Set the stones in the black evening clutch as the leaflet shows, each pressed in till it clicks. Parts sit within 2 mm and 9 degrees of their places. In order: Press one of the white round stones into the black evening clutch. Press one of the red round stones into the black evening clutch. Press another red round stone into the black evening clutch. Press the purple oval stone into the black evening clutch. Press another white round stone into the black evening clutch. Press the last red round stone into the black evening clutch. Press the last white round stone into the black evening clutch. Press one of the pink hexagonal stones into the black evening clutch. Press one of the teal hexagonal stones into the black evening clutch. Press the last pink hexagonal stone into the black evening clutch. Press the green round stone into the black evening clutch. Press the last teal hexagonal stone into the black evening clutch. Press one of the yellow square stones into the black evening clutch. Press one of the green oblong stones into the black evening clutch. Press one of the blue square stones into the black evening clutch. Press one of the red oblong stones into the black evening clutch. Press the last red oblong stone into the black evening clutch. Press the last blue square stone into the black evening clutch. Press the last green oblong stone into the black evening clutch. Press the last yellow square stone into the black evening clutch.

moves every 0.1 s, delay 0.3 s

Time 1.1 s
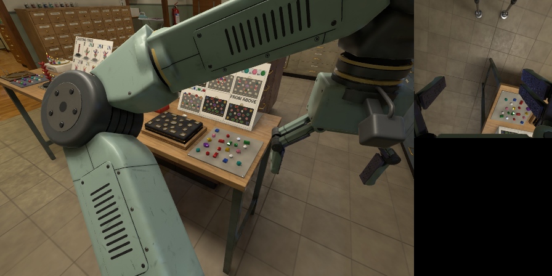C536 R545554309500600500404500526120e464531314

hold
B501502500
B504507500
B508514500
B513520500
B517526500
B519531500
B521536500
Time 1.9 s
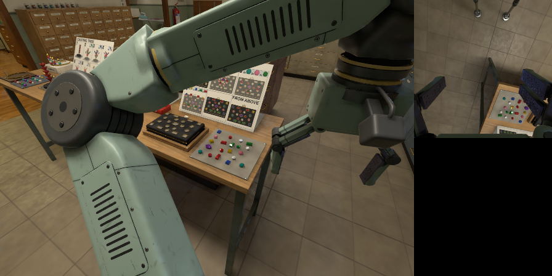C536 R545554309500600500404500526120e464531314

B523538501
B525540501
B525540500
B524539500
B522537500
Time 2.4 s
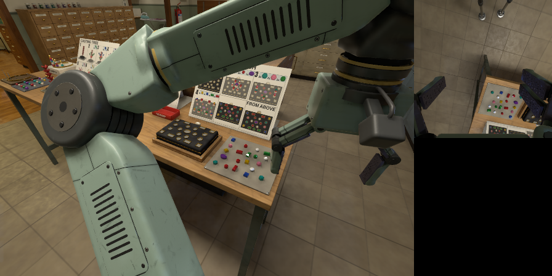C536 R545554309500600500404500526120e464531314

B520533500
B518530500
B515525501
B511518501
B507511500
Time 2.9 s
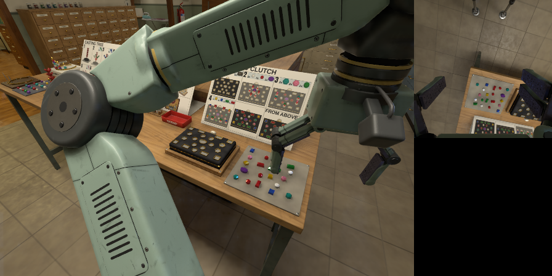C536 R545554309500600500404500526120e464531314

B503505499
hold
hold
hold
hold
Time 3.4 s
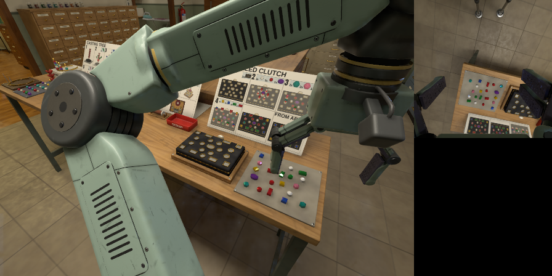C536 R545554309500600500404500526120e464531314

R501500510500501500460
R502500521500503500460
R503500531500505500460
R504500539500506500460
R504501542500506500460e510508511
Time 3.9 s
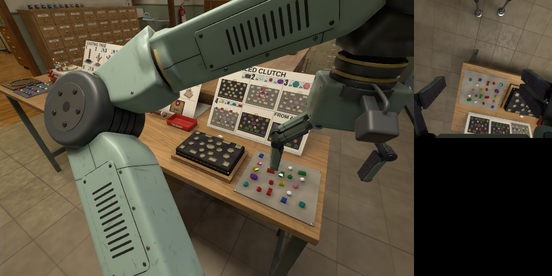C536 R546554313500600500404500528116e465532315

R504501543501507500465e509505508
R504503542501508500500e509504507
R504507541501509500500e509505508
R503515538501509500500e507510510
R503522534501509500500
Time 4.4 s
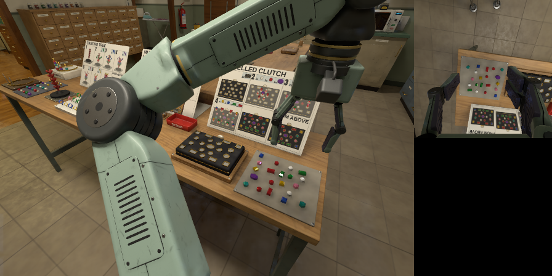C536 R548555336500600499409500541072e470536321

R502526524501507500500
R502524513501505500500e495508502
R501517505e493498496
R500510501e493495494
R500505500e496497496
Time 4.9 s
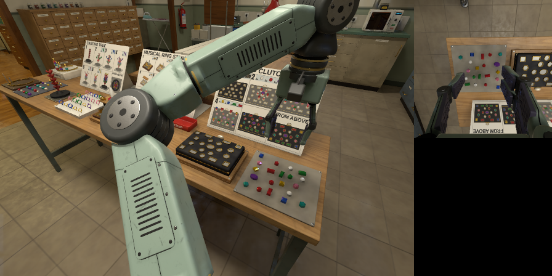C536 R549566350499600499415500553065e472543326

hold
hold
hold
R509500498500502500460
R519502496500504500460
R527510494500506500460
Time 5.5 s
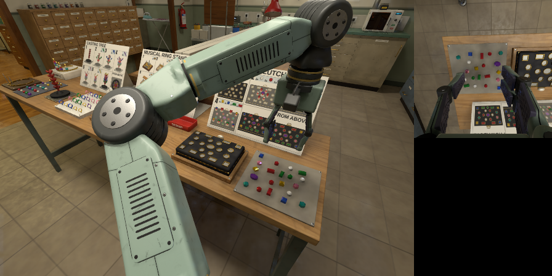C536 R549569351500600500415500553065e470541324

R528521494500507500463
R521533496500509499500
R513541497500510499500
R507543498500511500500
R504544499500511500500
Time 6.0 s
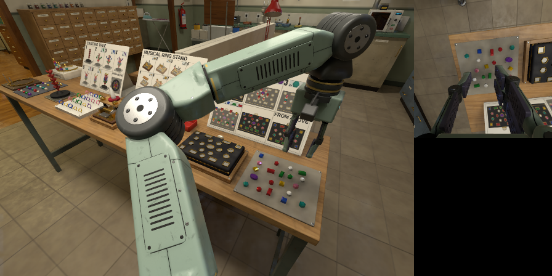C536 R562577348500600500423500563032e478545330

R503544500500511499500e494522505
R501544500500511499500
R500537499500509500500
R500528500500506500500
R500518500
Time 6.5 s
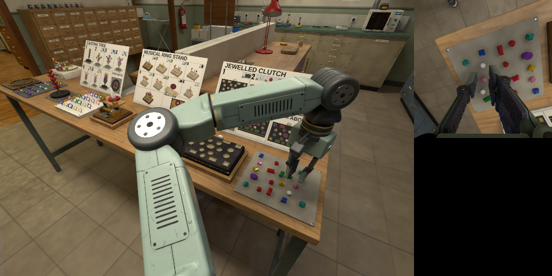C536 R564601348500600500437500578021e477558333

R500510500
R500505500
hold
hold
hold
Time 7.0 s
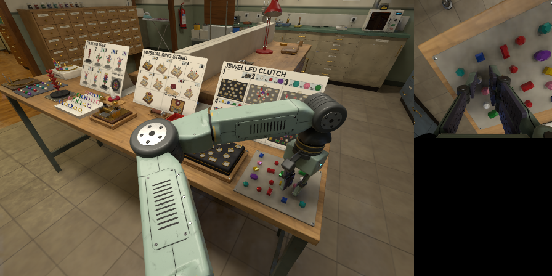C536 R564611348500600500442500581021e476563334

R508496500500497500500
R515494500500493500500
R520495499500490500500
R521498499500488500500
R522500499501488500500
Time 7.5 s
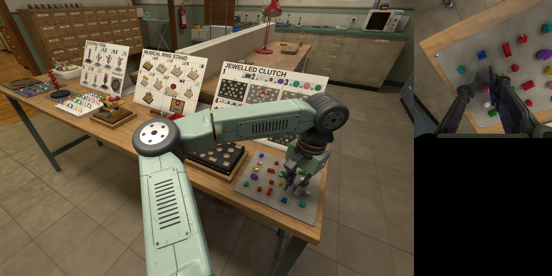C536 R567609348500600500438500578021e479561335

R520501499501490500500
R513503499500493500500
R506504500
R502503500500500499500
hold
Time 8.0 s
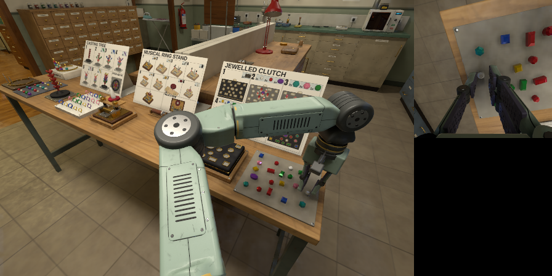C536 R577609347499600500424499565021e489559337

hold
R500503501
R501507502
R501509501
R500510500
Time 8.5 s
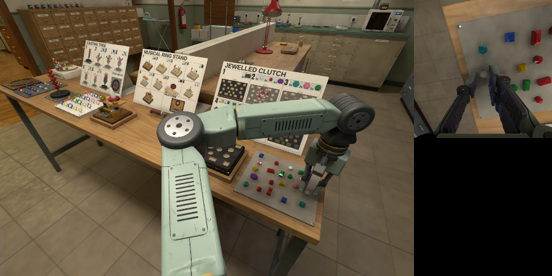C536 R578611348500600500424500565021e489560338

R499507500
R500504500
hold
hold
R500500500500500500479
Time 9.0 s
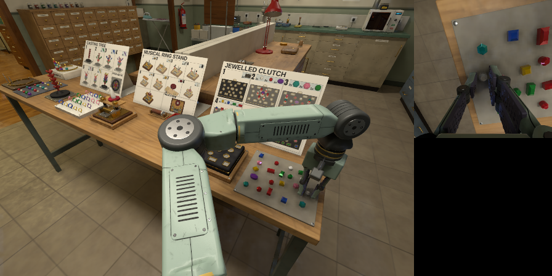C536 R578615348500600500424500565021e489562338

hold
hold
hold
hold
hold
hold
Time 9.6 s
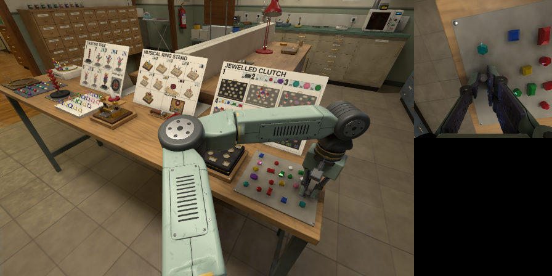C536 R578615348500600500424500565013e489562338

hold
R500498500
R500490500
R498480501500499500500
R490472505500497500500
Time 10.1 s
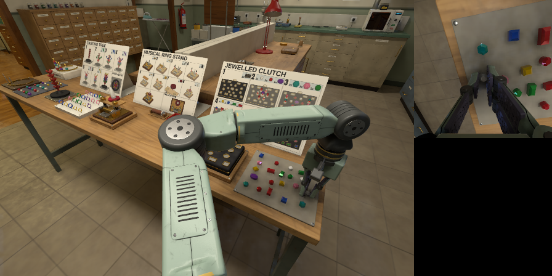C536 R578615348500600500424500565012e489562338

R479469510500495500500
R466474517500492500500
R457483521500490500500
R452491523499490501500
R451496524500490501500
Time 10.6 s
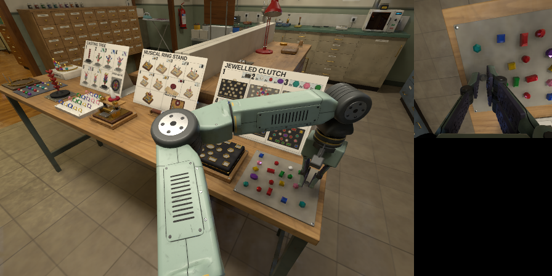C536 R572602351501600500420500560012e482556335

R451499525500490500500
R449500525500489500500
R450500524500490501500
R451500524500490501500
R450500525500489501500
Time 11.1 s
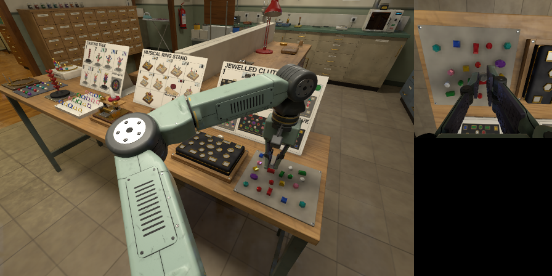C536 R545598364501600500410501544012e463557327

R450500525500489501500e479498484
R452501524500490500500e482488482
R457501521501491500500e486489485
R466504517501492501500e490496490
R477508512501494501500
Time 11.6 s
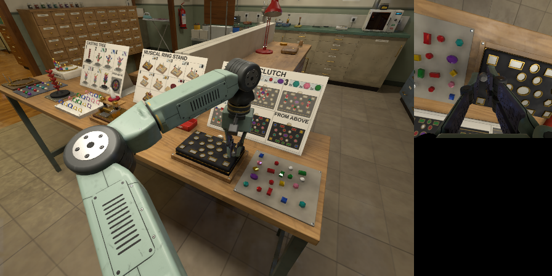C536 R518598377500600499403501525012e451556318

R487509507500496501500
R495508502
R500505500
hold
hold
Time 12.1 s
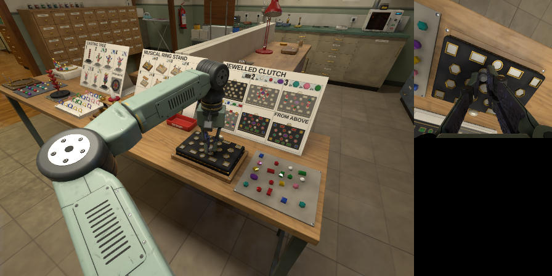C536 R504602384500600499401500514012e448557315

hold
R501501500
R501502499
R500504499
R500505500
R500506500
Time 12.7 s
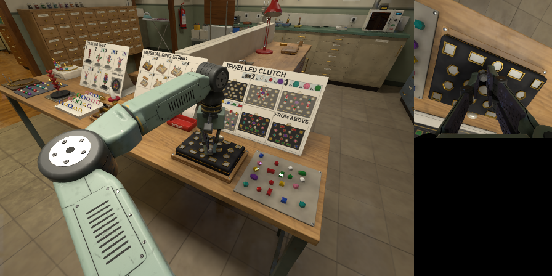C536 R505603384500600500401500514012e447557316

R500507500
R500509500
R500511500
hold
R500509500
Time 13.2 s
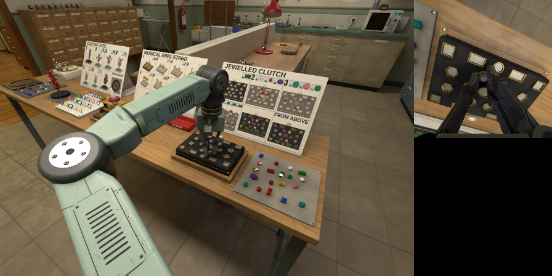C536 R504605384500600500401500514012e447558316

R500505500
R500500500
R500499500
hold
hold
R500499500500500500510
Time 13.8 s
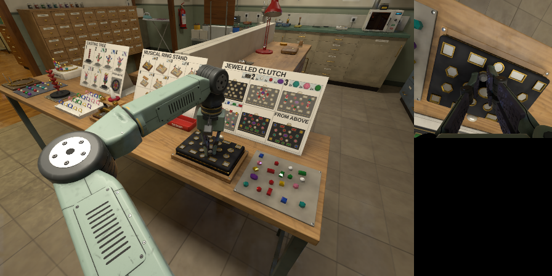C536 R504604383500600500401500514012e447558316

hold
hold
hold
R501495499
R503487498
R511485491500497500500
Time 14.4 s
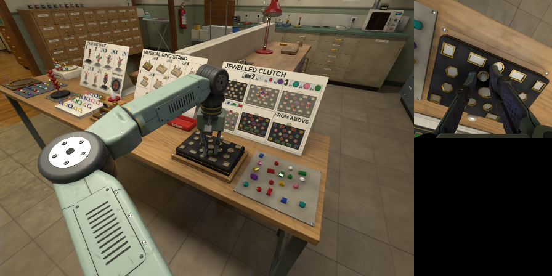C536 R504604383500600500401500514023e447558316

R523489480500491500500
R534494471500486500500
R542497465500482500500
R544500463500479499500
R545503463500478499500
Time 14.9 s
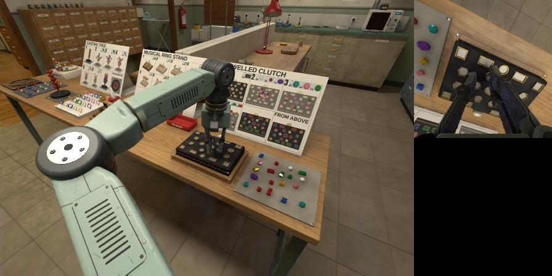C536 R512599377500600500400500505022e449553315

R543508464499479500500
R539514467499479500500e515498511
R531519474499480499500e510509512
R519522484500484499500e506513510
R509520493500490499500e502509505
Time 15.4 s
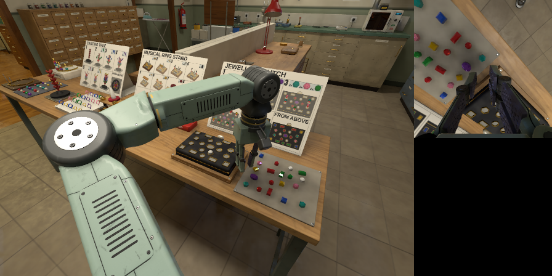C536 R535601358499600500406499467022e456548319

R503514497
R500507500
hold
hold
hold
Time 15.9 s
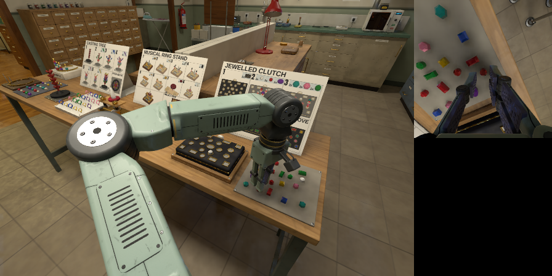C536 R542610352500600500414500449022e457552321

R500503500500499500500
R500507499
R500509499
R500510500
R500507500
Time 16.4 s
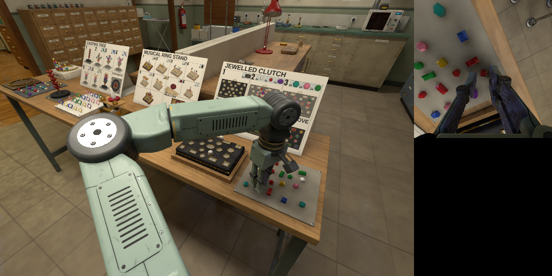C536 R542612352500600500415500448023e457552322

R500503500
R500501500
R500501500500500500477
hold
hold
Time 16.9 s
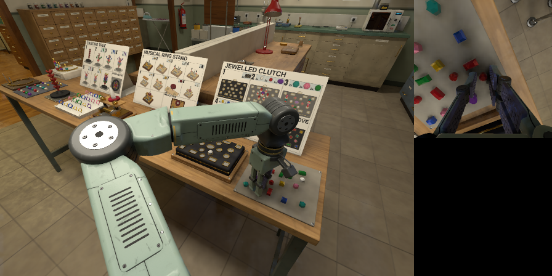C536 R542615352500600500414500448022e457554322

hold
hold
hold
hold
hold
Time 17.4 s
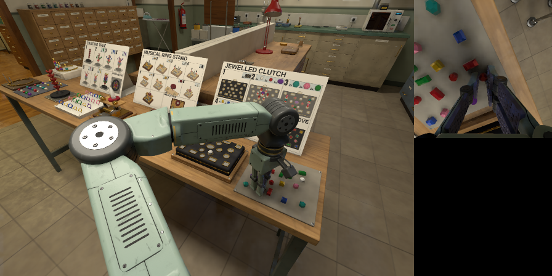C536 R542615352500600500414500448013e457554322

R500498500
R500490500
R498480502
R491472507
R482470514500499500500
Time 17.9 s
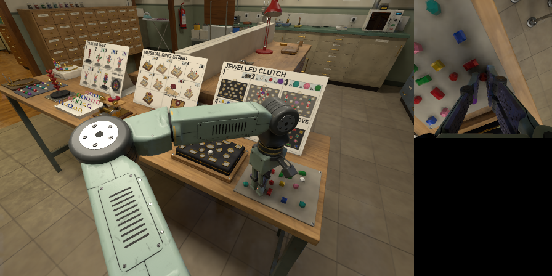C536 R542613352500600500414500448012e457553322

R471474524500498500500
R462482531500498500500
R457491534500498500500
R457497534500498501500
R456499536500498501500
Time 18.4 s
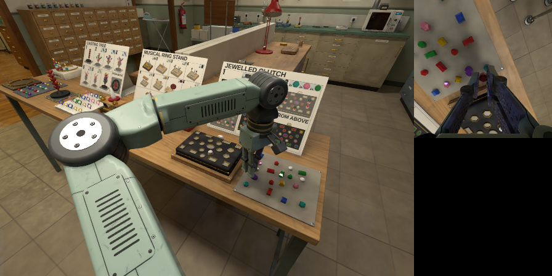C536 R530599362501600500416501446012e452550317

R457500535500498501500
R458501534501498501500
R462502530501498501500
R469505524501498501500
R479509517501498500500
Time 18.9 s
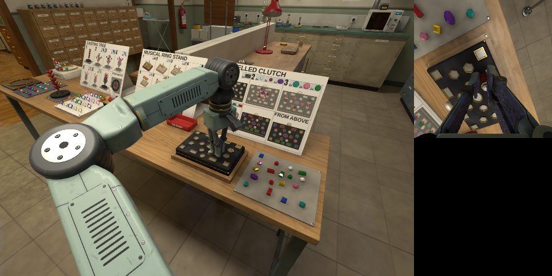C536 R506598380500600499418500443012e447553314

R489510510
R497508503
R500504500
hold
hold
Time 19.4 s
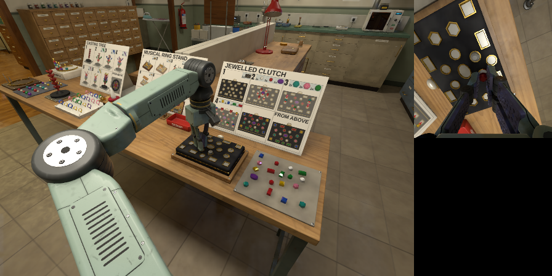C536 R496602388500600500419500441012e446556314

R501502500500498500500
R501503499500497500500
R501504499
R500504500
R500506500
R500507500
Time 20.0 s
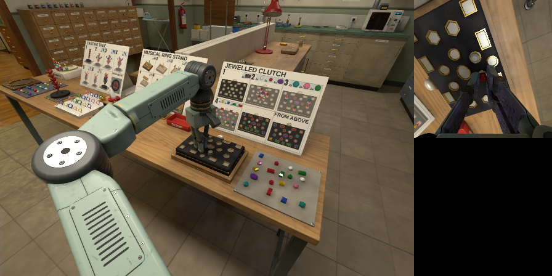C536 R497603388500600500421500439012e446557314

R500509500
R500511500
hold
hold
R500505500
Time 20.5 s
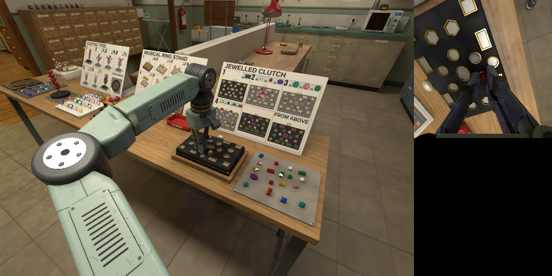C536 R497604388500600501421501439012e446557314

R500500500
R500499500
hold
hold
R500499500500500500510
hold
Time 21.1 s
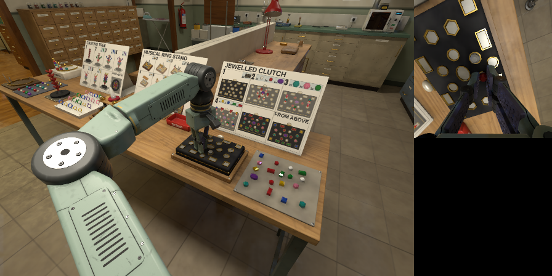C536 R497604388500600500421500439012e446557314

hold
hold
hold
hold
R501496499
R503488499
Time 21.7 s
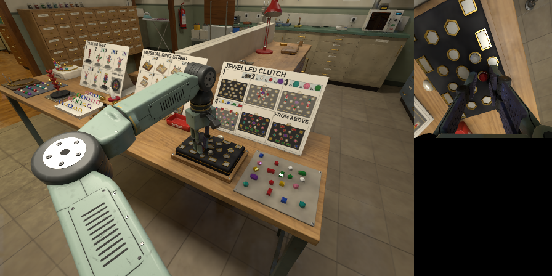C536 R497604388500600500421500439022e446557314

R512484494500498500500
R527488486500495500500
R541494479499492500500
R551498474499490500500
R554500473500489500500
R555500472500488500500e519486509
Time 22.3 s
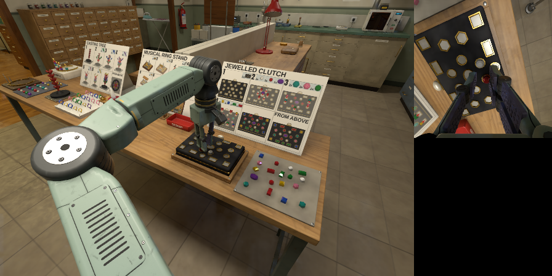C536 R505599384500600500424500435022e449553315

R555501471500488500500
R554503472500488500500
R553508473499488499500e525503518
R547514476499488499500e524513520
R535519482500489499500e518512515
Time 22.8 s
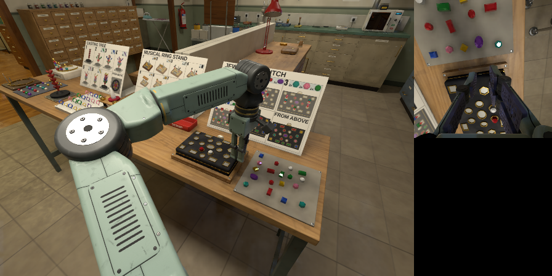C536 R534599369499600501440500420022e460546321

R521521489500491499500
R510518495500495499500
R504513499500498500500
R501507500
R500503500
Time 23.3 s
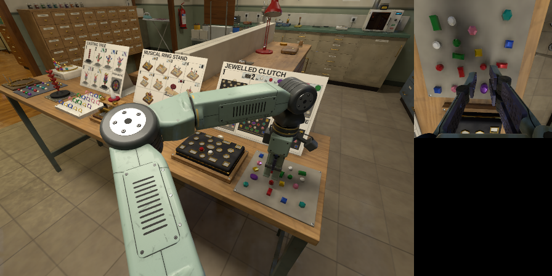C536 R553608359500600500456500410022e469551328

hold
hold
hold
R500503499
R500507499
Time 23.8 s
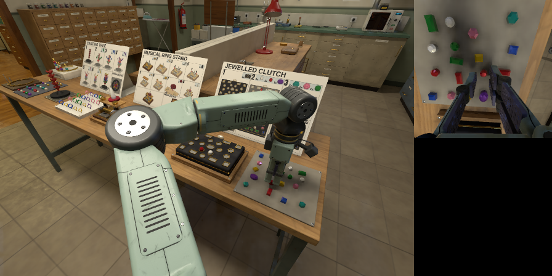C536 R554610359500600500457500410022e469552328

R500509500
R500510500
R500507500
R500503500500500500478
R500501500
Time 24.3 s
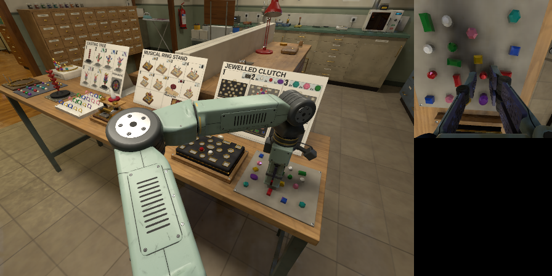C536 R554614359500600500457500410022e469554329

hold
hold
hold
hold
hold
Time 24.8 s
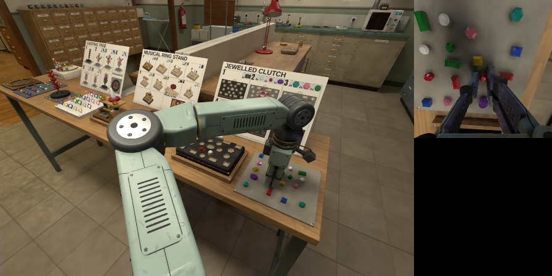C536 R554615359500600500457500410013e469554329

hold
R500498500
R500490500
R498481501500498500500
R491472506500491500500
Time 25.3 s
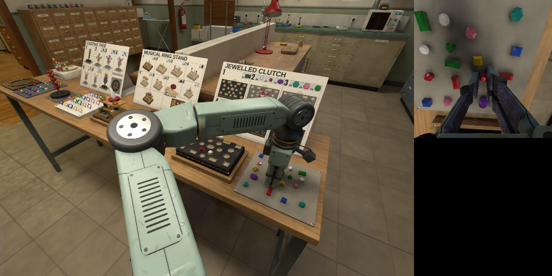C536 R554615359500600500457500410013e469554329

R481468513500483500500
R466472524500476500500
R453481534500471500500
R446491539500469500500
R446498538500469500500
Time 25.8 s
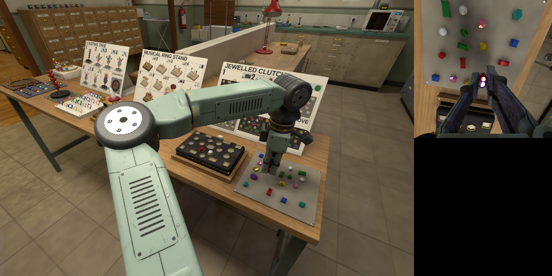C536 R545601365500600500479500402013e465547324

R450500535500469500500
R458502530500470501500
R468506523501475501500
R478509516501481501500
R489509508501490501500
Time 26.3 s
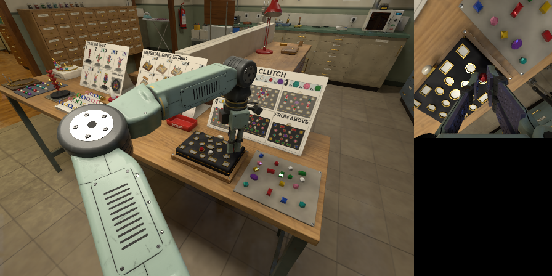C536 R518599384501600499536499407012e457546319

R497508503
R500505500500500500500
hold
hold
R501501500
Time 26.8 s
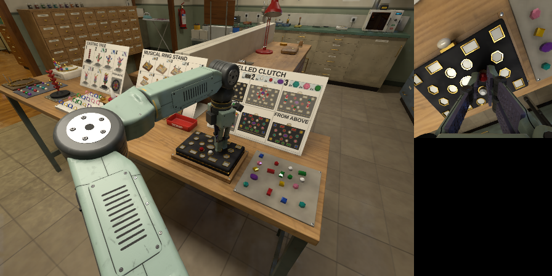C536 R512603388500600500552500415012e455548318

R501503500
R501504500
R500504500
R500506500
R500507500
R500509500
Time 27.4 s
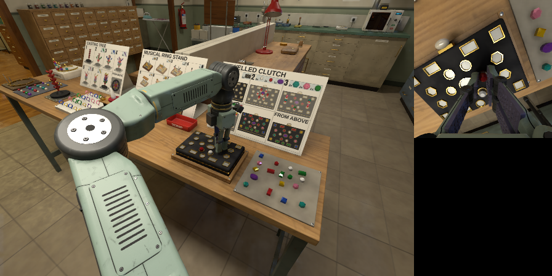C536 R512604388500600500552500415012e455548318

R500511500
hold
hold
R500505500
R500501500
R500499500
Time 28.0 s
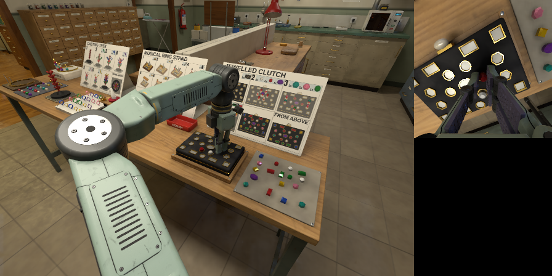C536 R513605389500600501552501415012e455549319

hold
hold
R500499500500500500510
hold
hold
hold
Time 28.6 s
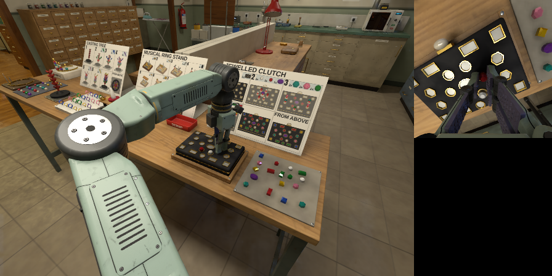C536 R512604388500600500552500415012e455549318

hold
hold
R501496499
R503488498
R511485491500497500500
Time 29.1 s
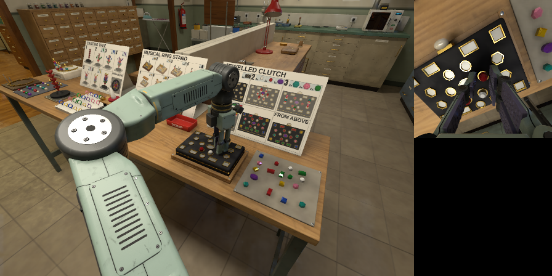C536 R512604388500600500552500415023e455548318

R524489481500494500500e502501501
R536494471500490500511e503503503
R543499464500487500500e507497504
R543505463500485500500e508504508
R539513467500485500500e509508510
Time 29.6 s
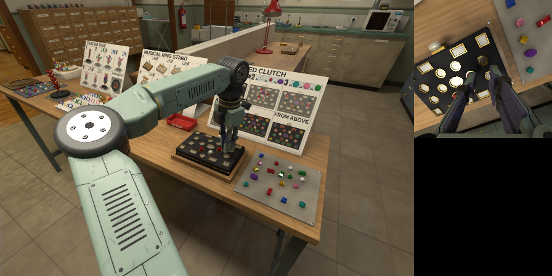C536 R522598380500600500559500420023e457547319

R529520477499487499500e508507508
R517523486499489499500e505506506
R507520493499493499500
R502514498
R500508500
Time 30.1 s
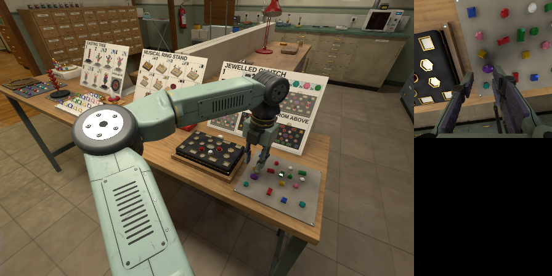C536 R540606365500600500578500437034e461549323

R500503501500500500500
hold
hold
hold
R499503500500499500500
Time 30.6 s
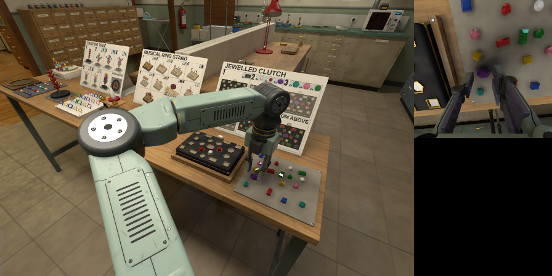C536 R541610365500600500579500439034e460551323

R499507500
R500510500
R501510500
R500507499
R500503499500500500466
R500501500
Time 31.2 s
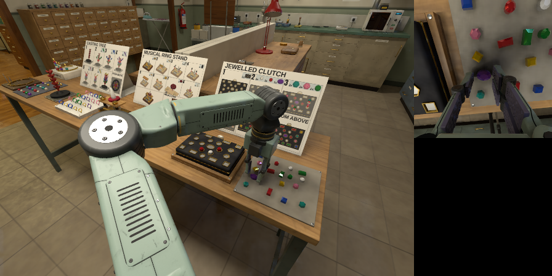C536 R541614365500600500580500440034e460552324

hold
hold
hold
hold
hold
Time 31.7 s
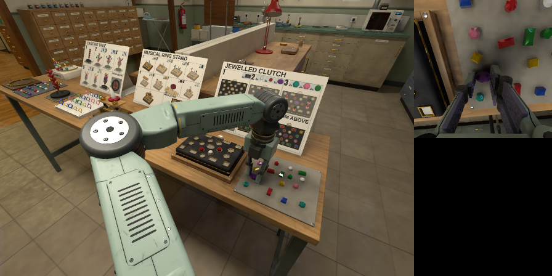C536 R541615365500600500580500440025e460552324

hold
R500498500
R500490500
R498481501
R493471505500499500500
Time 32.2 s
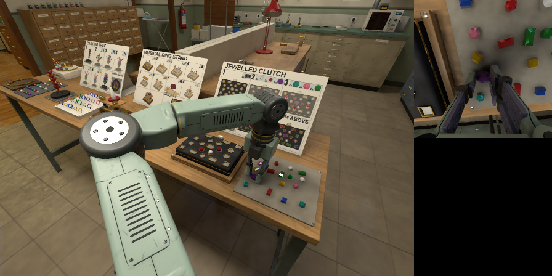C536 R541614365500600500580500440024e460552324

R485466512500498500500
R472472522500497500500
R461483530500496500500
R455493535500496500500
R455499535500497501500
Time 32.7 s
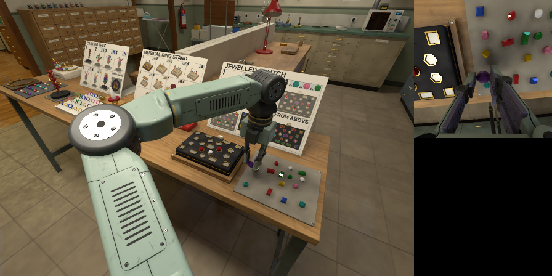C536 R534600370500600500581500442024e458547320

R456501534501496501500
R460502530501496501500
R468505524
R479508517500498501500
R489509509
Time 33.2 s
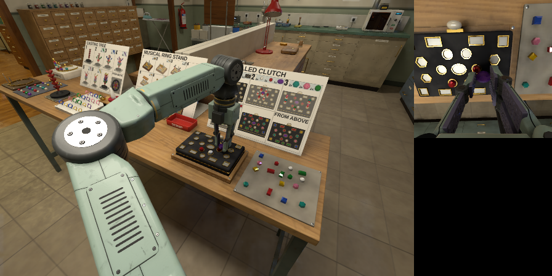C536 R510599388500600500585499448024e454550318

R497508503501500500500
R500505500
hold
hold
hold
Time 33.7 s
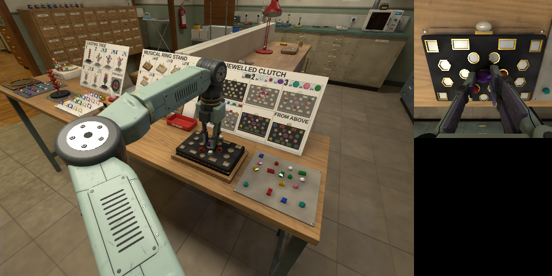C536 R504602393500600500586500449024e453552319

hold
R500501500
R500503500500501500500
R500504500
R500505500
R500506500
R500507500
R500510500
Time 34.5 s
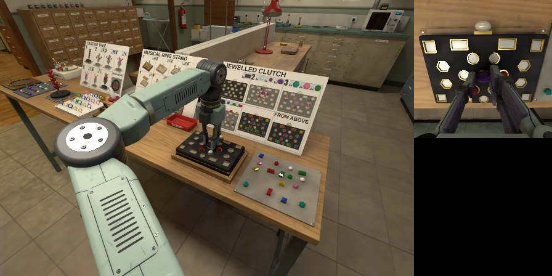C536 R504604393500600500586500448024e453553319

R500511500
R500511500
R500510500
R500505500
R500501500
R500500500
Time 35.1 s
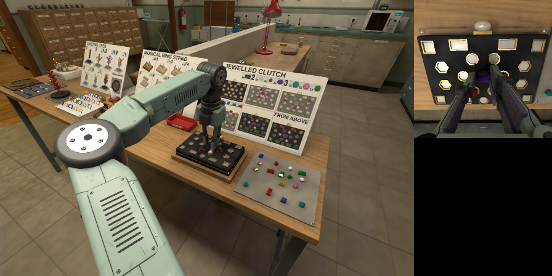C536 R504604393500600501586500448024e453553319

hold
hold
R500500500500500500510
R500500500500500500506
hold
hold
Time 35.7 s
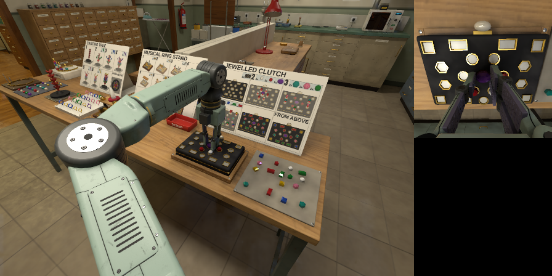C536 R504604393500600500586500448024e453553319

R501495499
R503487499
R513484495
R528489488500499500500
R543495482500498500493
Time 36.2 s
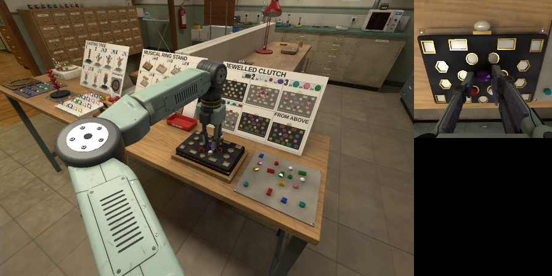C536 R505601392500600500586500448030e454552319

R554498478
R560500475500498500500
R561500474
R562500474500498500500
R560500475
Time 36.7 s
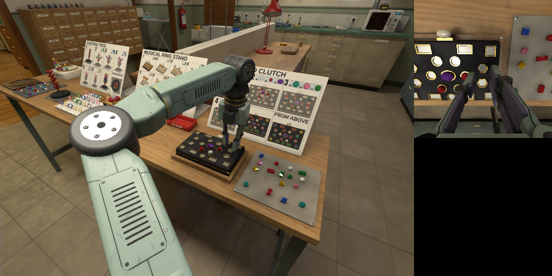C536 R528598383500600500587500451023e462548323

R560502475499498500500
R560504475499498499500e538511519
R558508476500498499500e537517519
R549514479e534511513
R537518484500499499500e526507508
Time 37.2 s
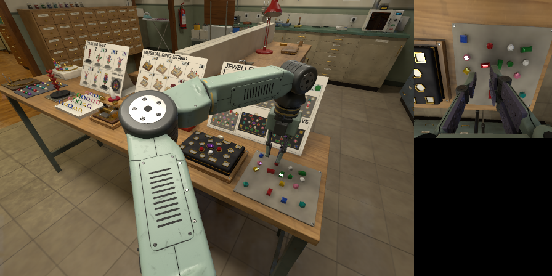C536 R562599369500600500589500454023e481547331

R522521491500498499500e515509506
R511519496
R504513498
R500507500
hold
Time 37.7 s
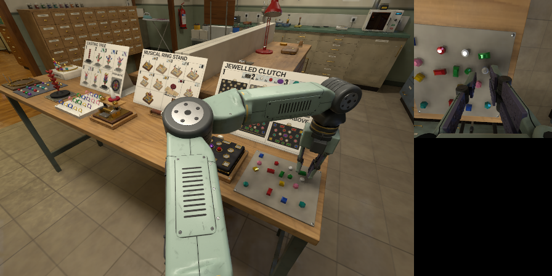C536 R579608361500600500590500456023e493552336

hold
R500500500
hold
R500502500
R500505500
R500508500
R500510500
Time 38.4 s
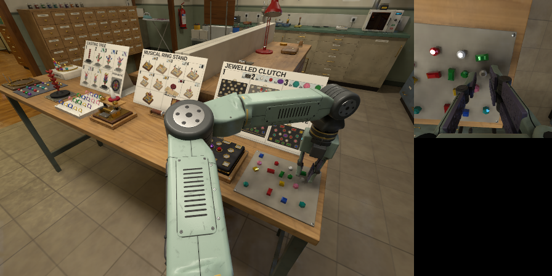C536 R579610362500600500590500456023e493553336

R500509500
R500505500
R500502500500500500477
hold
hold
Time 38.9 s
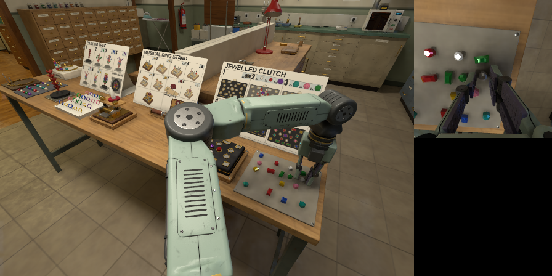C536 R580614362500600500590500456023e492554337

hold
hold
hold
hold
hold
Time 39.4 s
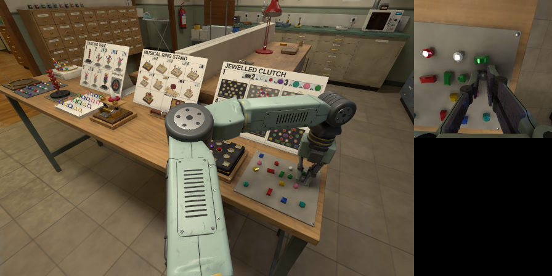C536 R580615362500600500590500456013e492555337

R500494500
R500485500
R494476503
R485470508
R472471515500499500500
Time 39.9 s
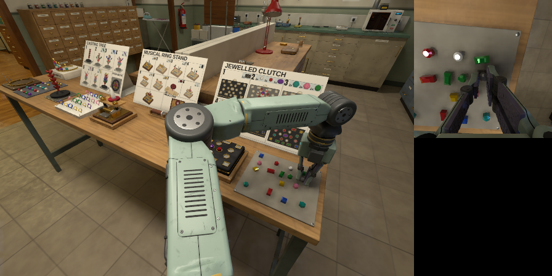C536 R580613362500600500590500456012e493553336

R457477522
R448486528
R445494530500499501500
R445498530500498501500
R445500529
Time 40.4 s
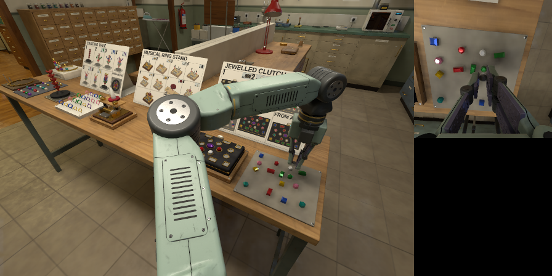C536 R565599369501600500590500457012e481548332

R444500530500499500500
R446500529500499500500
R447500529
R452501526500499501500
R460504521501498501500
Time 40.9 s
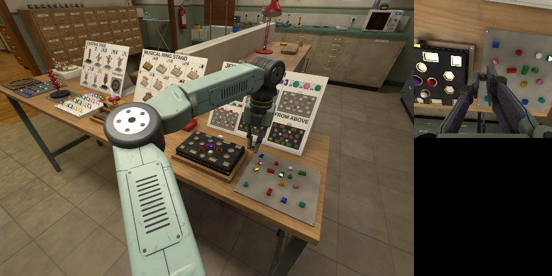C536 R535598385501600500591499459012e466551326

R472507515
R483509510
R493509504
R499507501
hold
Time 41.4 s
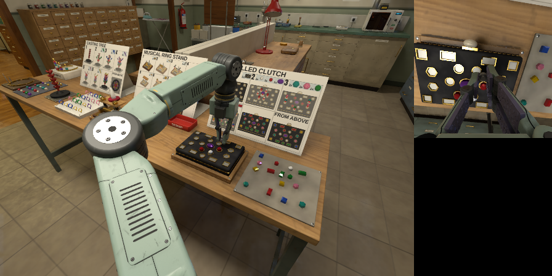C536 R513600397500600500592500461012e461554324

hold
hold
hold
R500501500500499500500
R500502500500498500500
R500504500500498500500
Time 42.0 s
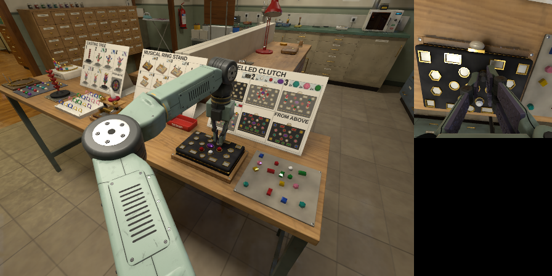C536 R512603397500600500592500461012e460554324

R500505500
R500506500
R500507500
R500509500
R499511500499500500500
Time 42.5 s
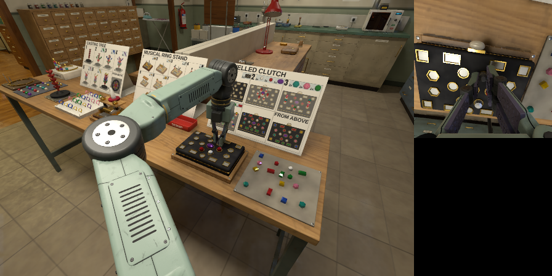C536 R512604397500600501593500463012e460555325

hold
hold
R500505500
R500500500
R500499500
hold
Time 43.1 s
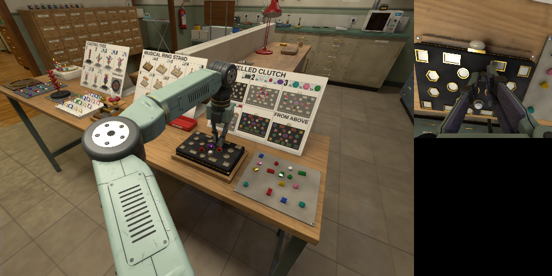C536 R512604398500600501593500463012e460555325

hold
R500499500500500500510
hold
hold
hold
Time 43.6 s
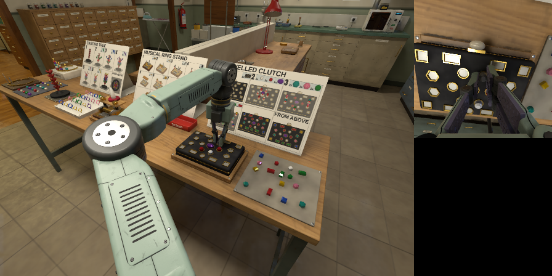C536 R512604397500600500593500463013e460555324

R501496500
R503487499
R513484496500499500500
R529489490500496500500
R542494487500493500500
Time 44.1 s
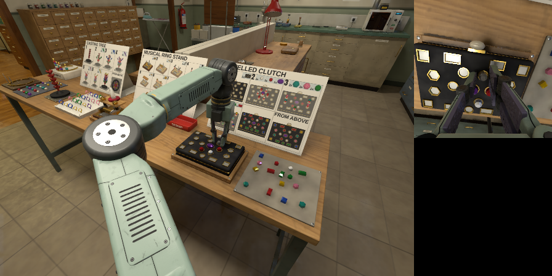C536 R513601397500600500593500463022e461554324

R545498486500491500500
R546500485500490500500
R546500485500490500500
R545501485500490500500e523500510
R546504485500490500500
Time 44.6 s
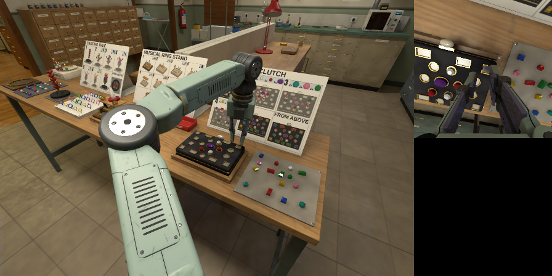C536 R533598391500600500597500476022e469550328

R544508486500491499500
R543513486500490499500
R535519488500491500500
R522521493500493500500
R511519497500496499500
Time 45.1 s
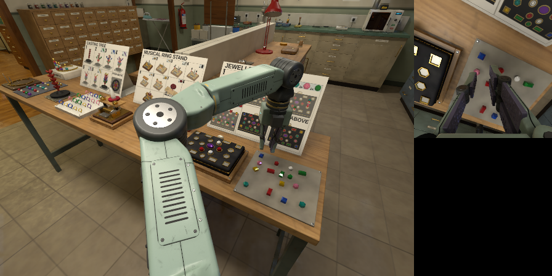C536 R558602383500600500600500495022e483550333

R503513499500498499500
R500507500
R500503500
R500501500
hold
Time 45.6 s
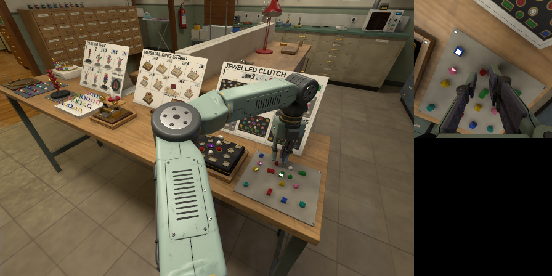C536 R564610381500600500600500502022e486553335

hold
R500503500
R500506500
R500509500
R500510500
R500508500
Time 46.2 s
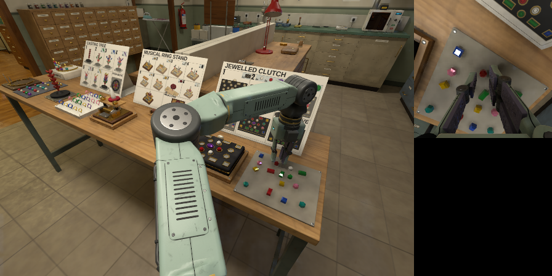C536 R564612381500600500600500502022e486554335

R500503500500500500478
hold
R500500500
hold
hold
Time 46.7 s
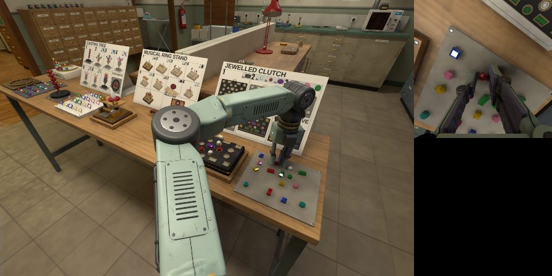C536 R564615381500600500600500502018e486555336

hold
hold
hold
R500499500
R500491500
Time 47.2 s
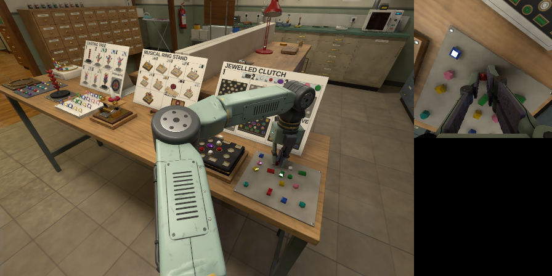C536 R564615381500600500600500502012e486555336

R498480501
R489471504500496500500
R478469508500491500500
R461474514500488500500
R448482518499486500500
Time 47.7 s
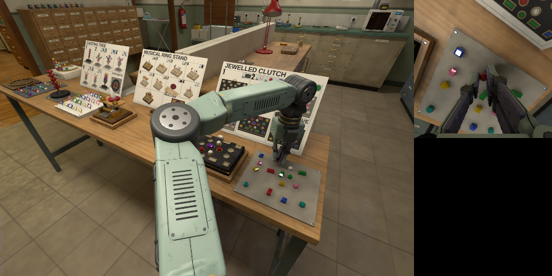C536 R562607381500600500600500504012e485552334

R441491521499484500500
R440496522500484500500
R441499521500485501500
R440500521500484501500
R446501519500484501500
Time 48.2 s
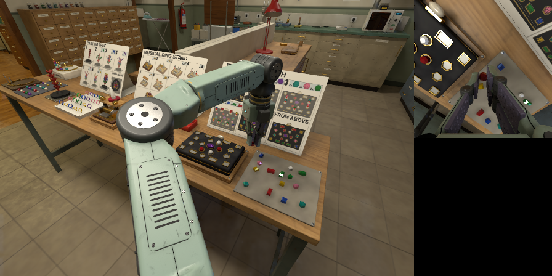C536 R535598391501600500595499531012e471548328

R452502517500485501500
R464505513501488500500
R474508509501491500500
R487509505500495501500
R496508502
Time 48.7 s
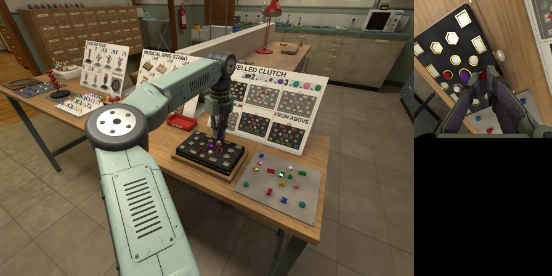C536 R507599401501600500583500556012e462549323

R501505500
hold
R500500500
hold
hold
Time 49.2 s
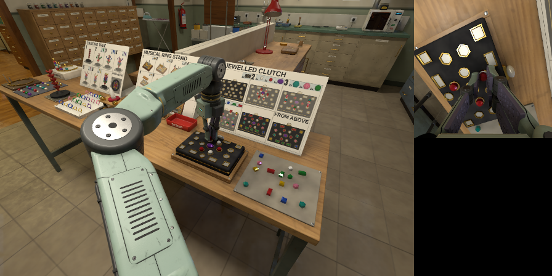C536 R504603402500600500580500559012e461550323

R500501500500499500500
R501502499500498500500
R501504499500498500500
R500505500
R499506500
R500508500
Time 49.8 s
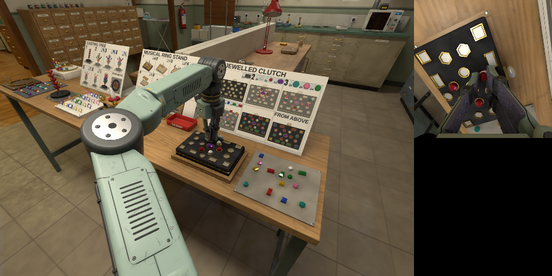C536 R504603402500600500579500561012e461551323

R500510500
R500512500
hold
R500510500
R500506500
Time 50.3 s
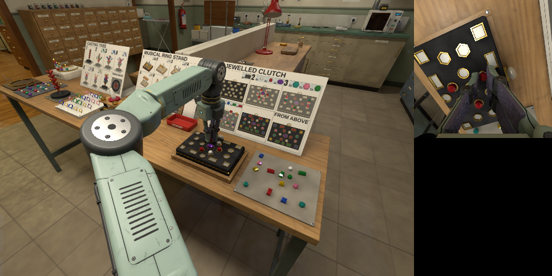C536 R504604402500600501579500561012e460551324

R500501500
R500500500
hold
hold
R500500500500500500510
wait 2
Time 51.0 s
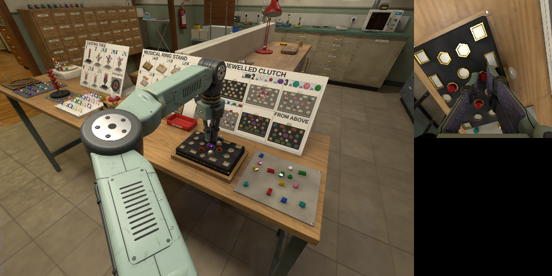C536 R504604402500600500579500561012e460551323

hold
hold
hold
R501495500
R503487499
R513485495500499500500
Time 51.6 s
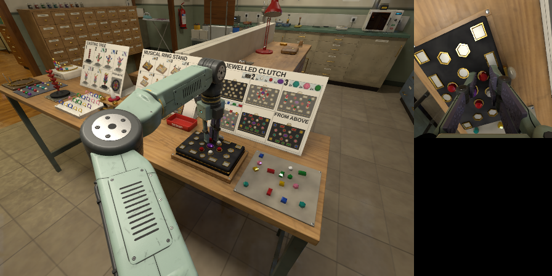C536 R504604402500600500579500561022e460551323

R528489488500498500500
R542494483500496500500
R550498481500494500500
R554500479500494500500
R556500478500494500500
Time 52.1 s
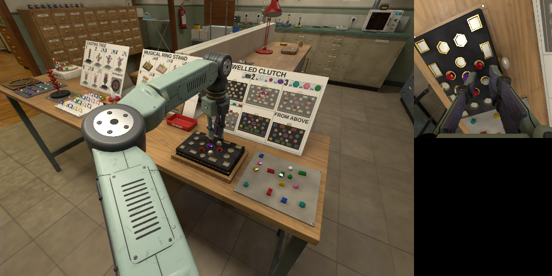C536 R513599398500600500578500563022e464547324

R555500478500493499500e521505512
R555500478500493499500e523511515
R554502479499494500500e527506513
R554504479499494500500
R553508479500494499500
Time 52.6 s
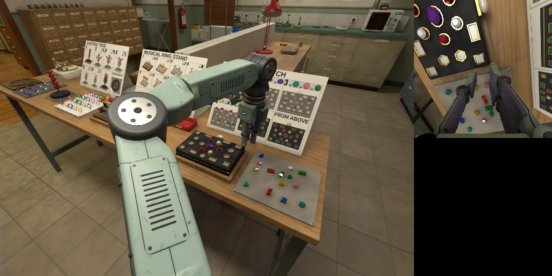C536 R543598387500600500569500572022e475547329

R546513481500494499500
R535518485500494500500
R523521491500495500500
R511519496500497499500
R504513499
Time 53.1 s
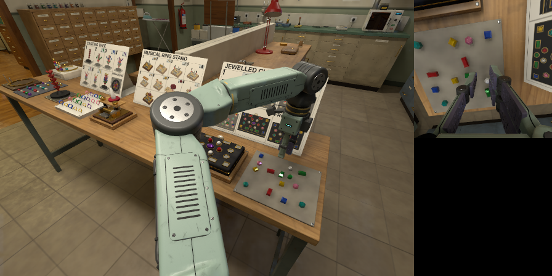C536 R570603376500600500560500580022e491548334

R500507500
hold
hold
hold
R500503500
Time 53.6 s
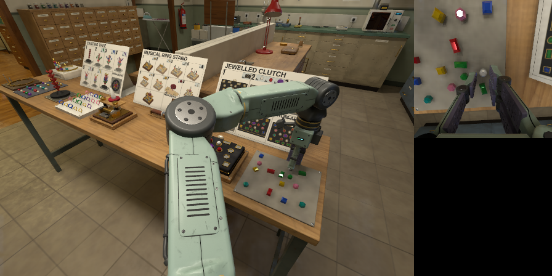C536 R574610374500600500557500582022e493550335

R500507500
R500510500
R500510500
R500507500
R500503500500500500478
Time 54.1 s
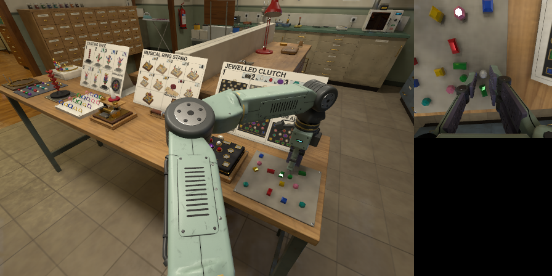C536 R574613374500600500557500582022e492552336

hold
hold
hold
hold
hold
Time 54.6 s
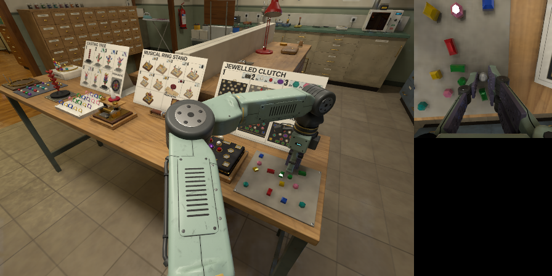C536 R574615374500600500557500582013e492552336

hold
hold
R500499500
R500490500
R498480500500499500500
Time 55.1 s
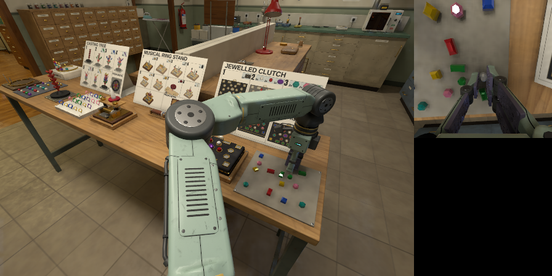C536 R574615374500600500557500582012e492552336

R489472503500496500500
R477469507500492500500
R459474512500488500500e472494491
R443481518500485500500e462505492
R435491520499484500500e459507490
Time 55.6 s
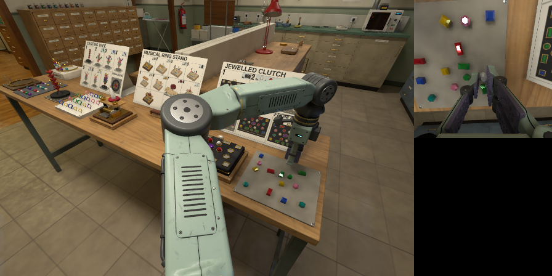C536 R570604375500600500552500585012e489547334

R434497520499484501500e461503486
R436499519500484501500
R435500519500484501500
R435500519500485501500
R434500520500484501500
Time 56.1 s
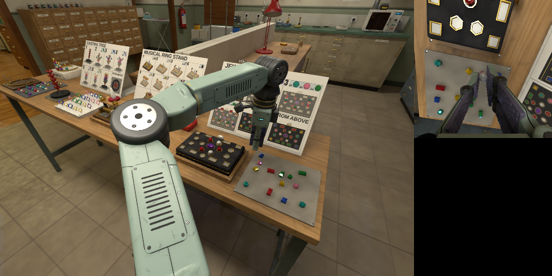C536 R536598386500600500525500597012e468548327

R440500518500484500500
R450502515500485500500
R463506511500487501500
R474509508500490501500
R487509504
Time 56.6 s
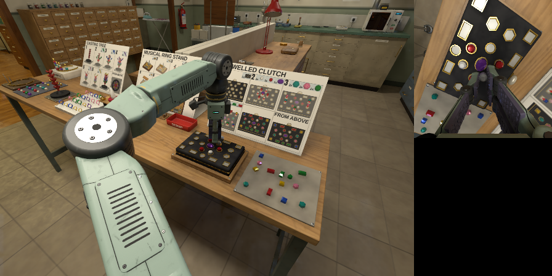C536 R504598395501600500496500600012e456549319

R496508502
hold
R501501500501499500500
hold
R500500500500500500500
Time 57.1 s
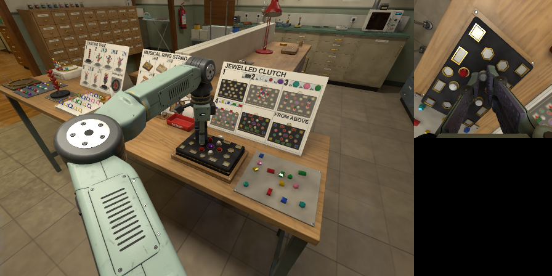C536 R496602397500600499487501599012e454551318

hold
R500501499
R500502499
R500504500
R500505500
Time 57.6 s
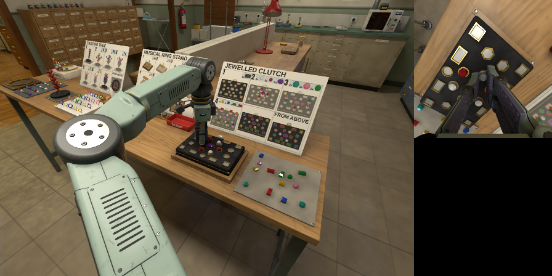C536 R496603397500600500486500599012e453551318

R500506500
R500507500
R500510500
R500511500
R500511500
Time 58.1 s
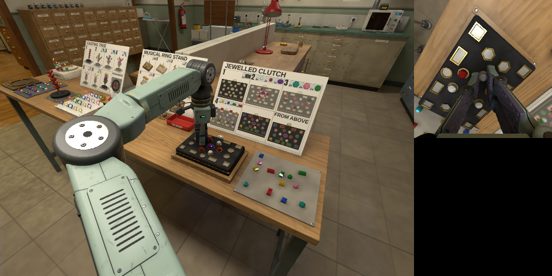C536 R496604397500600501486499599012e453551318

R500510500
R500505500
R500501500
R500500500
hold
hold
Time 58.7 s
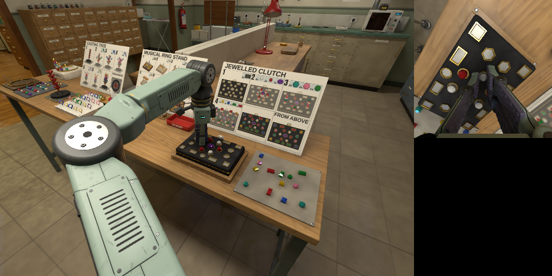C536 R496604397500600500486500599012e453551318

R500499500500500500512
hold
hold
hold
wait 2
R501496499
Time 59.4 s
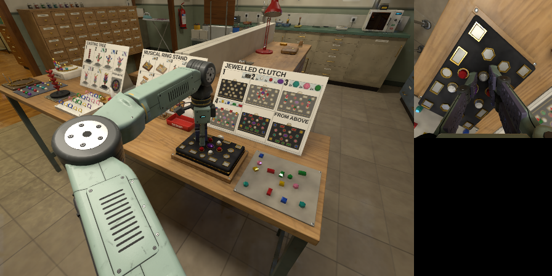C536 R496604397500600500486500599024e453551318

R503488498
R512484493500503500500
R527488485500509500500
R539495478500515500500e505497503
R546498474499520500500e506501505
R549499472499522500500
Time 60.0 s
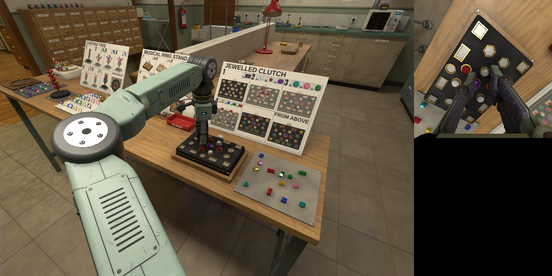C536 R500599395500600500490500599024e454548318

R549500473500522500500
R550500472500522500500
R550500472499522500500
R550500472499522499500
R550501472500522499500
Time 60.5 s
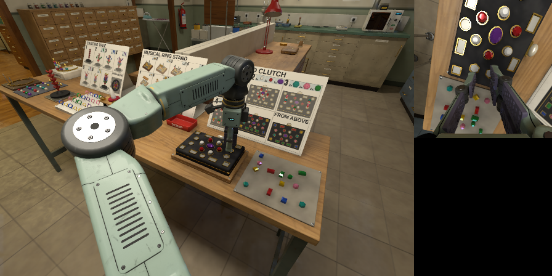C536 R526598381499600501528500596024e460547321

R551502472500523499500
R551503472500523500500e530505516
R547508474499522500500
R543514476499522500500
R534519480500520499500
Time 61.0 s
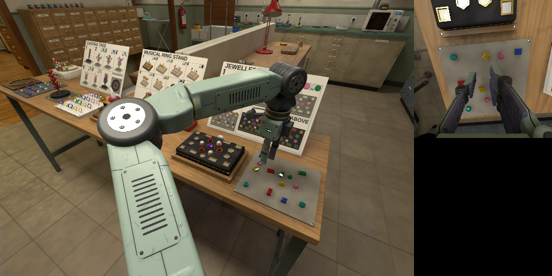C536 R554599365500600501565500576024e474548329

R522521488500515499500
R510518495500510499500
R504514498
R500507500
hold
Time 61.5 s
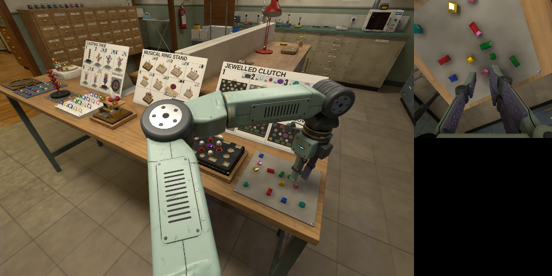C536 R572607355500600500587500549024e484553334

hold
hold
R500503500
R500507500
R500510500
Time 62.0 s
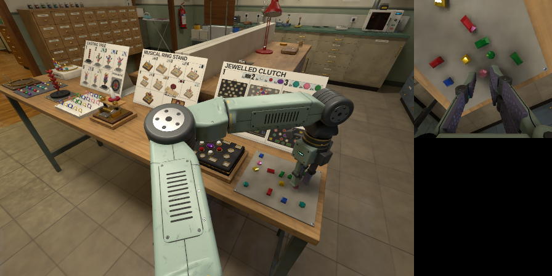C536 R572610355500600500588500547024e484554335

R500510500
R500507500
R500503500500500500476
hold
hold
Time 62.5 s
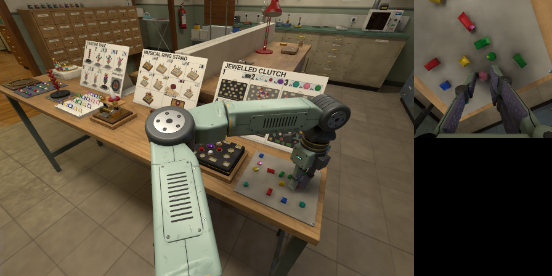C536 R572615355500600500588500547024e484556335

hold
hold
hold
hold
hold
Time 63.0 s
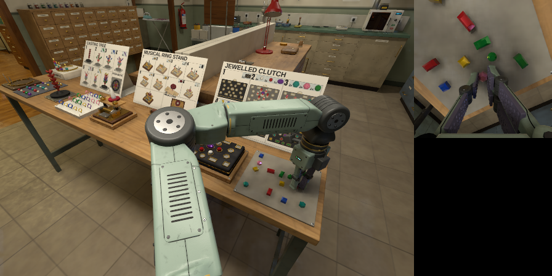C536 R572615355500600500588500547015e484556335

R500499500
R500491500
R499481501
R490471505500503500500
R479468509500507501500
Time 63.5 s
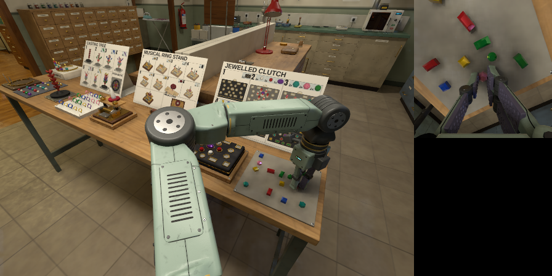C536 R572613355500600500588500547015e484555335

R465473516500510500500
R455483521499512500500
R448491524499512500500e466508489
R448496524500512501500e467510488
R447499524501513501500
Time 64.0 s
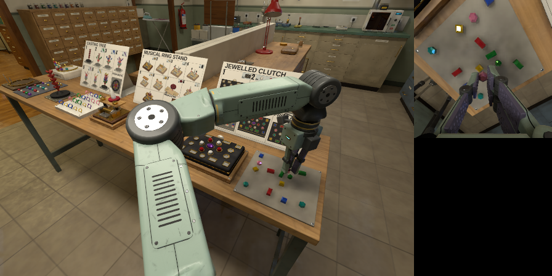C536 R558599362501600500594499534015e474551330

R447500524500513501500
R451501522500512501500
R455502521500512500500
R466505516500510500500
R475508511500507501500e489501492
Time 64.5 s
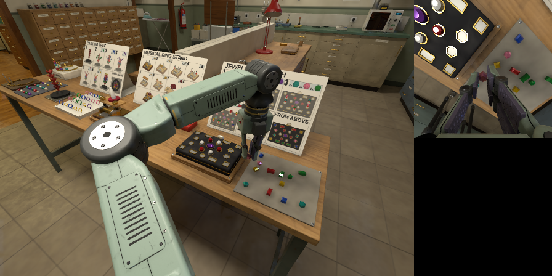C536 R529598374500600500599500511015e457556323

R487509506501504501500e494495494
R497507502e498494496
R500504500e499497498
R500502500e500500500
Re500499500
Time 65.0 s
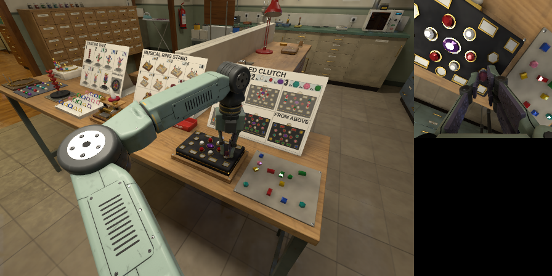C536 R518602379500600500600500500014e452556319

hold
hold
R500501499
R501502499
R501504500
R500505500
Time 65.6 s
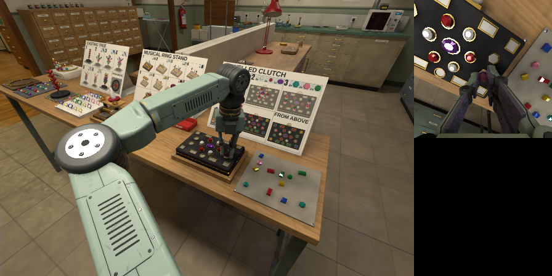C536 R518603379500600500600500500014e452556319

R500506500
R500507500
R500509500
R500511500
R500511500
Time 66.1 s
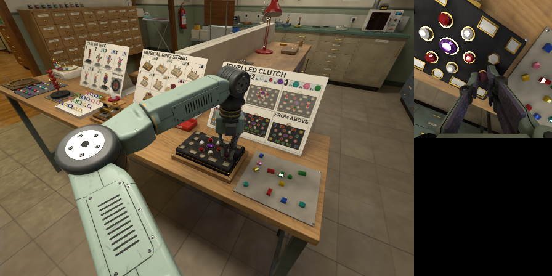C536 R518604379500600501600500500014e452557319

R500510500
R500505500
R500501500
R500500500
hold
hold
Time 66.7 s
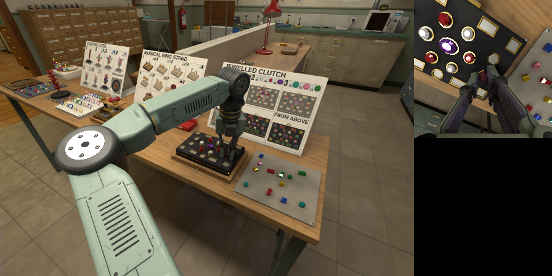C536 R518604379500600500600500500014e452557319

R500500500500500500510
hold
hold
hold
hold
hold
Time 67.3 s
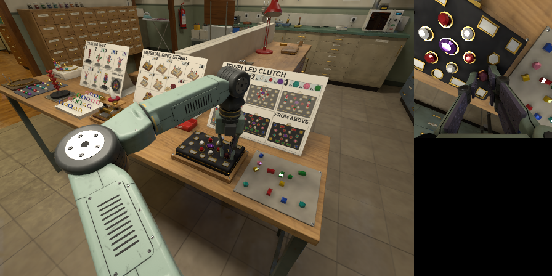C536 R518604379500600500600500500025e452557319

R501495499
R503487498
R511484491500499500500
R524489481500496500500
R537494471500492500500
R545498465500489500500
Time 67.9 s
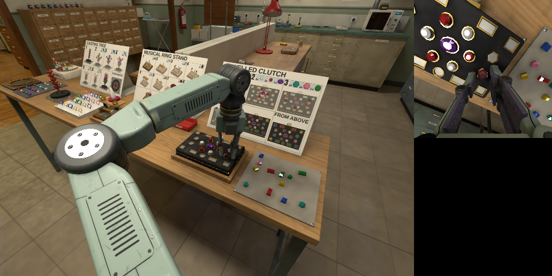C536 R519601378500600500600500500025e453554319

R549499461499489500500
R551500459499489500500
R551502460500488500500
R551504460500488499500e531499516
R547508463499488499500e531510519
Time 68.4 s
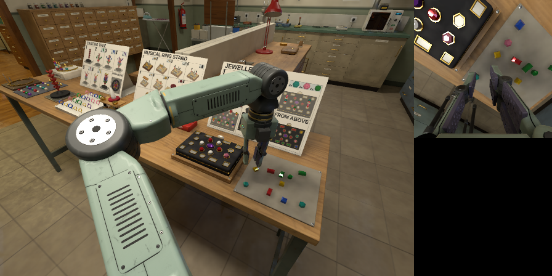C536 R542598361500600500599500517025e462547323

R542514467499488499500e531508517
R531518475500489500500
R519521484500492499500
R509519493499495499500
R503513498
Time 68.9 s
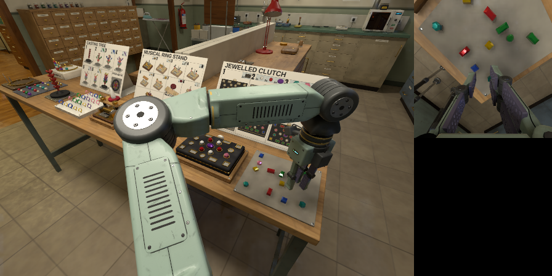C536 R567603341499600500592500538025e479547331

R500507500
hold
hold
hold
R500503500500499500500
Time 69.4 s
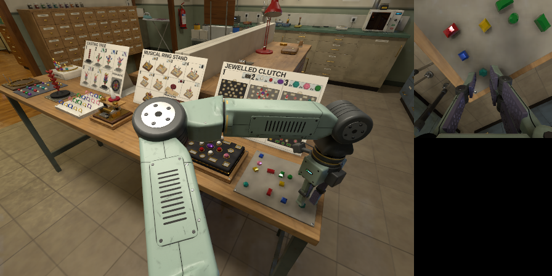C536 R570610338500600500590500544025e480550332

R500507501500498500500
R500510501
R500510500
R500507500
R500503500
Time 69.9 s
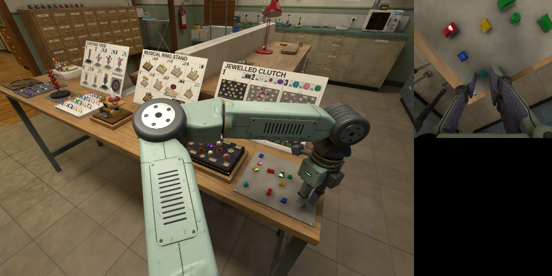C536 R570613338500600500589500545025e480550332

R500501500
R500500500500500500475
hold
hold
hold
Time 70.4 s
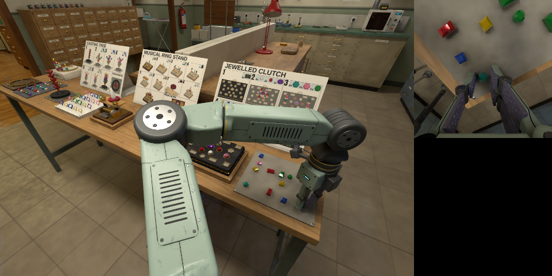C536 R570615338500600500589500545024e480551333

hold
hold
hold
hold
R500499500
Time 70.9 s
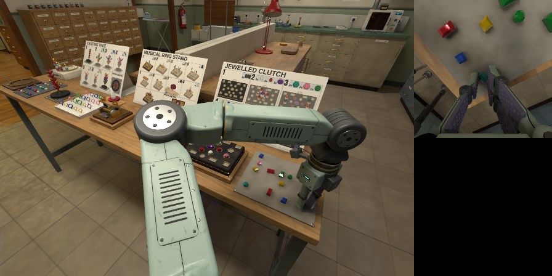C536 R570615338500600500589500545015e480551333

R500491500
R499481501
R492472508500502500500
R484469516500505500500
R475474526500508500500
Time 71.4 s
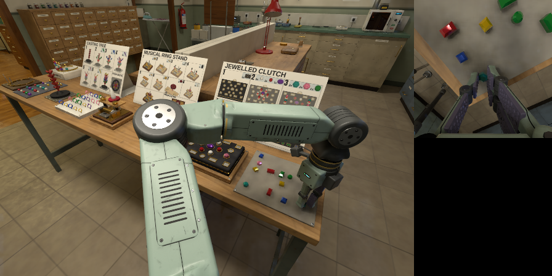C536 R570611338500600500589500545014e480549332

R468483534500510501500e480506494
R463491539500511501500
R463496539500510500500
R463498538501510500500
R462500538501510500500
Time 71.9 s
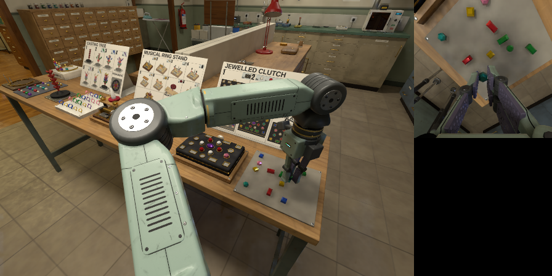C536 R556599353500600499595500531014e470549328

R462501539501510501500
R463500539501510501500
R464501538500511501500
R466502535500510500500
R473505528501508500500
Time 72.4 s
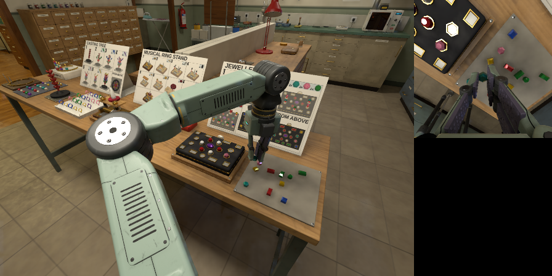C536 R535598374500600500599500513014e461554325

R482508519501506500500
R491509510501504501500
R497508504
R500505500
hold
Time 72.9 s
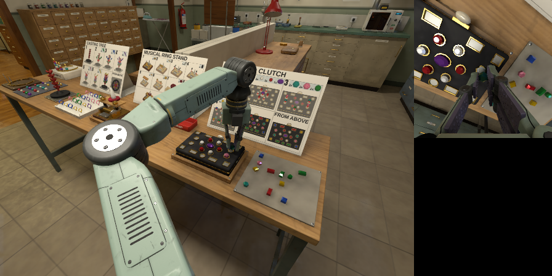C536 R523601387500600500600500499014e459558325

hold
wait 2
R500502501
R500504501
R500505500
R500506500
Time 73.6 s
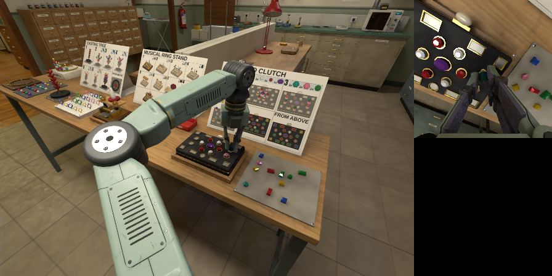C536 R523603387500600500600500499014e459558325

R500507500
R500510500
R500512500
hold
R500510500
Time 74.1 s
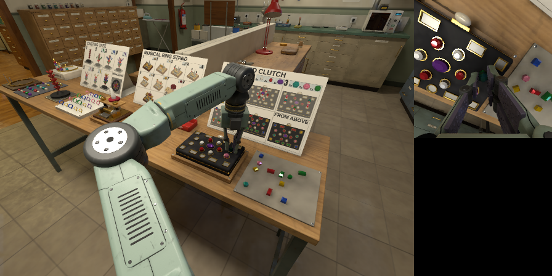C536 R523604388500600501600500499014e459559326

R500506500
R500501500
R500500500
hold
hold
R500500500500500500510
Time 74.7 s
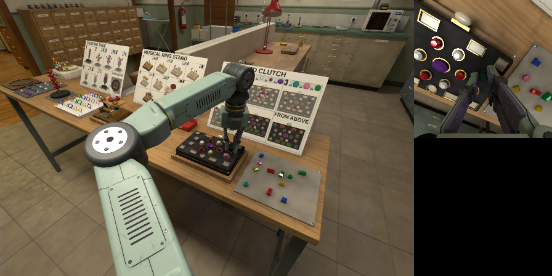C536 R523604387500600500600500499014e459559325

hold
hold
hold
R501495500
R503487499
R512484497
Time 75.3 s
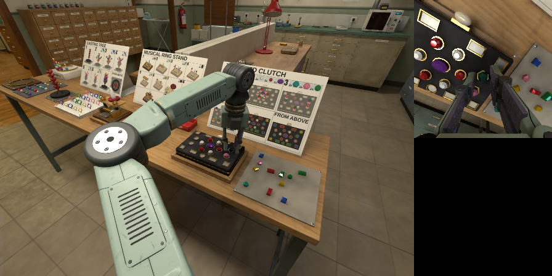C536 R523604387500600500600500499025e459559325

R526489494500501500500
R536496492500502500500
R538500491500503500500e521500511
R536505491500503500500e520504511
R534513492500503500500
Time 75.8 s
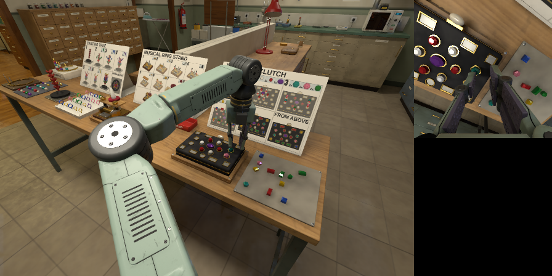C536 R531599386500600500600500498025e465555328

R527520494500503500500
R516523496
R507521498500501499500
R502514500
R500507500
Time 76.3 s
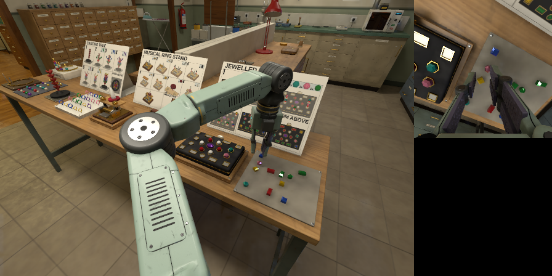C536 R548605382499600500600501493025e474559333

hold
hold
R500500500
hold
R500502500
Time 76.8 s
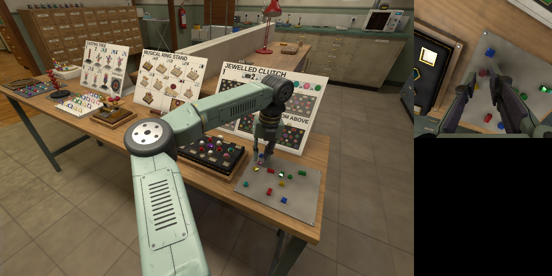C536 R549610381500600500600500492025e473561333

R500505500500501500500
R500508500
R500510500500501500500
R500509500
R500505500
R500502500500500500475
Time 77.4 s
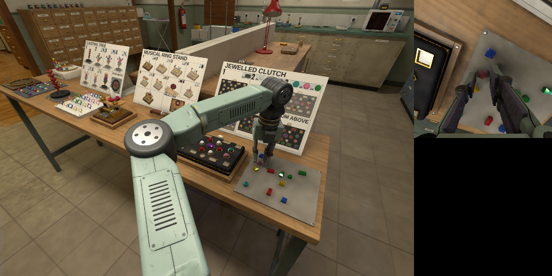C536 R549613381500600500600500491025e473563333

hold
hold
hold
hold
hold
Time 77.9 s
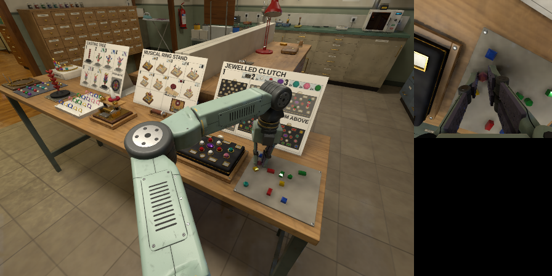C536 R549615381500600500600500491015e473563333

hold
hold
R500495500
R500485500
R496474502
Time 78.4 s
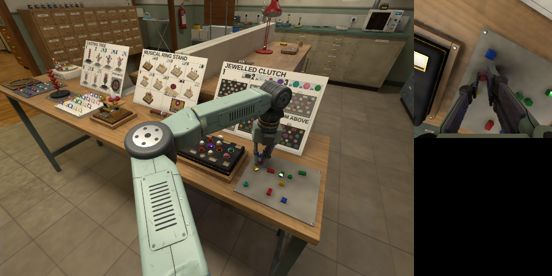C536 R549615381500600500600500491015e473563333

R490466504500499500500
R475467510500498500500
R457478519500498500500
R443489525500498500500
R439497527500498500500
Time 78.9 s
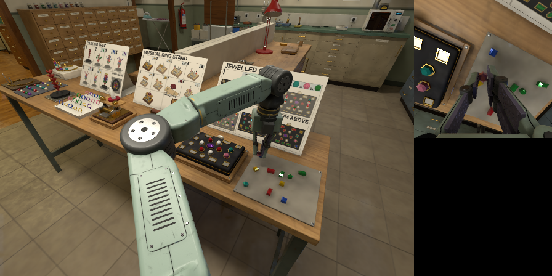C536 R544601383500600500600500492014e471557331

R440500526500498501500
R439500526500498501500
R443500524500498501500
R449501522501498501500
R458504518501498501500
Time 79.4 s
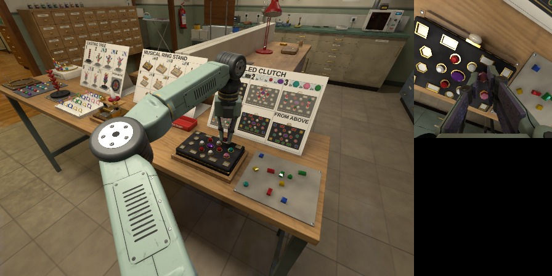C536 R511598397501600500600499496014e460557325

R469508513501498500500
R482509508
R493508504
R499506501500500501500
hold
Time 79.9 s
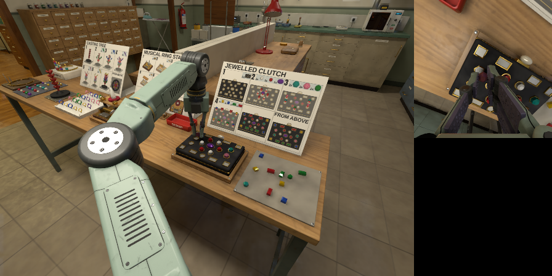C536 R491601406501600500600499499014e457559324

hold
R500500500
hold
R500501500500499500500
R500502500500497500500
R500503500
R500504500
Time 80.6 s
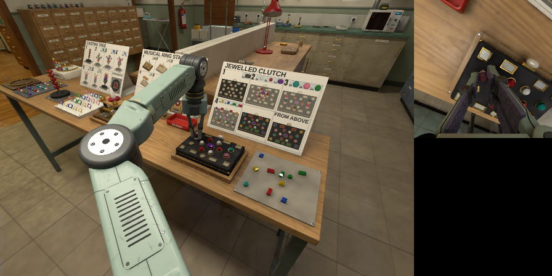C536 R491602406500600500600500499014e457559324

R500505500
R500506500
R500508500
R500510500
R500511500e498509501
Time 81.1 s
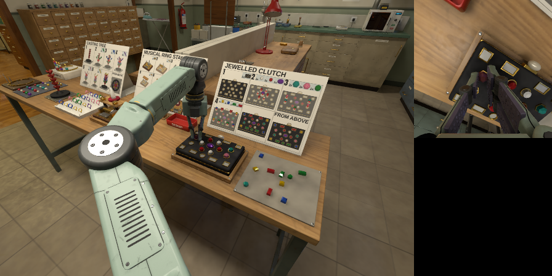C536 R491604406500600500600500502014e457560324

hold
R500507500
R500502500
R500500500
R500499500
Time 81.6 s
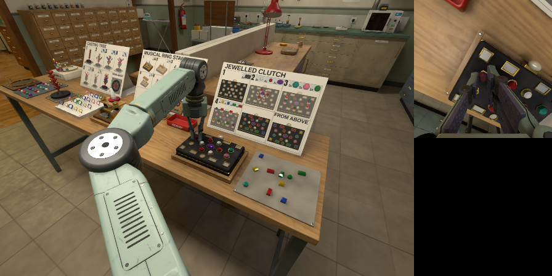C536 R491605406500600501600500502014e456562325

hold
hold
hold
R500499500500500500510
hold
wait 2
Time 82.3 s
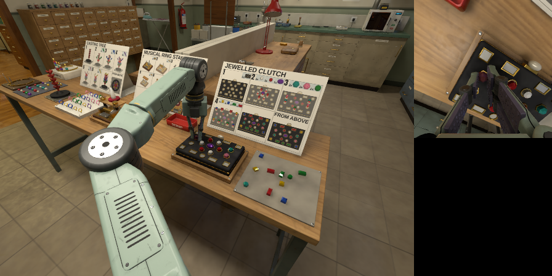C536 R491604406500600500600500502015e457561324

R500499500
R502492499
R506485497
R520486490500498500500
R534492482500496500500
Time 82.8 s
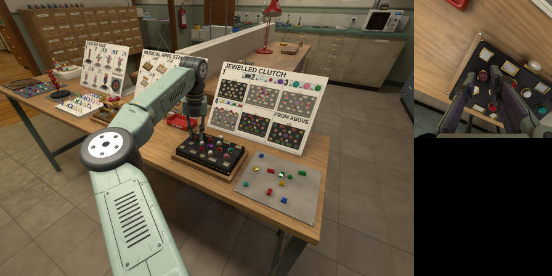C536 R491603406500600500600500502025e457561324

R546496475500495500500
R552499472500495500500
R554500471500494500500
R555500471499494499500
R555500471499494499500
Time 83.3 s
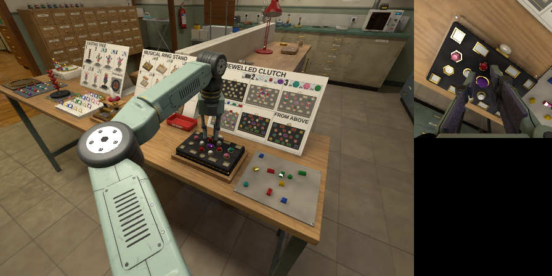C536 R510598396500600501600500509025e458557324

R555500471499494500500
R554500472500494500500
R555501471500494499500
R553503472499494499500
R553505472499494499500e531500512
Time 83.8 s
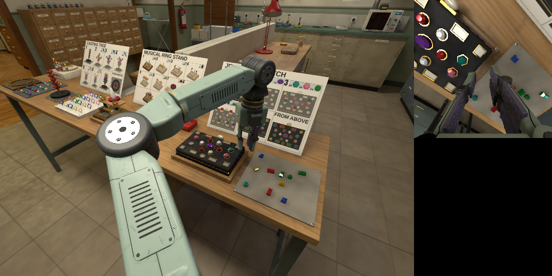C536 R540598380499600501598501520025e468554329

R548510475500494500500e529503511
R541516478500494500500
R528520484500495499500
R515521492500497499500
R506517497
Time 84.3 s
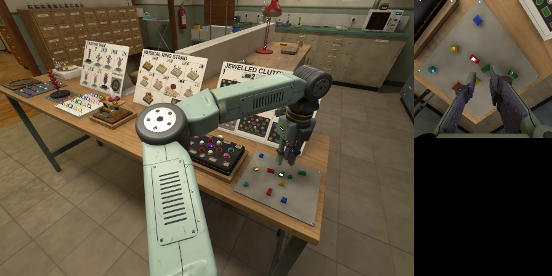C536 R567603366499600500595501531025e484553334

R502510499
R500504500
hold
hold
hold
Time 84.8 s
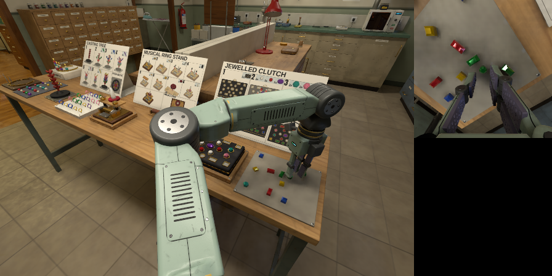C536 R571610363500600500594500534025e486556336

R500503500
R500507500
R500510500
R500510500
R500507501
R500503501500499500475
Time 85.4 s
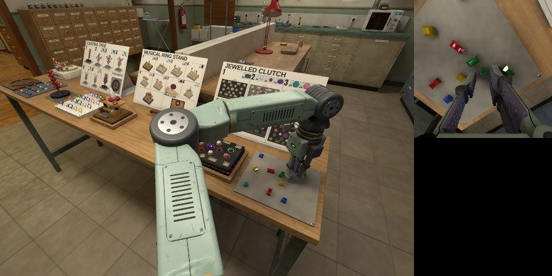C536 R571612363500600500594500534025e485557336

R500501500
R500500499500500500500
R500500500
hold
hold
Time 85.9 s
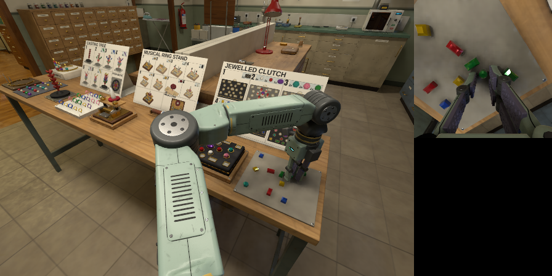C536 R571615363500600500594500535015e485558336

hold
hold
R500498500
R500490500
R498481500500501500500
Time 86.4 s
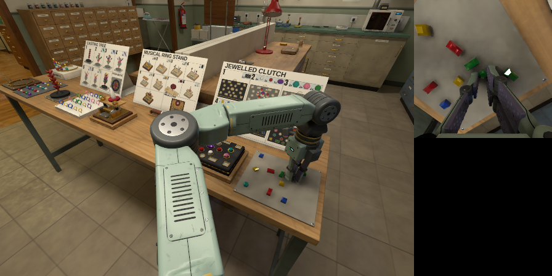C536 R571615363500600500594500534013e485558336

R489473502500507500500
R477468505500515500500
R460474509500521500500
R446482512499525500500
R439491513499526500500
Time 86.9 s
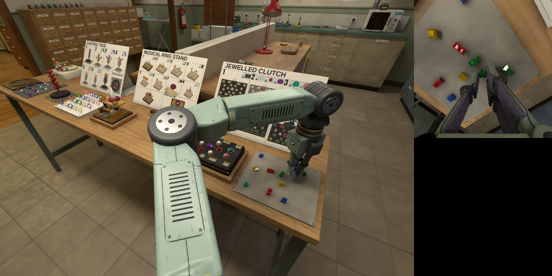C536 R568606364500600500596500527013e482554334

R437496513500527501500e458512483
R439499513500527501500e460503478
R439500514500527501500e464497476
R438500513500526501500e467503477
R437501513500527501500e470497474
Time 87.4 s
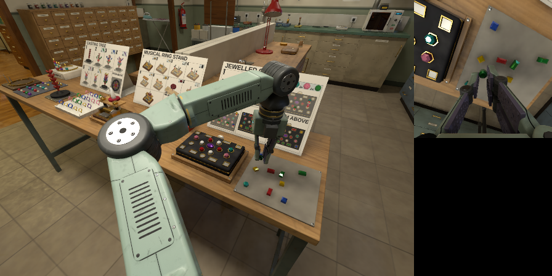C536 R538598370501600500598499479013e459556324

R443501513500527500500e475495476
R451501511500526500500
R463505508500522501500
R474509505500516501500
R487509503500509501500
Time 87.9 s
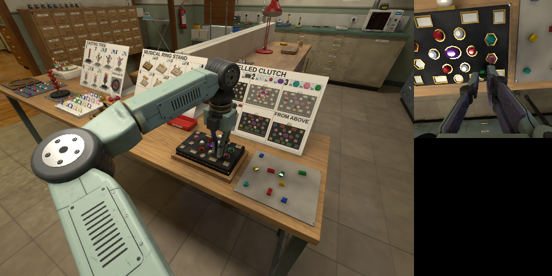C536 R505598377501600500576499435013e444556312

R496508501
R500505500
hold
hold
hold
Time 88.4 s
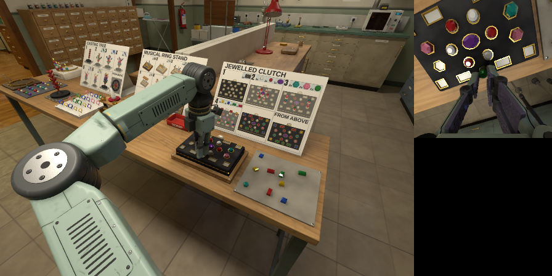C536 R496603379500600500561500421013e441559310

hold
R501501501
R501502501
R501504500
R500505500
R500506500
R500507500
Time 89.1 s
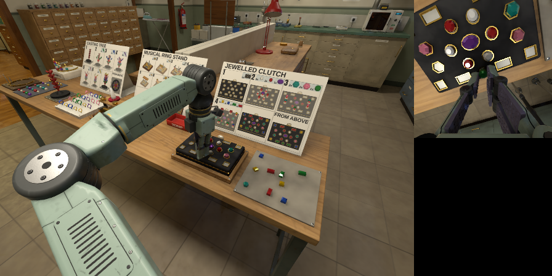C536 R496603379500600500561500421013e441560310

R500509500
R500511500
hold
R500510501
R500505501
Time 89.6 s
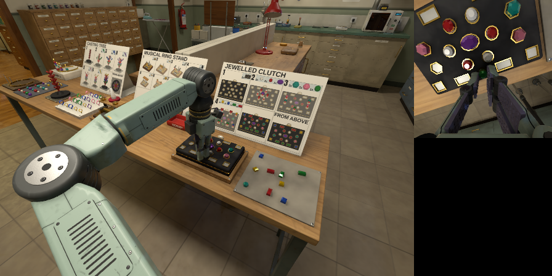C536 R496605380500600501561500421013e441561310

R500501501
R500499500
hold
hold
R500499500500500500511
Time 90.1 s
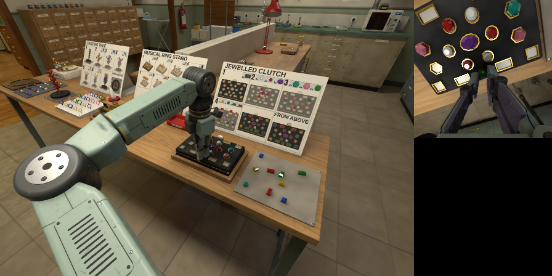C536 R496604379500600500561500421013e441560310

hold
hold
hold
R501496500
R503488499
R512484493
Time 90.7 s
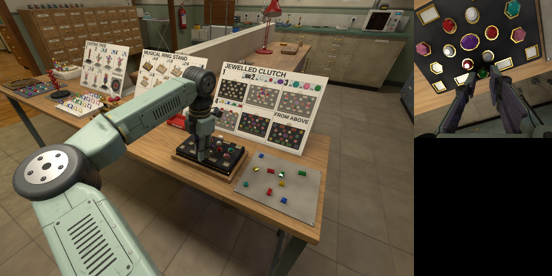C536 R496604379500600500562500421025e441560310

R526488483500501500500
R536494477
R540498475500501500500
R541500475500501500500
R542501474
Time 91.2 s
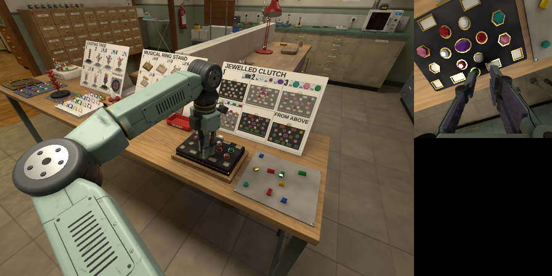C536 R504599374500600500561500421025e443556311

R540505475500502499500
R537513477
R528520482499501500500
R517524490499501500500
R507521496
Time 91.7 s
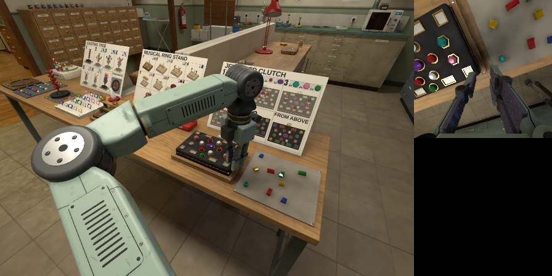C536 R526600361500600501559501419025e450554316

R502514499
R500508500
hold
hold
hold
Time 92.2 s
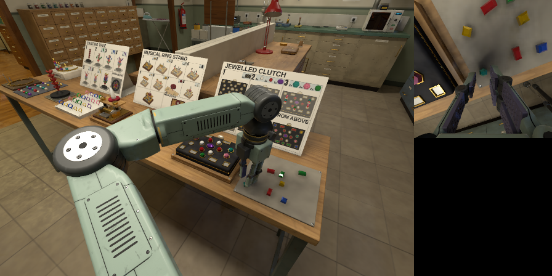C536 R533610357500600500558500419025e451558319

R500503500
R500506500500501500500
R500509500
R500510500
R500508499
R500504500500500500475
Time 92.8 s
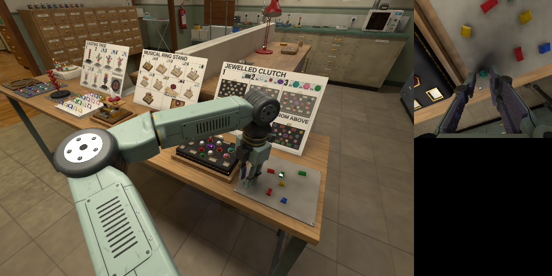C536 R532612357500600500557500418025e451559319

R500501500
hold
hold
hold
hold
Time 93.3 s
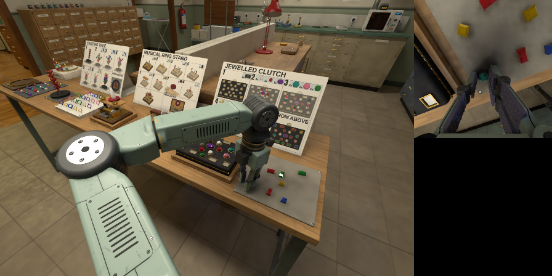C536 R532615357500600500557500418015e451560319

hold
hold
R500498500
R500490500
R499480501
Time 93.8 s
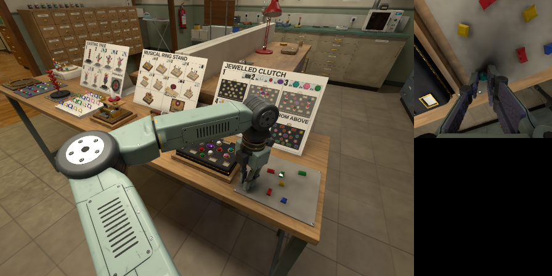C536 R532615357500600500557500418014e451560319

R495470505500501500500e500491497
R487465511
R473472524500501500500
R460483537500502500500
R453494542500503500500
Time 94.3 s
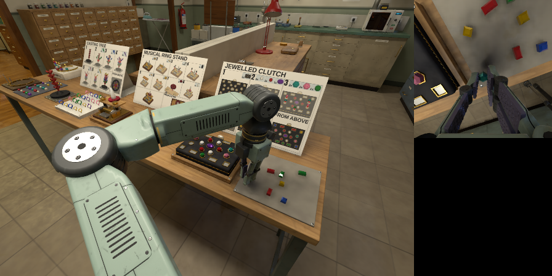C536 R531605358500600500556500417014e451555318

R451499544
R451501544501502501500
R452501543501503501500
R455502540501503501500
R461503534501502501500
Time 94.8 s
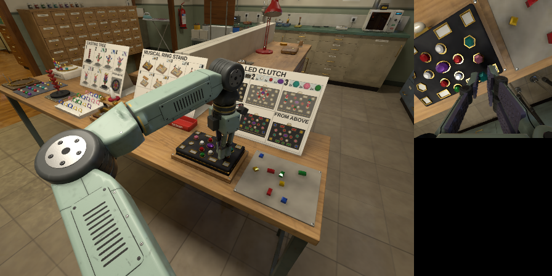C536 R508598379501600499554499416014e447557315

R471506526501502501500
R481508518
R490510510
R497509504
hold
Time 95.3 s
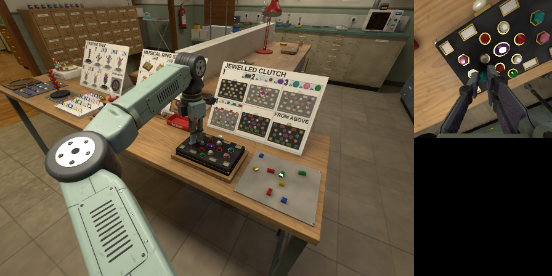C536 R488600396501600500550499413014e449559318

R500501500
hold
hold
R500501500
R500502500
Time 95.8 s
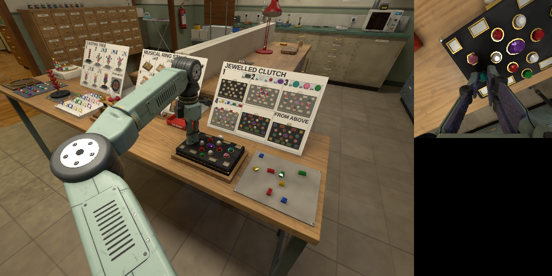C536 R486602398500600500550500413014e449560318

R500504500
R500505500
R499506500
R500507500
R500509500
R500511500
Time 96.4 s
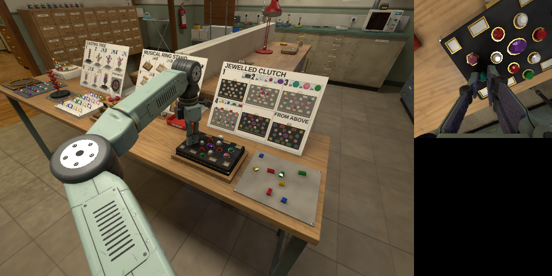C536 R486604398500600500550500413014e448561318

hold
hold
R500505500
R500500500
R500499500
hold
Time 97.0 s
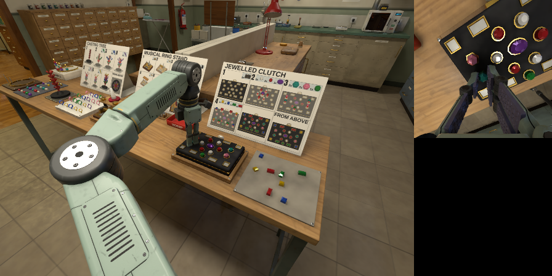C536 R486604398500600501550501413014e448561318

hold
R500499500500500500510
hold
hold
hold
R501496500
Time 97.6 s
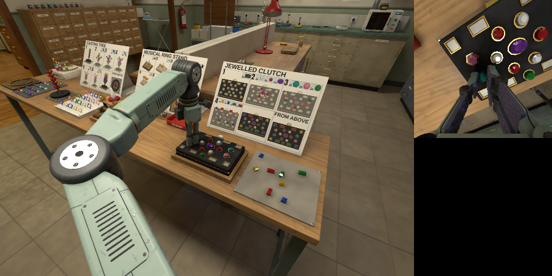C536 R486604398500600500549500413018e448561318

R503487499
R513484494500501500500
R528489488
R543495482500502500500
R552498478500503500500
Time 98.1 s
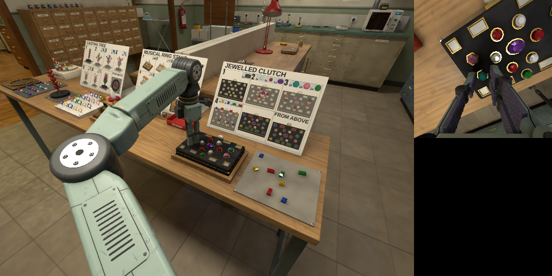C536 R487600398500600500549500413025e449559318

R554499477499504500500
R556500476499504500500
R555501476500504499500
R556501476500504499500
R553505478499503499500e522503515
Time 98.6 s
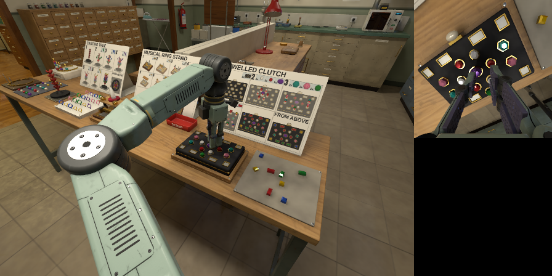C536 R513598387499600500545500410025e455556322

R547514480499503500500
R534520486500503500500
R520523491500503499500
R508521496
R502514500
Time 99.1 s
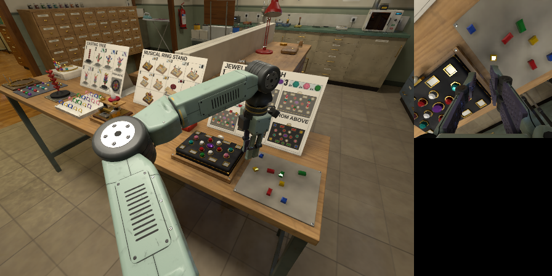C536 R540602375499600500539500408025e466558329

R500507500
hold
hold
hold
R500503501500501500500
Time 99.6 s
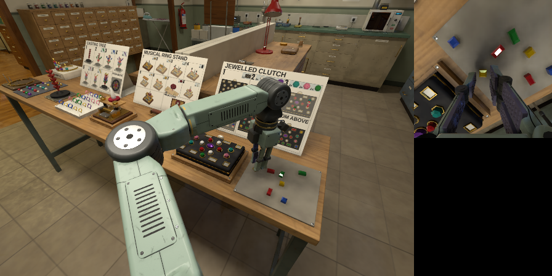C536 R544610373500600500537500407024e466561330

R500507501
R500510500500501500500
R500510500
R500507500
R500503500500500500475
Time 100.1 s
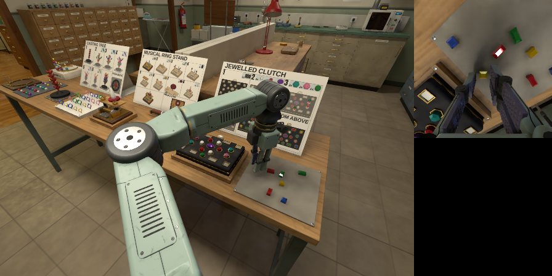C536 R544613374500600500536500407025e466562330

R499501500
hold
hold
hold
hold
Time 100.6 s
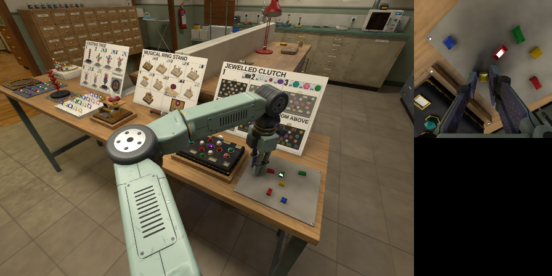C536 R544615374500600500536500407015e465563330

hold
hold
R500498500
R500490500
R500481500500499500500
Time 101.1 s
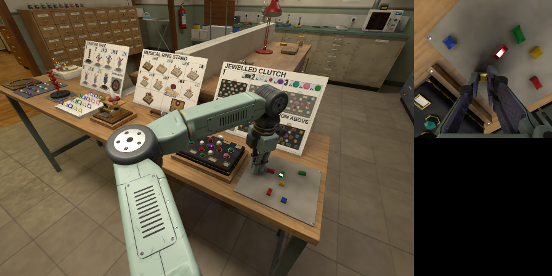C536 R544615374500600500536500407014e465563330

R498472503500492500500
R495468509500485500500
R488473517500479500500
R483482524500474500500
R480492529500472500500
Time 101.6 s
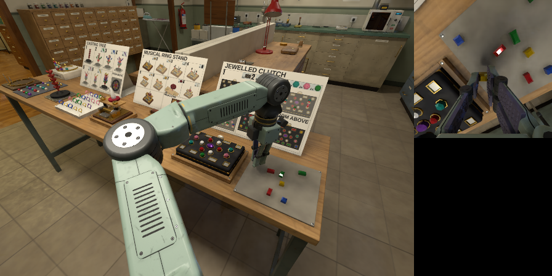C536 R543604376500600500546500411014e466557329

R479498530500472501500
R482504526500478501500
R486509520501484500500
R492510511501491500500
R497508504
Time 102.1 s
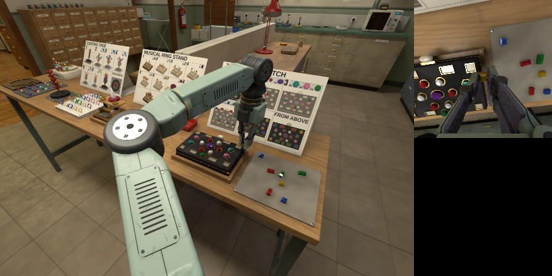C536 R532599390500600499582499443014e468554329

R500504501
hold
hold
R500501500
R501503500
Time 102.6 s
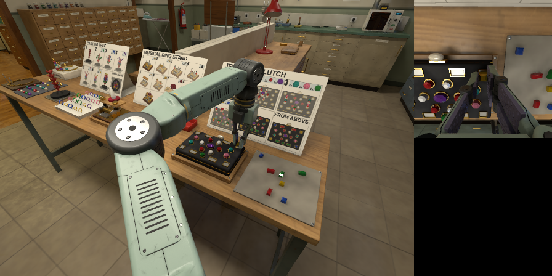C536 R530603393500600500586500449014e468555329

R501504500
R500504500
R500506500
R500507500
R500509500
R500511500
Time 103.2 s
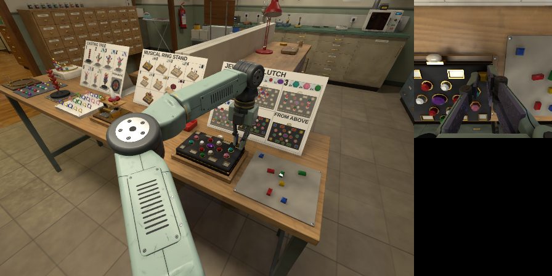C536 R531604393500600500586500449014e468556329

R500511500
R500510500
R500505500
R500501500
R500500500
hold
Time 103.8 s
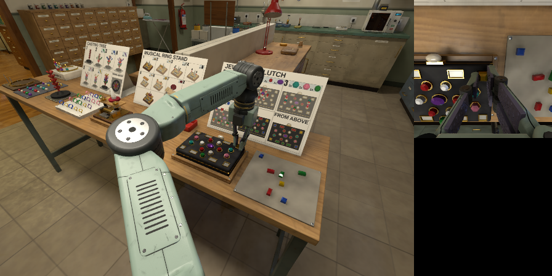C536 R531604393500600500586500449014e468557330

hold
R500500500500500500510
hold
hold
hold
R501495500
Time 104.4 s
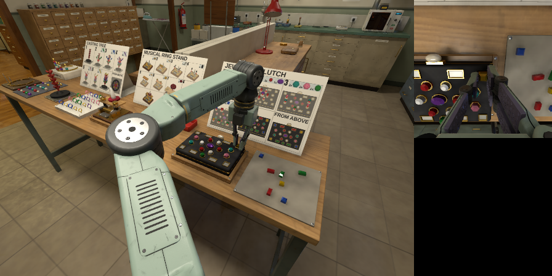C536 R531604393500600500586500449020e467556329

R503487499
R513484494
R528488487500498500500
R539495482500496500509
R545498480500496500500
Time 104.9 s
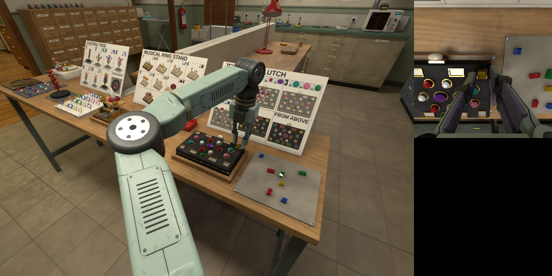C536 R533600392500600500586500449024e469554329

R546499479500496500500
R545500479500495500500
R545502479500495500500
R547504478500495500500
R545508479500495500500e530504508
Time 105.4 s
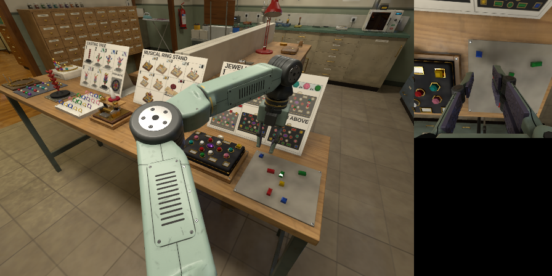C536 R556598381500600500590500456033e481551333

R542513481500495499500
R535518484500496499500
R522521490500497499500
R510518495500498499500
R503513498
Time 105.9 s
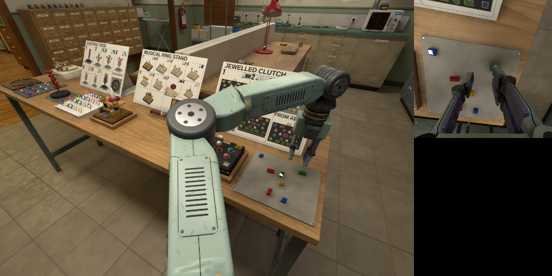C536 R580604370500600500594500465033e496553337

R500507500
R500503500500500500500
hold
R500500500
hold
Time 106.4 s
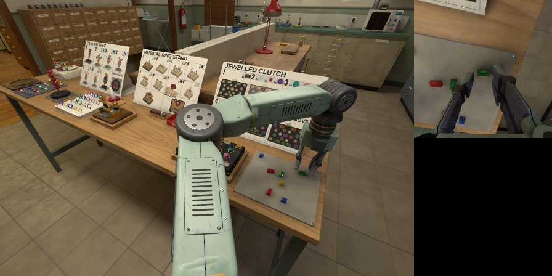C536 R582610369500600500594500466033e498555338

R500501500
R501504500
R501508500
R500510500
R500509500
R500505500
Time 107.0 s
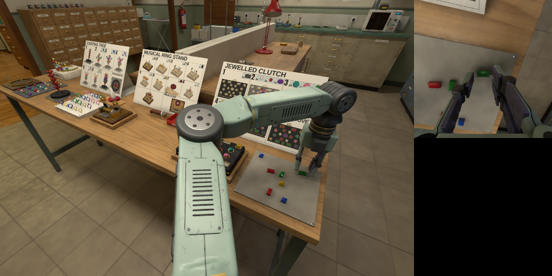C536 R583612369500600500594500466033e498556338

R500502500500500500467
hold
hold
hold
hold
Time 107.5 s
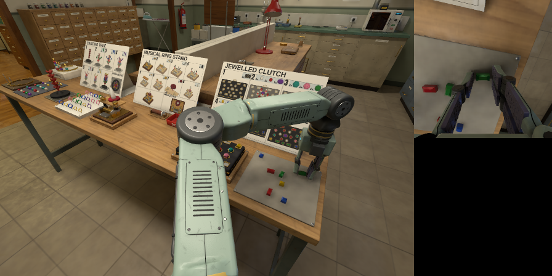C536 R583615369500600500594500467027e498557338

hold
hold
hold
R500495500
R500486500
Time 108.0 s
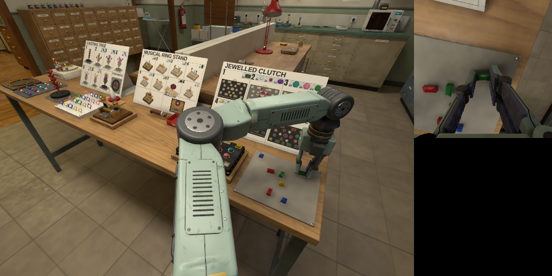C536 R583615369500600500594500467023e498557338

R494476501
R483469501500501500500
R468471503500503500500
R452478504499504500500
R441487505499504500500
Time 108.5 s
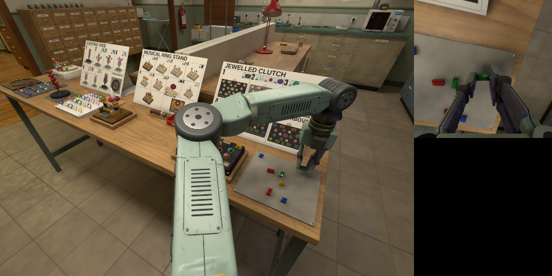C536 R579605369500600501594500466023e495553337

R437493506499504501500
R437498506499504501500
R438500506500504501500
R435501506500504501500
R435500506499504500500
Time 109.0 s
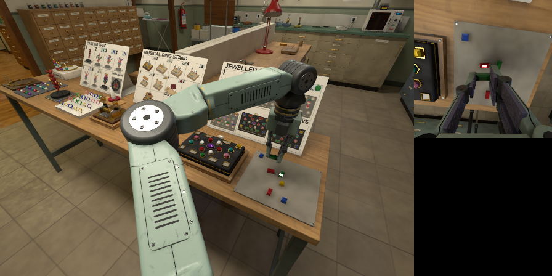C536 R549598372500600500591500459023e471551329

R440500506499504500500e464510478
R445501505500504501500
R455504504500504501500
R466507503500503501500
R480508502
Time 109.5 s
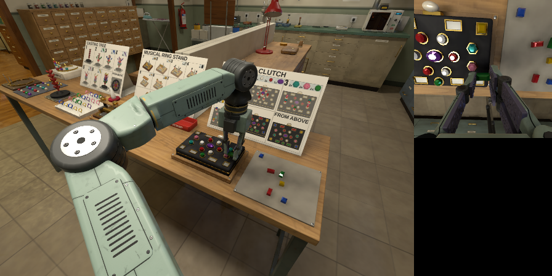C536 R516598375501600500588500452023e449554316

R492508501500501500500
R498507500
R500503500
hold
hold
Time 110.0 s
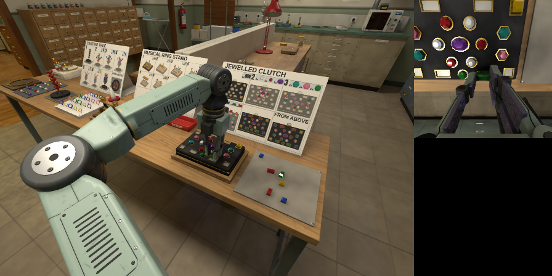C536 R506602376500600500586500449023e444557312

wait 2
R500501500
R500502500
R500504500
R500505500
R500506500
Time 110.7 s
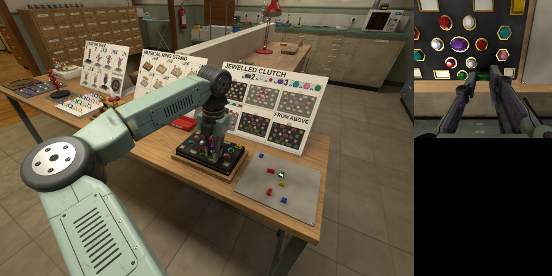C536 R506603376500600500586500449023e444558312

R500507500
R500509500
R500511500
R500511500
R500510500
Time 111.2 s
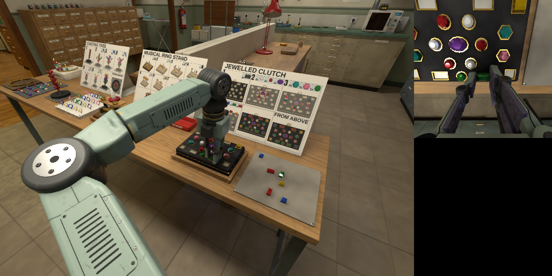C536 R506604376500600501586500449023e443558312

R500505500
R500501500
R500500500
hold
hold
R500499500500500500510
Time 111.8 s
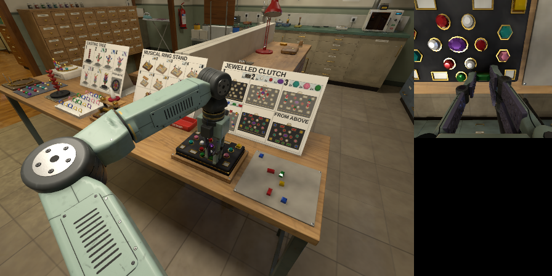C536 R506604376500600500586500449023e443558312

R500499500500500500508
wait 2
R501496499
R503488498
R512485493
R526489484
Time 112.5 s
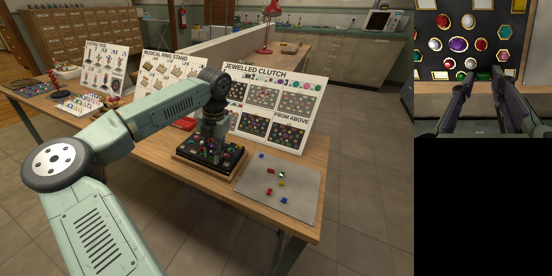C536 R506604375500600500586500449031e443558312

R537495476500501500493
R545498471
R548500469
R550500467499501500500
R549501468
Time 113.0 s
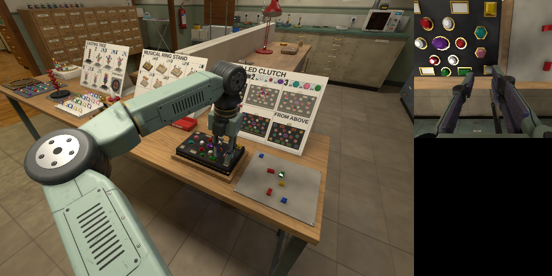C536 R519598368500600501586500448027e448553315

R549504468
R546509470500501499500e527498517
R542514472e527500516
R534518478e523504514
R521520487500501500500
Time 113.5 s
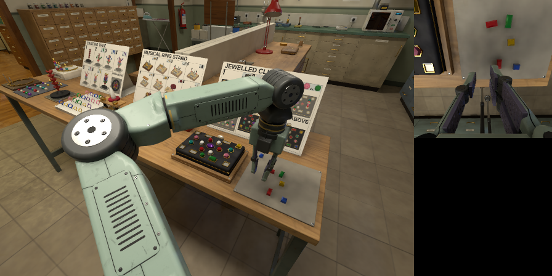C536 R545599350500600500585501448024e462549323

R510519494
R503514498
R500507500
hold
hold
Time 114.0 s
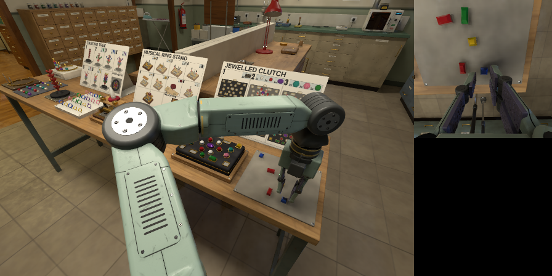C536 R558609342499600501584501446024e469551328

R500500500
hold
R500502500
R500505500500502500500
R501508500
R501510500
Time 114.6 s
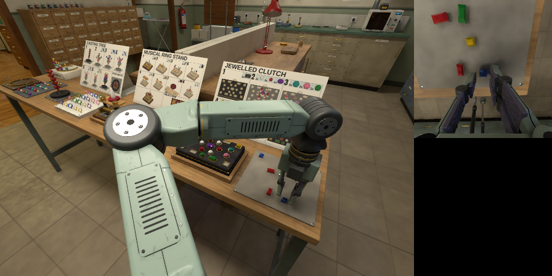C536 R558610342500600500584500446024e469551328

R500509500
R500505500
R500502500500500500476
hold
hold
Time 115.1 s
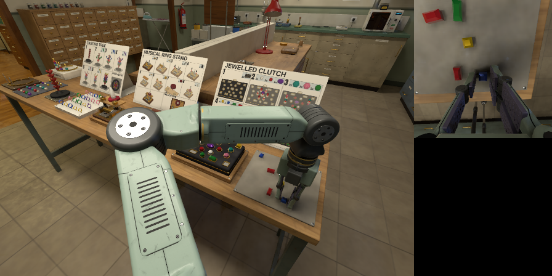C536 R558614342500600500583500445024e469553329

hold
hold
hold
hold
hold
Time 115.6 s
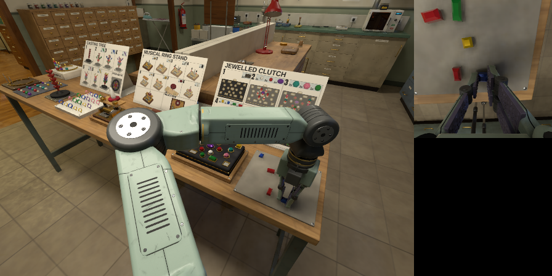C536 R558615342500600500583500445014e469553329

R500494500
R500485500
R495476503
R487469509
R474470518499499500500
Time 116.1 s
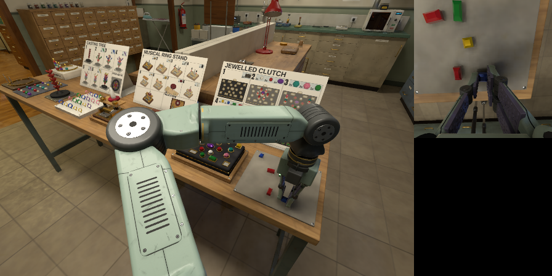C536 R558611342500600500583500445014e469552328

R459478528
R450487534500498500500
R447495536
R448499535500498501500
R453501532500498501500
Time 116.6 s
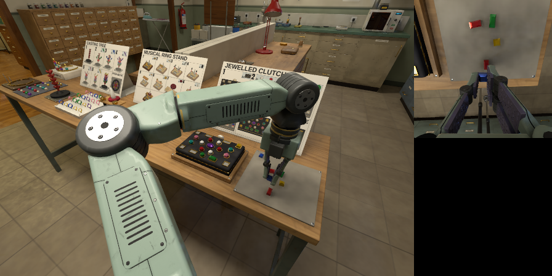C536 R542598353501600500584499446014e458549321

R462504526501498501500
R472508519
R484509511
R494509505
R499506502
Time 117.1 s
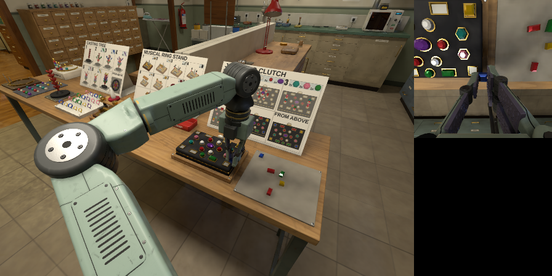C536 R519600368500600500586500449014e448554315

R500503500
hold
hold
hold
R500501500
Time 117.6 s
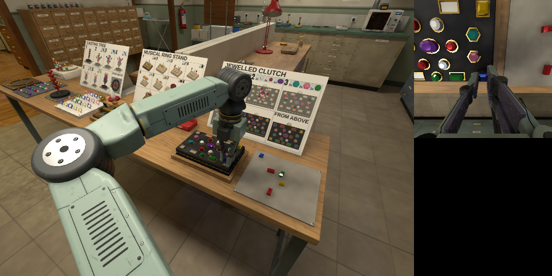C536 R517602370500600500586500449014e447555314

R501502501
R501504501
R500505500
R500506500
R500507500
R500509500
R500511500
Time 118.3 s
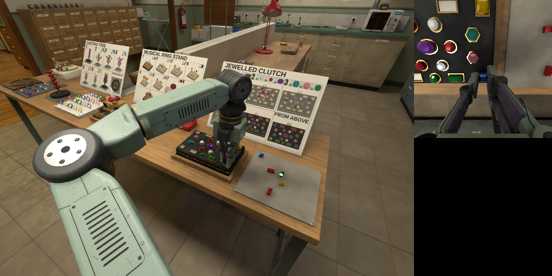C536 R517604370500600500586500449014e447556315

hold
R500509500
R500505500
R500500500
R500499500
hold
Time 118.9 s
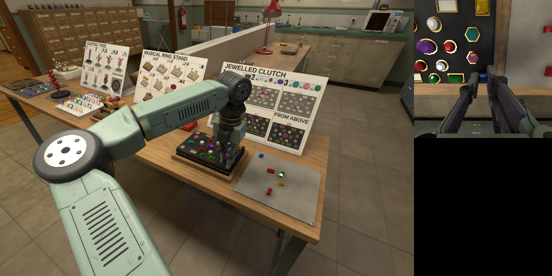C536 R517604370500600501586501449014e447556315

hold
R500499500500500500510
R500499500500500500507
hold
hold
R501496499
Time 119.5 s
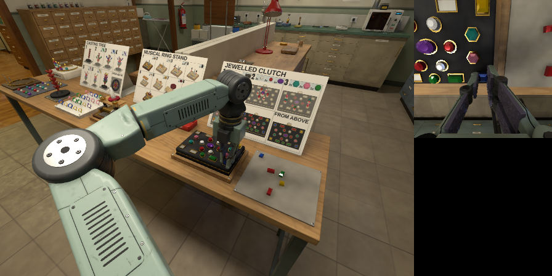C536 R517604370500600501586501449015e447555315

R503487498e502498501
R511484493
R524490485
R532495480
R534498478
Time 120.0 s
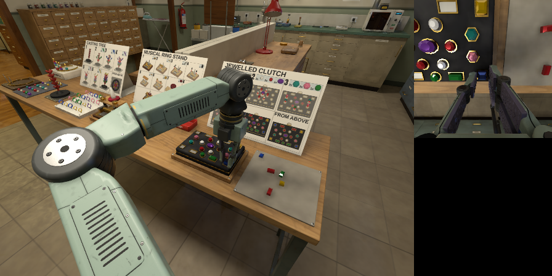C536 R518600369500600501586500449021e448554315

R536500477
R535502478
R534507478499500499500
R532514480
R526519484
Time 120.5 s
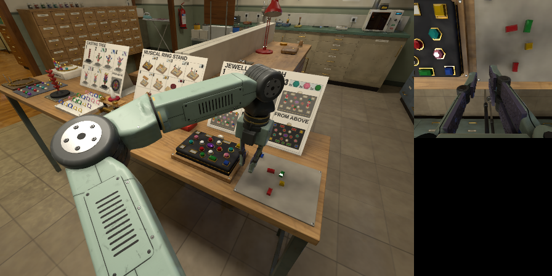C536 R536598358499600501586501449021e457550320

R516522490
R507520495
R503514498
R501508500
R500503500
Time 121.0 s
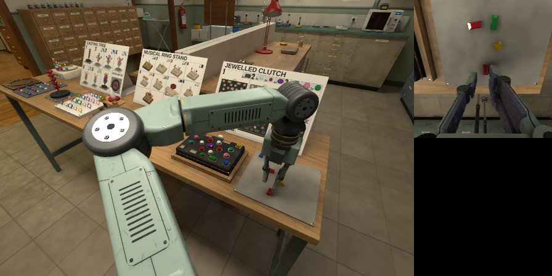C536 R549607350500600500586500449021e463552325

hold
hold
hold
R500503500500501500500
R500506500
R500509500
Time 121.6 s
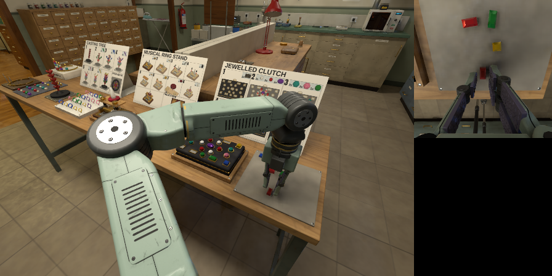C536 R550610349500600500586500449021e463553325

R500511500
R500508500
R500503500500500500479
hold
hold
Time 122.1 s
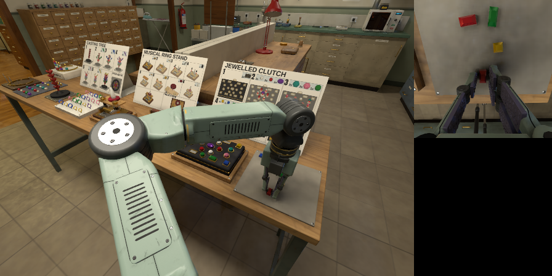C536 R550614349500600500586500448021e462555326

hold
hold
hold
hold
hold
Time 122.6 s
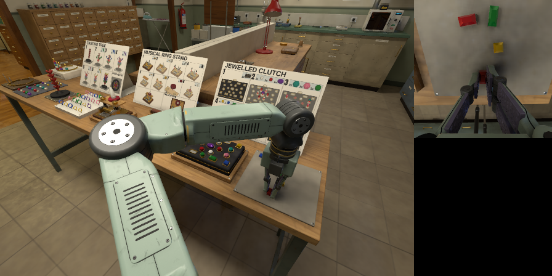C536 R550614349500600500586500448012e462555326

R500499500
R500491500
R499481502500499500500
R494472509500491500500
R489469518500481500500
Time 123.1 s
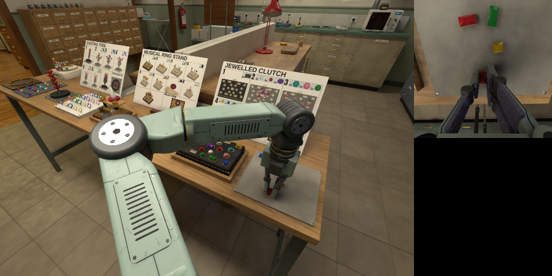C536 R550613349500600500586500448011e462554326

R484474527500473500500
R481484533500469500500
R479491537500467501500
R478495538500467501500
R478497538501467500500
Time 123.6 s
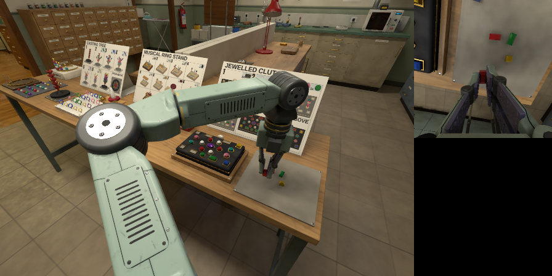C536 R543599361501600500599499484011e462547322

R478499538501466500500e502500502
R478500538501466501500
R478501538501467501500
R478501539501466500500
R478502538501467500500
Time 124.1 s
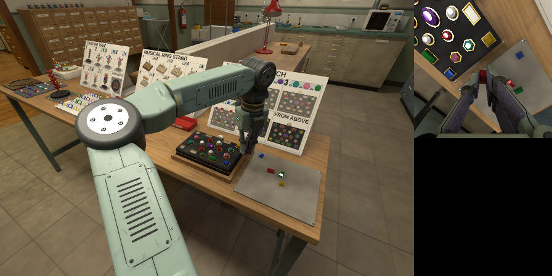C536 R531598381500600499589500545011e463545322

R483505530501474500500
R487509522501480501500
R493509512501489501500
R498508504
hold
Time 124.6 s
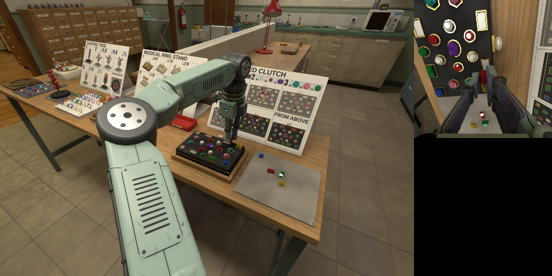C536 R521600399500600500553500585011e468547326

R500502500
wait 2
R500501500
R500502500
R500504500
R500505500
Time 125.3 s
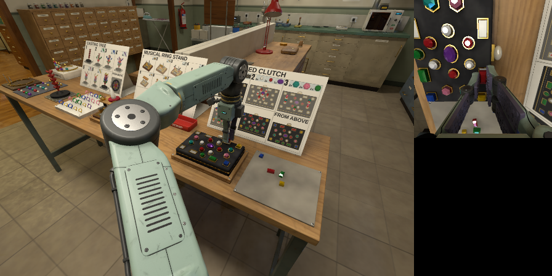C536 R520603400500600500551500586011e468548326

R500506500
R500508500
R500510500
R500512500
R500511500
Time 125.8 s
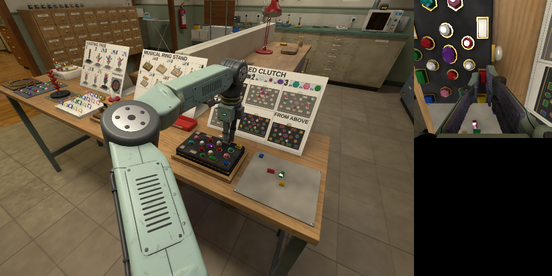C536 R520604400500600501551500586011e468548327

R500510500499500500500
R500506500
R500501500
R500500500
hold
hold
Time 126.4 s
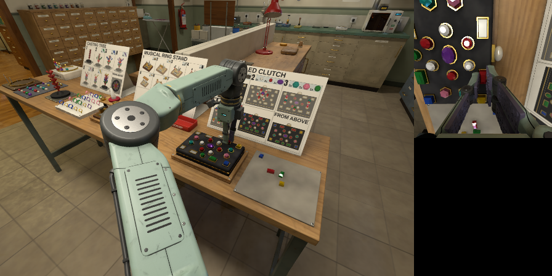C536 R520604400500600500551500586011e468549326

R500500500500500500510
hold
hold
hold
R501495499
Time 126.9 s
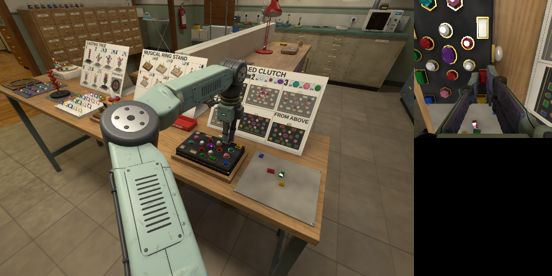C536 R520604400500600500551500586019e467548326

R503487498
R511484492500499500500
R524489481500498500500e502498500
R535494473500497500500e502504503
R540498469499496500500
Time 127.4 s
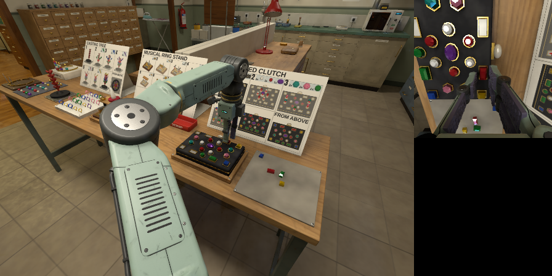C536 R522600398500600500550500586021e468546326

R541501468499496500500
R541503468500495500500e510502505
R540507468500495500500e510511509
R537514471499495500500
R531519476499496499500
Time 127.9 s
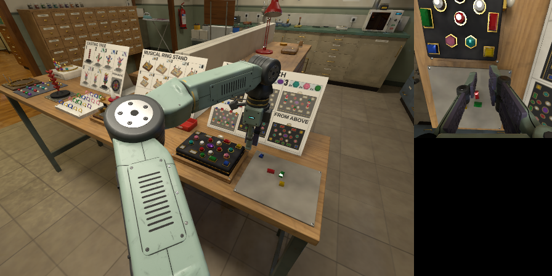C536 R543599382500600501544500590021e472546327

R518522486500497499500
R508520494
R503515498499499500500
R501507500
hold
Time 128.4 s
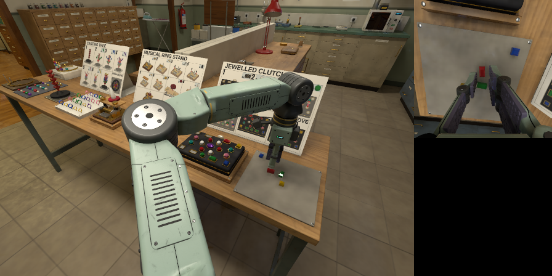C536 R556608372500600501538500593021e476550331

hold
R499503500500499500500
R499507499500498500500
R499510499
R500510500
R500507501
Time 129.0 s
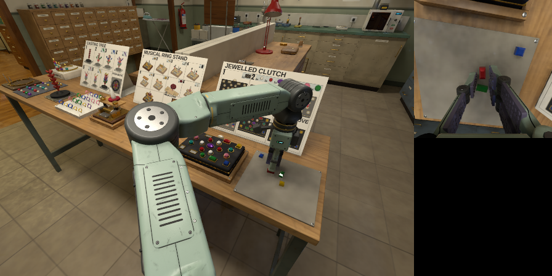C536 R556611372500600500536500593021e476552331

R500503500500500500479
R500501500
hold
hold
hold
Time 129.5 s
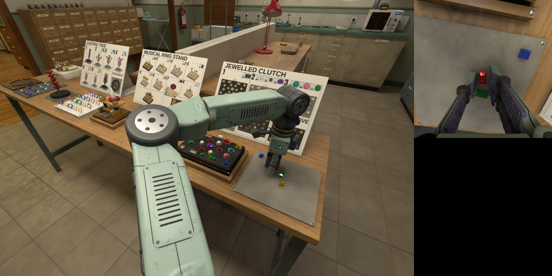C536 R556615371500600500536500593019e476553332

hold
hold
hold
R500498500
R500490500
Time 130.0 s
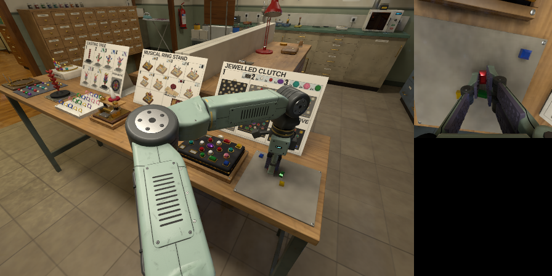C536 R556615371500600500536500593011e476553332

R499481501
R491473506500501500500
R481469514500503500500
R465472526500503500500
R452482534500504500500
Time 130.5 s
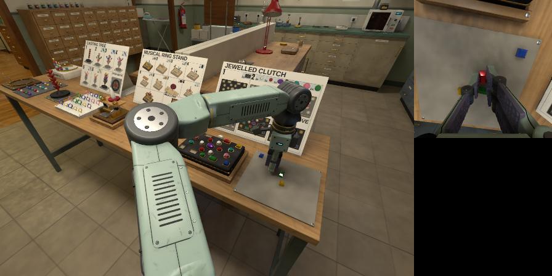C536 R556609372500600500536500593011e475550330

R446491539500504500500
R445496540500504500500
R446499539501504501500
R445501540501504501500
R451502535501504501500
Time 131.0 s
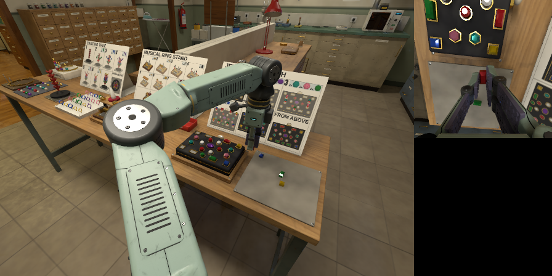C536 R533598388501600499542500591011e468549327

R458502531501504501500
R469505524501504501500
R480509515
R489510508
R497508503500501500500
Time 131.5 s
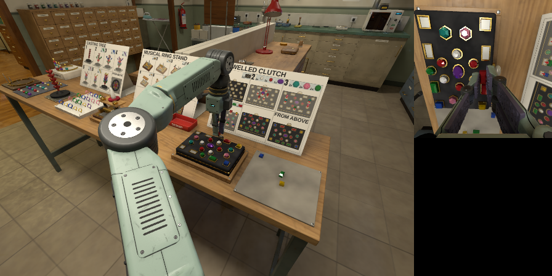C536 R507599407500600499549500587011e467553328

R500505501
hold
hold
hold
R500501500
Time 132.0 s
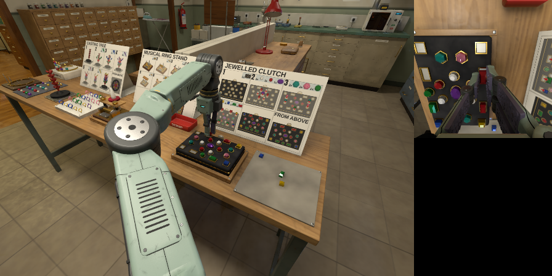C536 R503603410500600500551500586011e467555328

R500502500
R499504500
R499505500
R500506500
R500507500
R500510500
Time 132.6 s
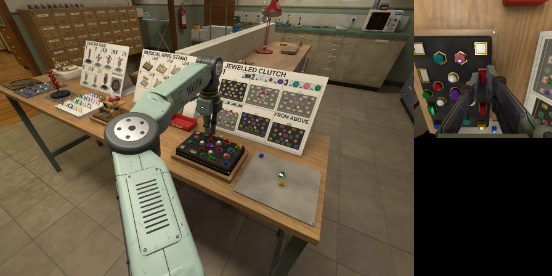C536 R503604410500600500551500586011e466556328

R500511500
R500511500
R500510500
R500505500
R500501500
R500500500
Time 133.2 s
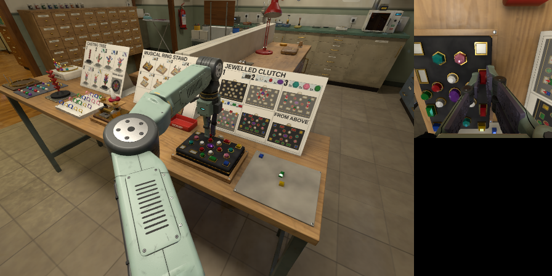C536 R503604410500600500551500586011e466556329

hold
hold
R500500500500500500513
hold
hold
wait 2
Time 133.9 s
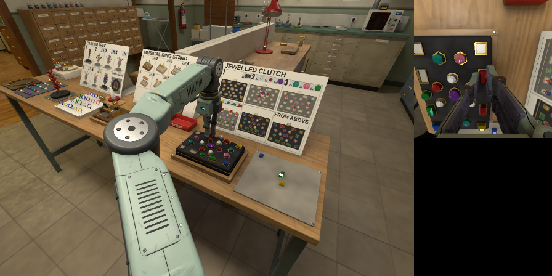C536 R503604410499600500551500586014e466556328

hold
R501495500
R503487499
R513484495
R529489489
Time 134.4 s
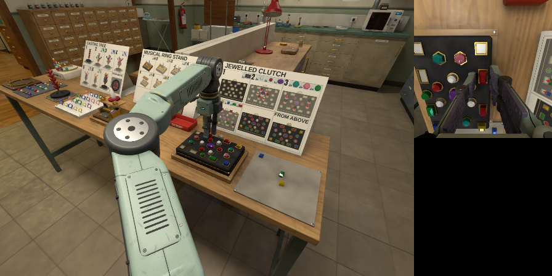C536 R503604410500600500551500586024e467555328

R541494485500501500500e508498503
R544498484
R545500483
R546499482
R547500482500501499500
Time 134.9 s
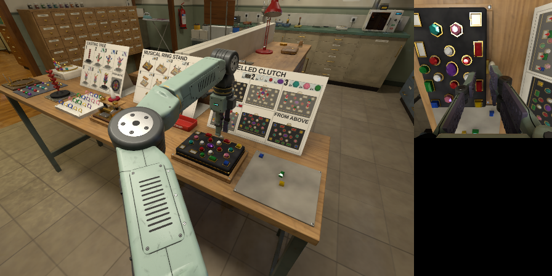C536 R519598404499600500552500586024e470553329

R546500483
R543505484
R542513484
R533521487
R518525493500501500500
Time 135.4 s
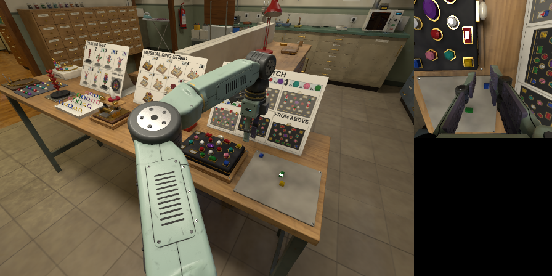C536 R543599395500600500552500585024e479551332

R506522498
R502514500
R501507500
hold
hold
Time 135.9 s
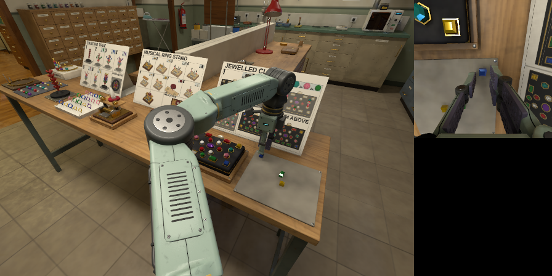C536 R553610391500600500553500585024e483555335

hold
R499503499
R499507499
R499510500
R500510501
R500507500
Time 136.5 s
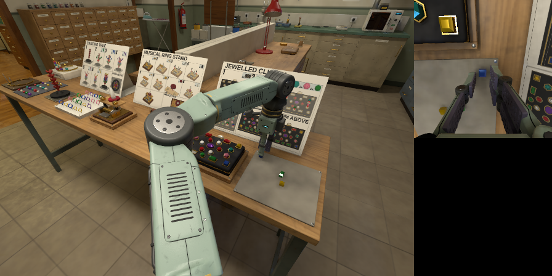C536 R553611391500600500553500585024e482556335

R500503500500501500476
hold
R500500500500500500500
hold
hold
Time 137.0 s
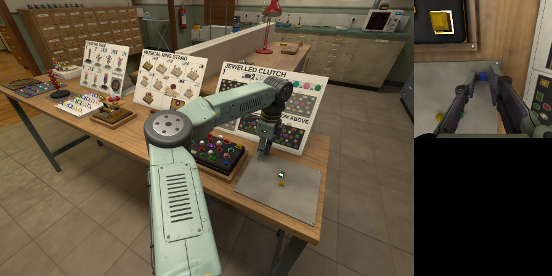C536 R553615391500600500554500584022e482558335

hold
hold
hold
R500499500
R500490500
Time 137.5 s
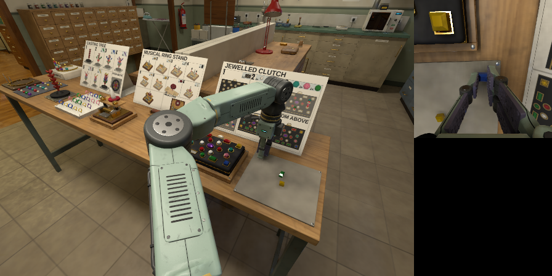C536 R553615391500600500553500585014e482558335

R499480501500501500500
R493470503500509500500
R485465506500518500500
R471471511500526500500
R459483517500530500500
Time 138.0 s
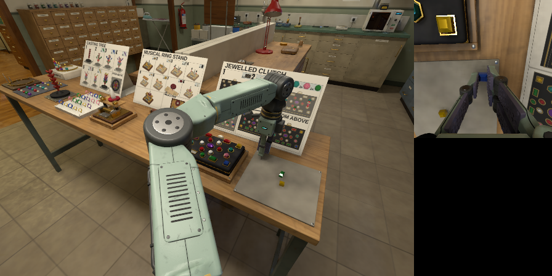C536 R552609391500600500555500583014e482554334

R453494520499532500500
R451499520500533501500
R449500520500534501500
R450500520500533500500
R450501520500533500500
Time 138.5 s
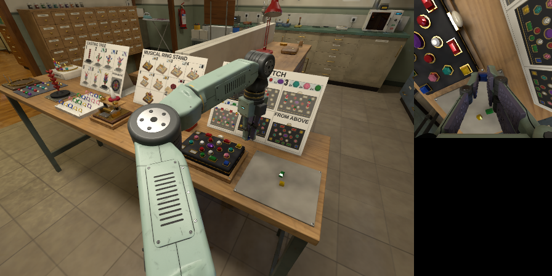C536 R533598399500600500589500545014e474554331

R451501520501533500500
R453501519501533501500
R455502518501532501500
R465505515501526501500
R475508510500520500500
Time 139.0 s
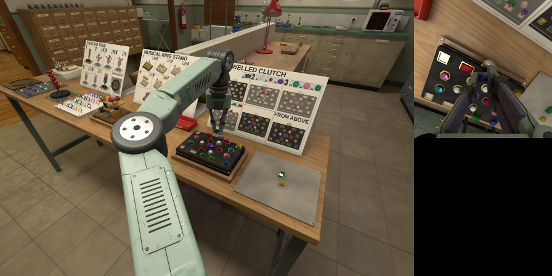C536 R506598410501600500599499484014e469557330

R488509505500512501500
R497508502
hold
R500501500
hold
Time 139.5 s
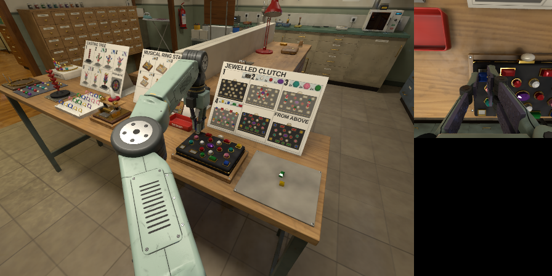C536 R492602415500600500586500449014e468559330

hold
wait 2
R500501500500499499500
R500502501500498499500
R500504501
R501505500
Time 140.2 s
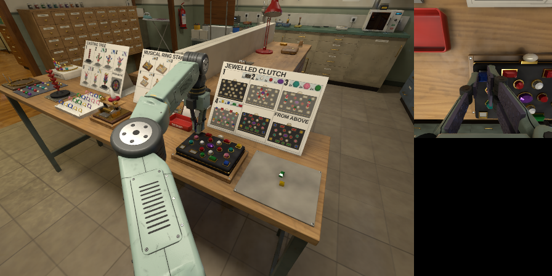C536 R492603416500600500586500450014e468559330

R500506499
R500507500
R500510500
R500511500
R500511500
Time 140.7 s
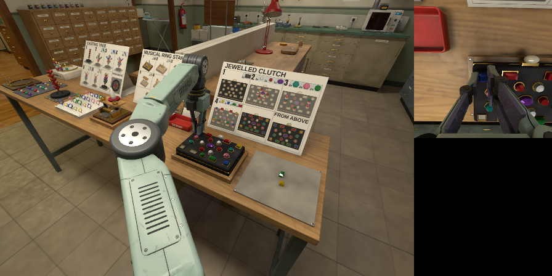C536 R492604416501600501587500451014e467560331

R500510500
R500505500
R500501500
R500500500
hold
R500500500500500500500
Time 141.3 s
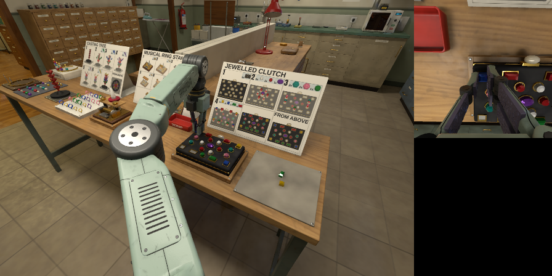C536 R492604416500600500587500451014e467560330

hold
R500500500500500500510
R500500500500500500507
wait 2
R501498500
R502491499
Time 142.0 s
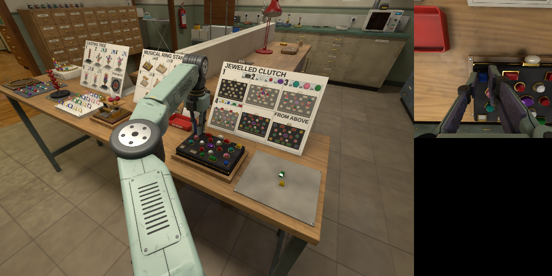C536 R492604416500600500587500451021e467560330

R506484496
R518486488
R532492479500501500500
R542497472500502500500
R546499469500502500500
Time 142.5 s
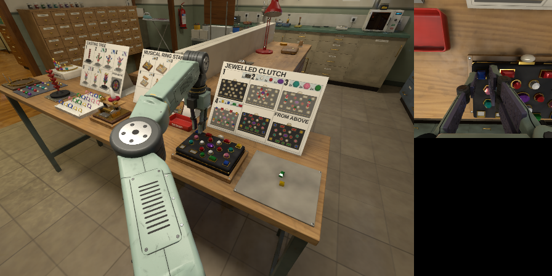C536 R494600414500600500587500451021e467558329

R549499468499502500500e499501499
R549500468499502500500
R549501468499503499500
R549500468
R549500468499502500500
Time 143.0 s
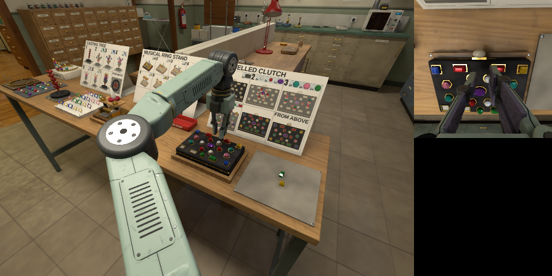C536 R518598399499600501585501448021e465556328

R550501467499502500500
R550503467500503499500
R547505469
R544510471499502499500
R539516474499502500500
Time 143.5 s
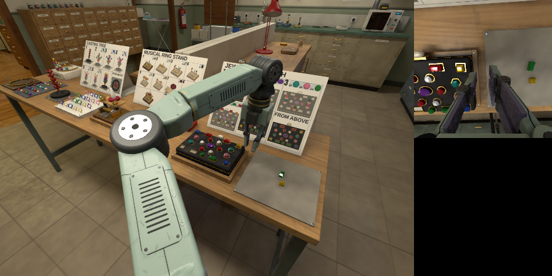C536 R544599381499600500583501444021e473554331

R526521483500502500500
R515521490
R506516496
R501510499
R499506500
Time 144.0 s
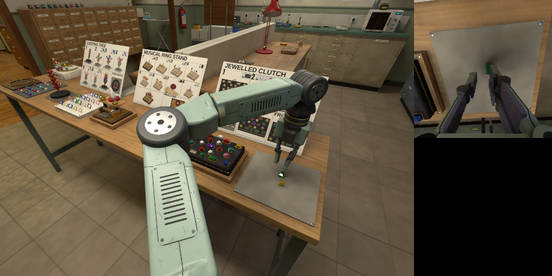C536 R564606368499600501581501441021e481557335

hold
hold
hold
R500502500
R500506501
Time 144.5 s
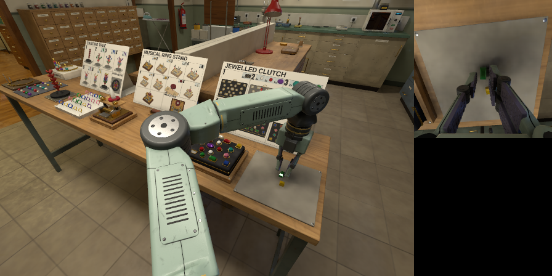C536 R565610368500600500581500441021e481558335

R500509501
R500510500
R500507499
R500504500500500500479
hold
hold
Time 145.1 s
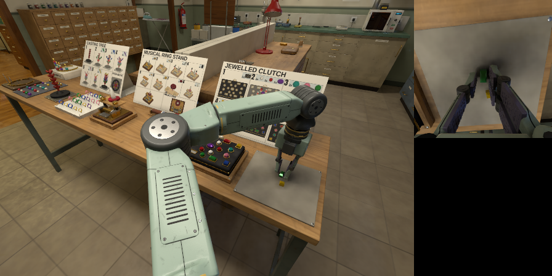C536 R565614368500600500581500441021e481560335

hold
hold
hold
hold
hold
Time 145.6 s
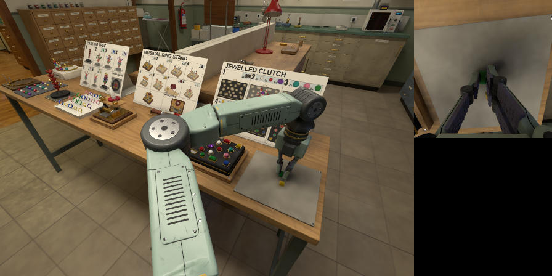C536 R565615368500600500581500441012e481560335

R500499500
R500491500
R498480500500501500500
R489472502500508500500
R477468505500517500500
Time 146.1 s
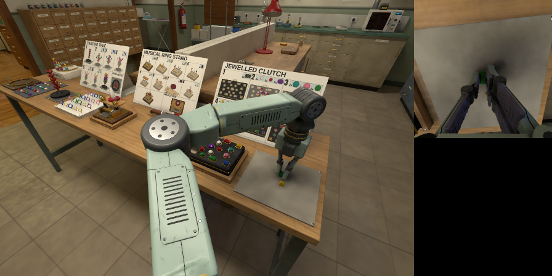C536 R565614368500600500581500441011e481559335

R460474510499525500500
R445482513499529500500e464505487
R439491515500531500500e461504483
R436496516500532501500e462495478
R437498515500531501500
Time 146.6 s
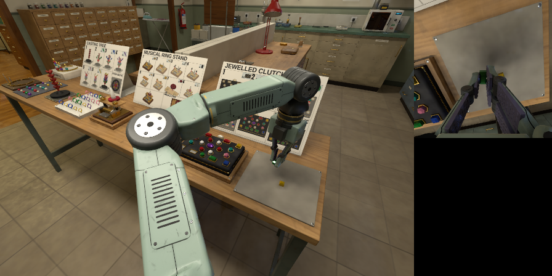C536 R552600371501600500561500420011e470557330

R436499515500532501500e467499477
R435501515500532501500e470497476
R437500515500532501500e475499479
R442501514500532500500
R450502512500531500500e484503486
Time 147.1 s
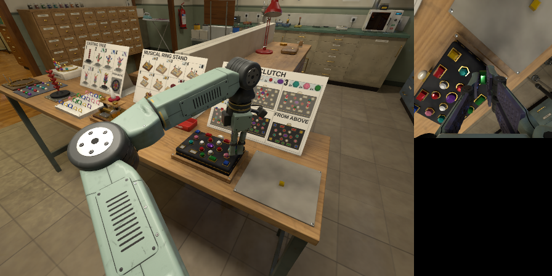C536 R518598379500600500506500400011e451556318

R462506509500526501500e489496487
R474508506500519501500e493496491
R487509504500510501500e496503497
R496508502
hold
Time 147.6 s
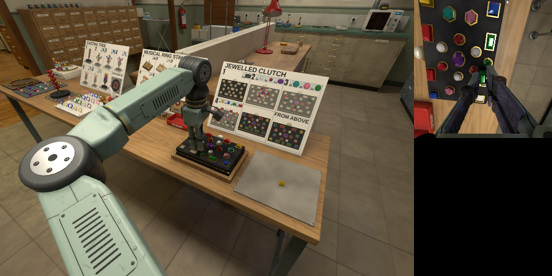C536 R491600385500600500454500411011e443556310

R501501500501500500500
hold
hold
R501501500
R501502500
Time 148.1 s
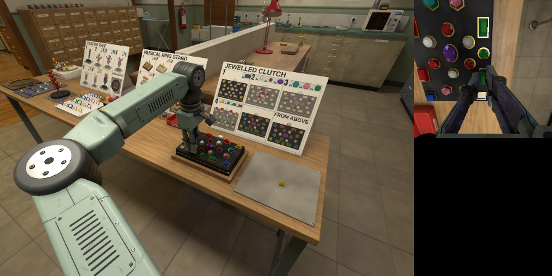C536 R489603386500600500450500414011e442558310

R501503500
R500505500
R500506500
R500507500
R500510500
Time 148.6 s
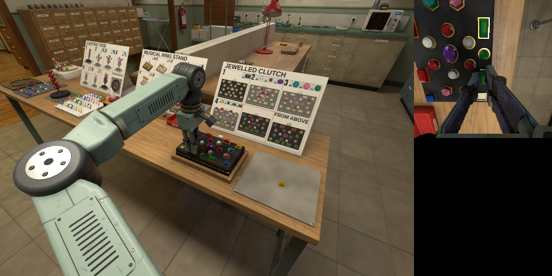C536 R489604386500600500450500414011e442559310

R500511500
R500511501
R500510501
R500506501
R500501501
R500500501
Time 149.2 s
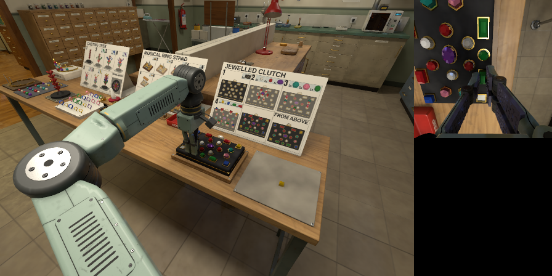C536 R489605386500600501450501414011e441559311

hold
hold
R500500500500500500513
hold
hold
hold
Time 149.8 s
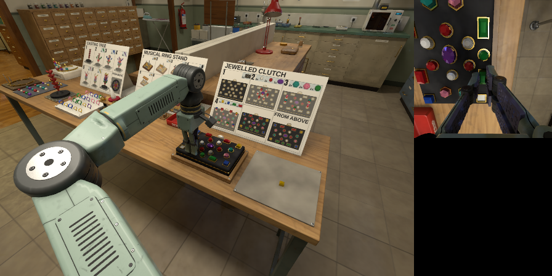C536 R489604386500600500450500414011e442559310

hold
hold
R501495500
R503487499
R513484495
R529489489500499500500
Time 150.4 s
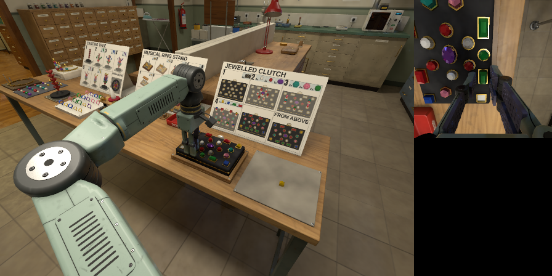C536 R489604386500600500450500414024e442558310

R543495484
R552498480500498500500
R557499477
R559500477500498500500
R558500478
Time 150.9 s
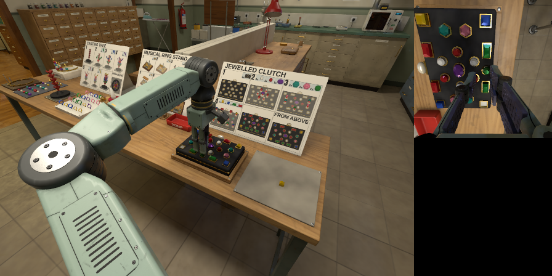C536 R503599380500600500451500413024e446554314

R557500478499498499500
R558501477499498499500
R558504477500498499500
R555509478500498499500
R549514481500498499500
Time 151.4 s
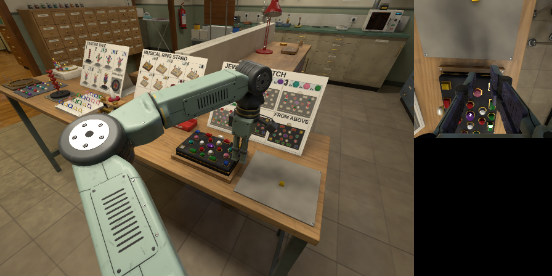C536 R535598368500600500454500411024e460550323

R537518485500498500500
R522520491
R511518496
R504514499
R500508500
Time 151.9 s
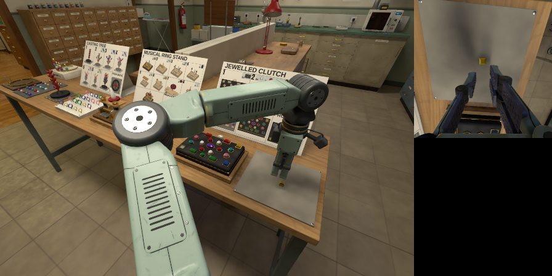C536 R560605358499600500457500410024e475551331

hold
R500500500
hold
hold
R500503500500499500500
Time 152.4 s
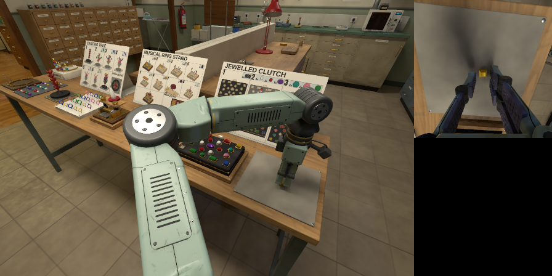C536 R562610357500600500458500409024e475553331

R500506500
R500509500
R500510500
R500508500
R500504500500500500476
hold
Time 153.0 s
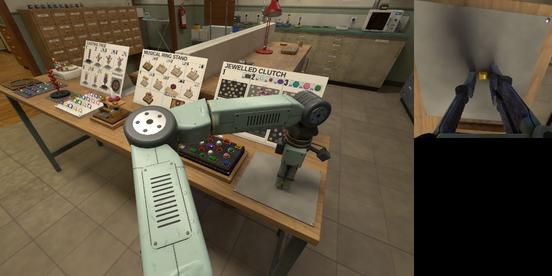C536 R562614357500600500458500409024e475554332

hold
hold
hold
hold
hold
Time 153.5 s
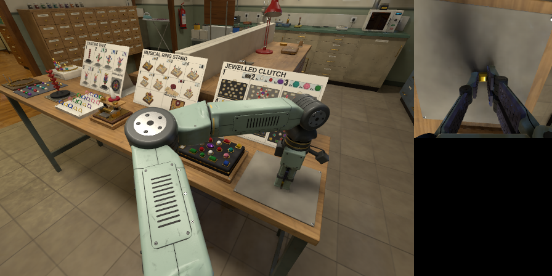C536 R562615357500600500458500409015e475555332

hold
R500498500
R500490500
R498481501
R489472504
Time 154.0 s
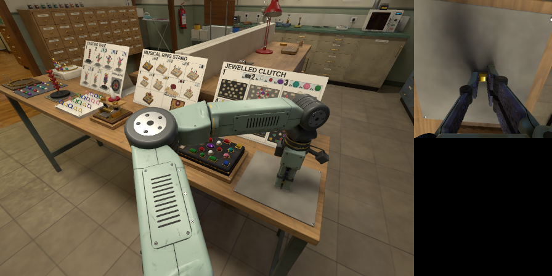C536 R562615357500600500458500409014e475555332

R478469509500501500500
R462473516
R450482522500502500500
R443491525
R443497525500502500500
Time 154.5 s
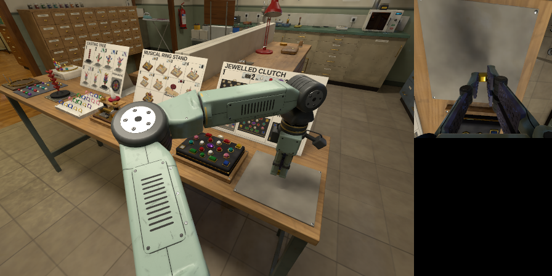C536 R552601361500600500457500410014e469550328

R442499525500502501500
R441500525500502501500
R442500525500502501500
R442500525500502501500
R441500525500502501500
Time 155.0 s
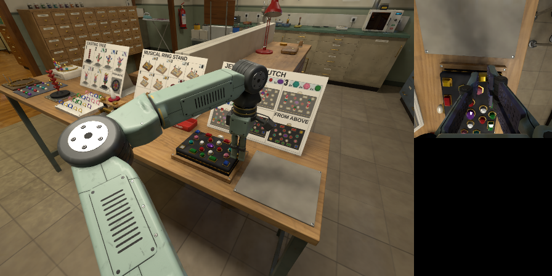C536 R521598375501600500454500411014e452553318

R442500525
R448501523501502500500
R453502520
R464506515500501501500
R476508511500501501500
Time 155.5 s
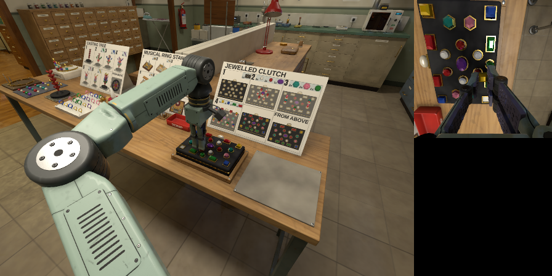C536 R490598388501600500451500413014e444556312

R489509506
R497508502
hold
hold
hold
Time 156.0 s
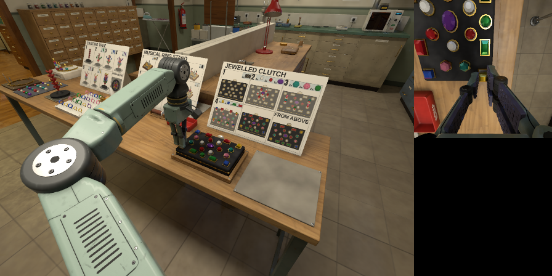C536 R478602393500600500449500414014e443559312

hold
hold
R501500500
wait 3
R500501499500501500500
R501503499
R500504500
R500505500
R500506500
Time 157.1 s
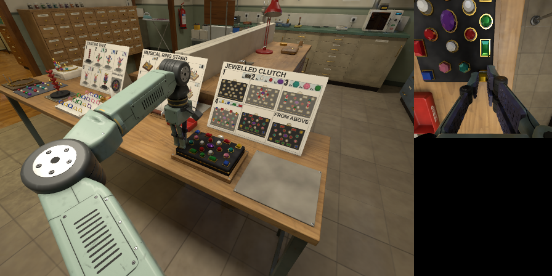C536 R479603393500600500449500414014e443559312

R500507500
R500509500
R500511500
hold
hold
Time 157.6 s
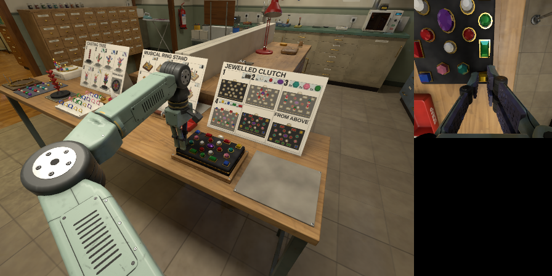C536 R479604393500600500449500414014e442560312

R501505500
R501500500
R501499500
hold
hold
hold
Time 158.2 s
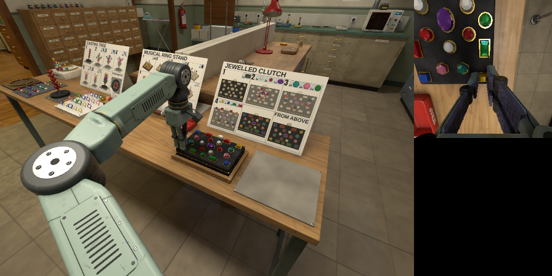C536 R479604392500600500449500414014e442560312

R500499500500500500510
R500499500500500500508
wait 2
R500497500
R500490500
R499478500
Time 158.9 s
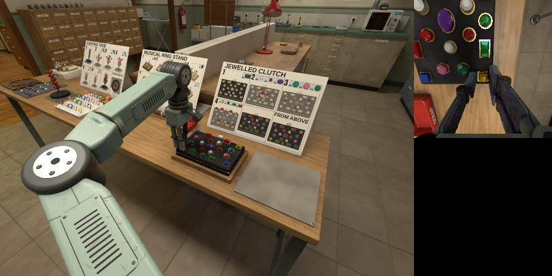C536 R479604393500600500449500414022e443560312

R498465500
R495458500500500500528
R491456500
R488462500
R485467501
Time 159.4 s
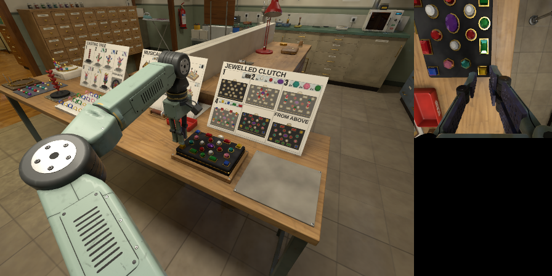C536 R478592393500600500449500414022e445553312

R486475500
R489483500
R493491500
hold
hold
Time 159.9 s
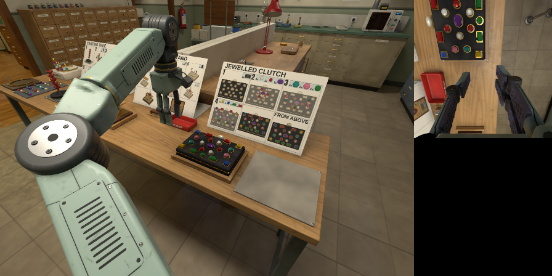C536 R471574393500600500449500414050e449545312

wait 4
R499500501
hold
R500500500
hold
hold
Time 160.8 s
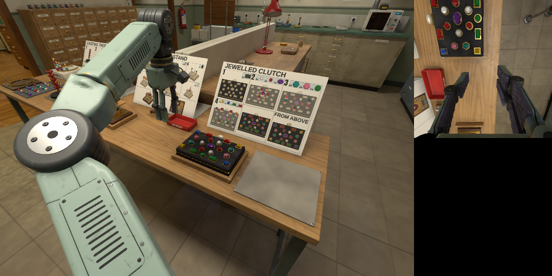C536 R470573393500600500449500414050e449545312

hold
hold
hold
hold
hold
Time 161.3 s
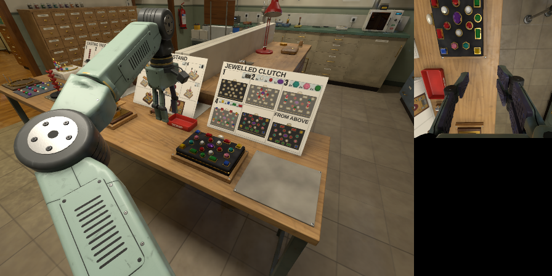C536 R470573393500600500449500414050e449545312

hold
hold
hold
hold
hold
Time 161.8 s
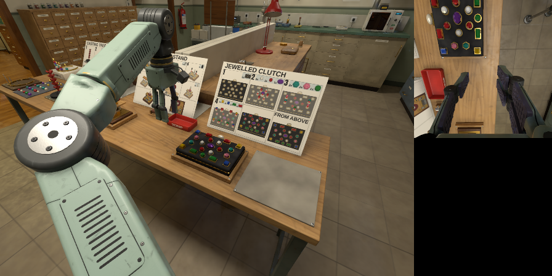C536 R470573393500600500449500414050e449545312

done
